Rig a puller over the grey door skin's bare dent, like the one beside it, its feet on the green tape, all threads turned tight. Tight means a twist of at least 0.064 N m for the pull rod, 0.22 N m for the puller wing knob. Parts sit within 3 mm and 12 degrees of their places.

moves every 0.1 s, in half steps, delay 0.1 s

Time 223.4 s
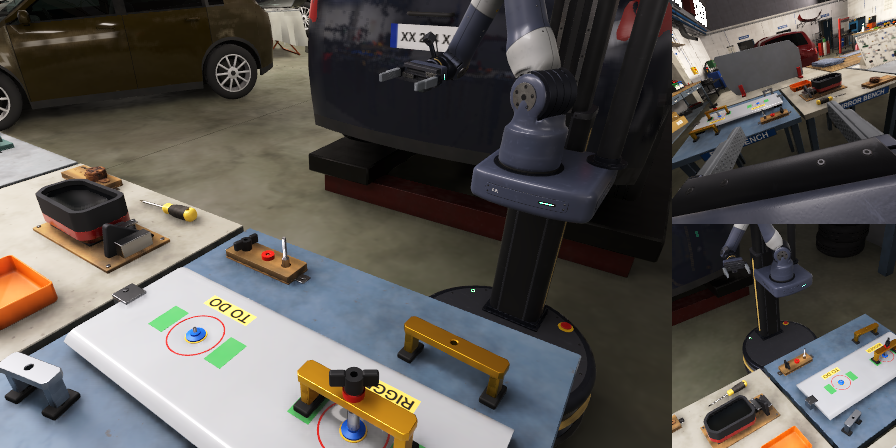C529 R543563546425507435434496575110e603483552

hold
B502498500
B507494499
R499500499 B513487497
B520480496
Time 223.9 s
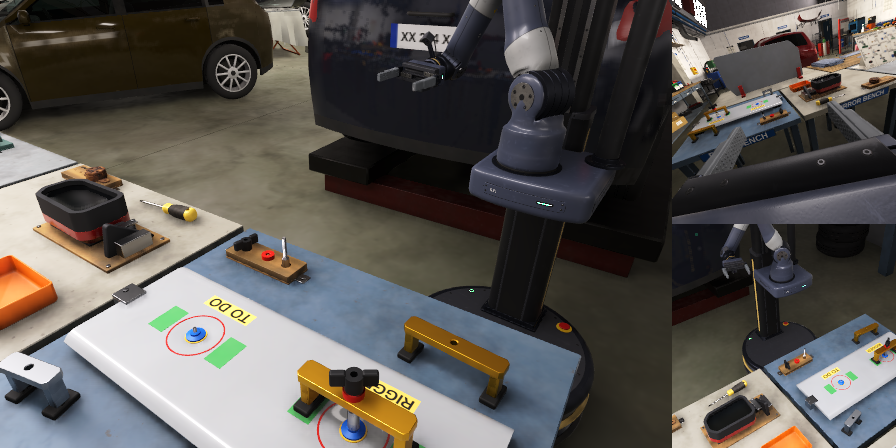C529 R540563546424507435435496576110e602483552

B527474495
B532469495
B536465494
B541460492
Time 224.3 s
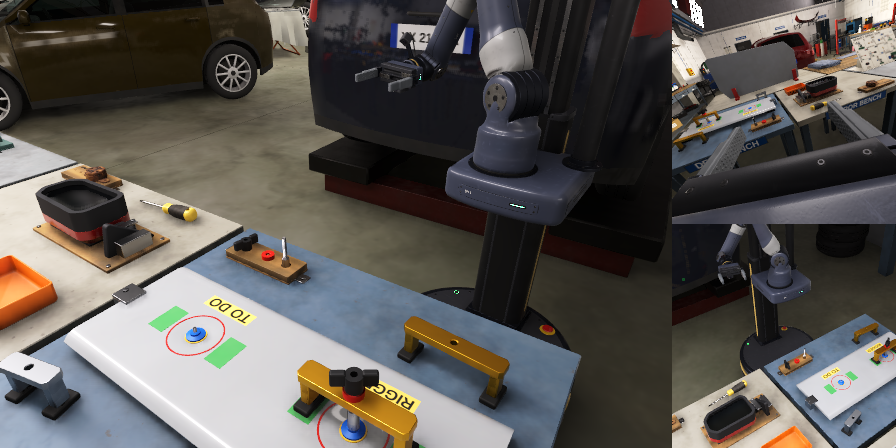C529 R524563545423507436436496577110e587483550

B544456491
B547454492
B549452492
B549452491
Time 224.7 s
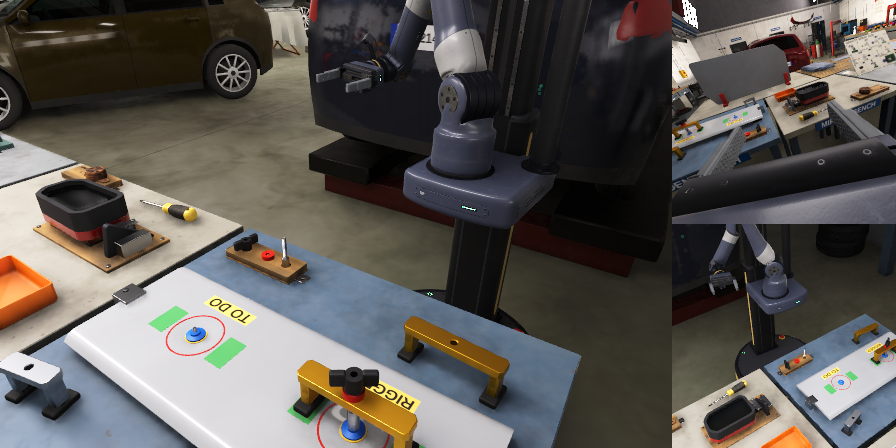C529 R497563545422507438438496578110e561483548

B548453491
B548453491
B546455492
B543457492
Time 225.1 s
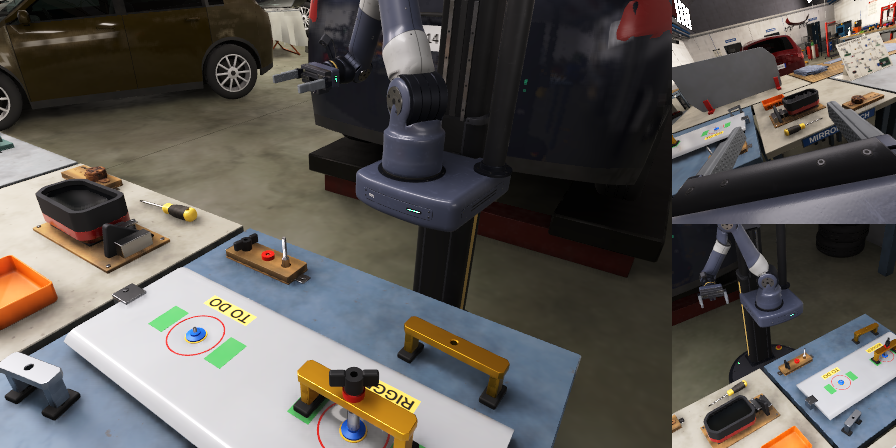C529 R468563545420507440440496580110e532483547

B539462493
B535466493
B529471494
B523477496
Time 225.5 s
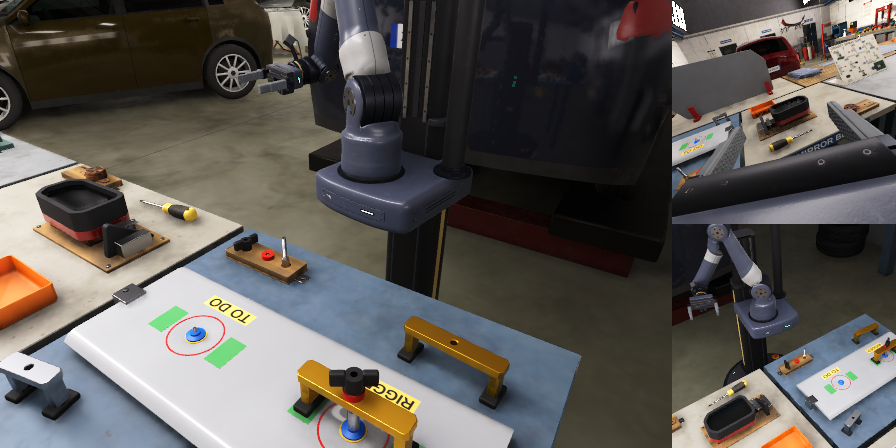C529 R445564546419507442442496581110e508483546

B518483497
B511490498
B504496499
hold
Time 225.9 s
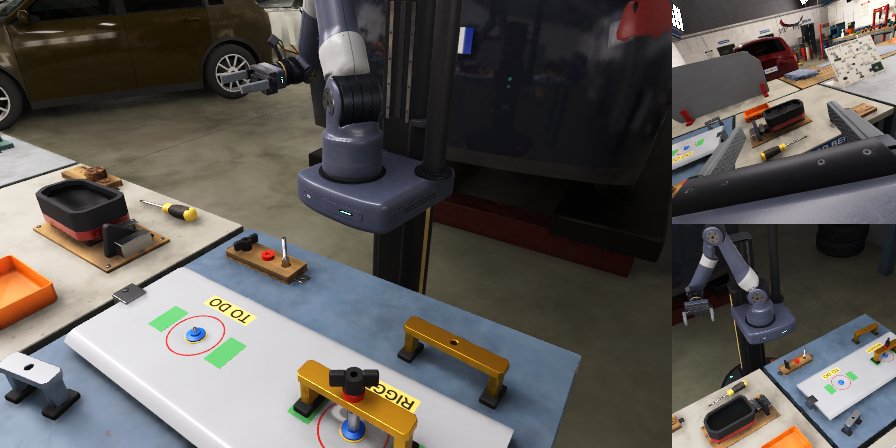C529 R436564547418507443442496582110e497483546

hold
hold
R498500499
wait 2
R510508466499494486460
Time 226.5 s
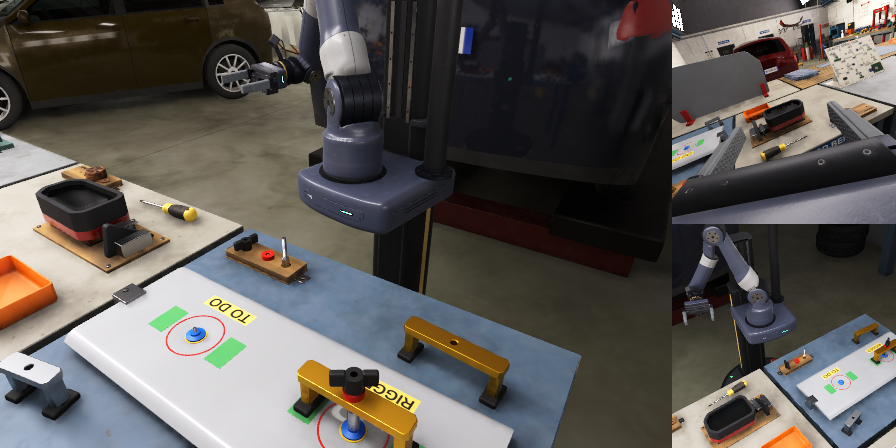C529 R436563547418507443442496582110e497483546

R521516434500486472460
R525520420503482469460
R527520421506482468460
R527520424508480468460
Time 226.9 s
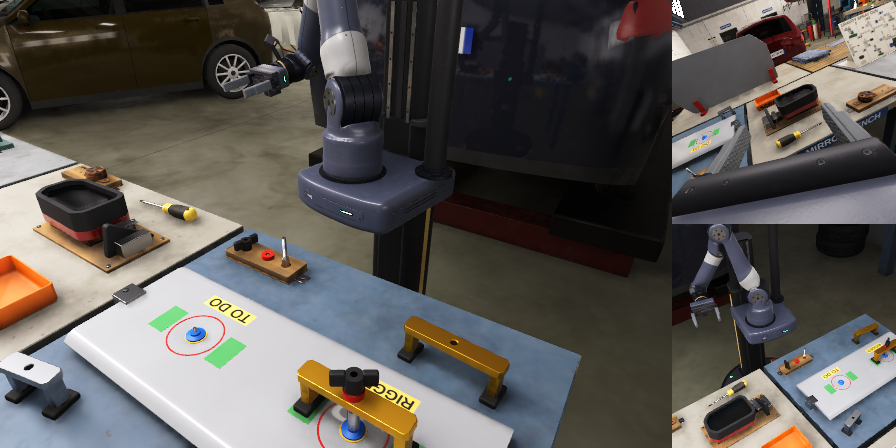C529 R440566536426520436436505576091e499479538

R527518427512478471460
R525518430513478475500
R525518432516478477500
R525516435519474480500
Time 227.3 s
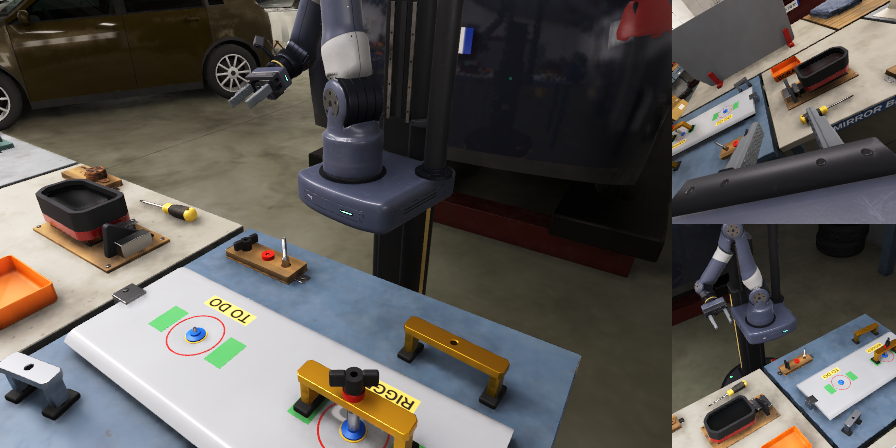C529 R446571520443540429427514567055e502475524

R526514438520474483500
R525514442520474485500
R523514444519472487500
R520514449519470490500
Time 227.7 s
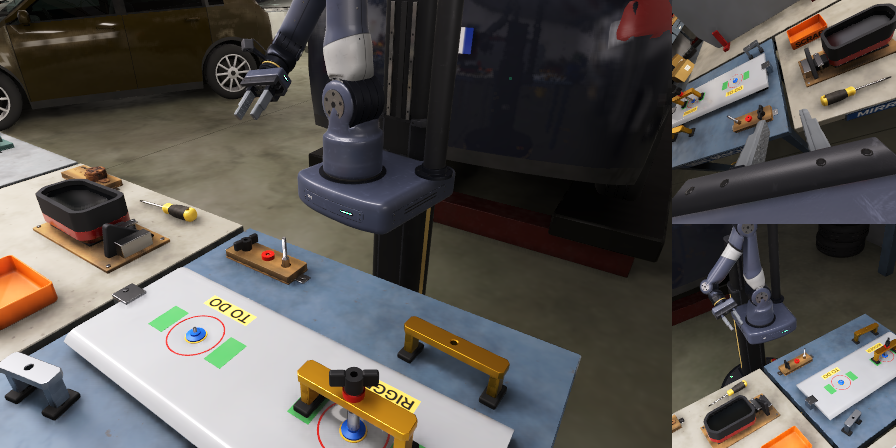C529 R452574506464558427417516554042e508473512

R520512451519470493500
R521512453521470494500
R521512453519470495500
R519510456518470497500
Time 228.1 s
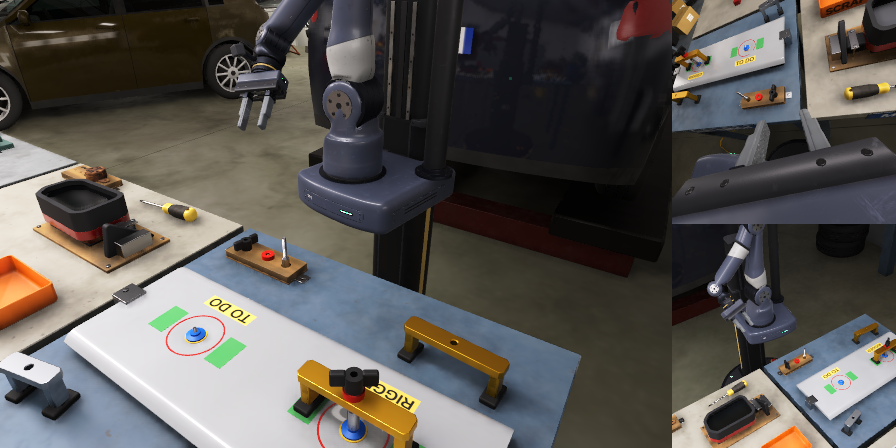C529 R457577495484571431408514536042e514473506

R519510459518468497500
R519510459517468498500
R517510457516468500500
R517510457516468503500
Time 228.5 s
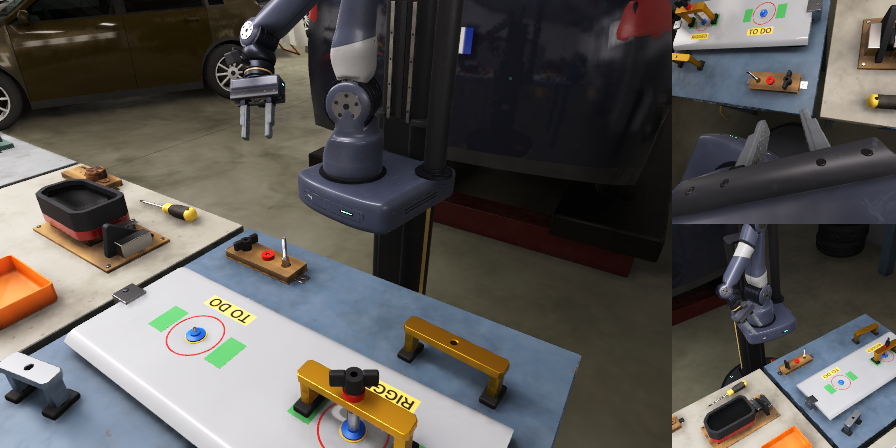C529 R461580486501580440402513515042e518473506

R517510457516468503500
R517510457515468504500
R517510457515468504500
R517510457515468507500
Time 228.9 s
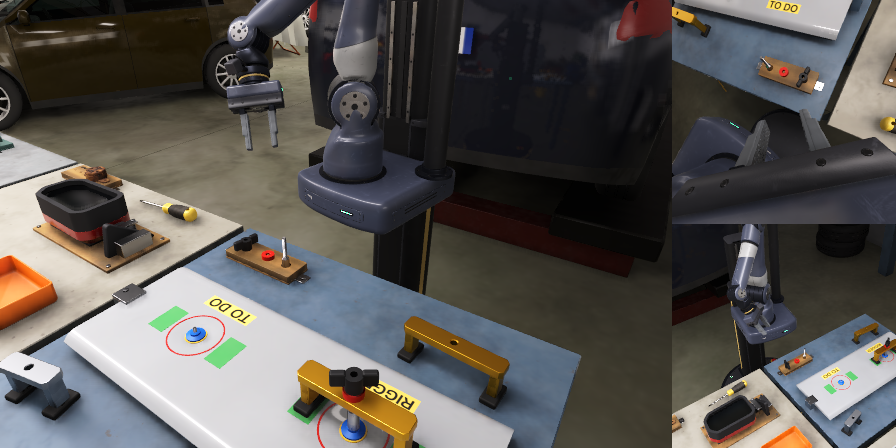C529 R465582476513587452401510492042e518473507

R516510456515468507500
R516510453514468509500
R515510450512468510500
R517510449511468512500
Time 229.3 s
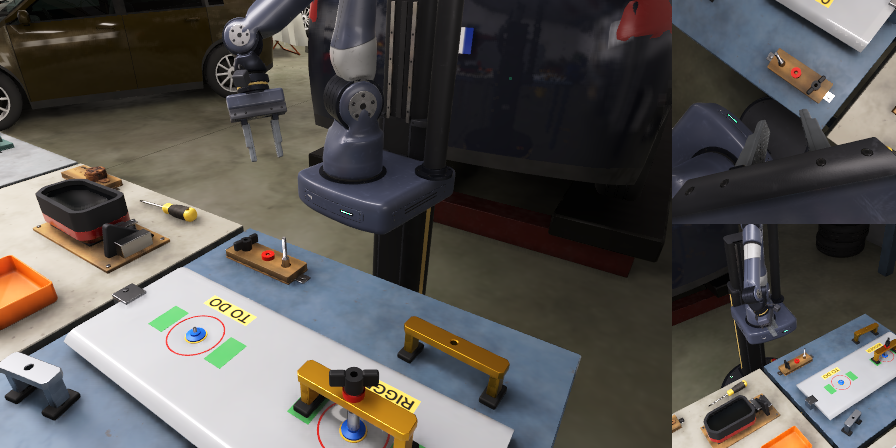C529 R468584467518593467405507469042e516473508

R518512447511468512500
R517512442511468515500
R517516436510470516500
R518526432510470516500
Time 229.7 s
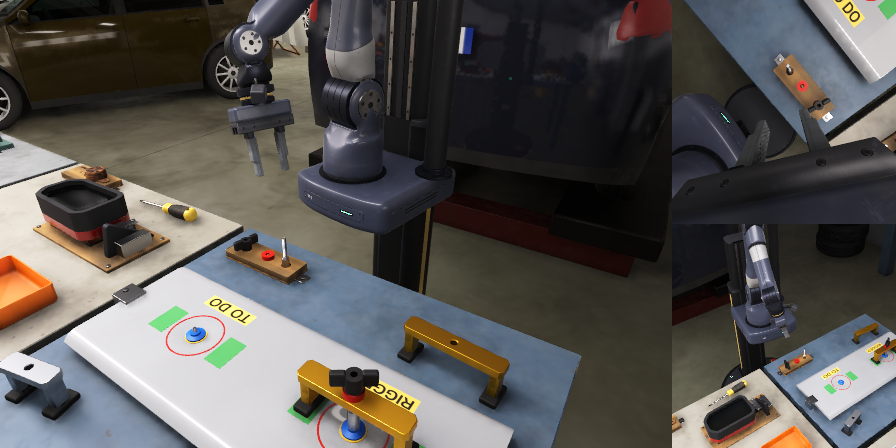C529 R472587455515597480415502447042e511473506

R519538430513470516500
R517556436514474514500
R515570448515480513500
R508570465512486510500
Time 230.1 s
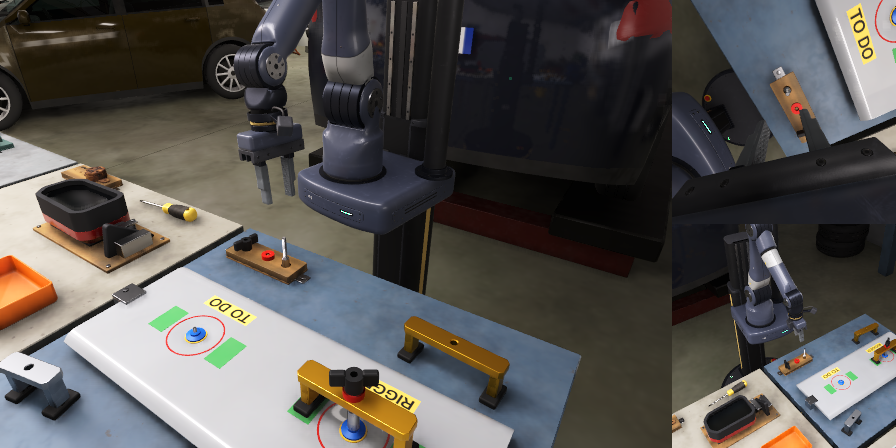C529 R476596440506600492429499429042e503474492

R505556481509492508500
R502530494505496504500
hold
R499498502
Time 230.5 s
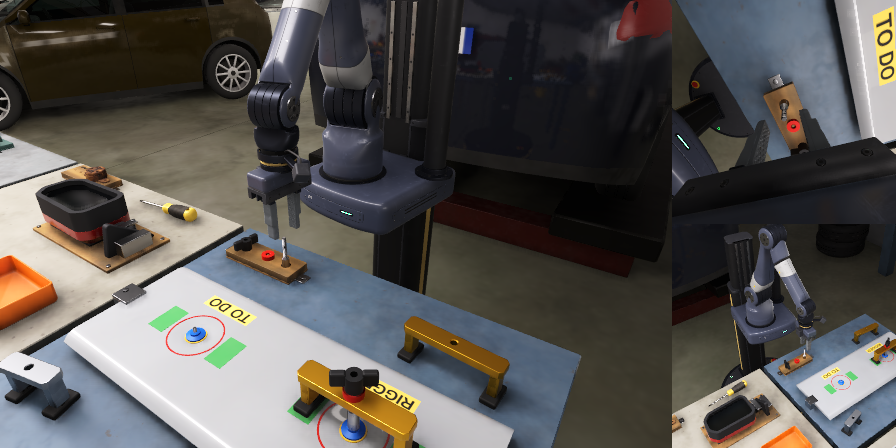C529 R478608434500600500435500424042e498479477

hold
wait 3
R499498504
hold
hold
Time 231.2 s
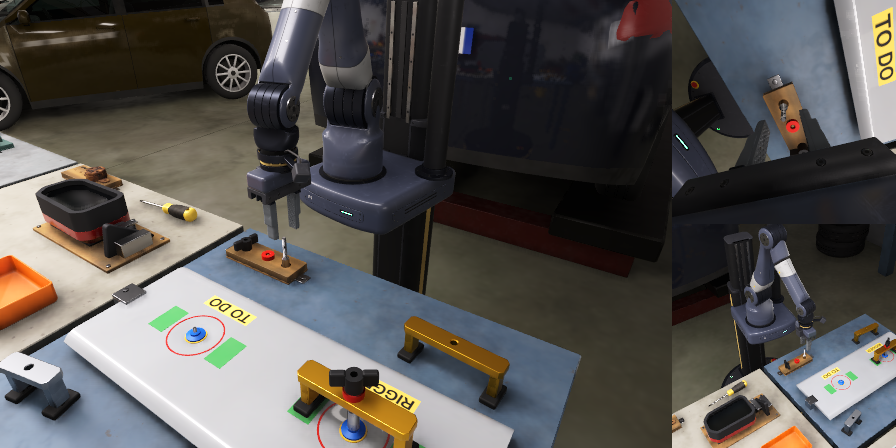C529 R477607434500600500435500424042e498479478

hold
R497526503
R495552506500500500485
R495562506
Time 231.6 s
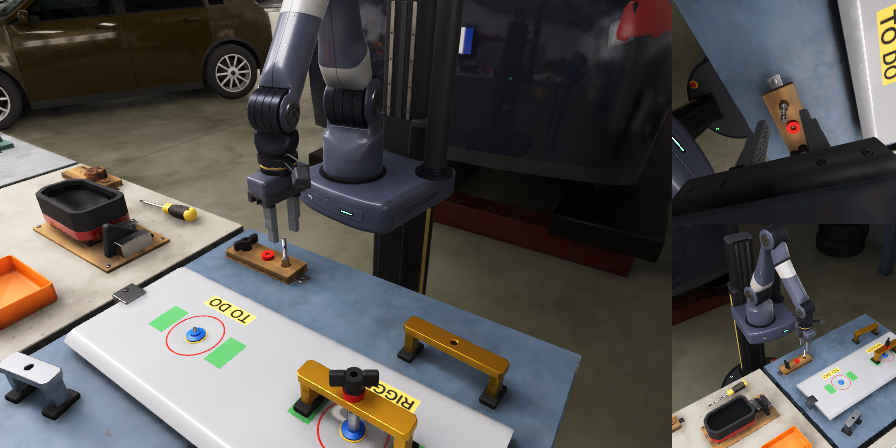C529 R477611435500600500435500424042e497480476

R499556504
R500546503
R500534503
R499524502
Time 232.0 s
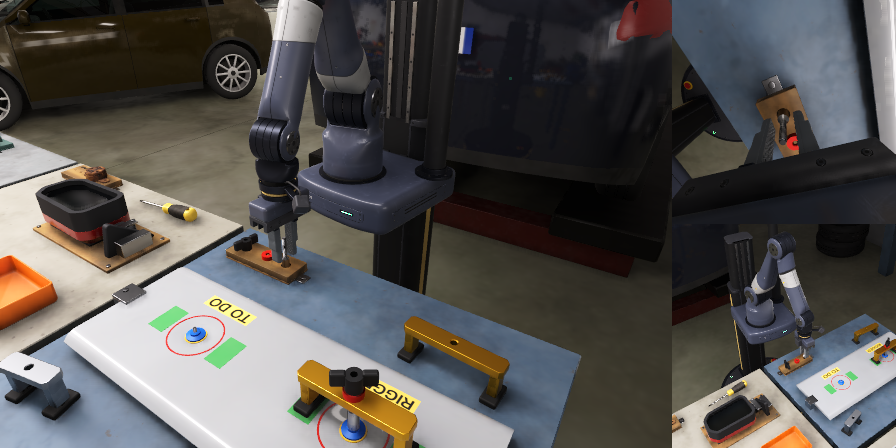C529 R477623436501600500435500424027e491485466

R500520500
hold
hold
hold
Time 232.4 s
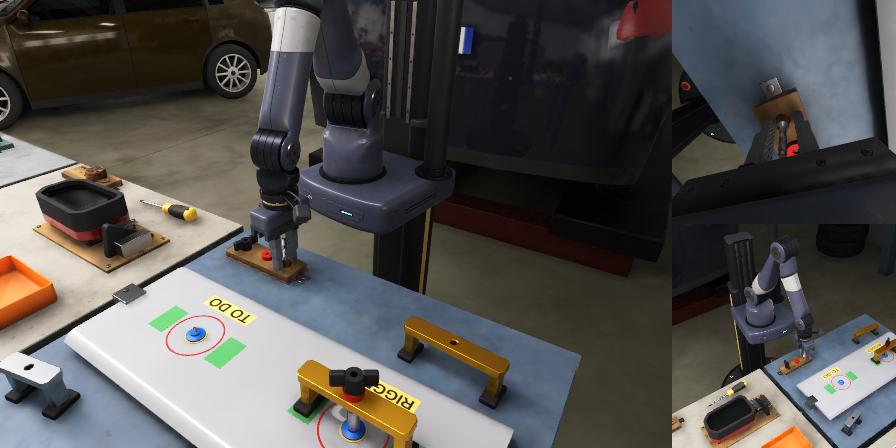C529 R477626435500600500435500424027e490488462

R500500503500500500473
hold
hold
hold
hold
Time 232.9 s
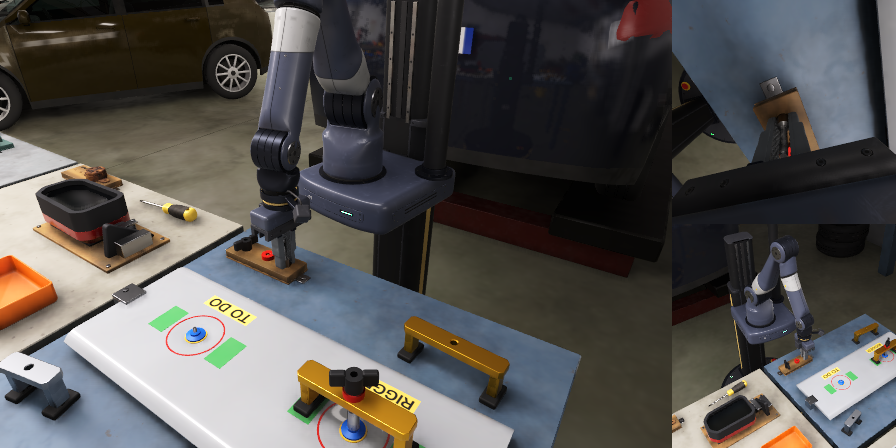C529 R477626436500600500435500424014e490488462

hold
R499490502
R499476502
R500454500
R502432501
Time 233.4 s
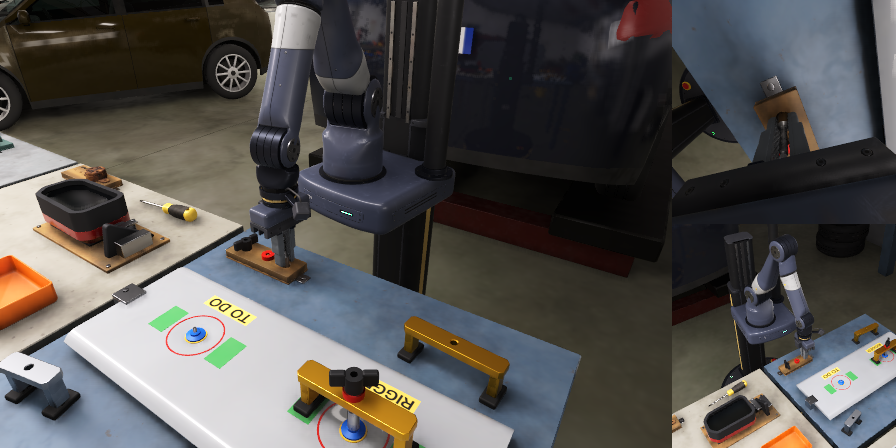C529 R477624436500600500435500424013e490487464

R500438503
R500468503
hold
hold
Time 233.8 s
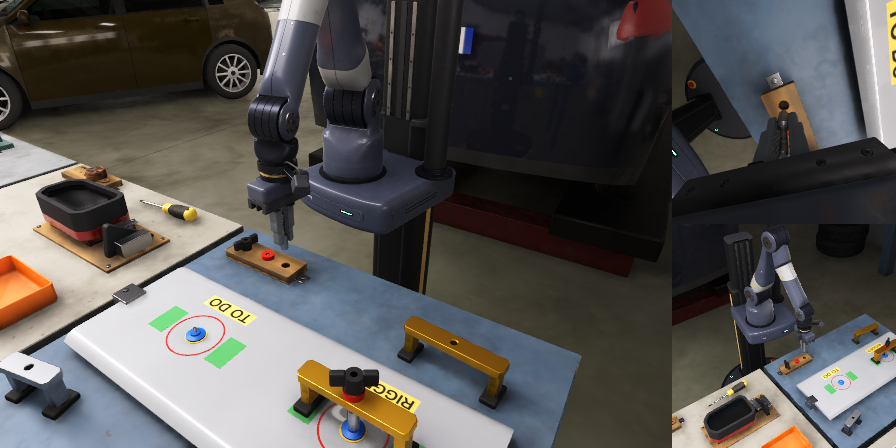C529 R477613436500600500435500424013e495481473

hold
hold
R482494472500484500500
R465490442500468500500
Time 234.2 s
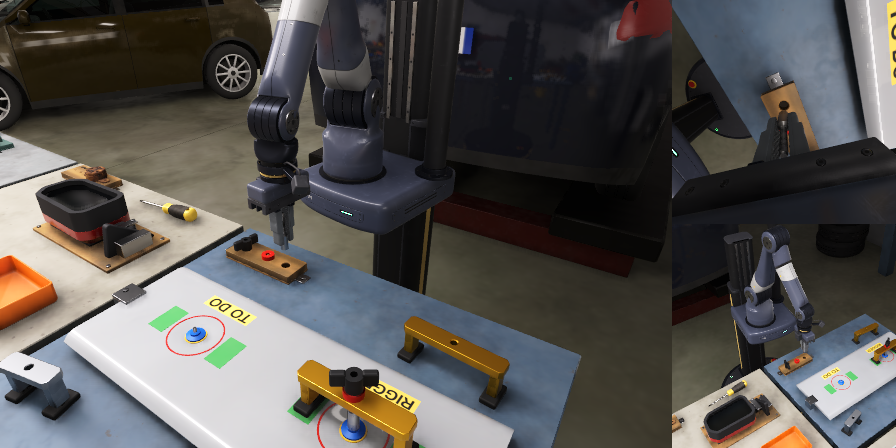C529 R477613435500600500436500423013e495481473

R460490430500462500500
R460490430499462502500
R460490430499462502500
R461492431500464500500
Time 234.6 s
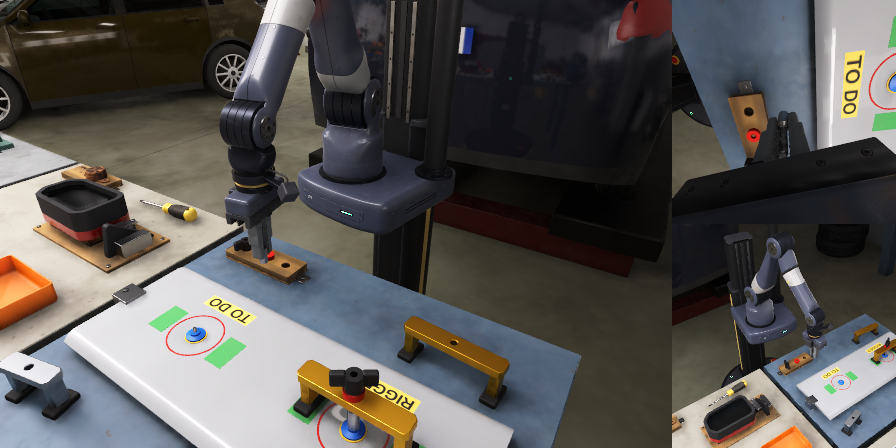C529 R468611420500600500460500408013e492485467

R461494431500462500500
R460496433499462502500
R458496431497462500500
R461498431498464499500
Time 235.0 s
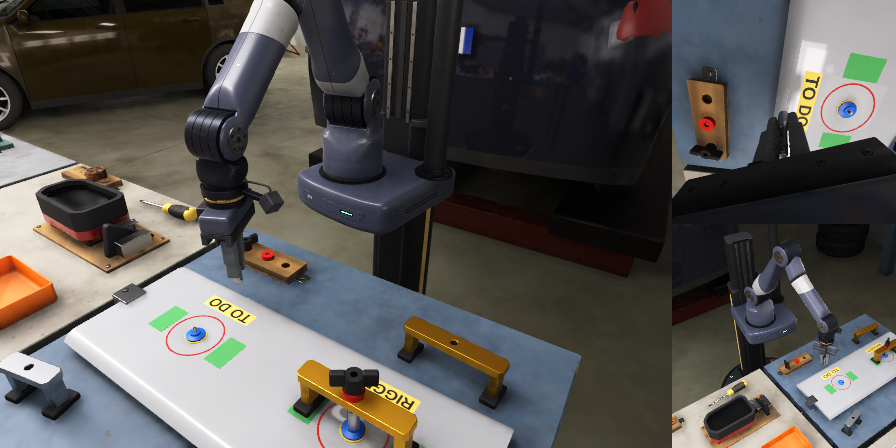C529 R459610404500600501488501401013e487491459

R461502431500464500500
R461502434499464502500
R463502438499466502500
R468502447499470502500
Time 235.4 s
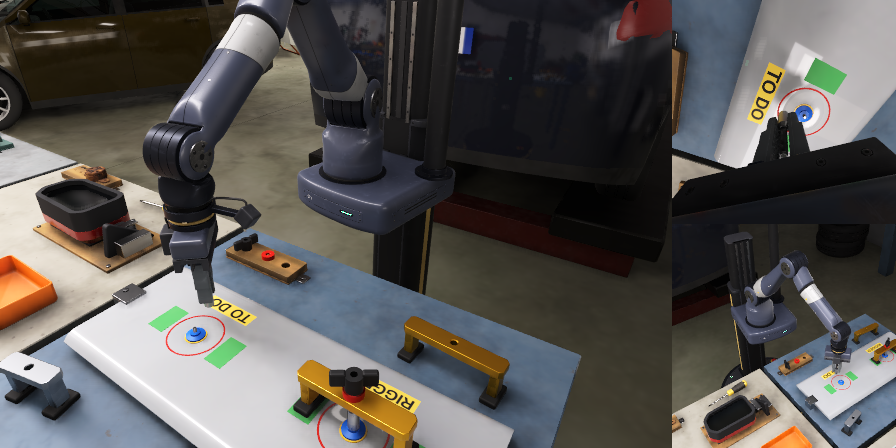C529 R451611389500600501515501401013e482500450

R482502469500482500500
hold
R500496503497500500500
hold
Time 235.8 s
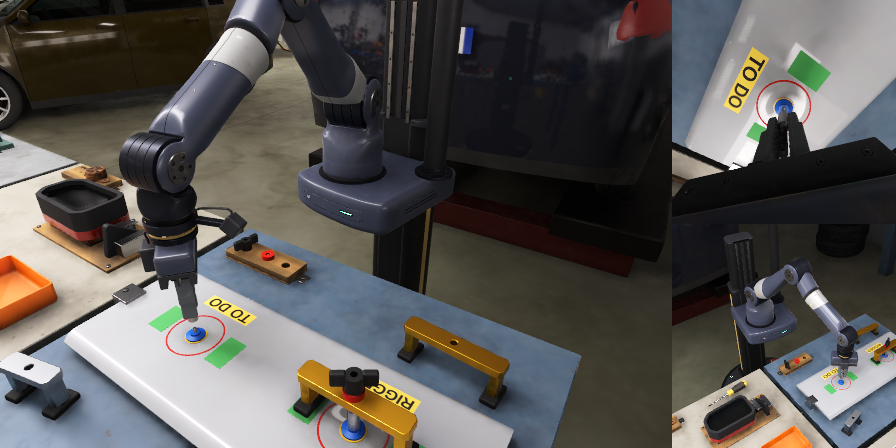C529 R447611383500600501526501404013e480506445

R500498503
hold
R499502502
R499506502
R499510502
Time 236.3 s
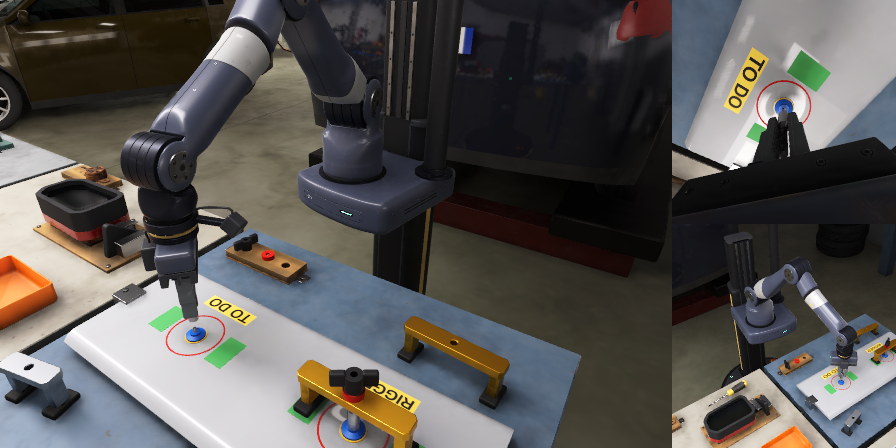C529 R447611383500600500526500403013e480505445

R499510502
R499508502
R499508502
R500508503
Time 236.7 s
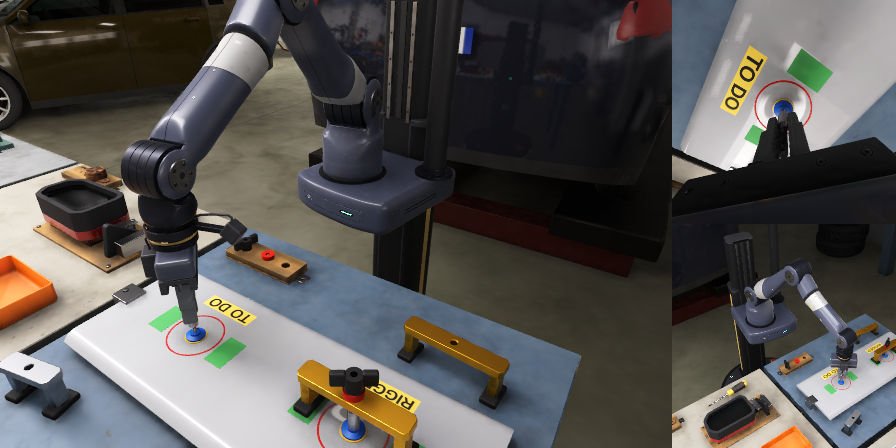C529 R447614383500600500526500403013e479507444

R500506503
R500506503
R502506501
R502506501
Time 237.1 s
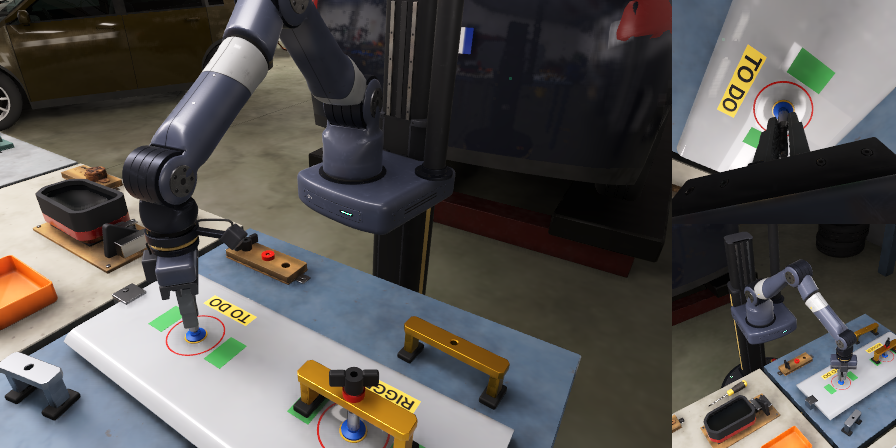C529 R447616383500600500526500403013e479507444

R500504503
hold
hold
R500504503500546500500
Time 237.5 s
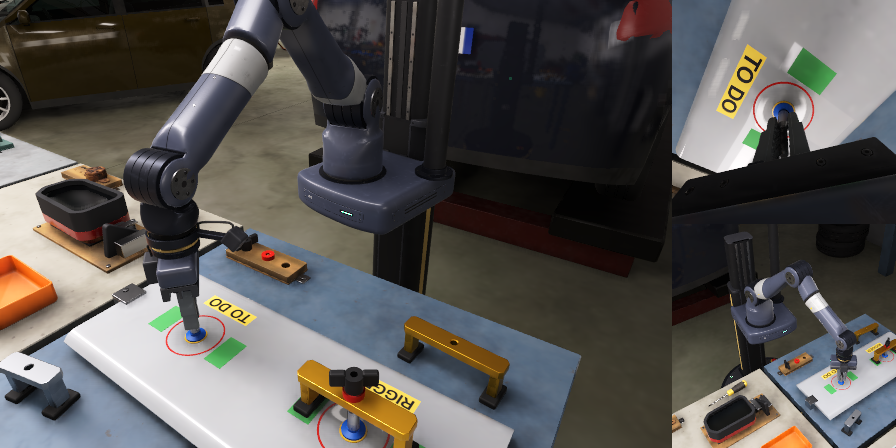C529 R447617383500600500526500403014e479508444

R500502503500592500500
R502502501500608500500
R502502501498612499500
R500502500498614499500
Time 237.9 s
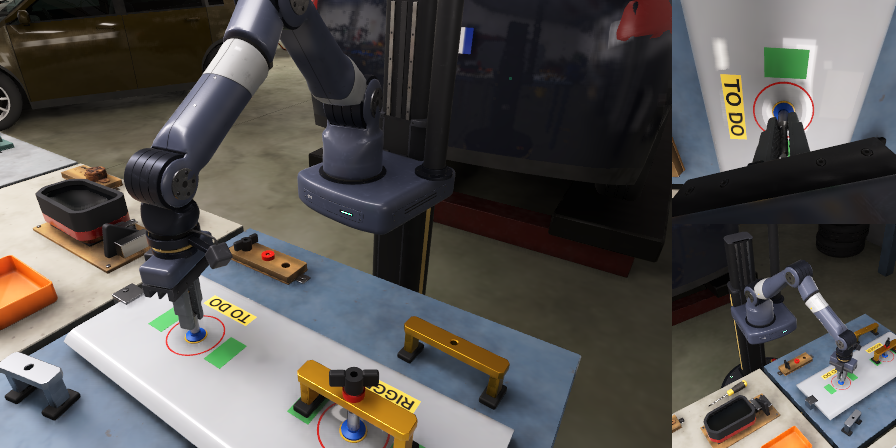C529 R447617383500600500463500407014e479508443

R500502500500612497500
R500502500498612499500
R500500500500612500500
R500500500500612500500
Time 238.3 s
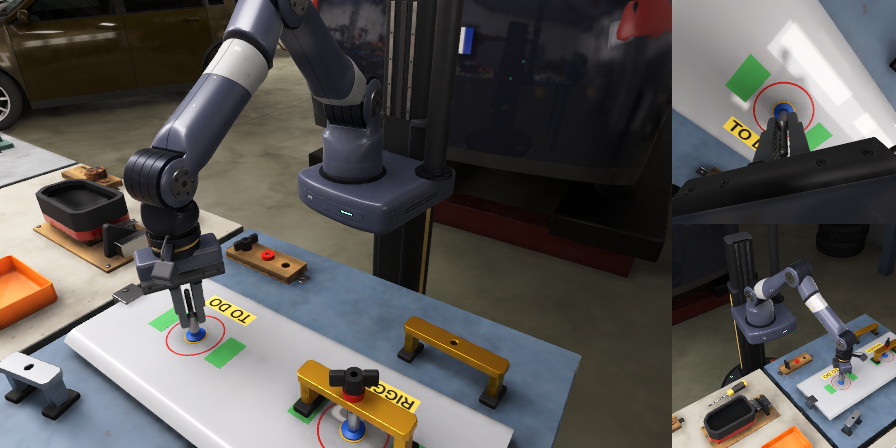C529 R447617383500600500406500465014e479508444

R500500500500606500510
R498500499500566500505
R498500499500526500500
hold
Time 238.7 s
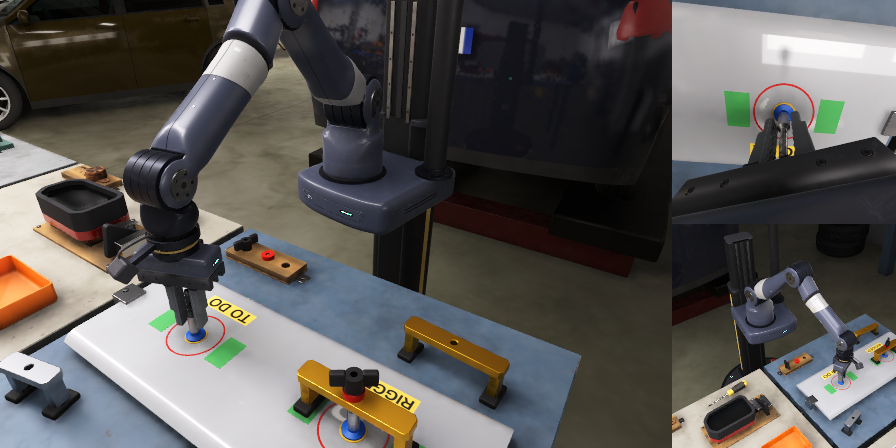C529 R447617383500600501403500524019e479508443

R503498503498498499500
R508498499497484500500
R511498499499470502500
R508498512500462500500
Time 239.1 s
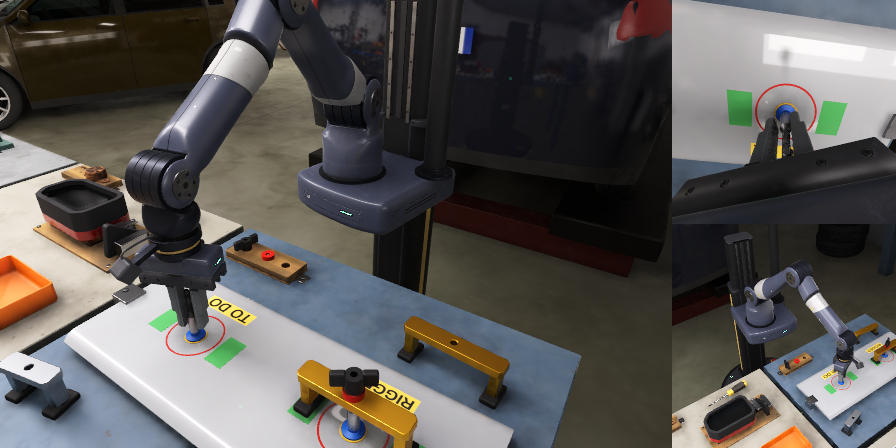C529 R448617383500600500401500517019e479508443

R504498527500462500500
R491498524500462500500
R479498506501462498500
R487500478501462498500
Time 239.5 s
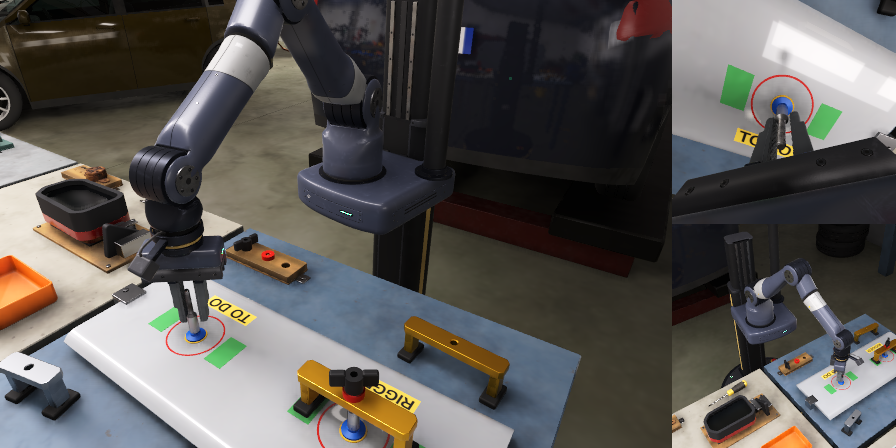C529 R446617386500600500401500489019e479506445

R503500459500462500500
R514500470499462502500
R520498498497462503500
R507498529499462502500
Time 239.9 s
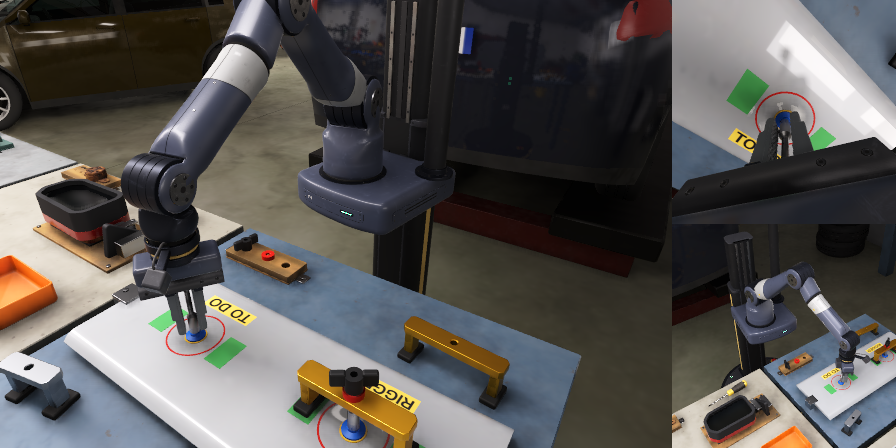C529 R448617380500600501408501461019e479510442

R484498541498462499500
R474498528501462498500
R478498498500462500500
R502498473500462500500
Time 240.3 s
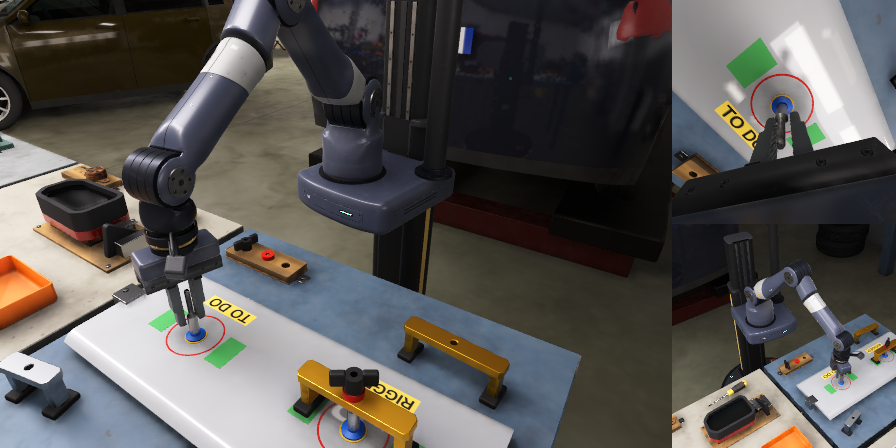C529 R445617385500600500423500436019e478507445

R525500466499464502500
R530498483497464503500
R519498508497462500500
R491498526498462499500
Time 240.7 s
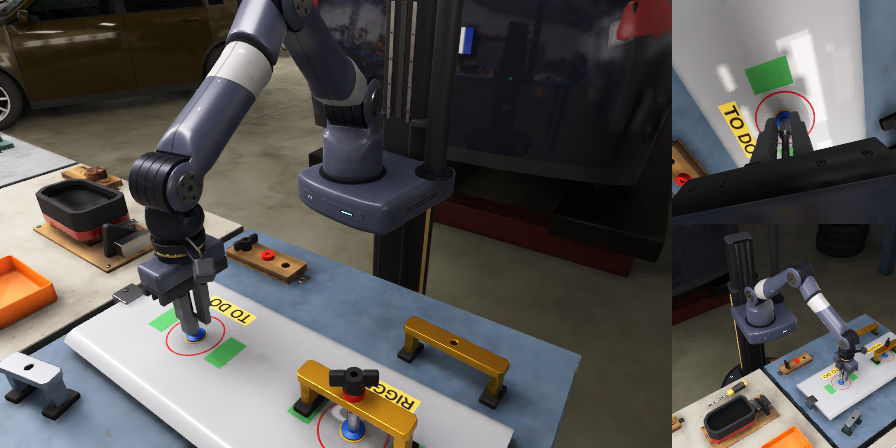C529 R449617381500600500444500417019e480509442

R464498527500464500500
R465500510500464500500
R485500487500462500500
R517498480500462500500
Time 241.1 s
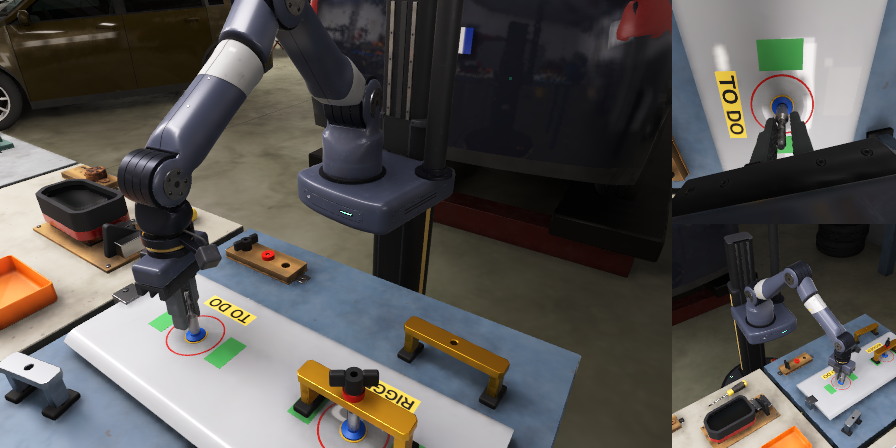C529 R444617383500600500470500405019e477508444

R540498486499464502500
R536498501499462502500
R510498519499462502500
R479498519498462499500
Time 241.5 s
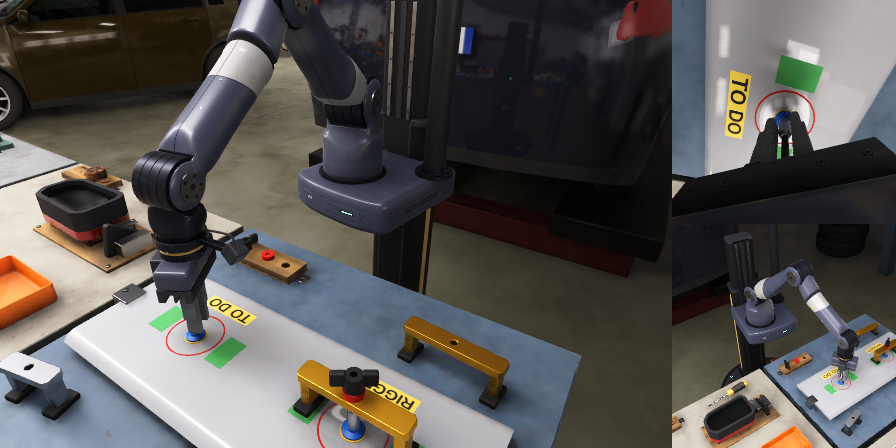C529 R450617383500600501499501400019e480508443

R458498504498464499500
R466498490500464500500
R495498481502464501500
R528498492500464500500
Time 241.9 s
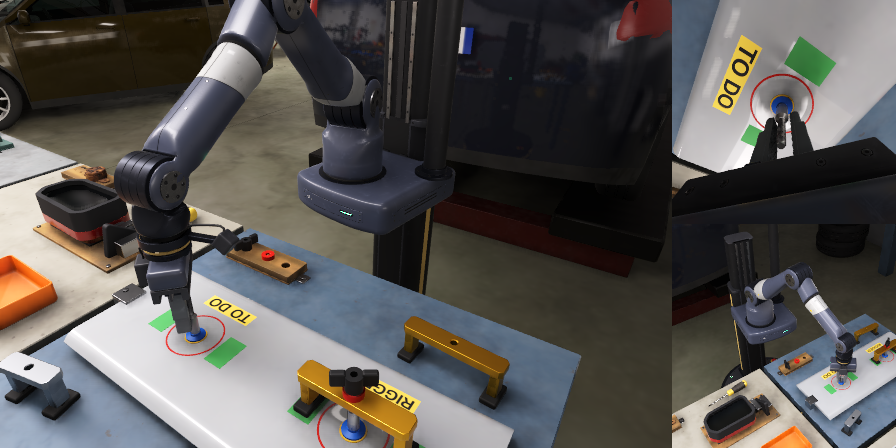C529 R444617382500600500527500404019e477509443

R542498512500464500500
R530498523497462500500
R501498524497462500500
R473498504500464500500
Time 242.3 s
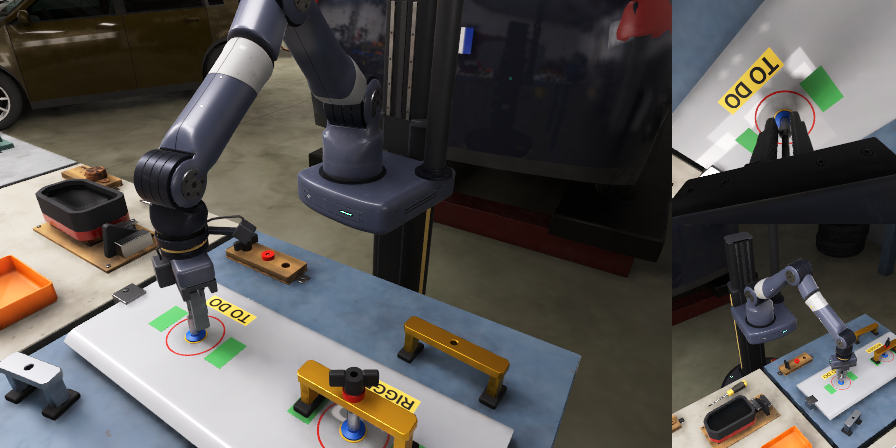C529 R449617384500600500553500415019e480507444

R461498481500464500500
R479498475500464500500
R507500482500462500500
R528500507500462500500
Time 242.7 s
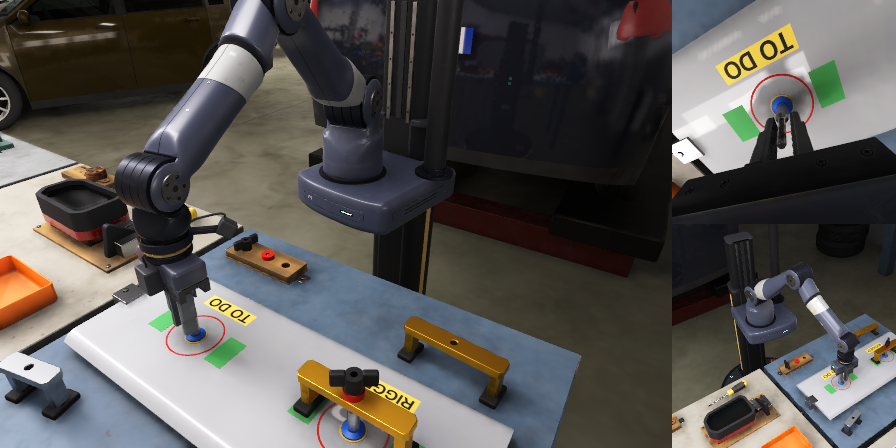C529 R445617380500600500574500433019e477510442

R530498533500462500500
R513498537500462500500
R488498521500464500500
R475498489500464500500
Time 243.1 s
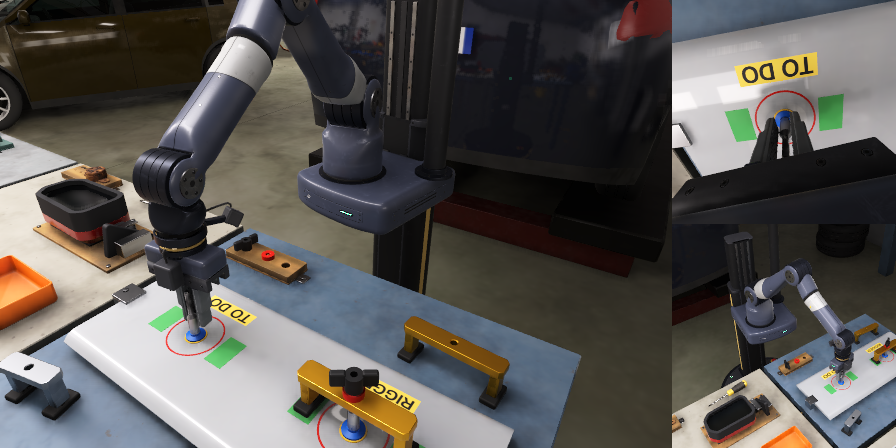C529 R448617385500600500590500457019e479506444

R480500465500462500500
R495500465499464502500
R516498484499464502500
R519498508499464502500
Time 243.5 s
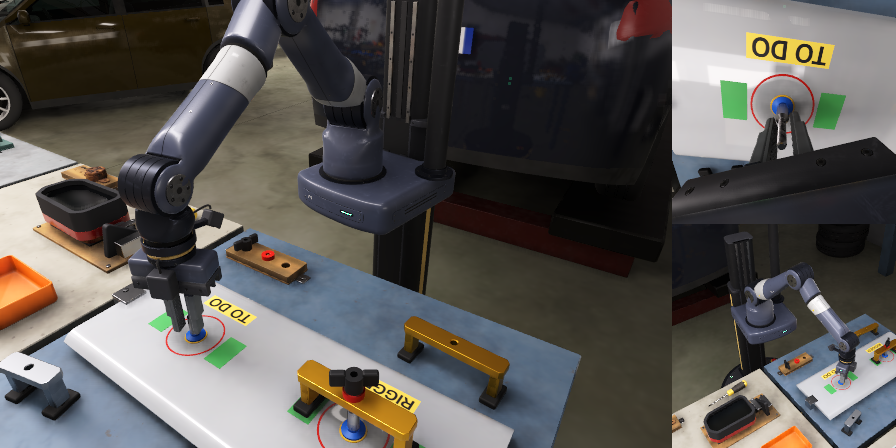C529 R447617380500600500599500484019e478510442

R509498523500464500500
R502498523501462498500
R494498513500464500500
R493498505500478500500
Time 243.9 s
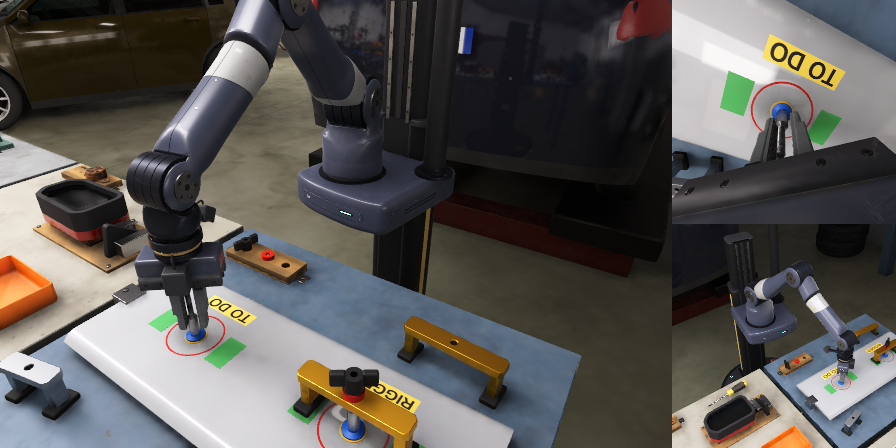C529 R448617383500600500599500513019e479508443

R496498502
hold
R500498503500502500489
hold
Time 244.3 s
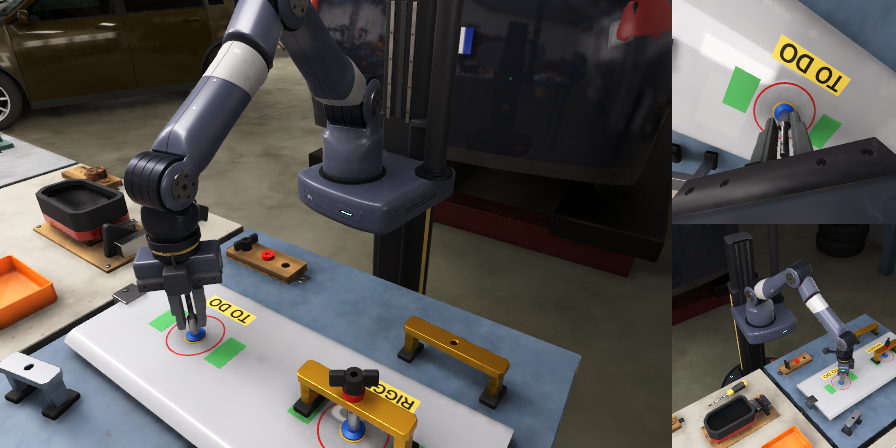C529 R447617383500600500598500519018e479508443

hold
hold
R499498502500508500500
R499498502500546500500
R499498502500586500500
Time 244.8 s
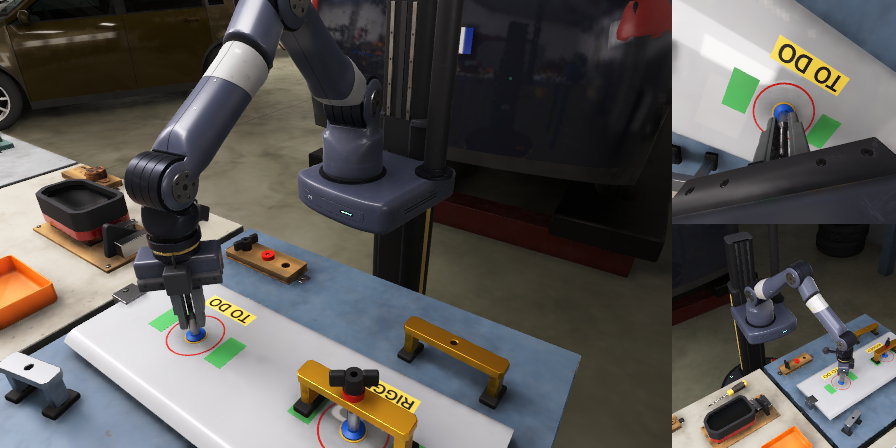C529 R447617383500600501599500517014e479508443

R499498502500596500500
R499498502500588500500
R500498503498564499500
R500498503498542499500
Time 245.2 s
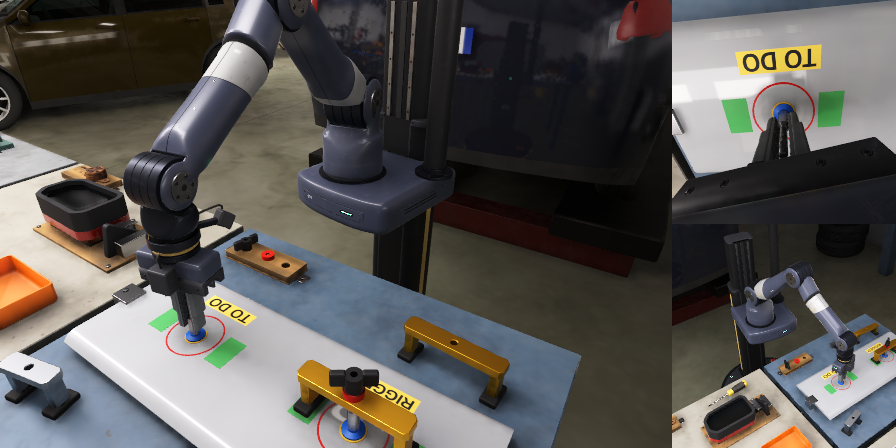C529 R447617383500600501589500454014e478509443

R500498503500522500500
hold
hold
R500498503
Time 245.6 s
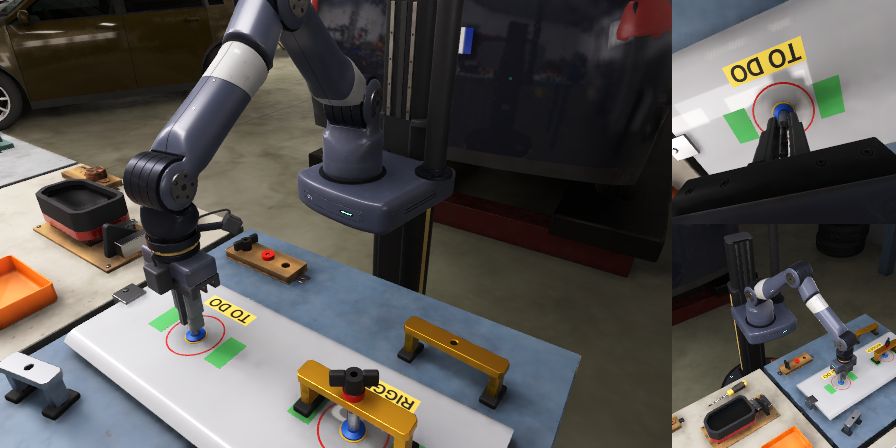C529 R447617383500600500579500438014e478508443

hold
R502498504
hold
hold
R502498504500500500510
R502498504500500500508
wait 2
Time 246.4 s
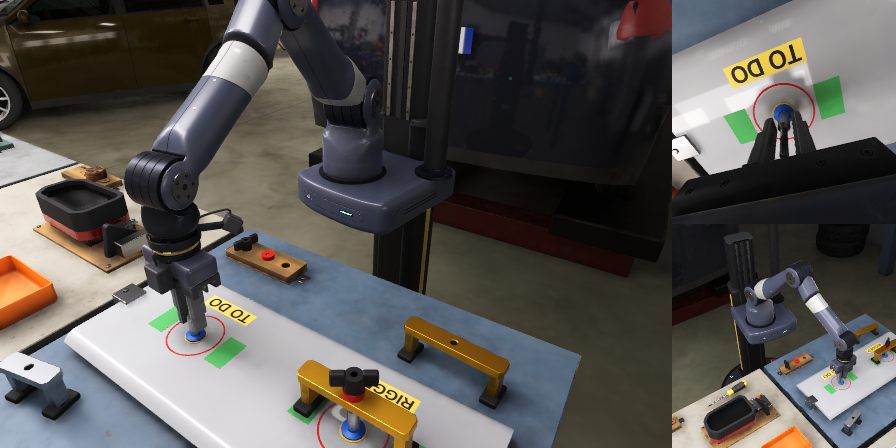C529 R447617383500600500579500438022e479508443

R500498503500526500500
R500498503500570500500
R502478501497578497534
R500442500493548496500
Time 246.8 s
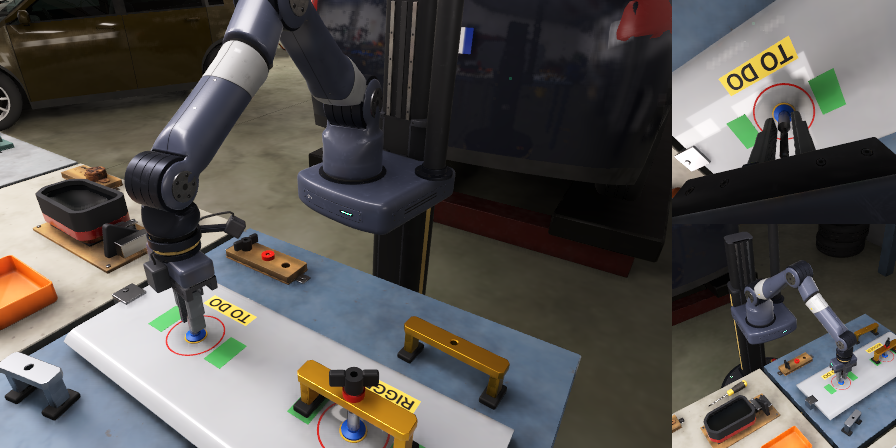C529 R447617383500600500562500422022e479508443

R503422500488524493500
R510426498482520487500
R526442493480522483500
R548454493480522481500
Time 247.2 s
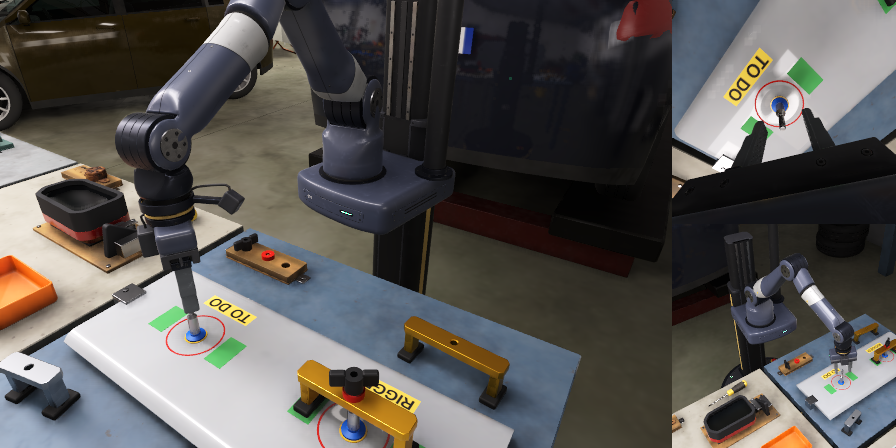C529 R448604382505599491538490408053e480500450

R567470491482522477500
R579488490488520474500
R583502491490520471500
R583506491492520470500
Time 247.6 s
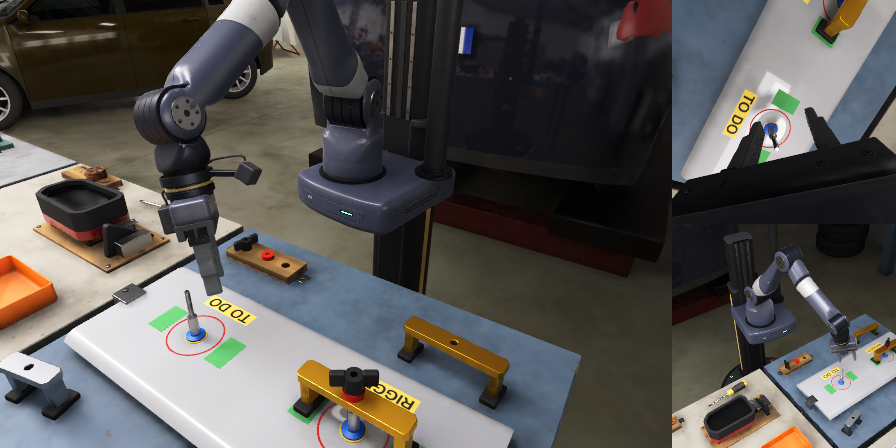C529 R462598380518596477519474405056e484494455

R586504491494522469500
R584506490496522471500
R586506491496520471500
R586506491497522469500
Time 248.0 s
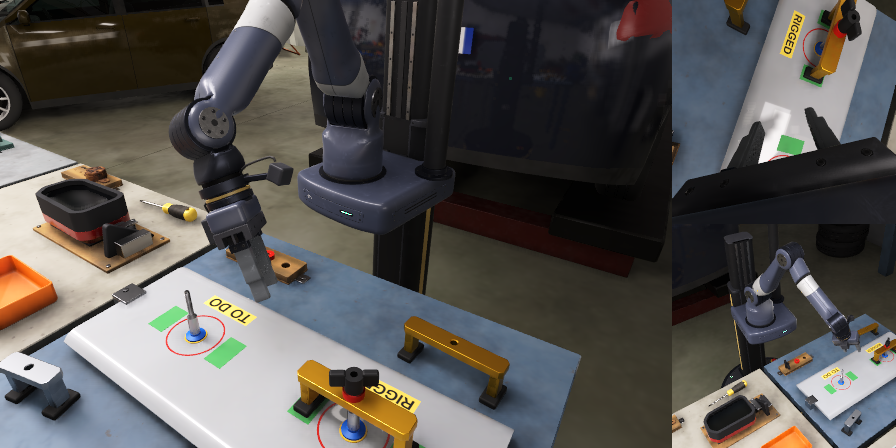C529 R480599377534589469497468405056e488493455

R586504491499522470500
R589506491500522472500
R589506491502522473500
R591506490503522471500
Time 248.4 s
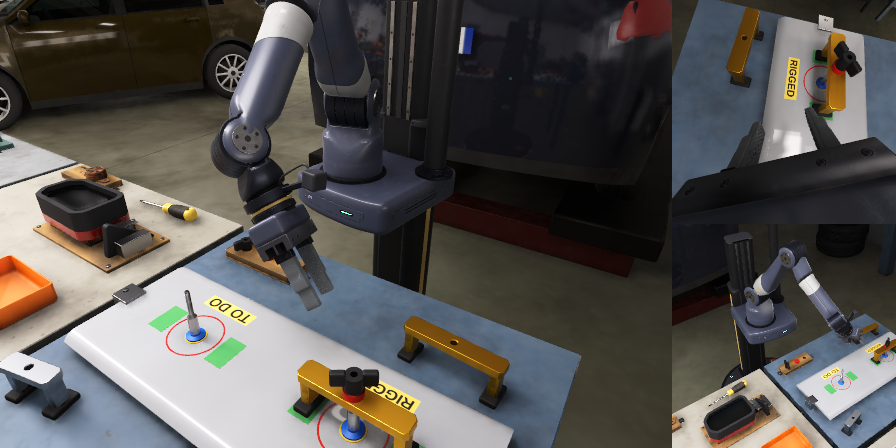C529 R499601375547579461474470408056e492493453

R594506490504522470500
R596508491506522471500
R596506491507522472500
R600506490509524474500
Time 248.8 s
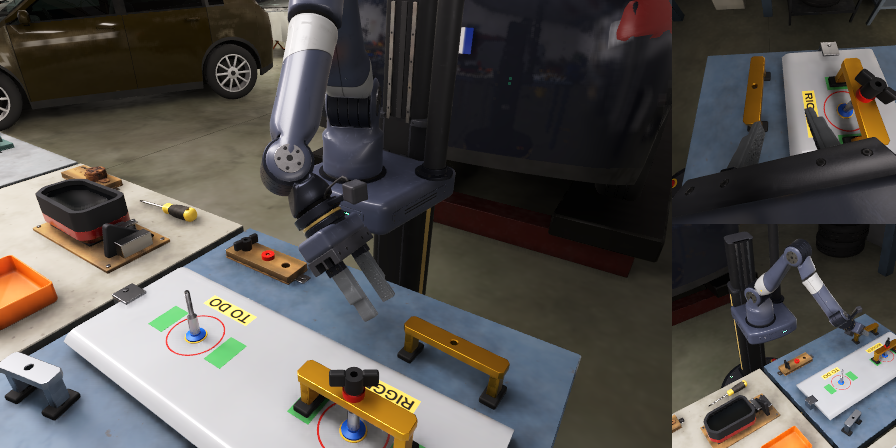C529 R519603372555570455453482414056e499495449

R594508490508522475500
R583506491508518478500
R558504496506512484500
R527500499
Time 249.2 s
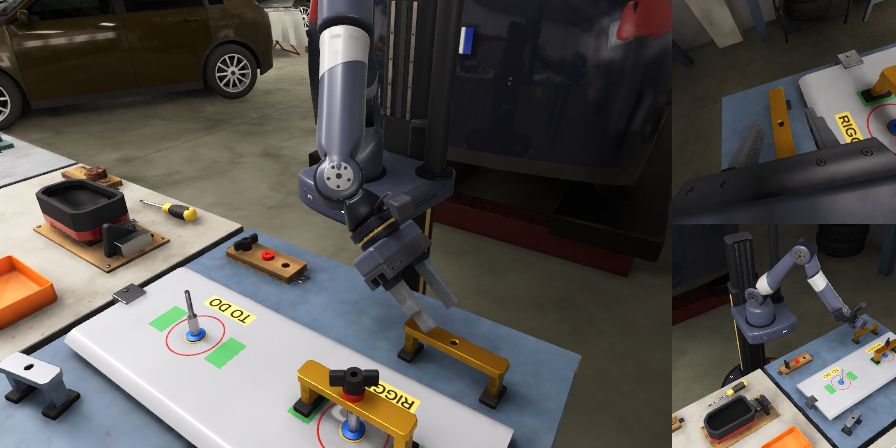C529 R540605370560563450438497422056e508497446

hold
R497498503500500500500
R497498503
hold
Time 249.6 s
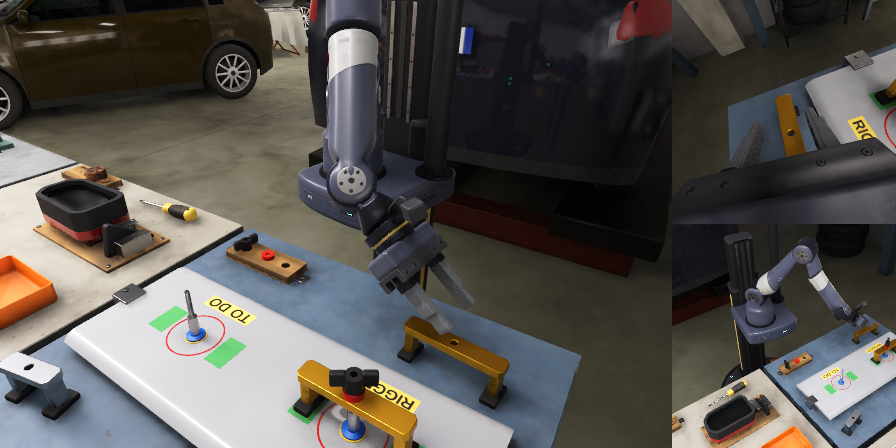C529 R543605370560562450436500423056e509497445

hold
hold
hold
R500498500
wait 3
R504526498
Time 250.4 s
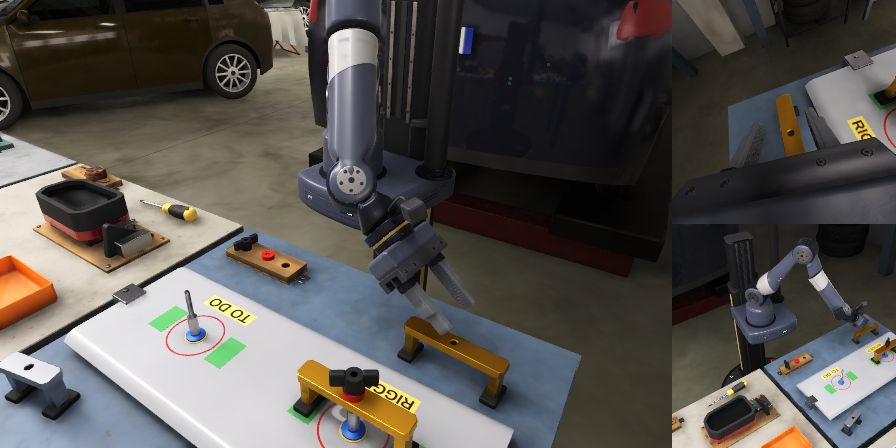C529 R543605369560562450436500423056e509497445

R509552492500498500490
R512556489
R513542490
R509532495
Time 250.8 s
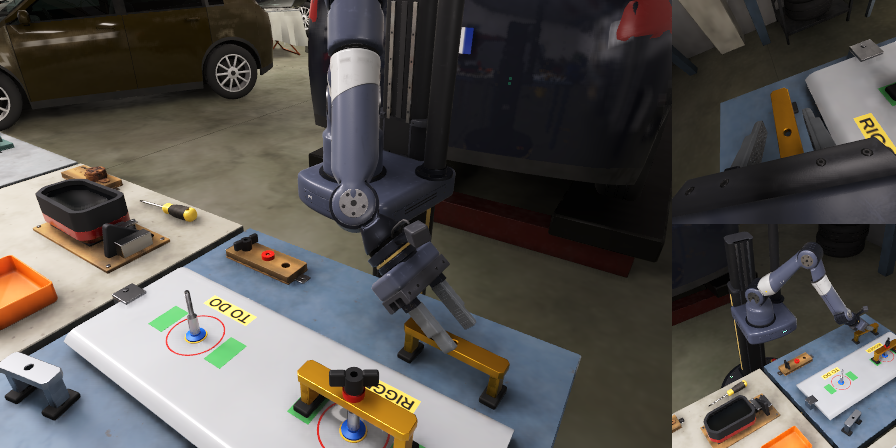C529 R545613368561562450437500423046e510503439

R505524497
R503512500
hold
hold
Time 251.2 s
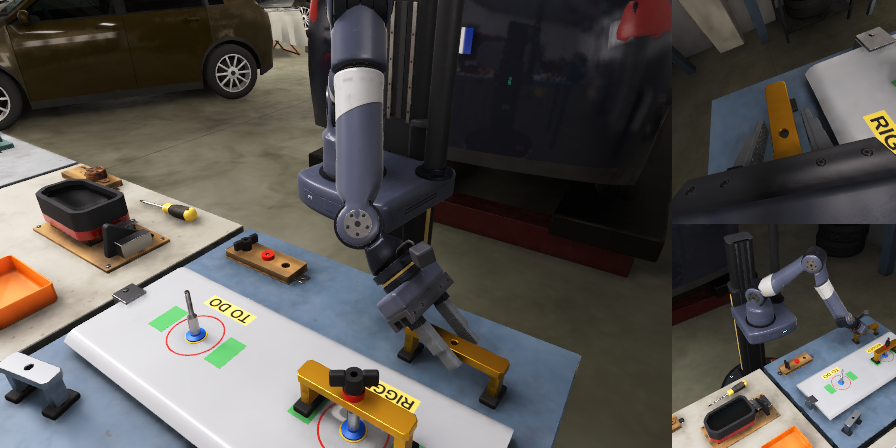C529 R546619366561562450437500423046e511508435

R499498502500500500460
R499498502500500500460
R499498502500500500460
hold
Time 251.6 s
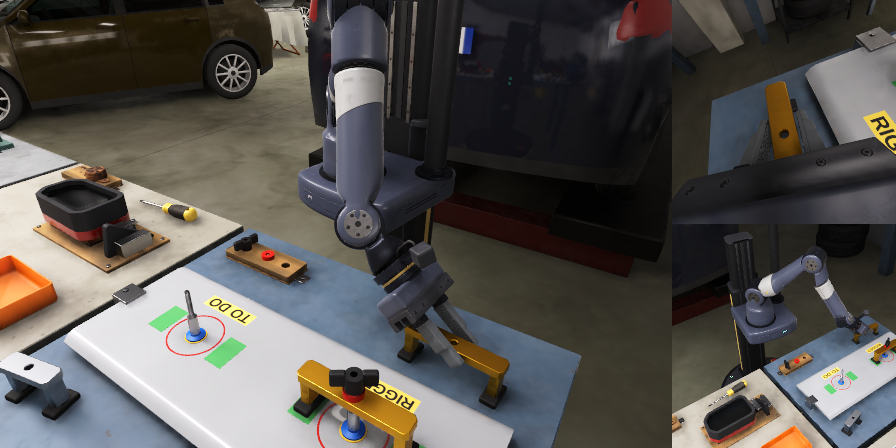C529 R546619366561562450437500423031e511508435

R499496502
R499484502
R500464503
R500440503
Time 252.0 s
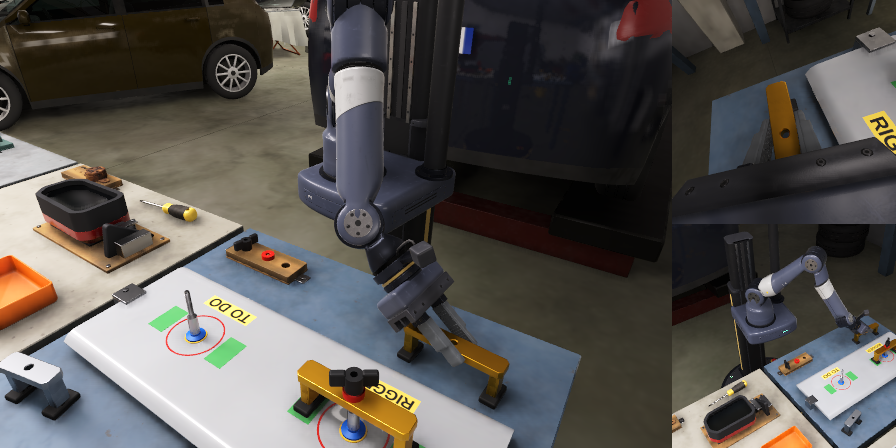C529 R546618366561562450437500423030e511507436

R500428503
R499450502
R499480502498500499500
hold
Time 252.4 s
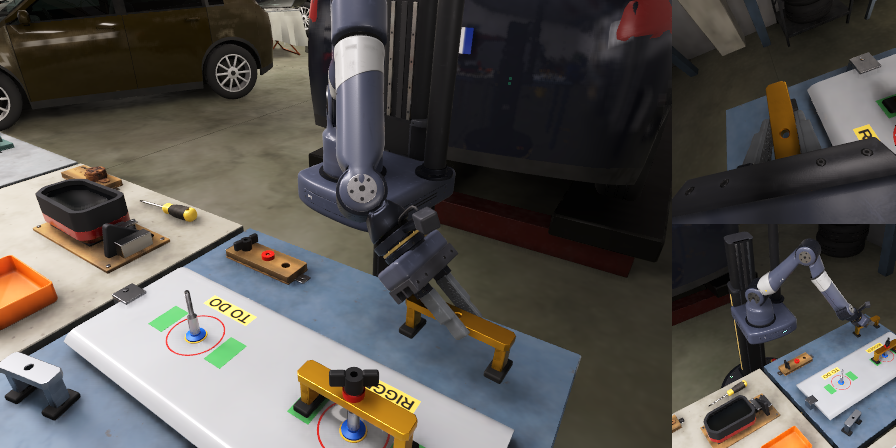C529 R546606367561562450437500423030e511499443

hold
R462490520
R425480539500498500500
R409476547
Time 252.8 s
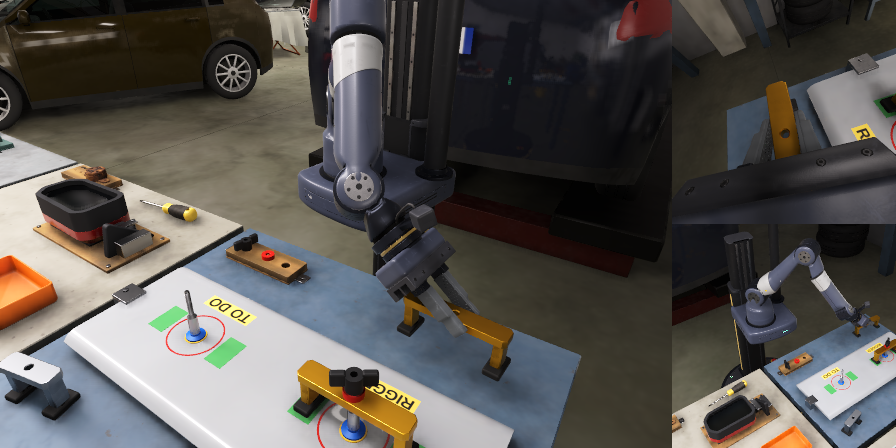C529 R543605368561562450436500423030e509498444

R410478545500498500500
R410480542
R407482542499498502500
R406484541500496500500
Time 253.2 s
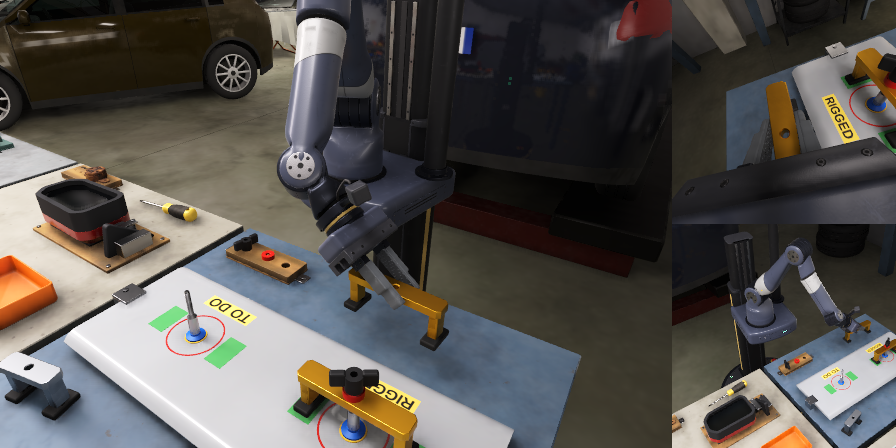C529 R524601377562561451437500422030e498494451

R404486540
R402488536500498500500
R402490533499498502500
R405492530
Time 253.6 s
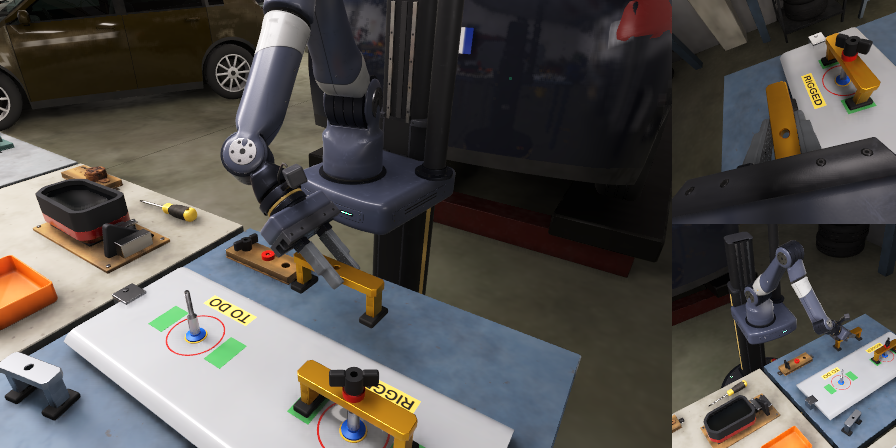C529 R503598385563561452439500421030e487492456

R403494529500498500500
R402498527
R400500526500498500500
R403502523
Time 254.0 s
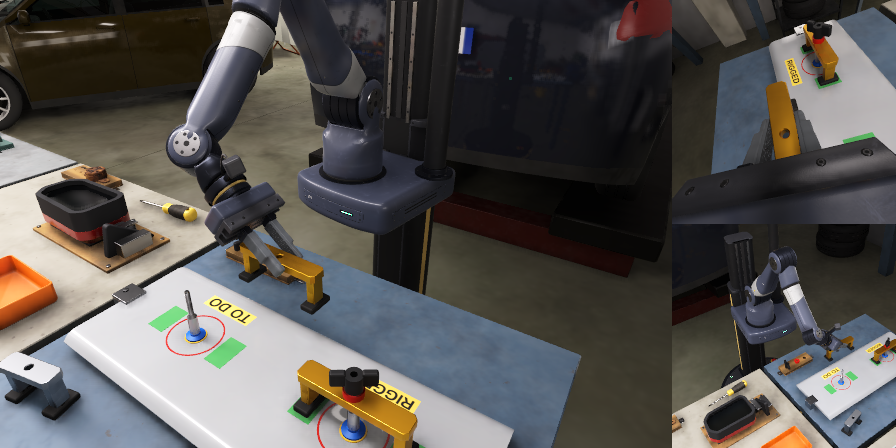C529 R482597391563561453440500420030e476495460

R405502523502498501500
R417502519
R432500516499498502500
R463500510
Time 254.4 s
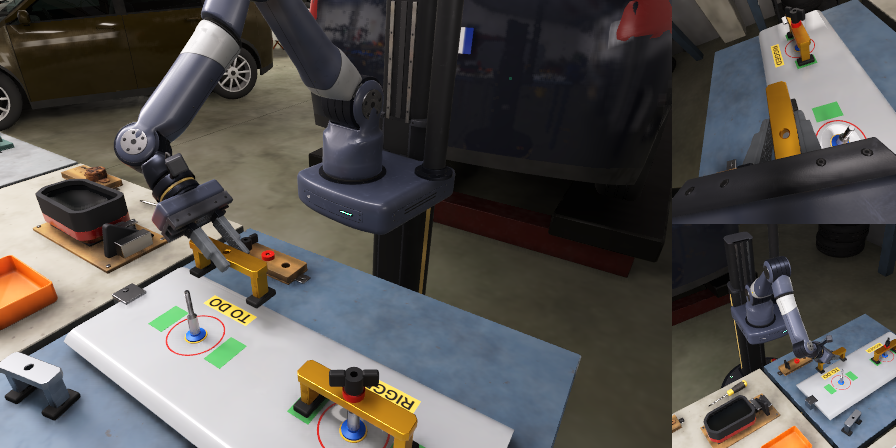C529 R462598395564562454441501419030e466500462

R489498504
hold
hold
hold
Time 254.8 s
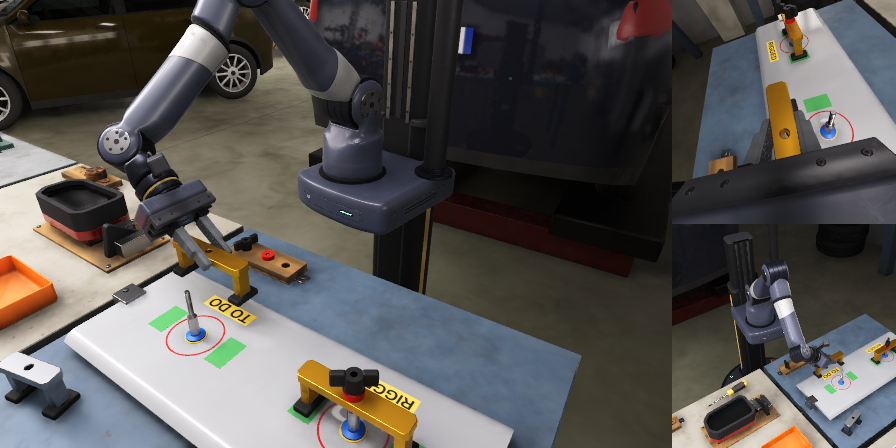C529 R457598396564562454442500419030e463501463

hold
R503498503
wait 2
R502496501
hold
R500498497
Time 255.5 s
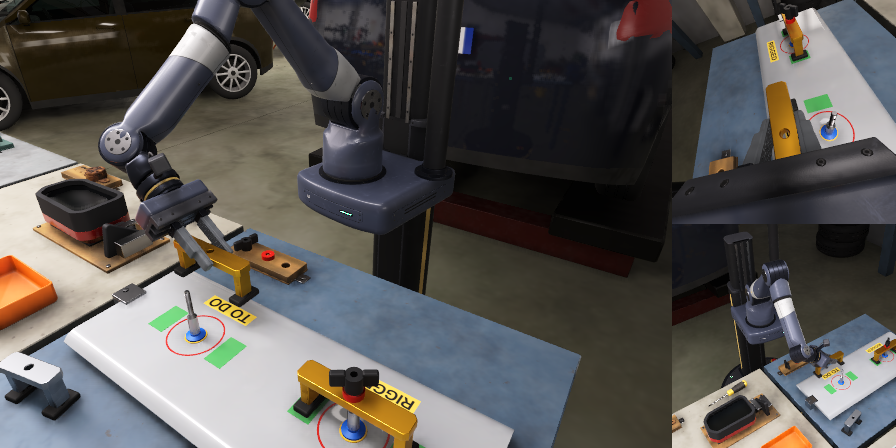C529 R457598396564562454442500419030e463501463

R489500475
R480500452
R476500444500498500500
R478498448
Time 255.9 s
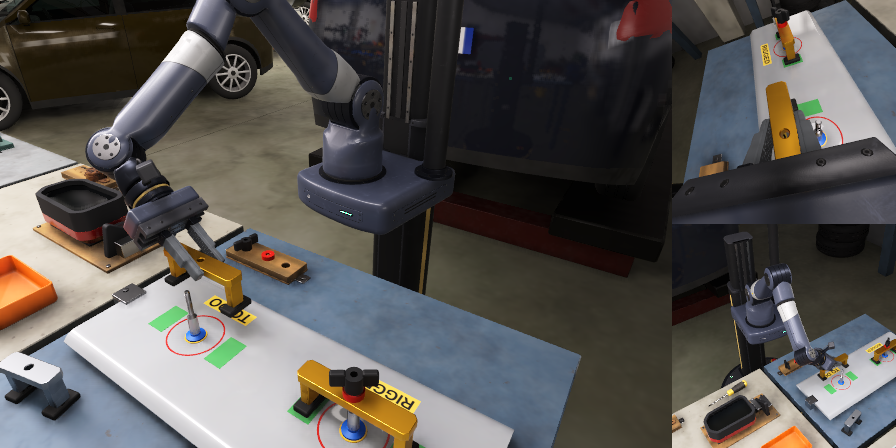C529 R454599389564562454442500419030e462504460

R482498459
R487498468
R493498484
hold
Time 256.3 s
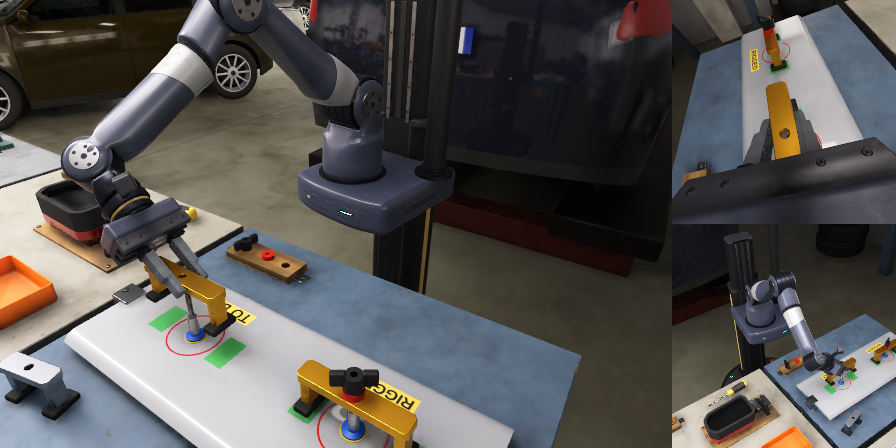C529 R451599380564562455442500418030e460510455

hold
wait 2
R502500501
R503504503
R504506501
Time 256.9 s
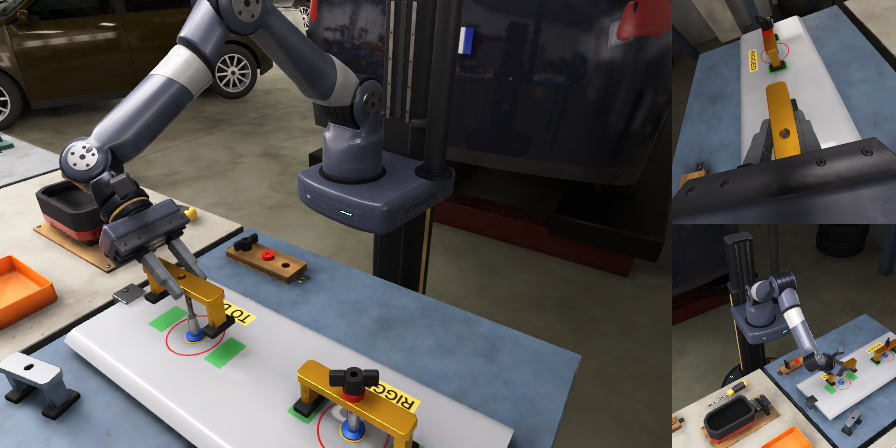C529 R451599380564562454442500418030e460511454

R504508501
R504506501
R503504503
R503504503
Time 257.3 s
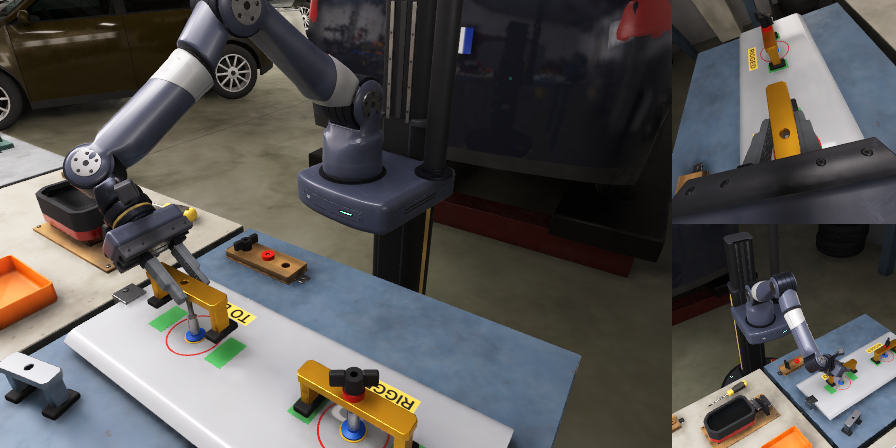C529 R452601380564562455442500418030e460512454

R502506501
R502506501
R500508503
R500510503
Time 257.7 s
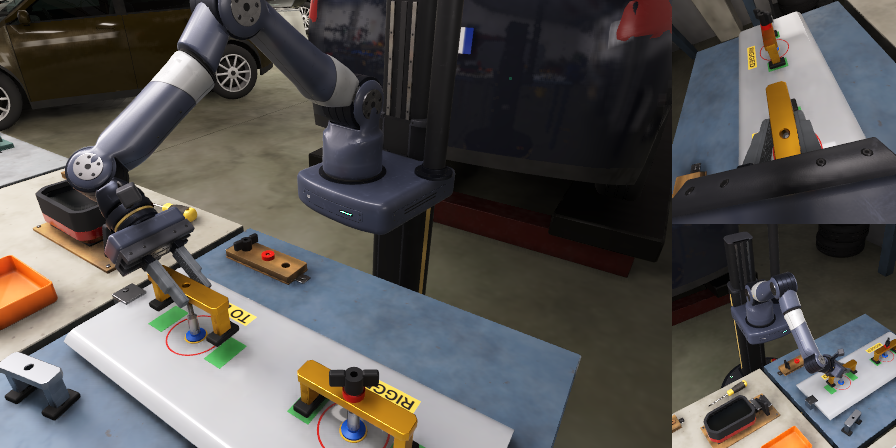C529 R452603380564562454442500418030e460512453

R500510503
R502508501
R502508501
R502508501
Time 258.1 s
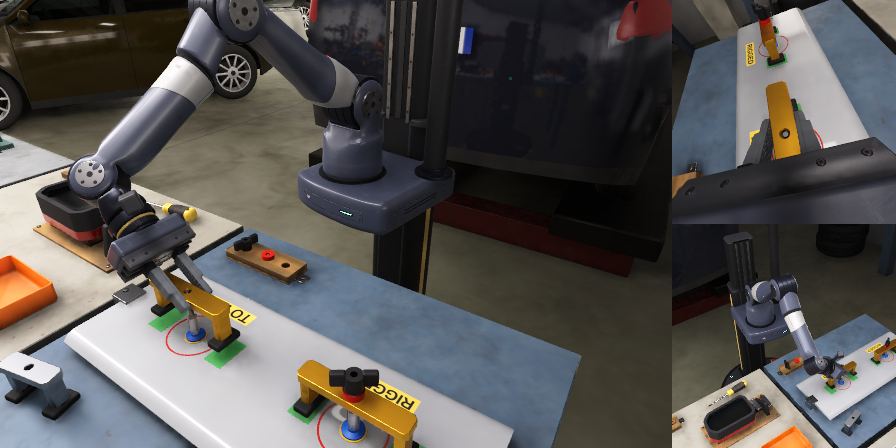C529 R452605380564562454442500418030e459514453

R500510503
R500510503
R500510503
R502508501
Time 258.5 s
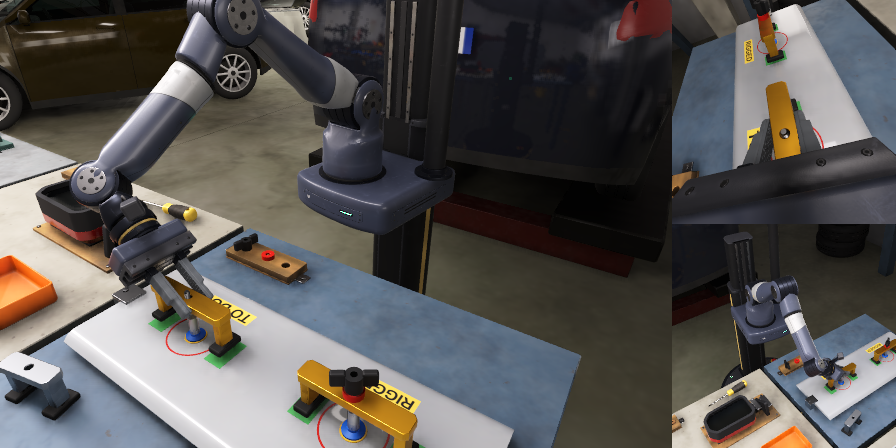C529 R452608380564562455442500418030e458515452

R502508501
R502508501
R500506503
hold
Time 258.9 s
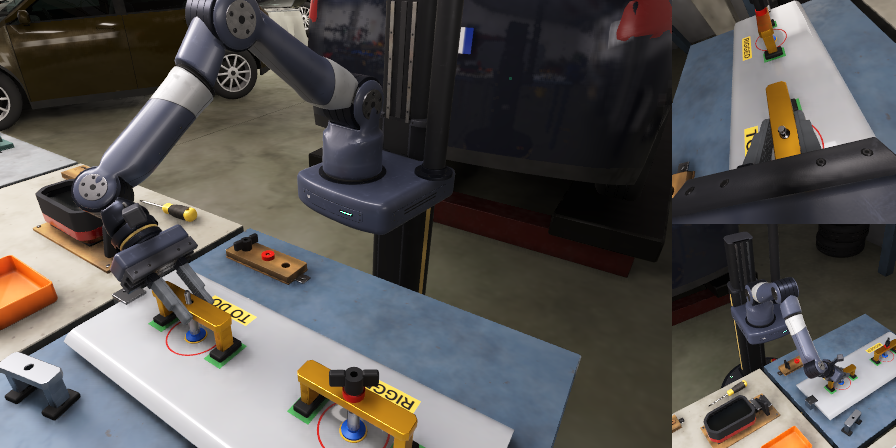C529 R452610380564562454442500418030e458517451

hold
R502498501501500498510
R502498501500500500512
hold
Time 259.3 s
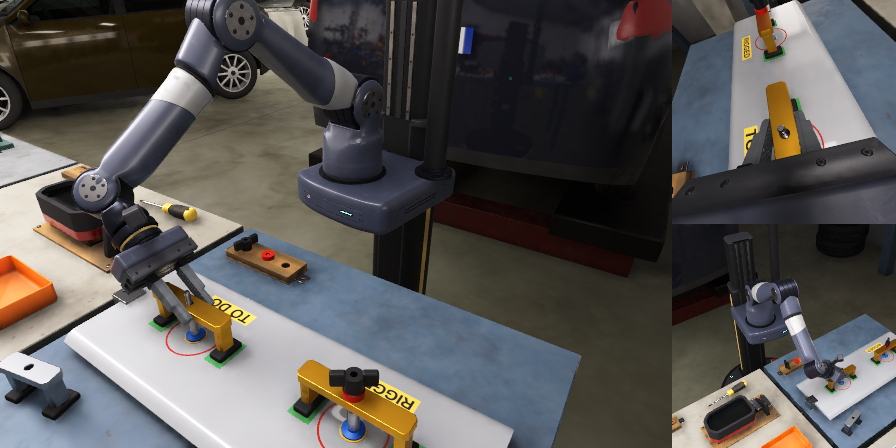C529 R452610380564562455442500418034e457517451

R499490504500500500500
R490460515
R483434533
R494442560500502500500
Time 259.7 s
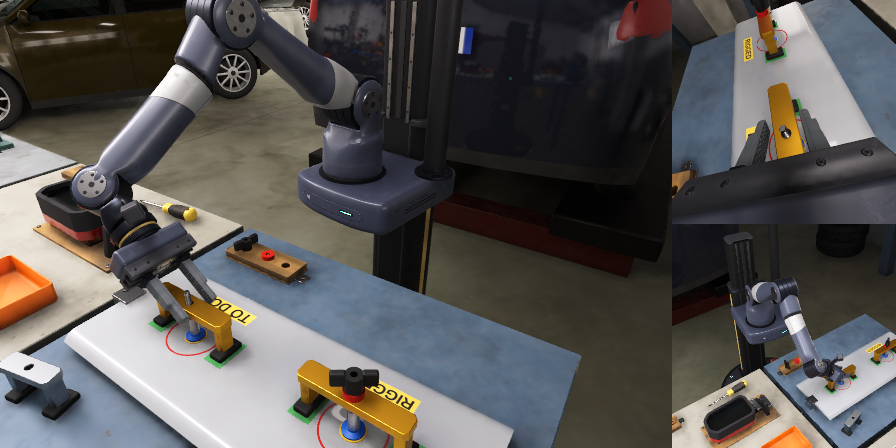C529 R451607381564562455442500418042e458515453

R509470583502506501503
R521494590502508501500
R526508594502508501500
R527514593502508501500
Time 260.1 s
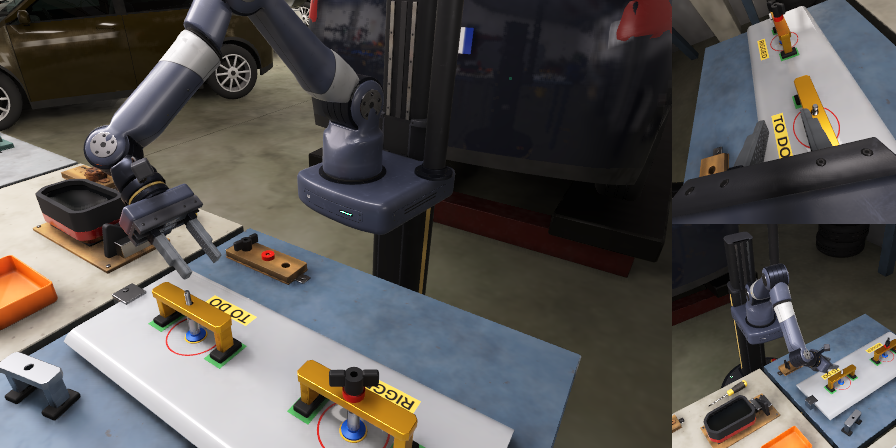C529 R452600397562562452439500421045e461503463

R527512593502508501500
R528512591502508501500
R528512591502508501500
R527512593503506503500
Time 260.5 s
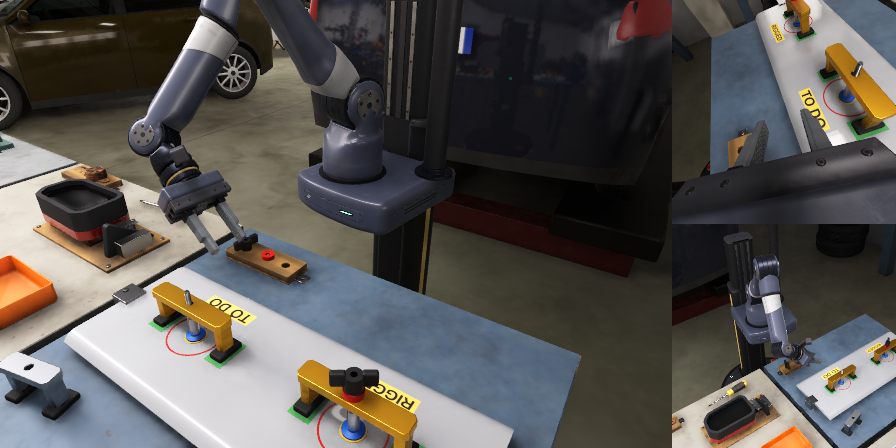C529 R458603417558563449434500425045e463495474

R526514594503506503500
R527522590502508501500
R524532580502508501500
R516544555502506501500
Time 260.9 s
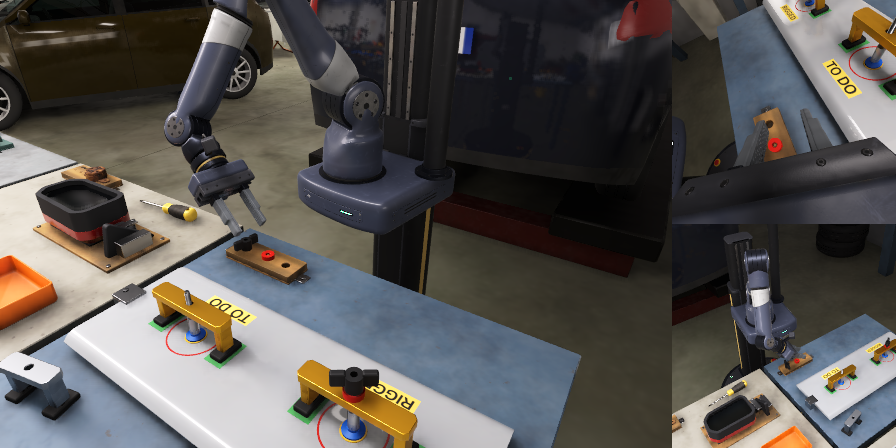C529 R464606437554564446429500429045e463491483

R507552526503506500500
R502536507
R502512501502500501500
hold
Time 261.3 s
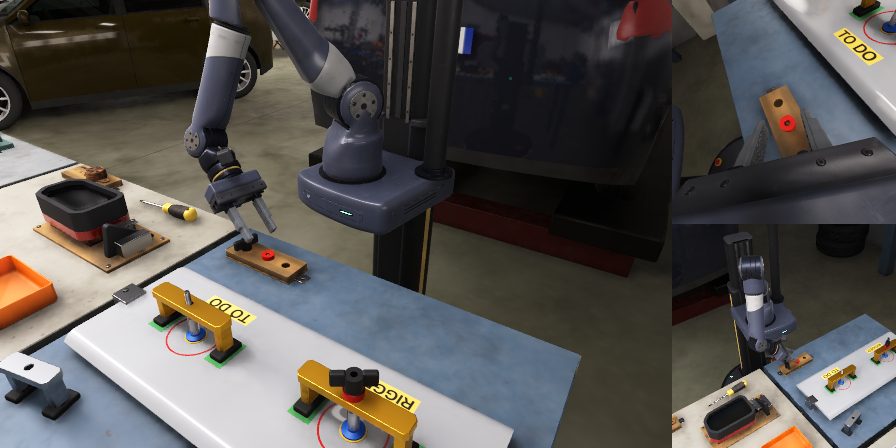C529 R466615444552565444426500432045e456495485

hold
R508514494
R516530487500500500493
R516534487
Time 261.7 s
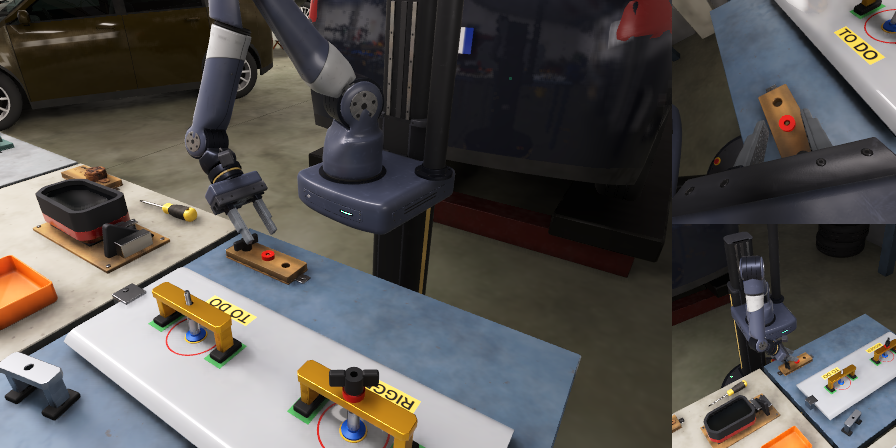C529 R466616443551565444427500432045e456496484

R511526491
R508522494
R505518497
hold
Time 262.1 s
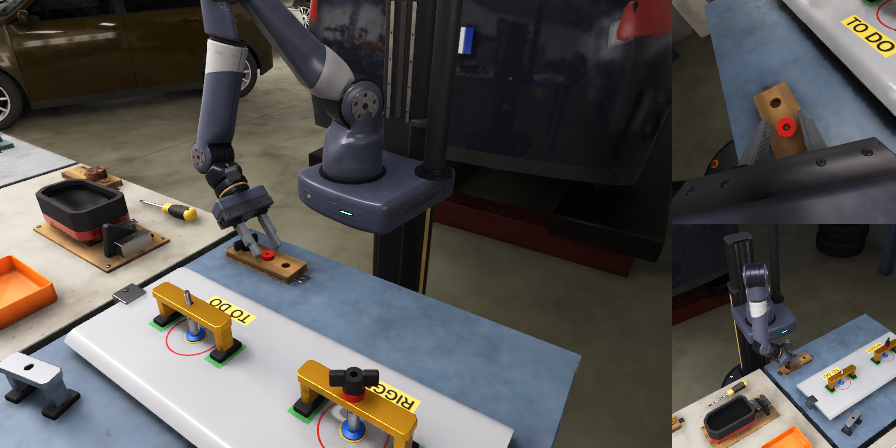C529 R469623441552565445427500432038e452501480

R500502500
R500500500500500500462
hold
R502498501
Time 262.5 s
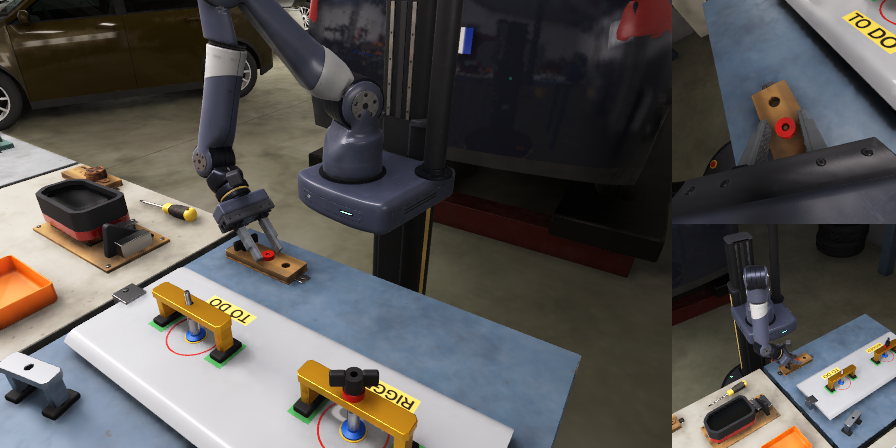C529 R469624441552565445427500432037e451502479

hold
hold
hold
R502496501
R502484501
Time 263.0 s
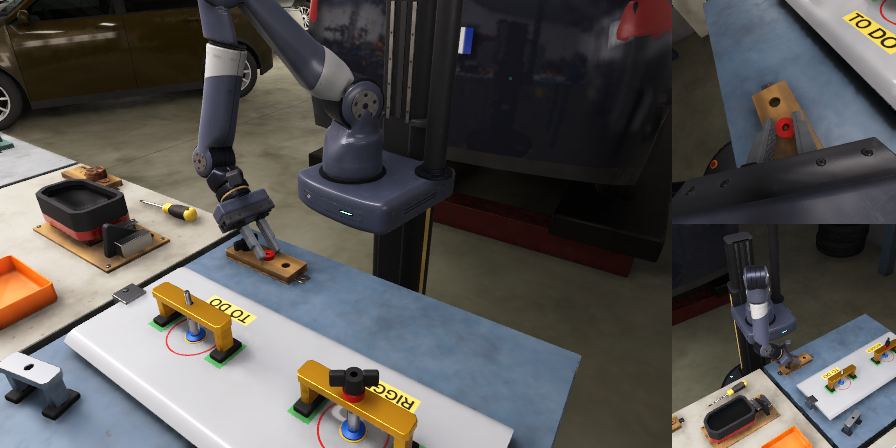C529 R469624441552565445427500432024e451502479

R500466500
R500442500
R502430501
R502454501
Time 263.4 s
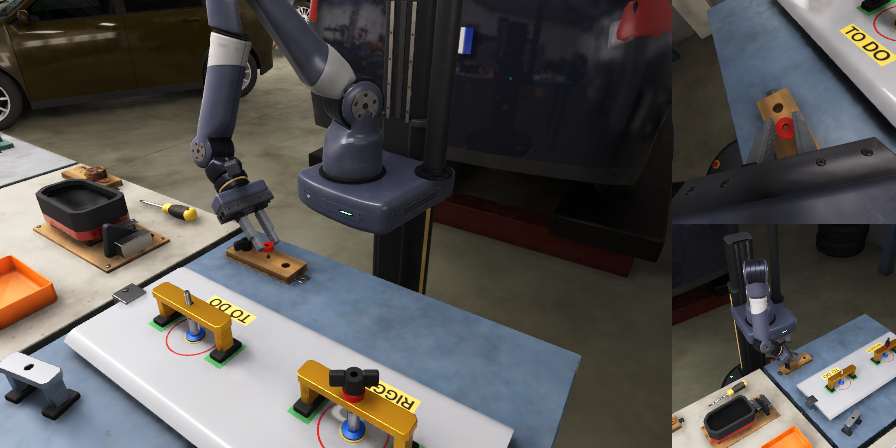C529 R469617441551566445427500432024e457496482

R502484501
hold
hold
hold
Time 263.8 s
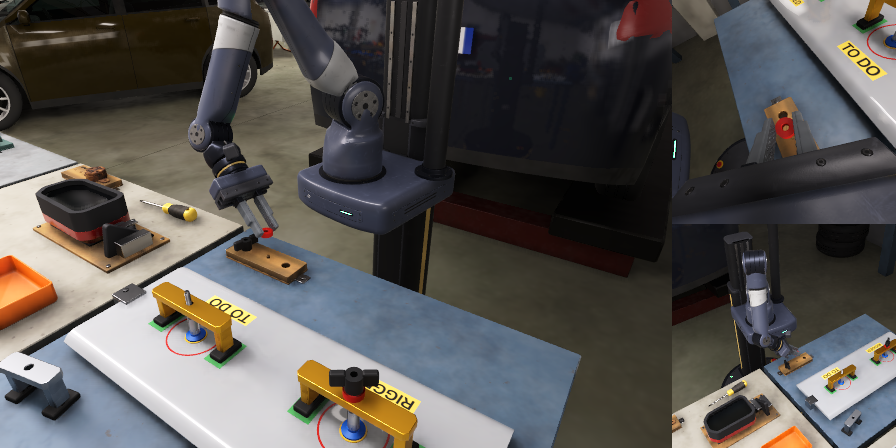C529 R470611441552565445427500432024e462492484

hold
R499500502
R497500500
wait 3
R489476467500508500500
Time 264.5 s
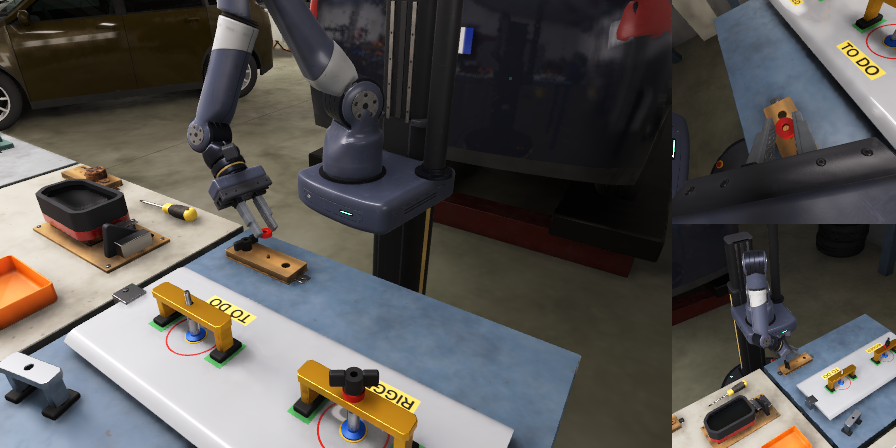C529 R469611441552565445427500432024e461492484

R475454430500516500500
R471448416499518502500
R470450415497520500500
R467456412498520499500
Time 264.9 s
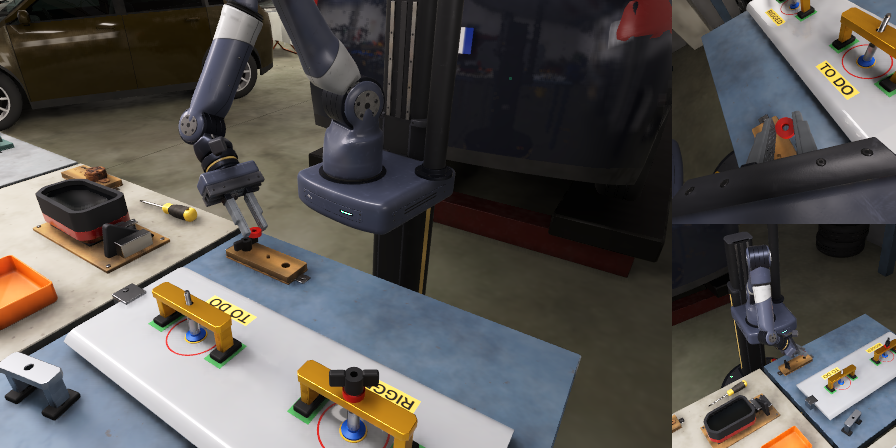C529 R465604429546566441421500439024e468488481

R466464409500520500500
R466472406500520500500
R466480406497520500500
R465488405497520500500
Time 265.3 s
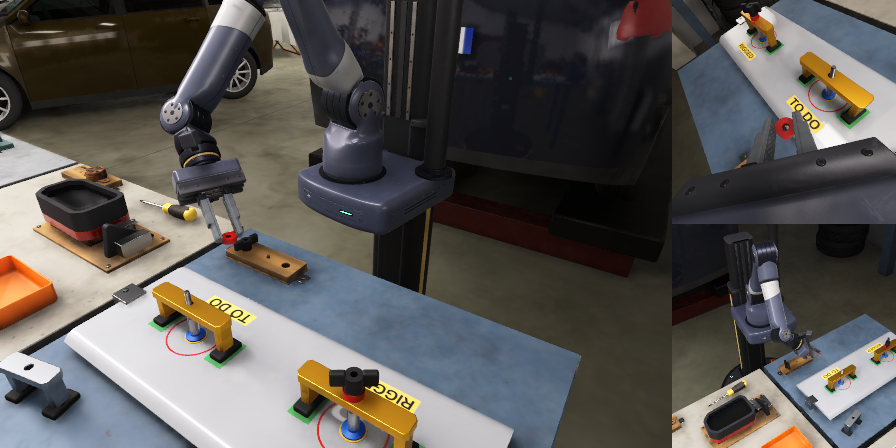C529 R458596409537566435413501451024e473487477

R465494408500518500500
R469500419500512500500
R475504433499506502500
R482512453499504502500
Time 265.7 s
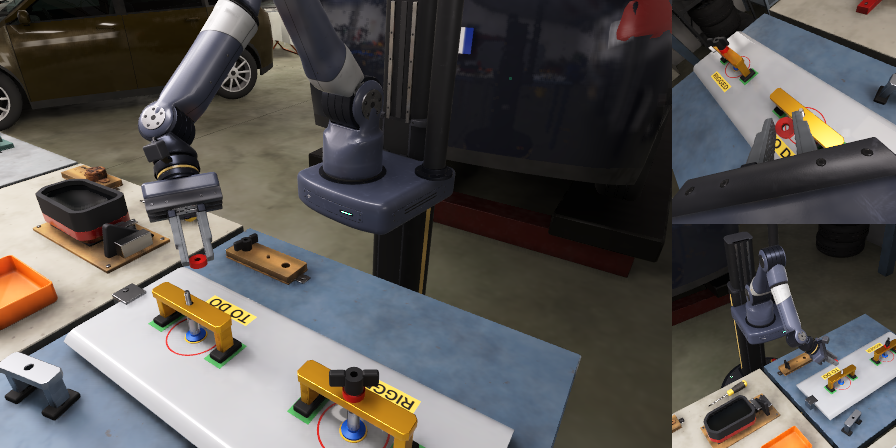C529 R450595389529566430407501462024e472492468

R489518475
R496512492
hold
hold
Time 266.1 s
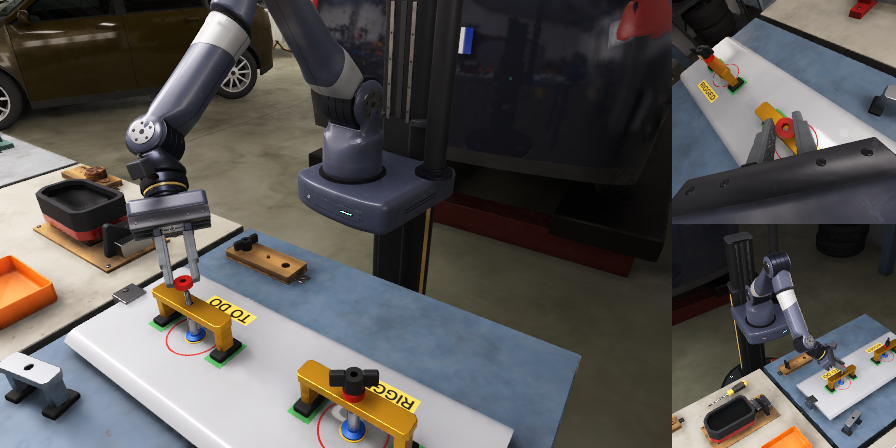C529 R448598381527566430407500464024e470496463

hold
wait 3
R499498504
hold
hold
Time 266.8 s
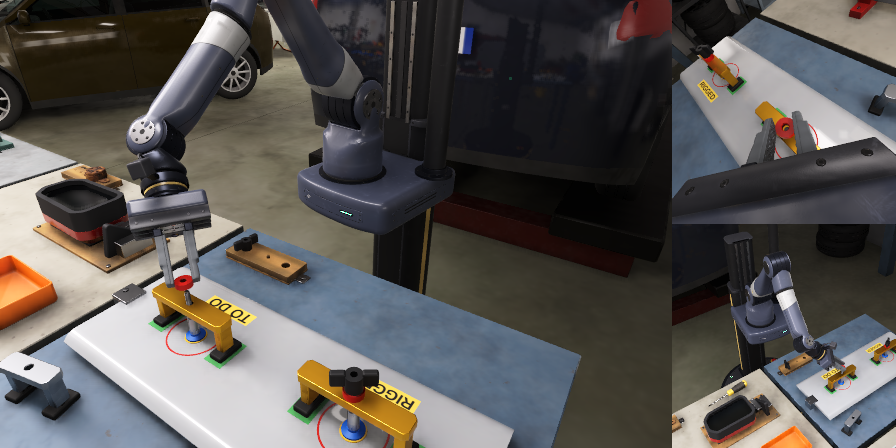C529 R448598382527566430407500464024e470496464

hold
R502500501
R503504500
R504506498
R504506498
R503504500
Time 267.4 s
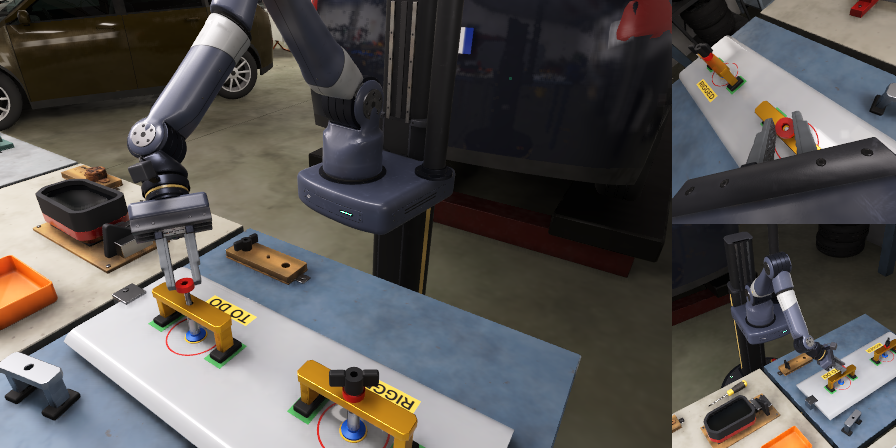C529 R448599381527566430407500464024e470496463

R502506501
R502506501
R502508501
R500510503
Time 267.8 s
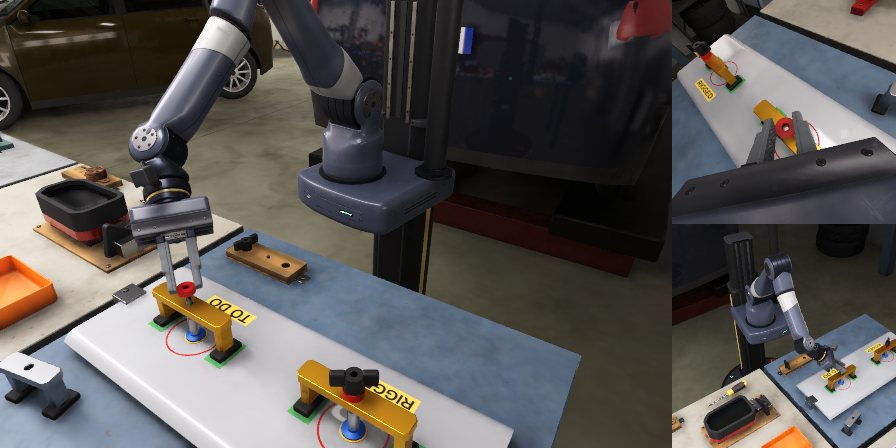C529 R448600381527566430407500464024e470497462

R500510503
R500510503
R502510501
R500510500
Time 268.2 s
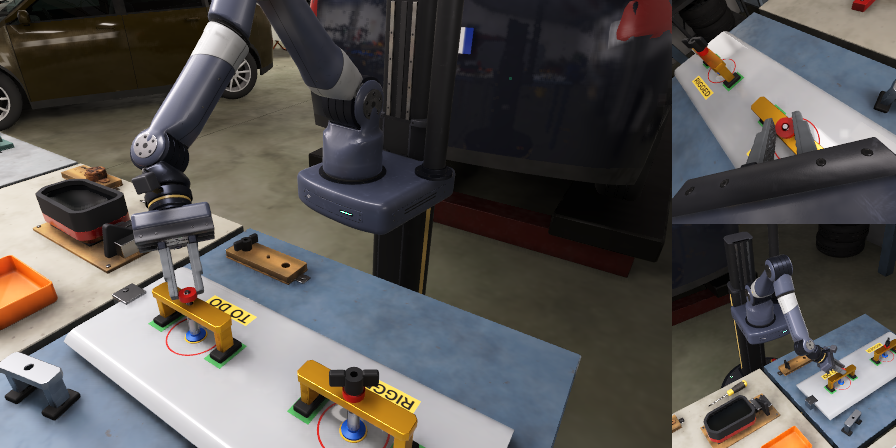C529 R448603381527566430407500464024e469498461

R499510502
R500510503
hold
hold
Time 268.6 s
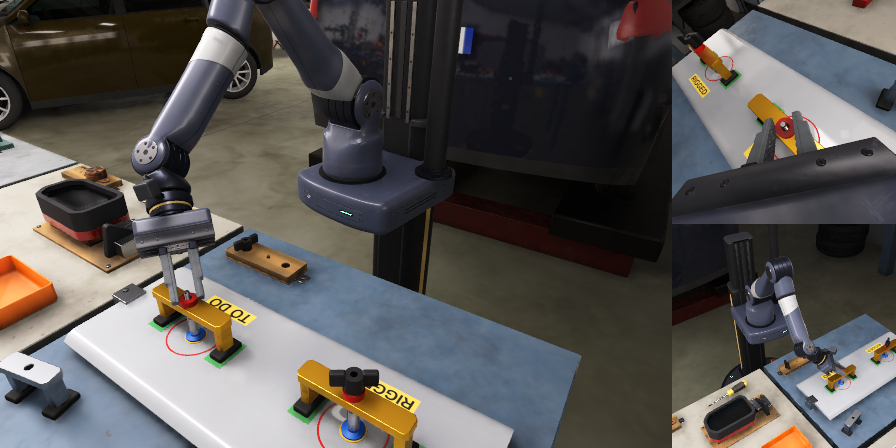C529 R448605381527565430407500464024e468500460

hold
R502504501
R502508501
R502498501
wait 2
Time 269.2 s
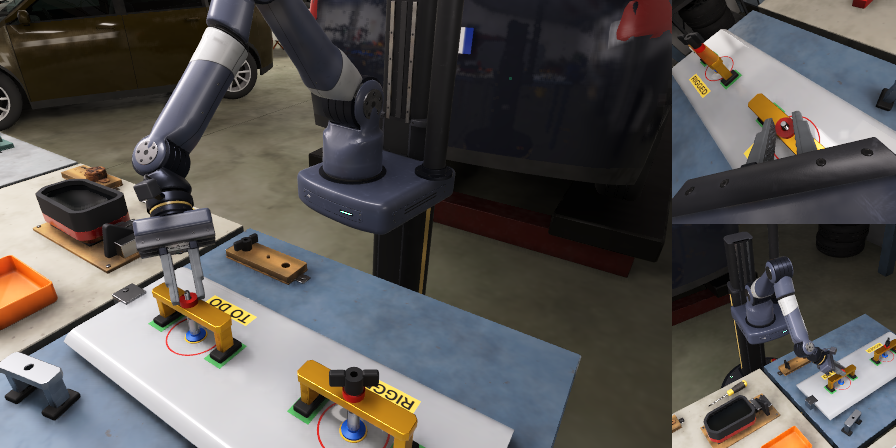C529 R448605381527565430407500464024e468500460

hold
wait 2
R499498502500500500510
hold
hold
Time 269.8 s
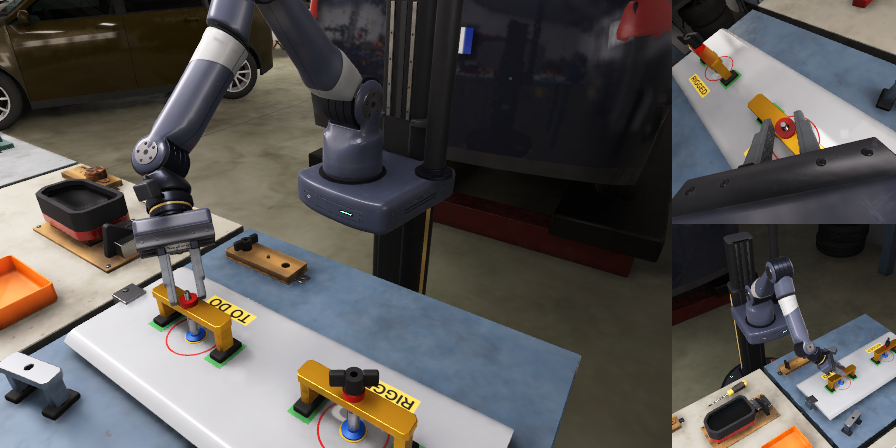C529 R448605381527566430407500464033e468500460

hold
R500498503500500500540
R500480518502498501540
R498452546506498505533
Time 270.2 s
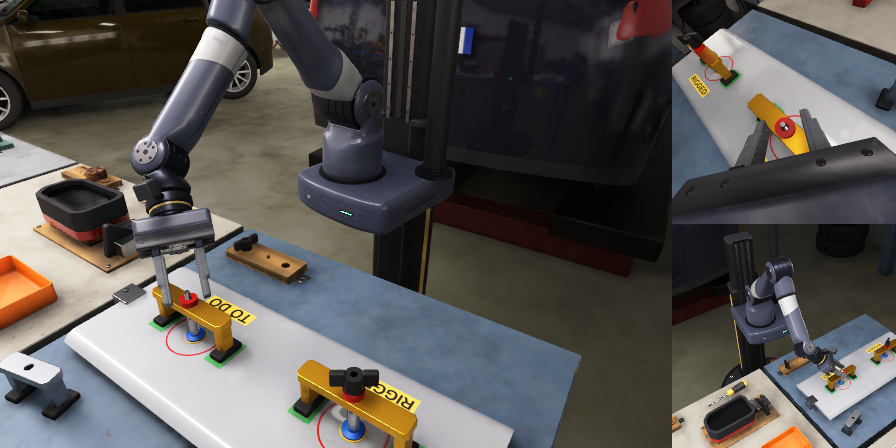C529 R448605381528566430407500463047e468500460

R502452572514496512500
R509480589523492516500
R511504596529488519500
R511514596531488518500
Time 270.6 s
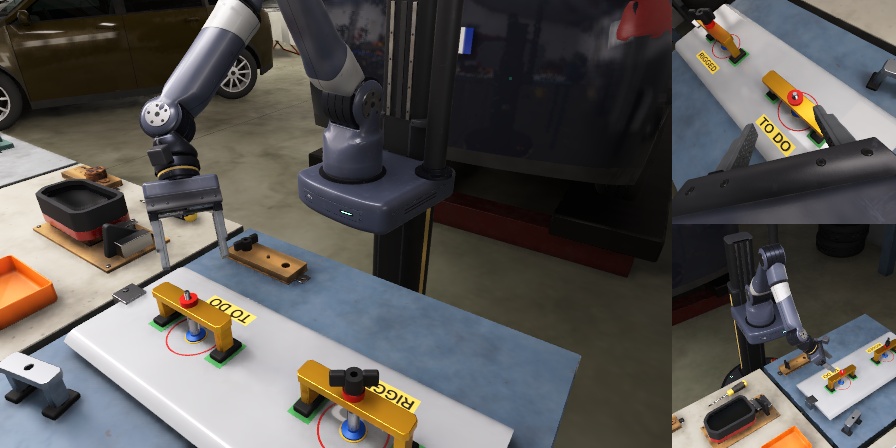C529 R449598397524576440409496459076e474490470

R513516597533488520500
R513516600532488521500
R514516598530486520500
R513516600530486520500
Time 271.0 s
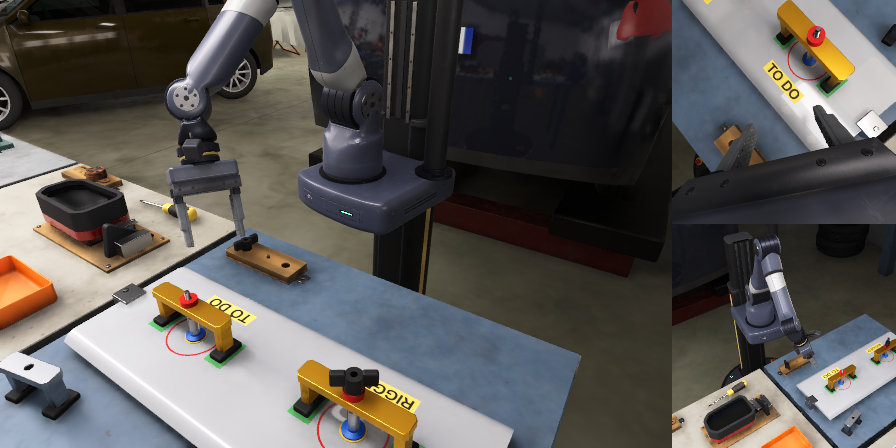C529 R452601418516591461414493450076e481484478

R512516601530486520500
R510514600529484522500
R511522596529482519500
R512536588531480516500
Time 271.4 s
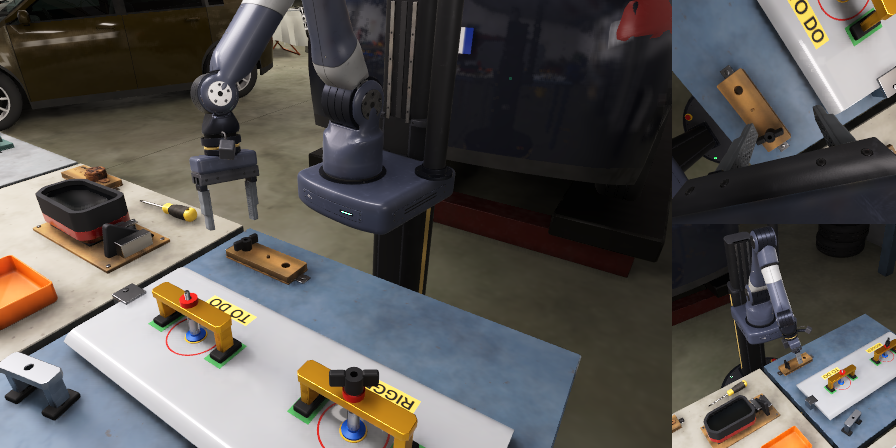C529 R454605439504598482421492439076e487479484

R509552565526484509500
R506562534520488504500
R503548513513492500500
R500522503
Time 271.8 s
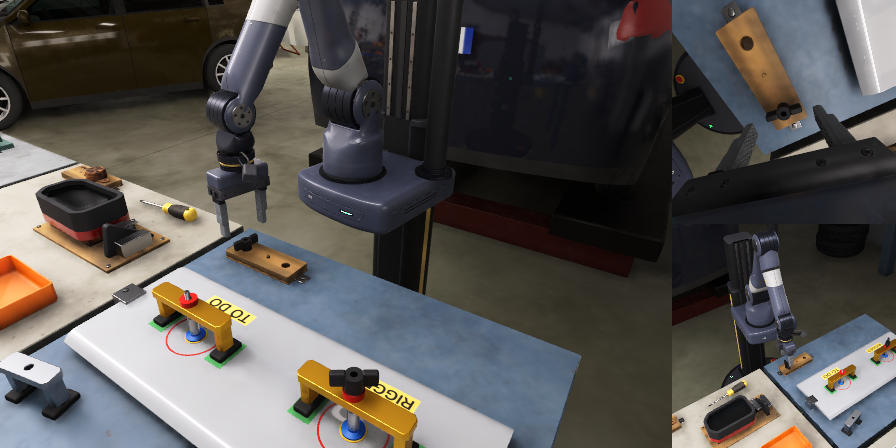C529 R456616451500600499429499430076e485481480

hold
hold
hold
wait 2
R498500499
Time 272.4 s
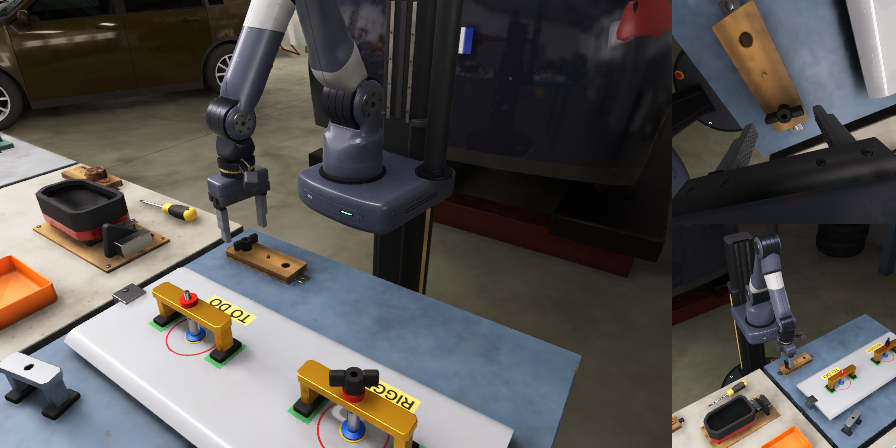C529 R456617451500600500429500429076e483483478

hold
hold
R500502503500500500492
R500520503
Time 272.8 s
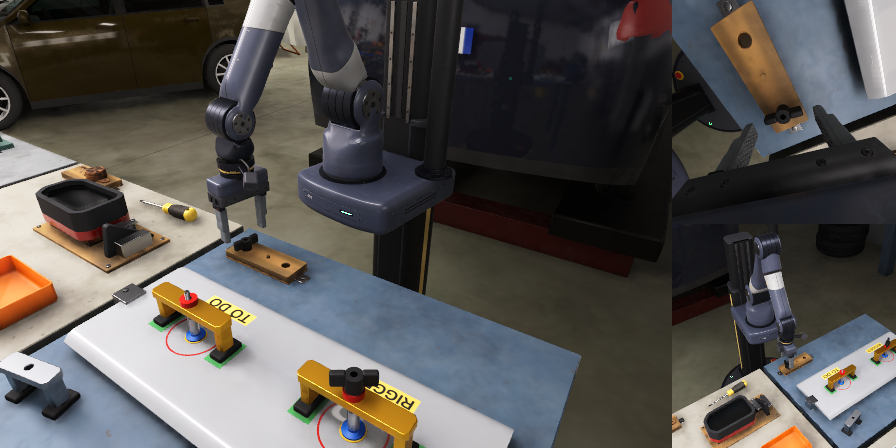C529 R455617450500600500429500429076e482483478

R499540504
R497540503
R499528502
R500514500
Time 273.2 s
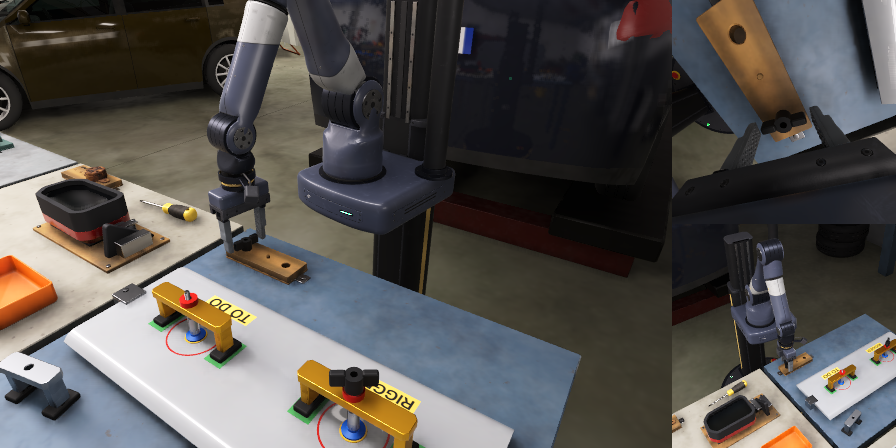C529 R455624451500600500430500429068e478487473

hold
hold
R502498501500502500460
R502500501500502500460
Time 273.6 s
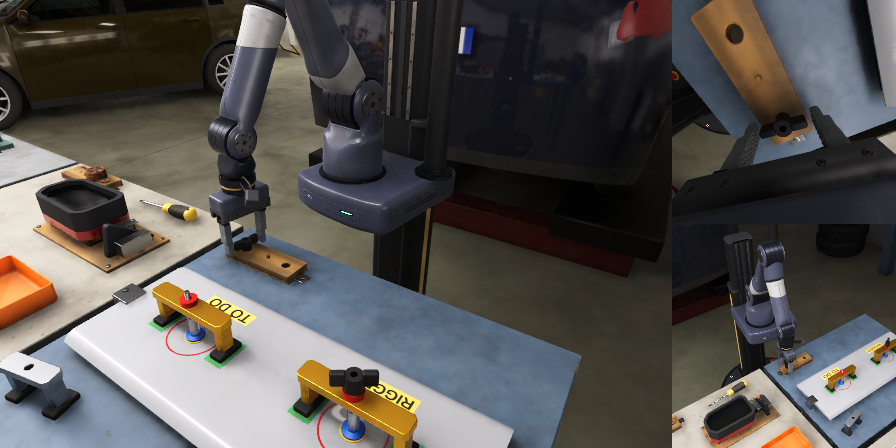C529 R455626451500600500429500429068e476488472

R499500502500500500460
hold
hold
hold
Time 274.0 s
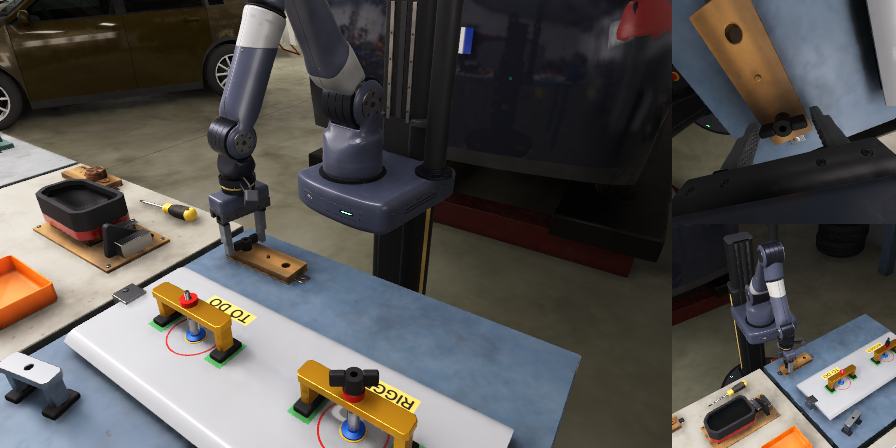C529 R455626451500600500429500430063e476488472

R502498501500500500460
R502498501500500500490
R502496501500500500490
R500484500500500500490
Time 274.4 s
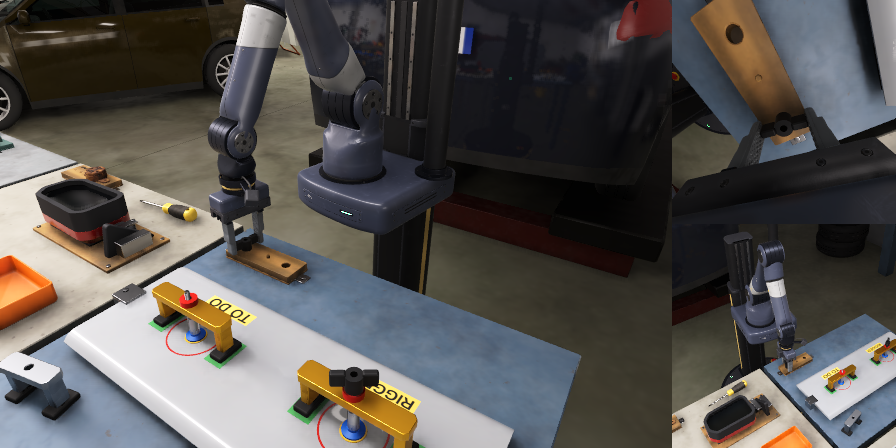C529 R455626451500600500429500430055e477488472

R500466500
R499440502
R500424503
R502446501
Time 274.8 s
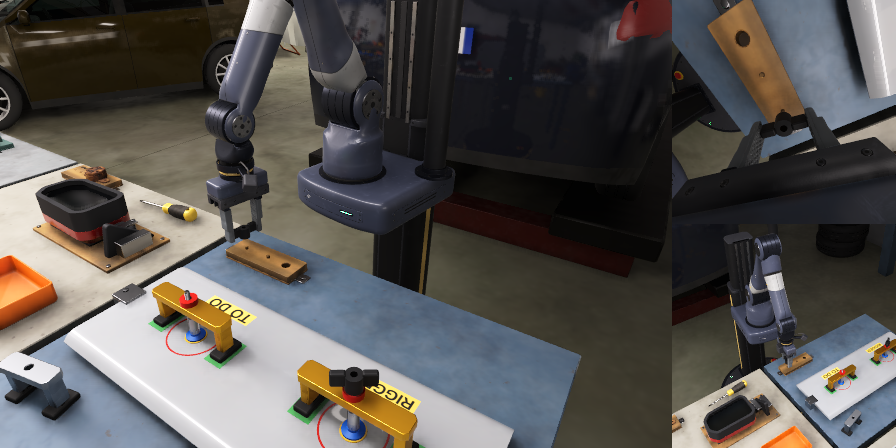C529 R455616451500600500429500430055e482484477

R502482501
hold
hold
hold
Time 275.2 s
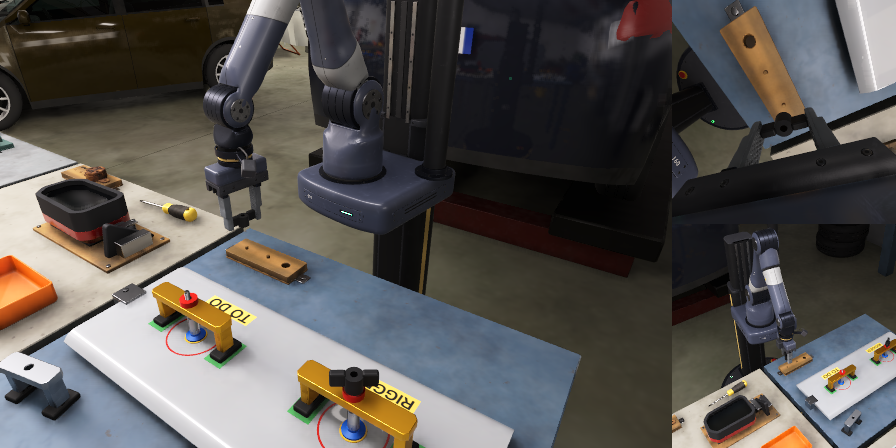C529 R455612451500600501429500430055e486480481

hold
R500500500498454499500
R500500500500406500500
R499498502499390502500
R500498503500392500500
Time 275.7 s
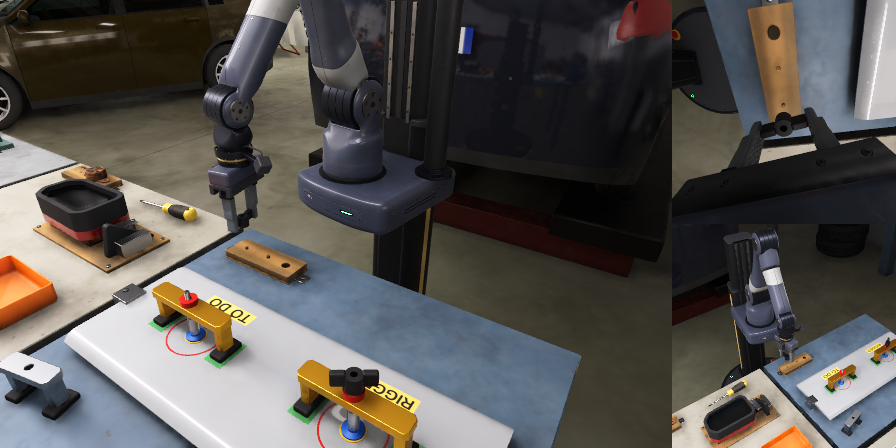C529 R455612451500600500466500406055e486480481

R500500503500390500500
R500500500500388500500
R500500500500388500500
R499496494500396500500
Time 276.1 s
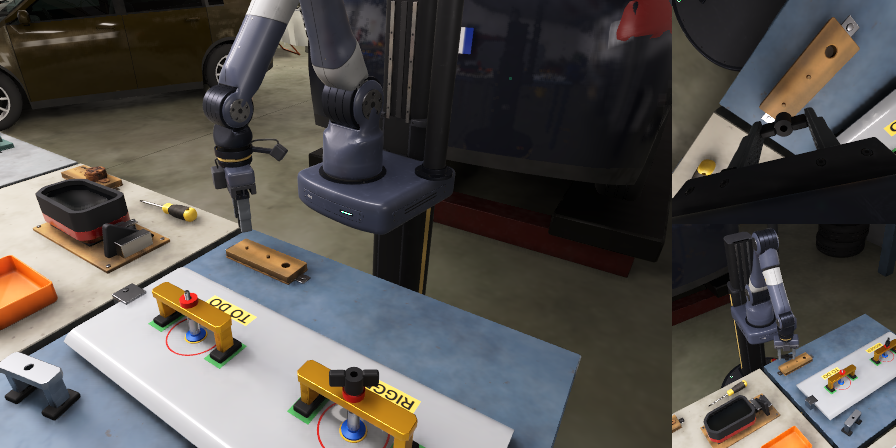C529 R455612451500600500546500411055e486480481

R495482462500420500500
R492466425500450500500
R492460407500464500500
R490464406500468500500
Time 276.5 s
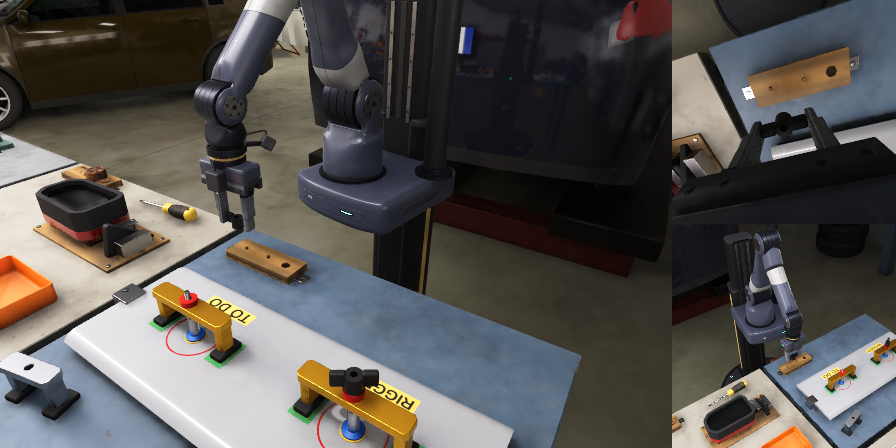C529 R454607440500600501585500447055e487481479

R490468403500468500500
R488472402498468499500
R488480402497468500500
R490484400497468500500
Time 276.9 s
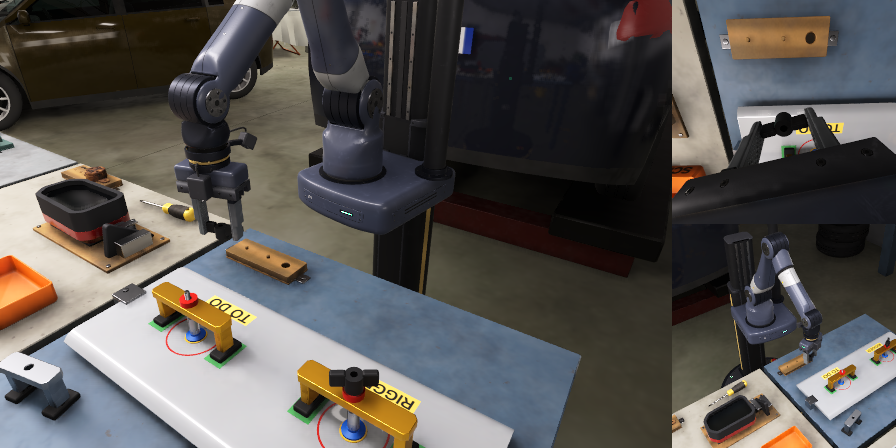C529 R452600419500600501595500469055e487484471

R490490400500468500500
R490494400500468500500
R490498400497468500500
R490500403497468500500
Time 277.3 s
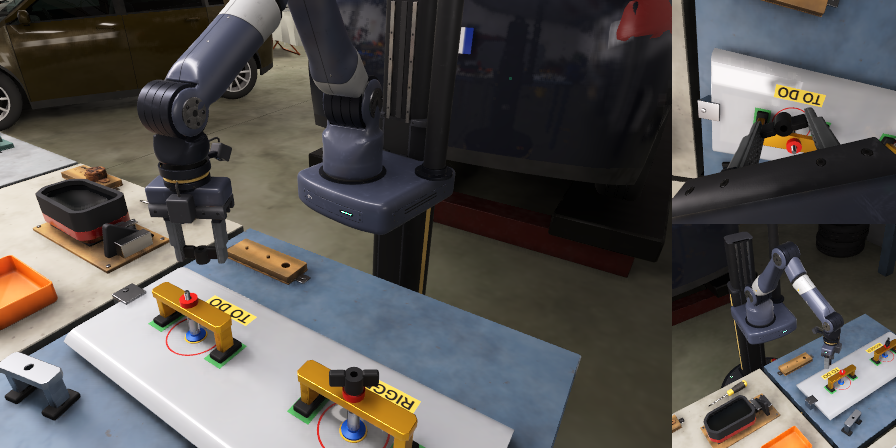C529 R449599396500600501600500493055e484492459

R490502419499472502500
R493502440499480502500
R496500468498490499500
R499498492498496499500
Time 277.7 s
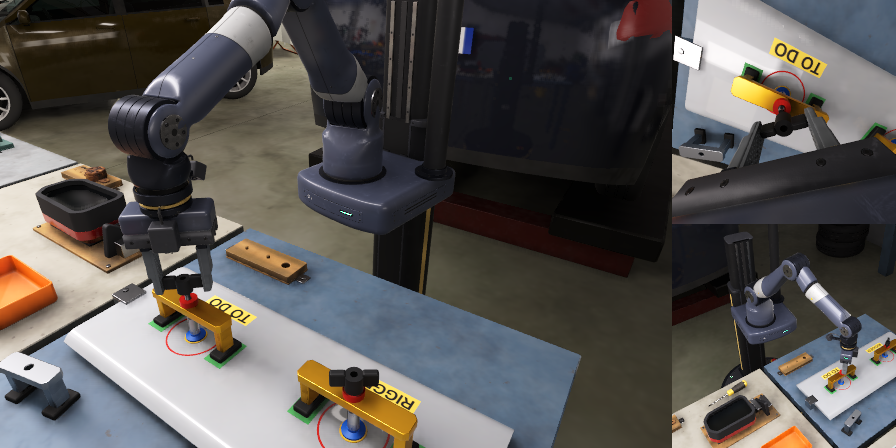C529 R448599380500600501599500512055e482502448

hold
R500498503
hold
R499498507
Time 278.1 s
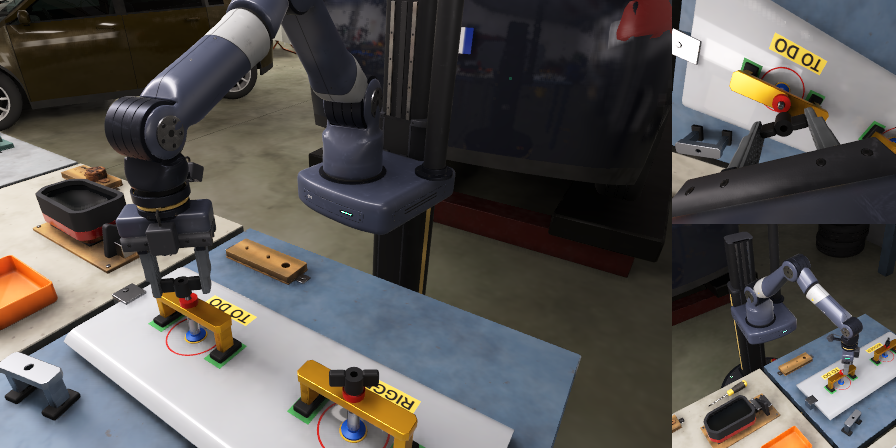C529 R447599379500600500599500512055e481503447

R500498513
R498498514
R498498514
R498500514
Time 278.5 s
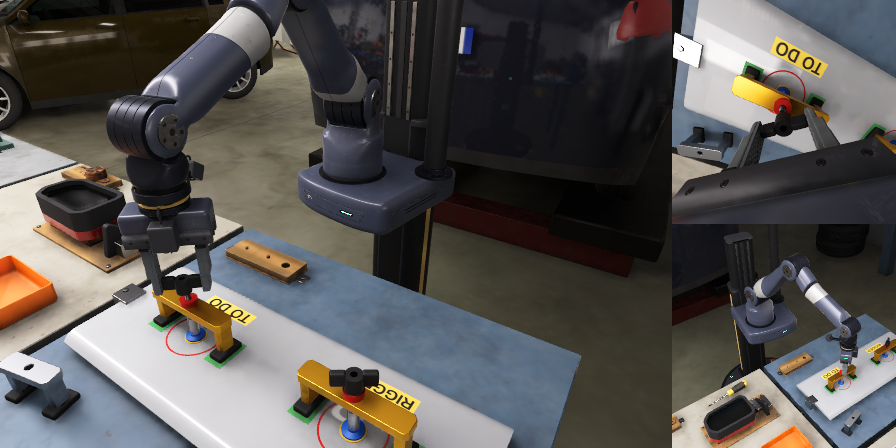C529 R447599381500600500599500512055e481502448

R498502512
R499504510
R501504506
R500504503
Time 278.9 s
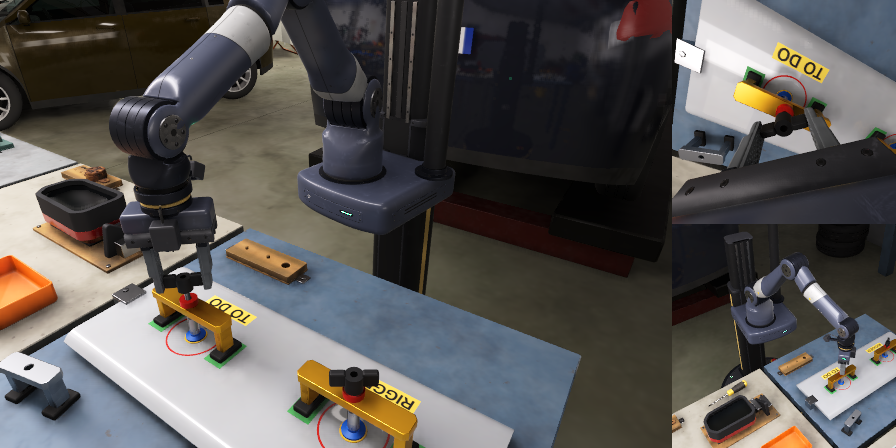C529 R447600383500600500599500512055e481501449

R500506503
R500506503
R500506503
R500506503
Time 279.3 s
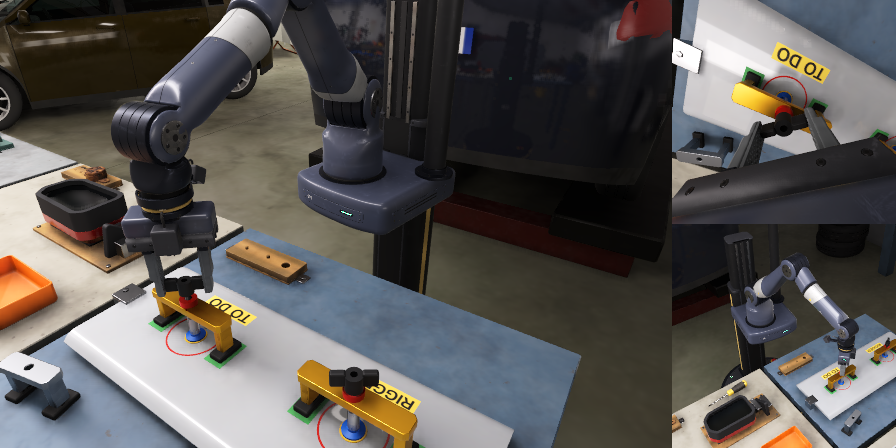C529 R447602383500600501599500512055e481502448

hold
R500498503
hold
hold
hold
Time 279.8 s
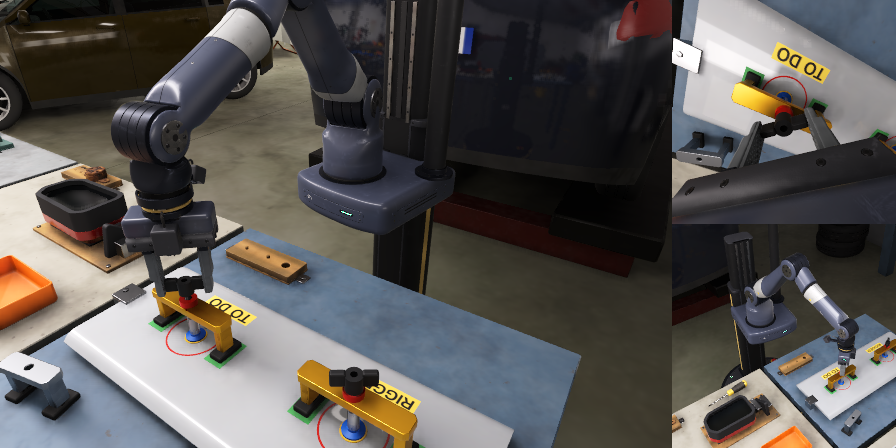C529 R447602383500600500599500512055e481502448

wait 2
R497498503500546500500
R497498503500592500500
R499500504500608500500
R499500504500610500500
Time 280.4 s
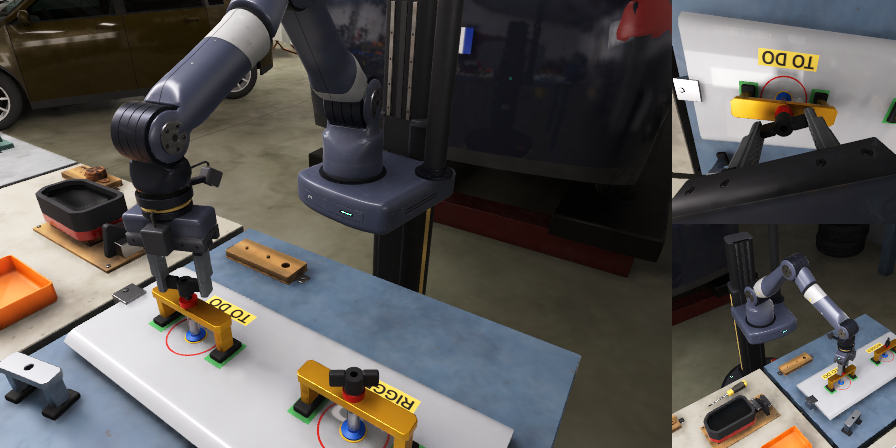C529 R447602383500600500595500470055e481502448

R499500504500610500500
R499500504500610500500
R500500503500612500500
R500500503500610500500
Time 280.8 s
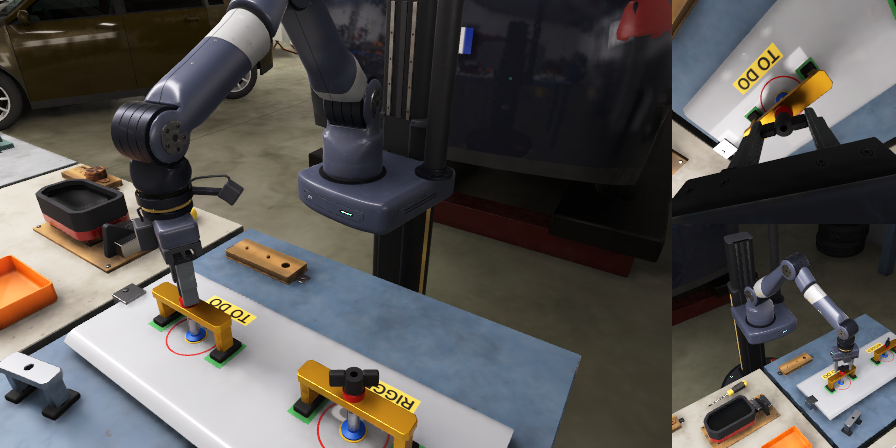C529 R447602383500600500541500409055e481502448

R500500503500610500500
R500500503500610500500
R500500503500610500500
R500500503500610500500
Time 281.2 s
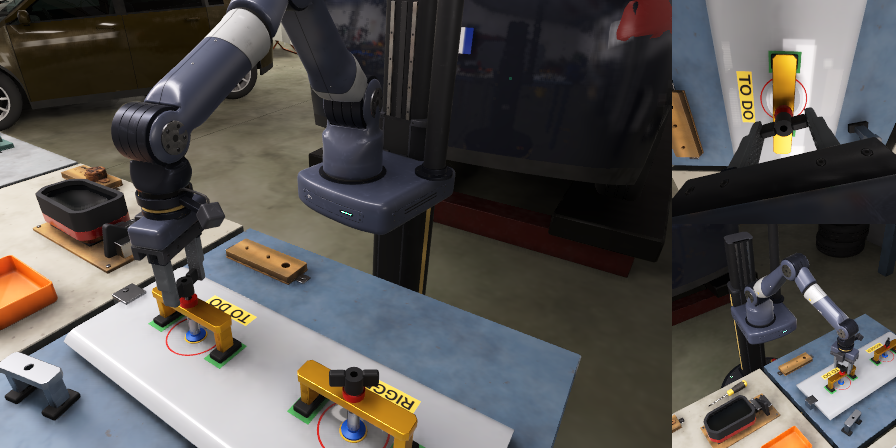C529 R447602383500600501461500408055e481502448

R500500503500610500500
R500500503500612500500
R500500503500610500500
R500500503498602499500
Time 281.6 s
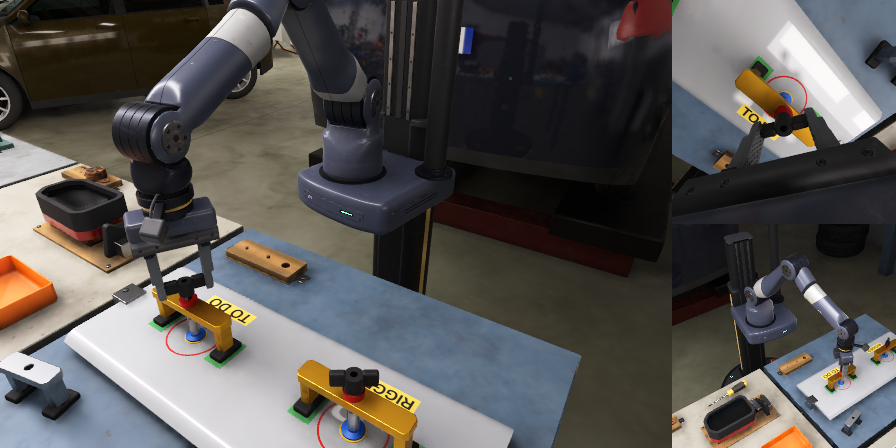C529 R447602383500600501406500466055e481502448

R500496503498566499500
R499494502
hold
hold
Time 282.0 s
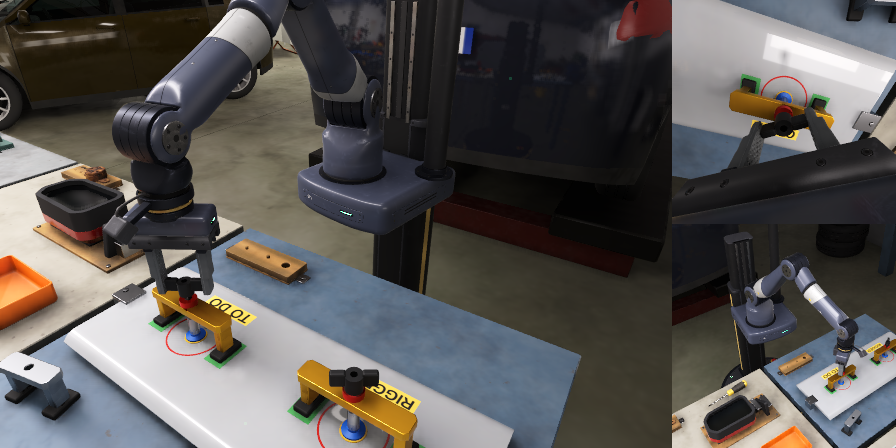C529 R447602383500600501400500505055e481501448

R500498503500500500500
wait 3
R500498503500500500510
R500498503500500500509
hold
hold
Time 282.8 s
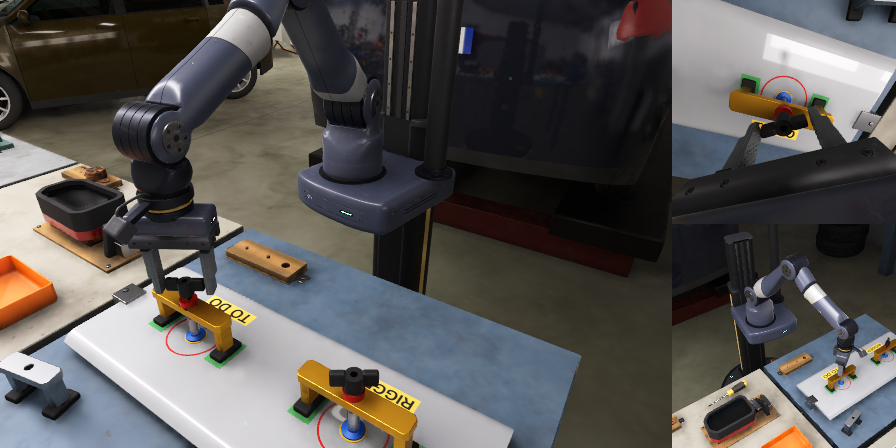C529 R447602383500600501400500505064e481501448

R499498494
R502500476
R490500463
R457500467498500499500
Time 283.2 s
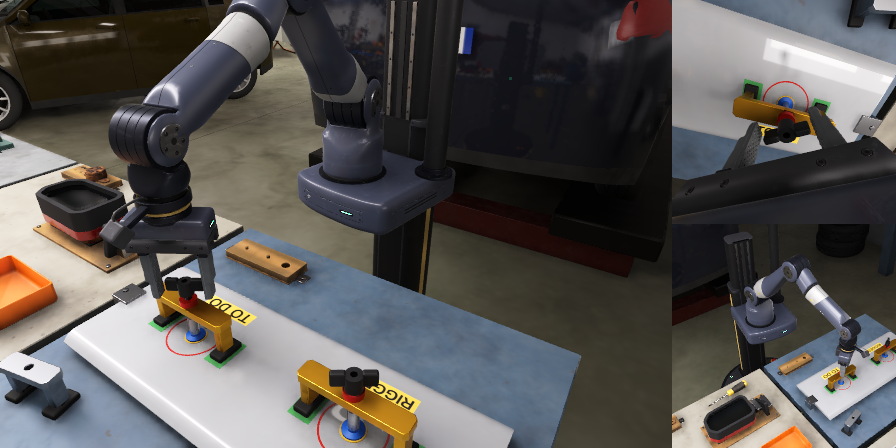C529 R447602379500600501400500505064e481503447

R432500485
R428498505
R444498526
R466498547
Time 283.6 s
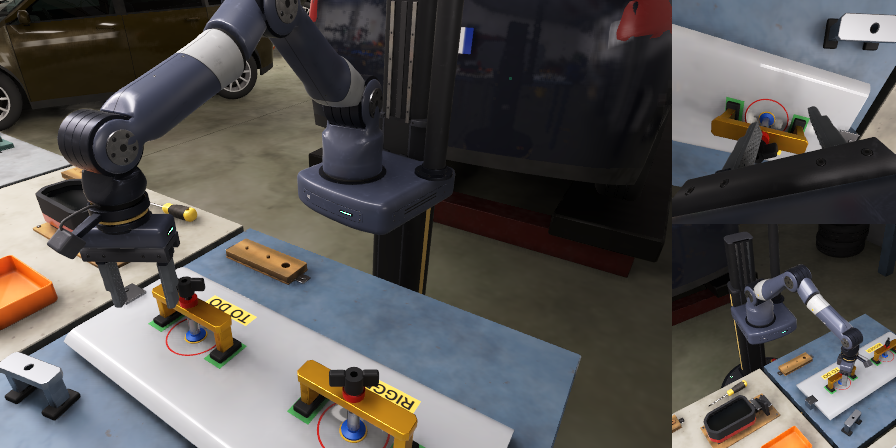C529 R434602377501600500400501505064e474511444

R489498556499496502500
R509498557502488501500
R524498546502482501500
R544498526500480500500
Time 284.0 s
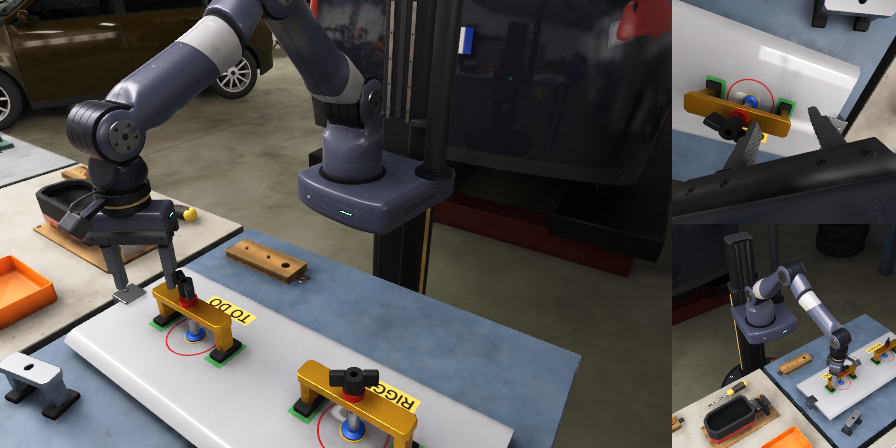C529 R432602388500600501400500499064e473505449

R556498502500478500500
R553498477500478500500
R542500457501480498500
R526500444501480498500
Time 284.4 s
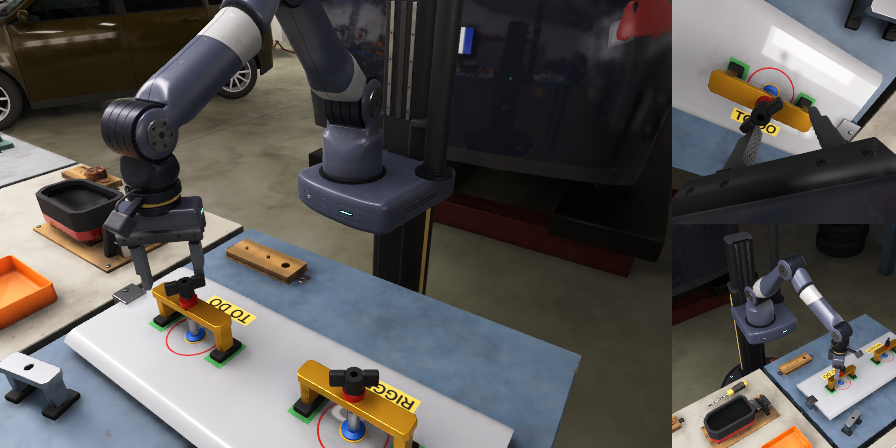C529 R443602386500600501401500483063e479501450

R507500441498478499500
R484498445498478499500
R464498459500480500500
R448500478499480502500
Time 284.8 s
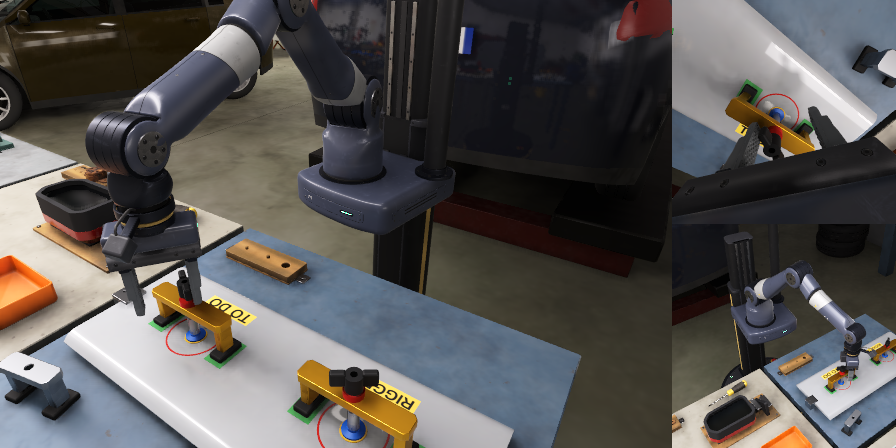C529 R442603374500600501406501467064e479508443

R448500500497480500500
R458498525498480499500
R473498542500480500500
R489498551499480502500
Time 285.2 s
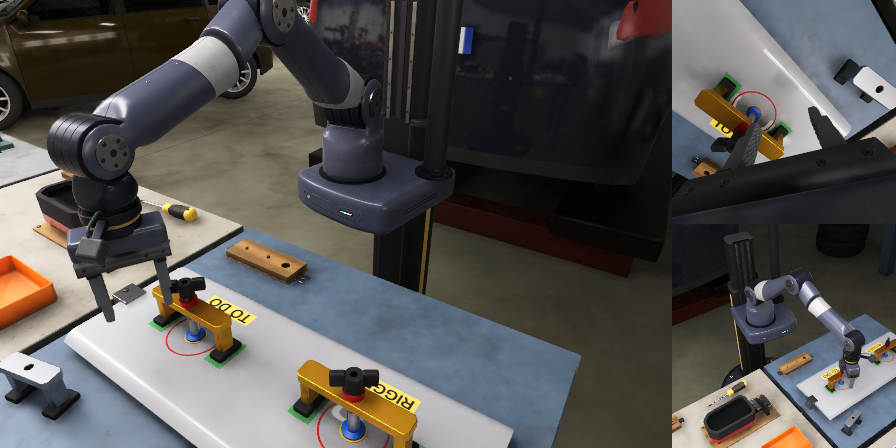C529 R433603375501600501412501453064e473514442

R509498552499478502500
R535498542500478500500
R552498525500480500500
R558498499500480500500
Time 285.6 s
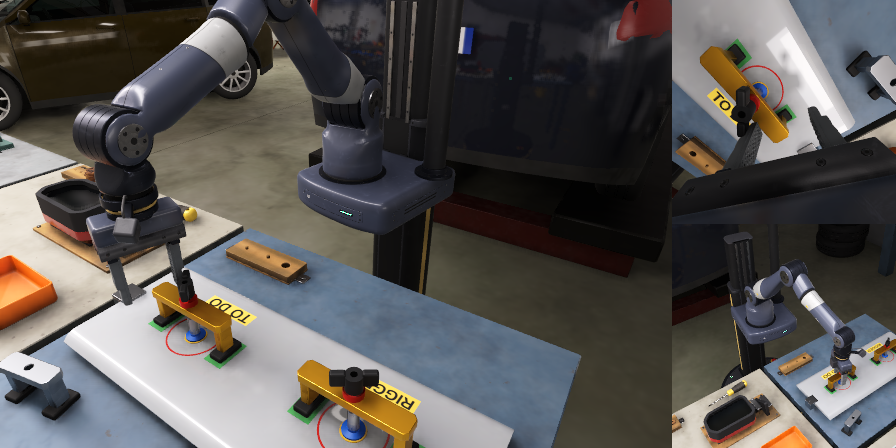C529 R436603384500600500420500440063e475506448

R556498474501478498500
R549500457501478498500
R534500450500480500500
R509498445500480500500
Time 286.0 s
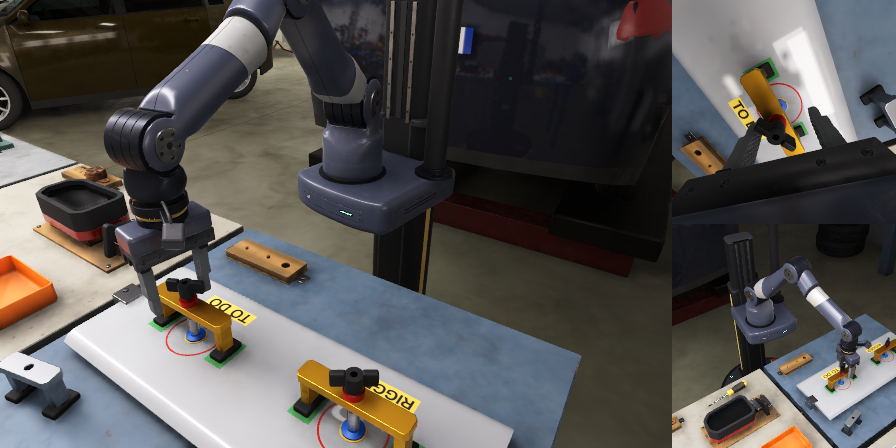C529 R447603378500600501431501428064e480505446

R484500447500480500500
R461500462498480499500
R452500483498478499500
R452498507499478502500
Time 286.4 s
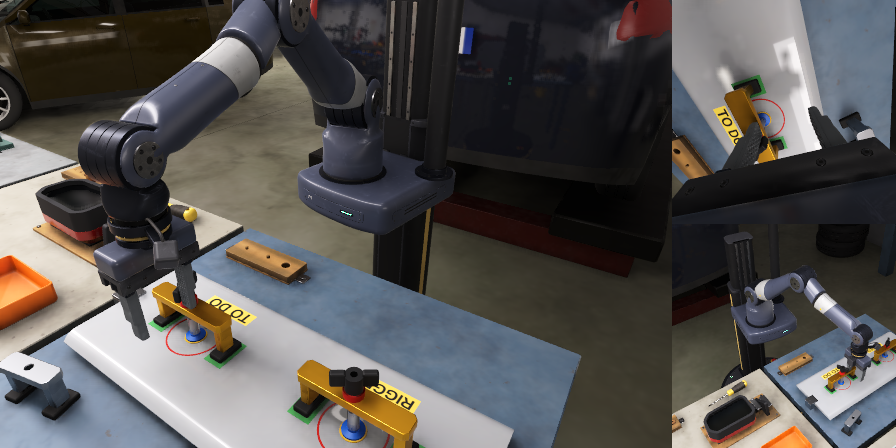C529 R443603368501600501443501418064e479513439

R460498526499480502500
R471498544500480500500
R489498554500478500500
R516498555500478500500
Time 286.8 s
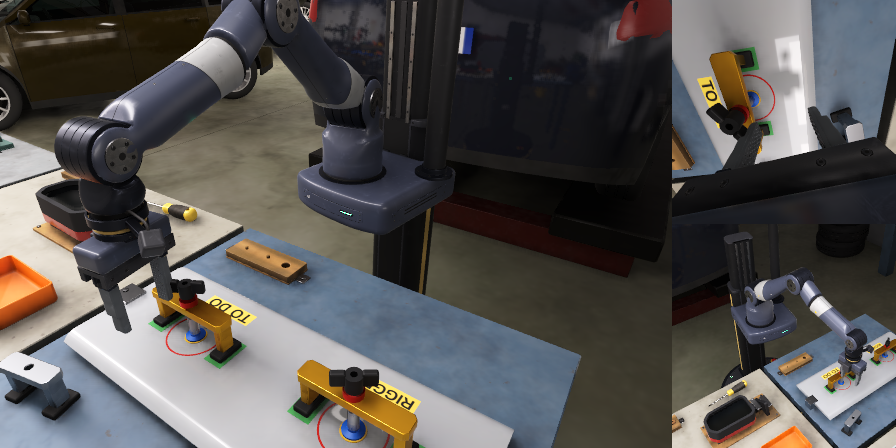C529 R436603374500600501457501410064e475514441

R539498543500480500500
R556498521500480500500
R561498499500480500500
R564500483500478500500
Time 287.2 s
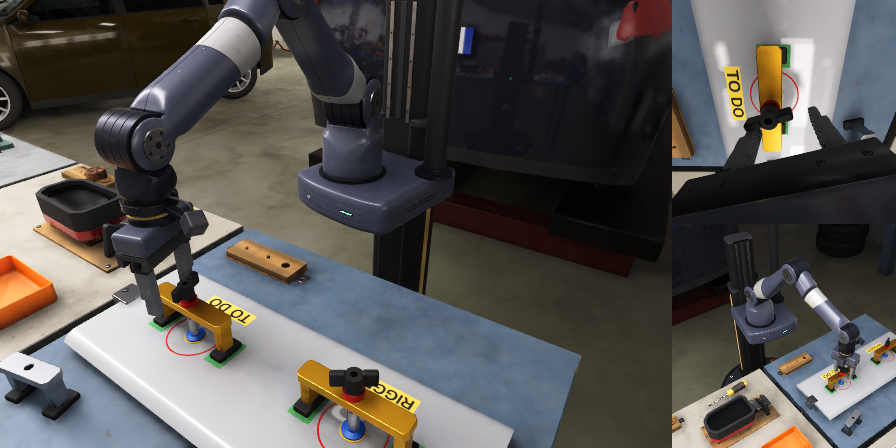C529 R444603381500600500472500404064e479505446

R553500468500480500500
R531498453501480498500
R505498447501480498500
R482500453498480499500
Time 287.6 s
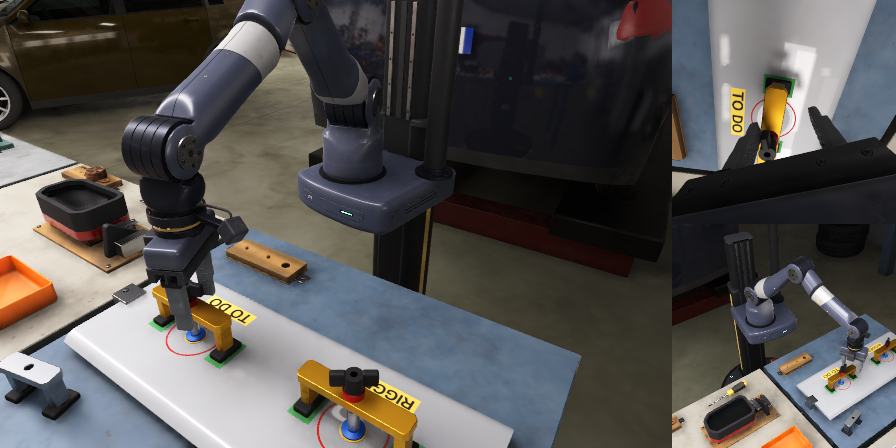C529 R453603373500600501487501401064e484506443

R463500469497478500500
R451498487500478500500
R452498507500480500500
R460498529499480502500
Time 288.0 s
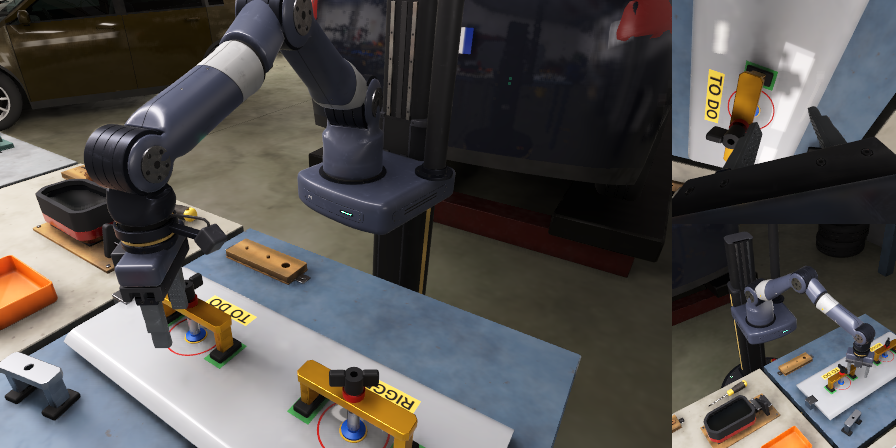C529 R445604367500600501503501400064e480514438

R475498549499480502500
R495498559500478500500
R518498557500478500500
R542498543500480500500
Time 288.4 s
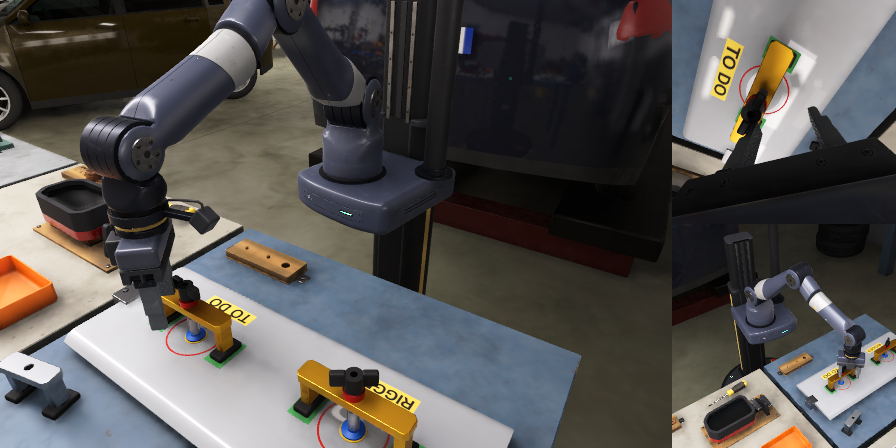C529 R442604376500600500519500402063e478510443

R558498525500480500500
R565500510500478500500
R562500492501478498500
R548498470501480498500
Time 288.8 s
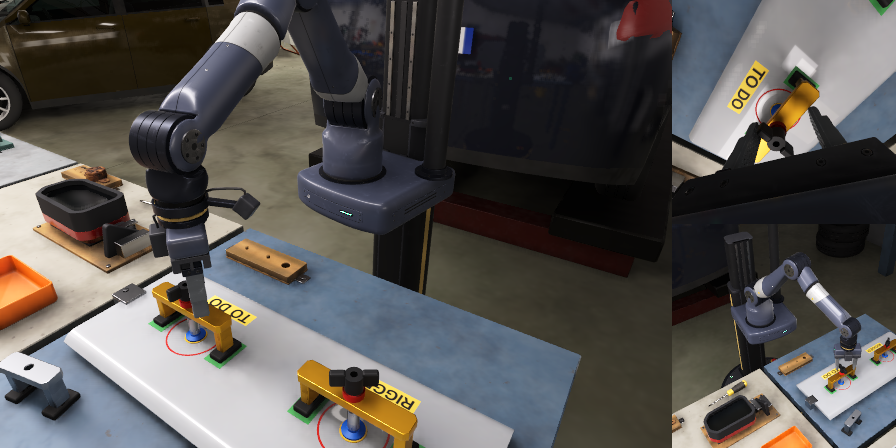C529 R454604381500600500535500406064e483502447

R527498455500480500500
R498498452500480500500
R476500460500480500500
R462500468498480499500
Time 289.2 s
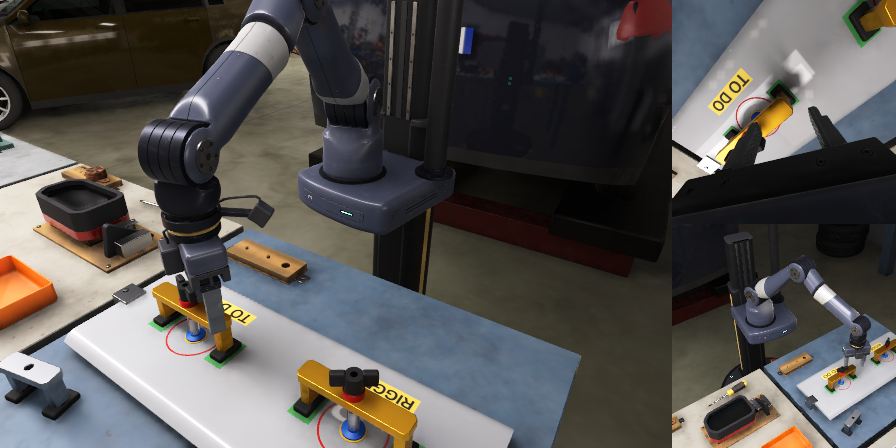C529 R457604371500600501549501413064e486506442

R455498486498478499500
R453498513499478502500
R462498539499480502500
R478498555500480500500
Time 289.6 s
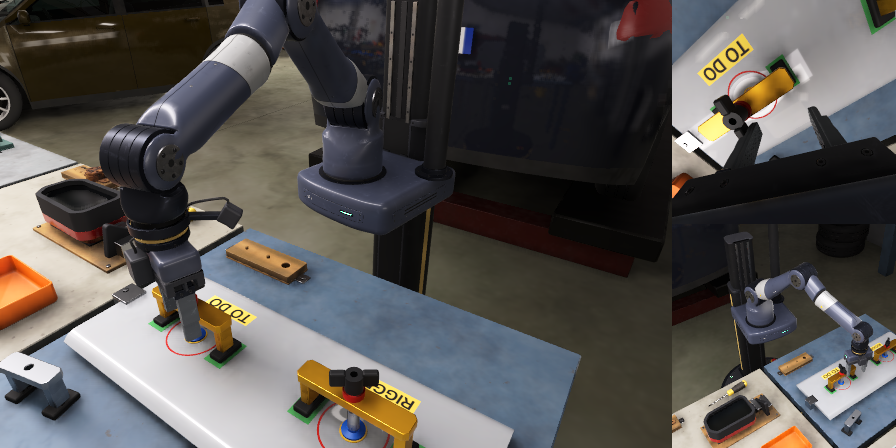C529 R448604370500600501562501422063e481511439

R499498557500482500500
R523498550
R525498539
R499498526
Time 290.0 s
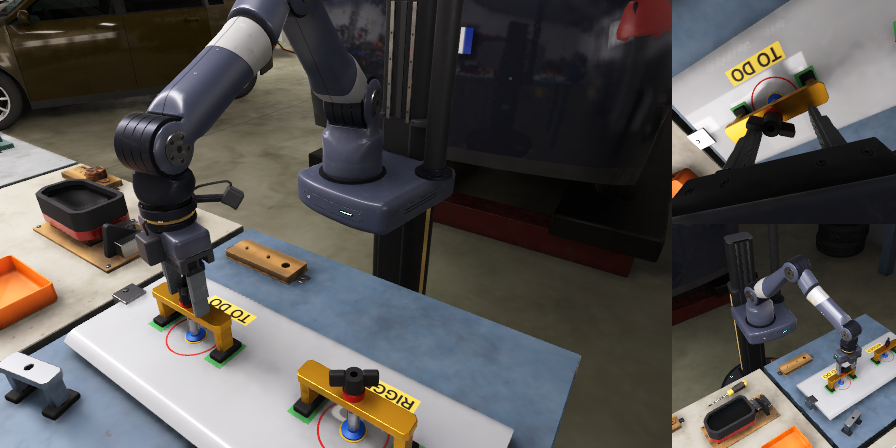C529 R449604381500600500570500428064e481504446

R480498515
R484498507
hold
hold
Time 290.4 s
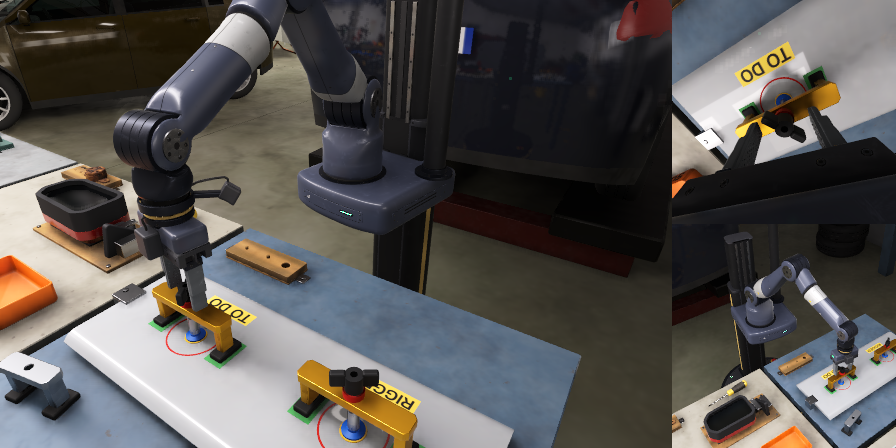C529 R447604383500600501570500428064e481502447

R500498503500500500463
hold
hold
hold
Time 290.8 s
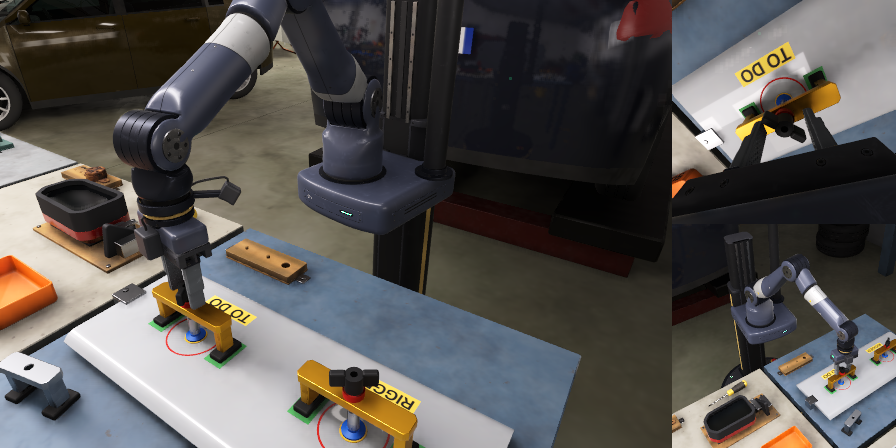C529 R447604383500600501570500428047e481503447

hold
hold
R499498502500500500497
R499498502500500500490
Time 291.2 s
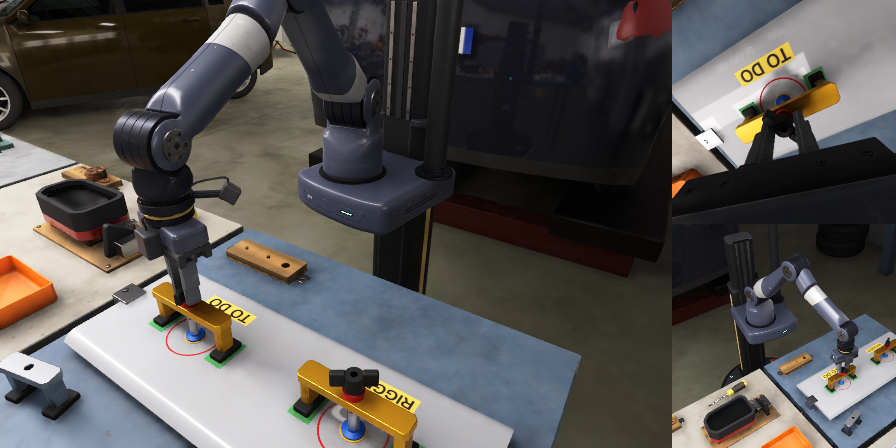C529 R447604383500600501570500428027e481503447

hold
R500498503499500502506
hold
hold
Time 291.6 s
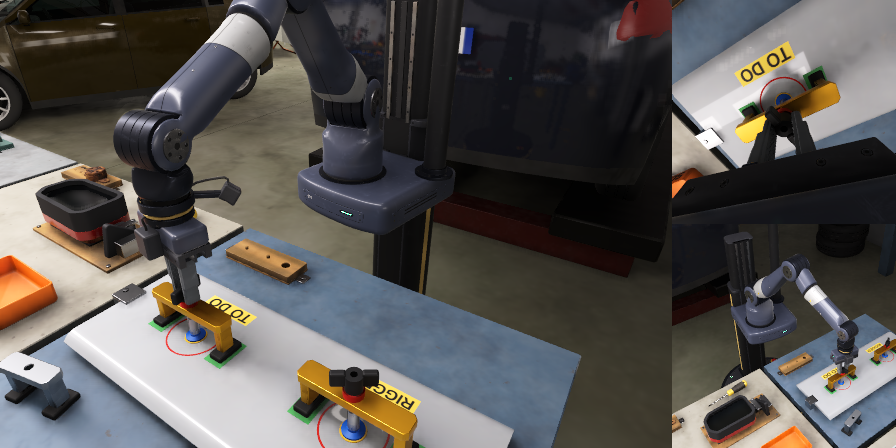C529 R447604383500600501570501428026e481503447

hold
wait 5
R500498503500540500500
R500498503500582500500
R500498503498598499500
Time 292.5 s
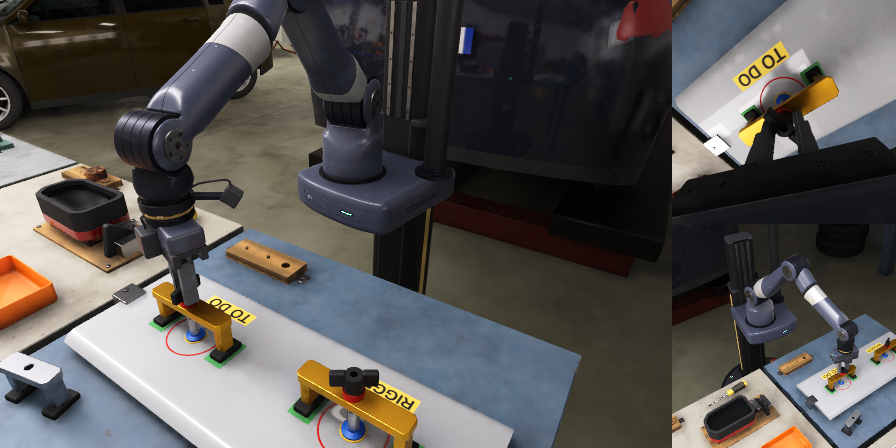C529 R447604383500600501553501415026e481502447

R499498504498598499500
R499498504500598500500
R500498503500600500500
R500498503500598500500
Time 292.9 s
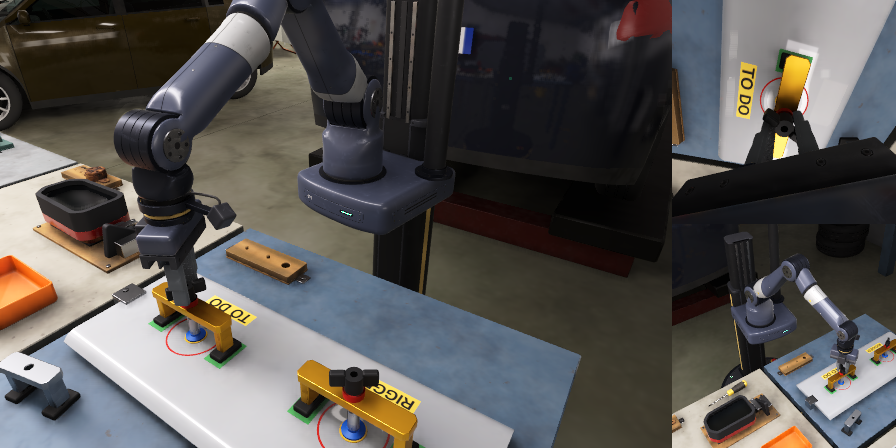C529 R447604383500600501483501402026e481502448

R499498504500596500500
R499500504500586500500
R499500504500574500500
R499500504500554500500
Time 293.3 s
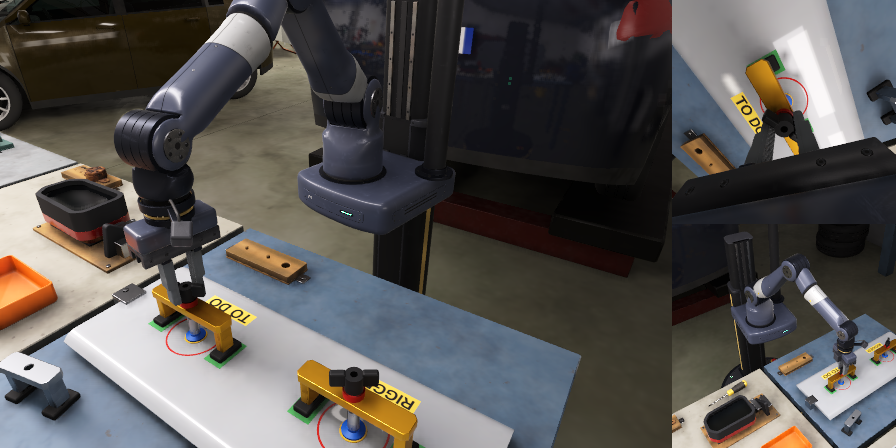C529 R447604383500600500425500434027e481502448

R499498504500536500500
R499498504500518500500
R499498504500508500500
hold
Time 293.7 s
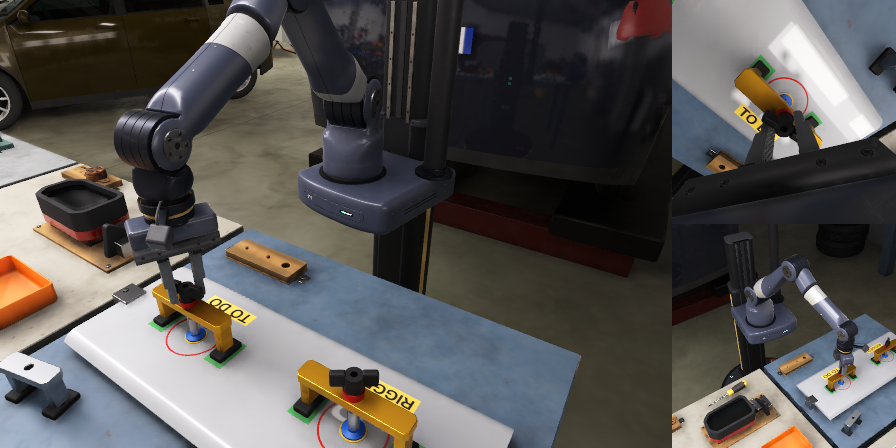C529 R447604383500600500412500452027e481502448

hold
R499498504500500500507
hold
hold
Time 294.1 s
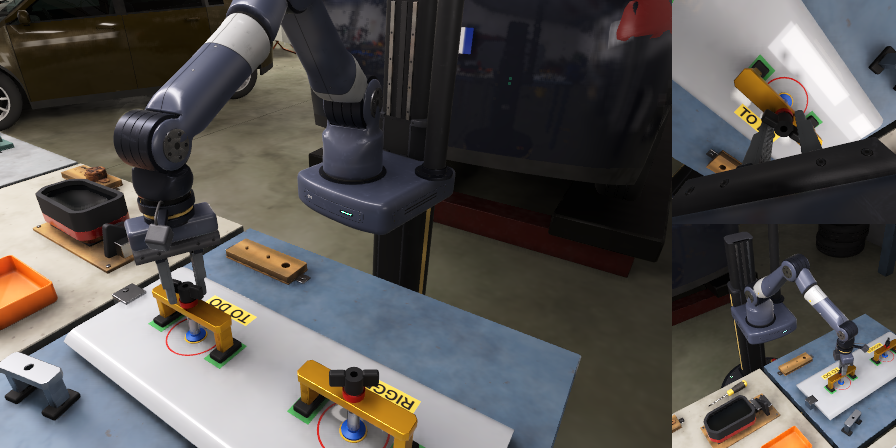C529 R447604383500600500412500452034e481502448

hold
R502492501500500500525
R502462501
R503430505
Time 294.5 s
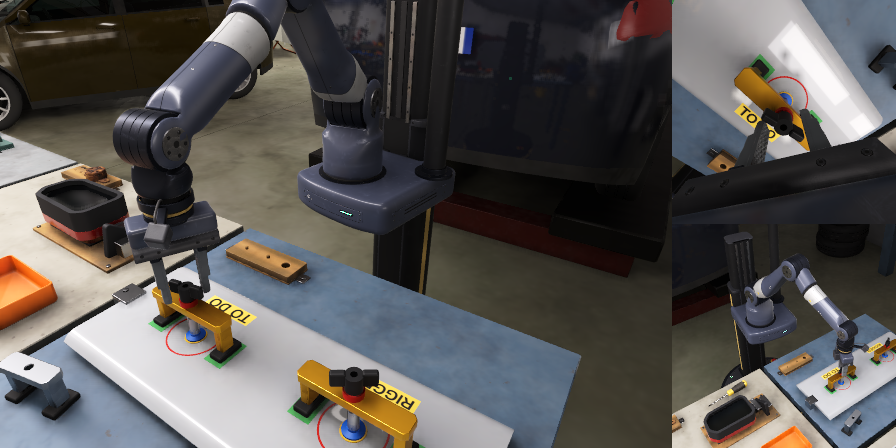C529 R447603383500600501412501453048e481502448

R510418522
R518426538
R528446557
R536464569
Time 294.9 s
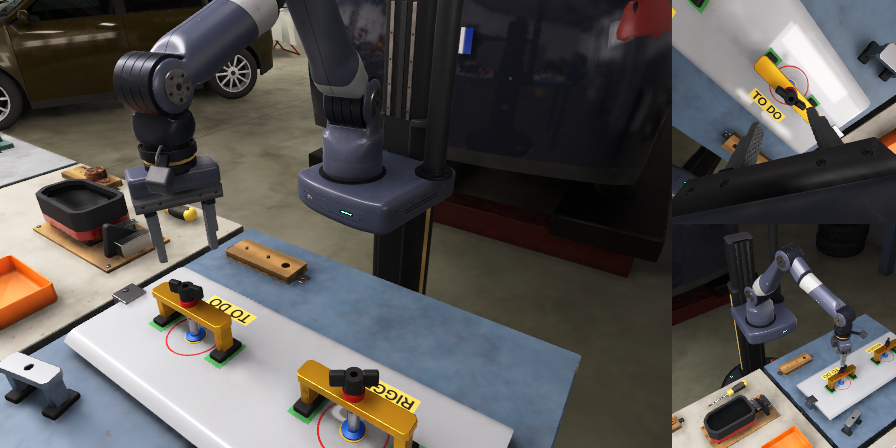C529 R450587389500600500412500452059e485494455

R539470575
R539472575
R538472576
R536476572
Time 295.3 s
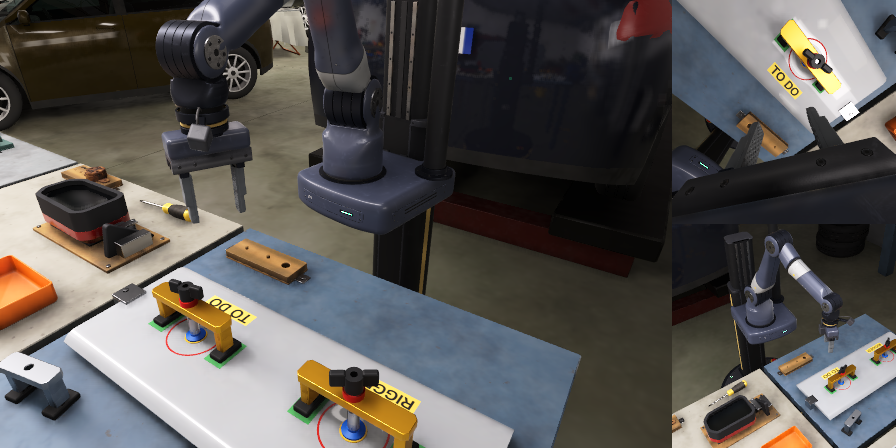C529 R458581404500600500412500452059e492484469

R522484545
R507494514
hold
R499500502
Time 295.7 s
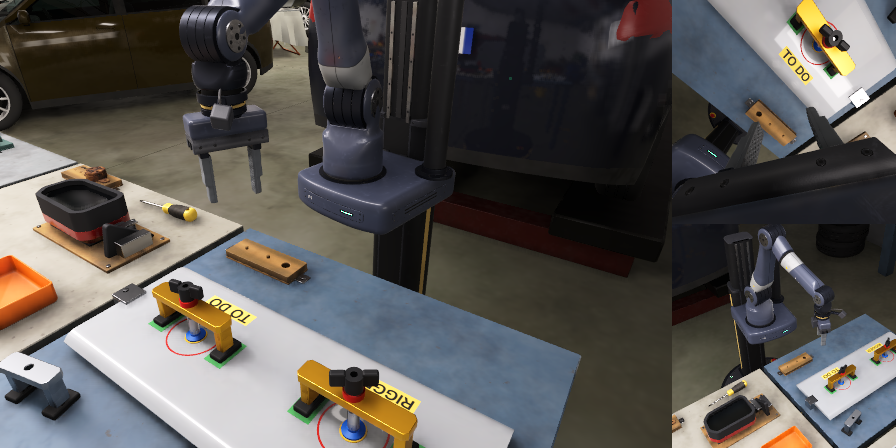C529 R462578412500600500412500452059e497479478

hold
hold
hold
hold
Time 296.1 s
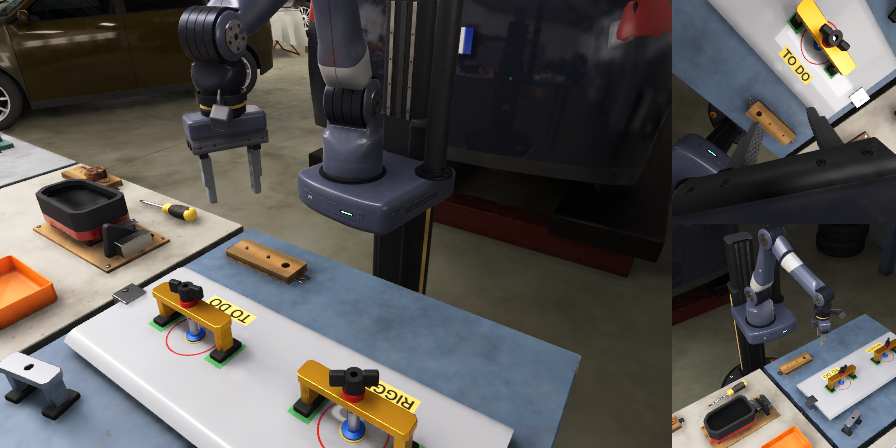C529 R462578412500600501412500452059e497479478

hold
hold
hold
hold
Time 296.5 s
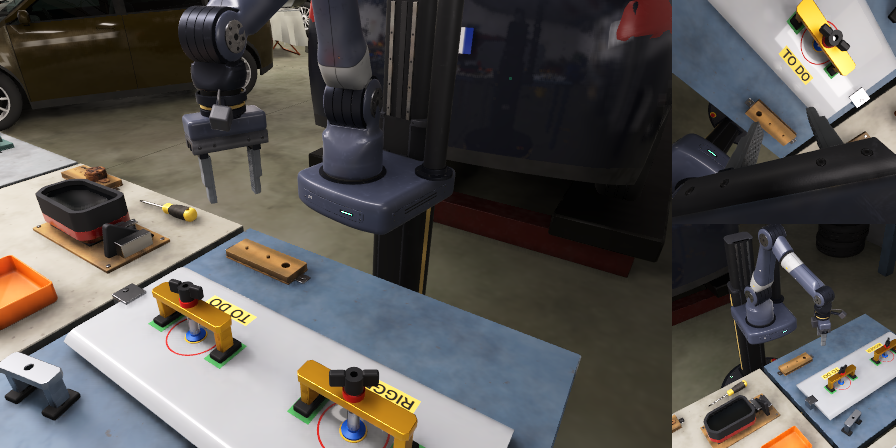C529 R462578412500600501412500452059e497479478

done
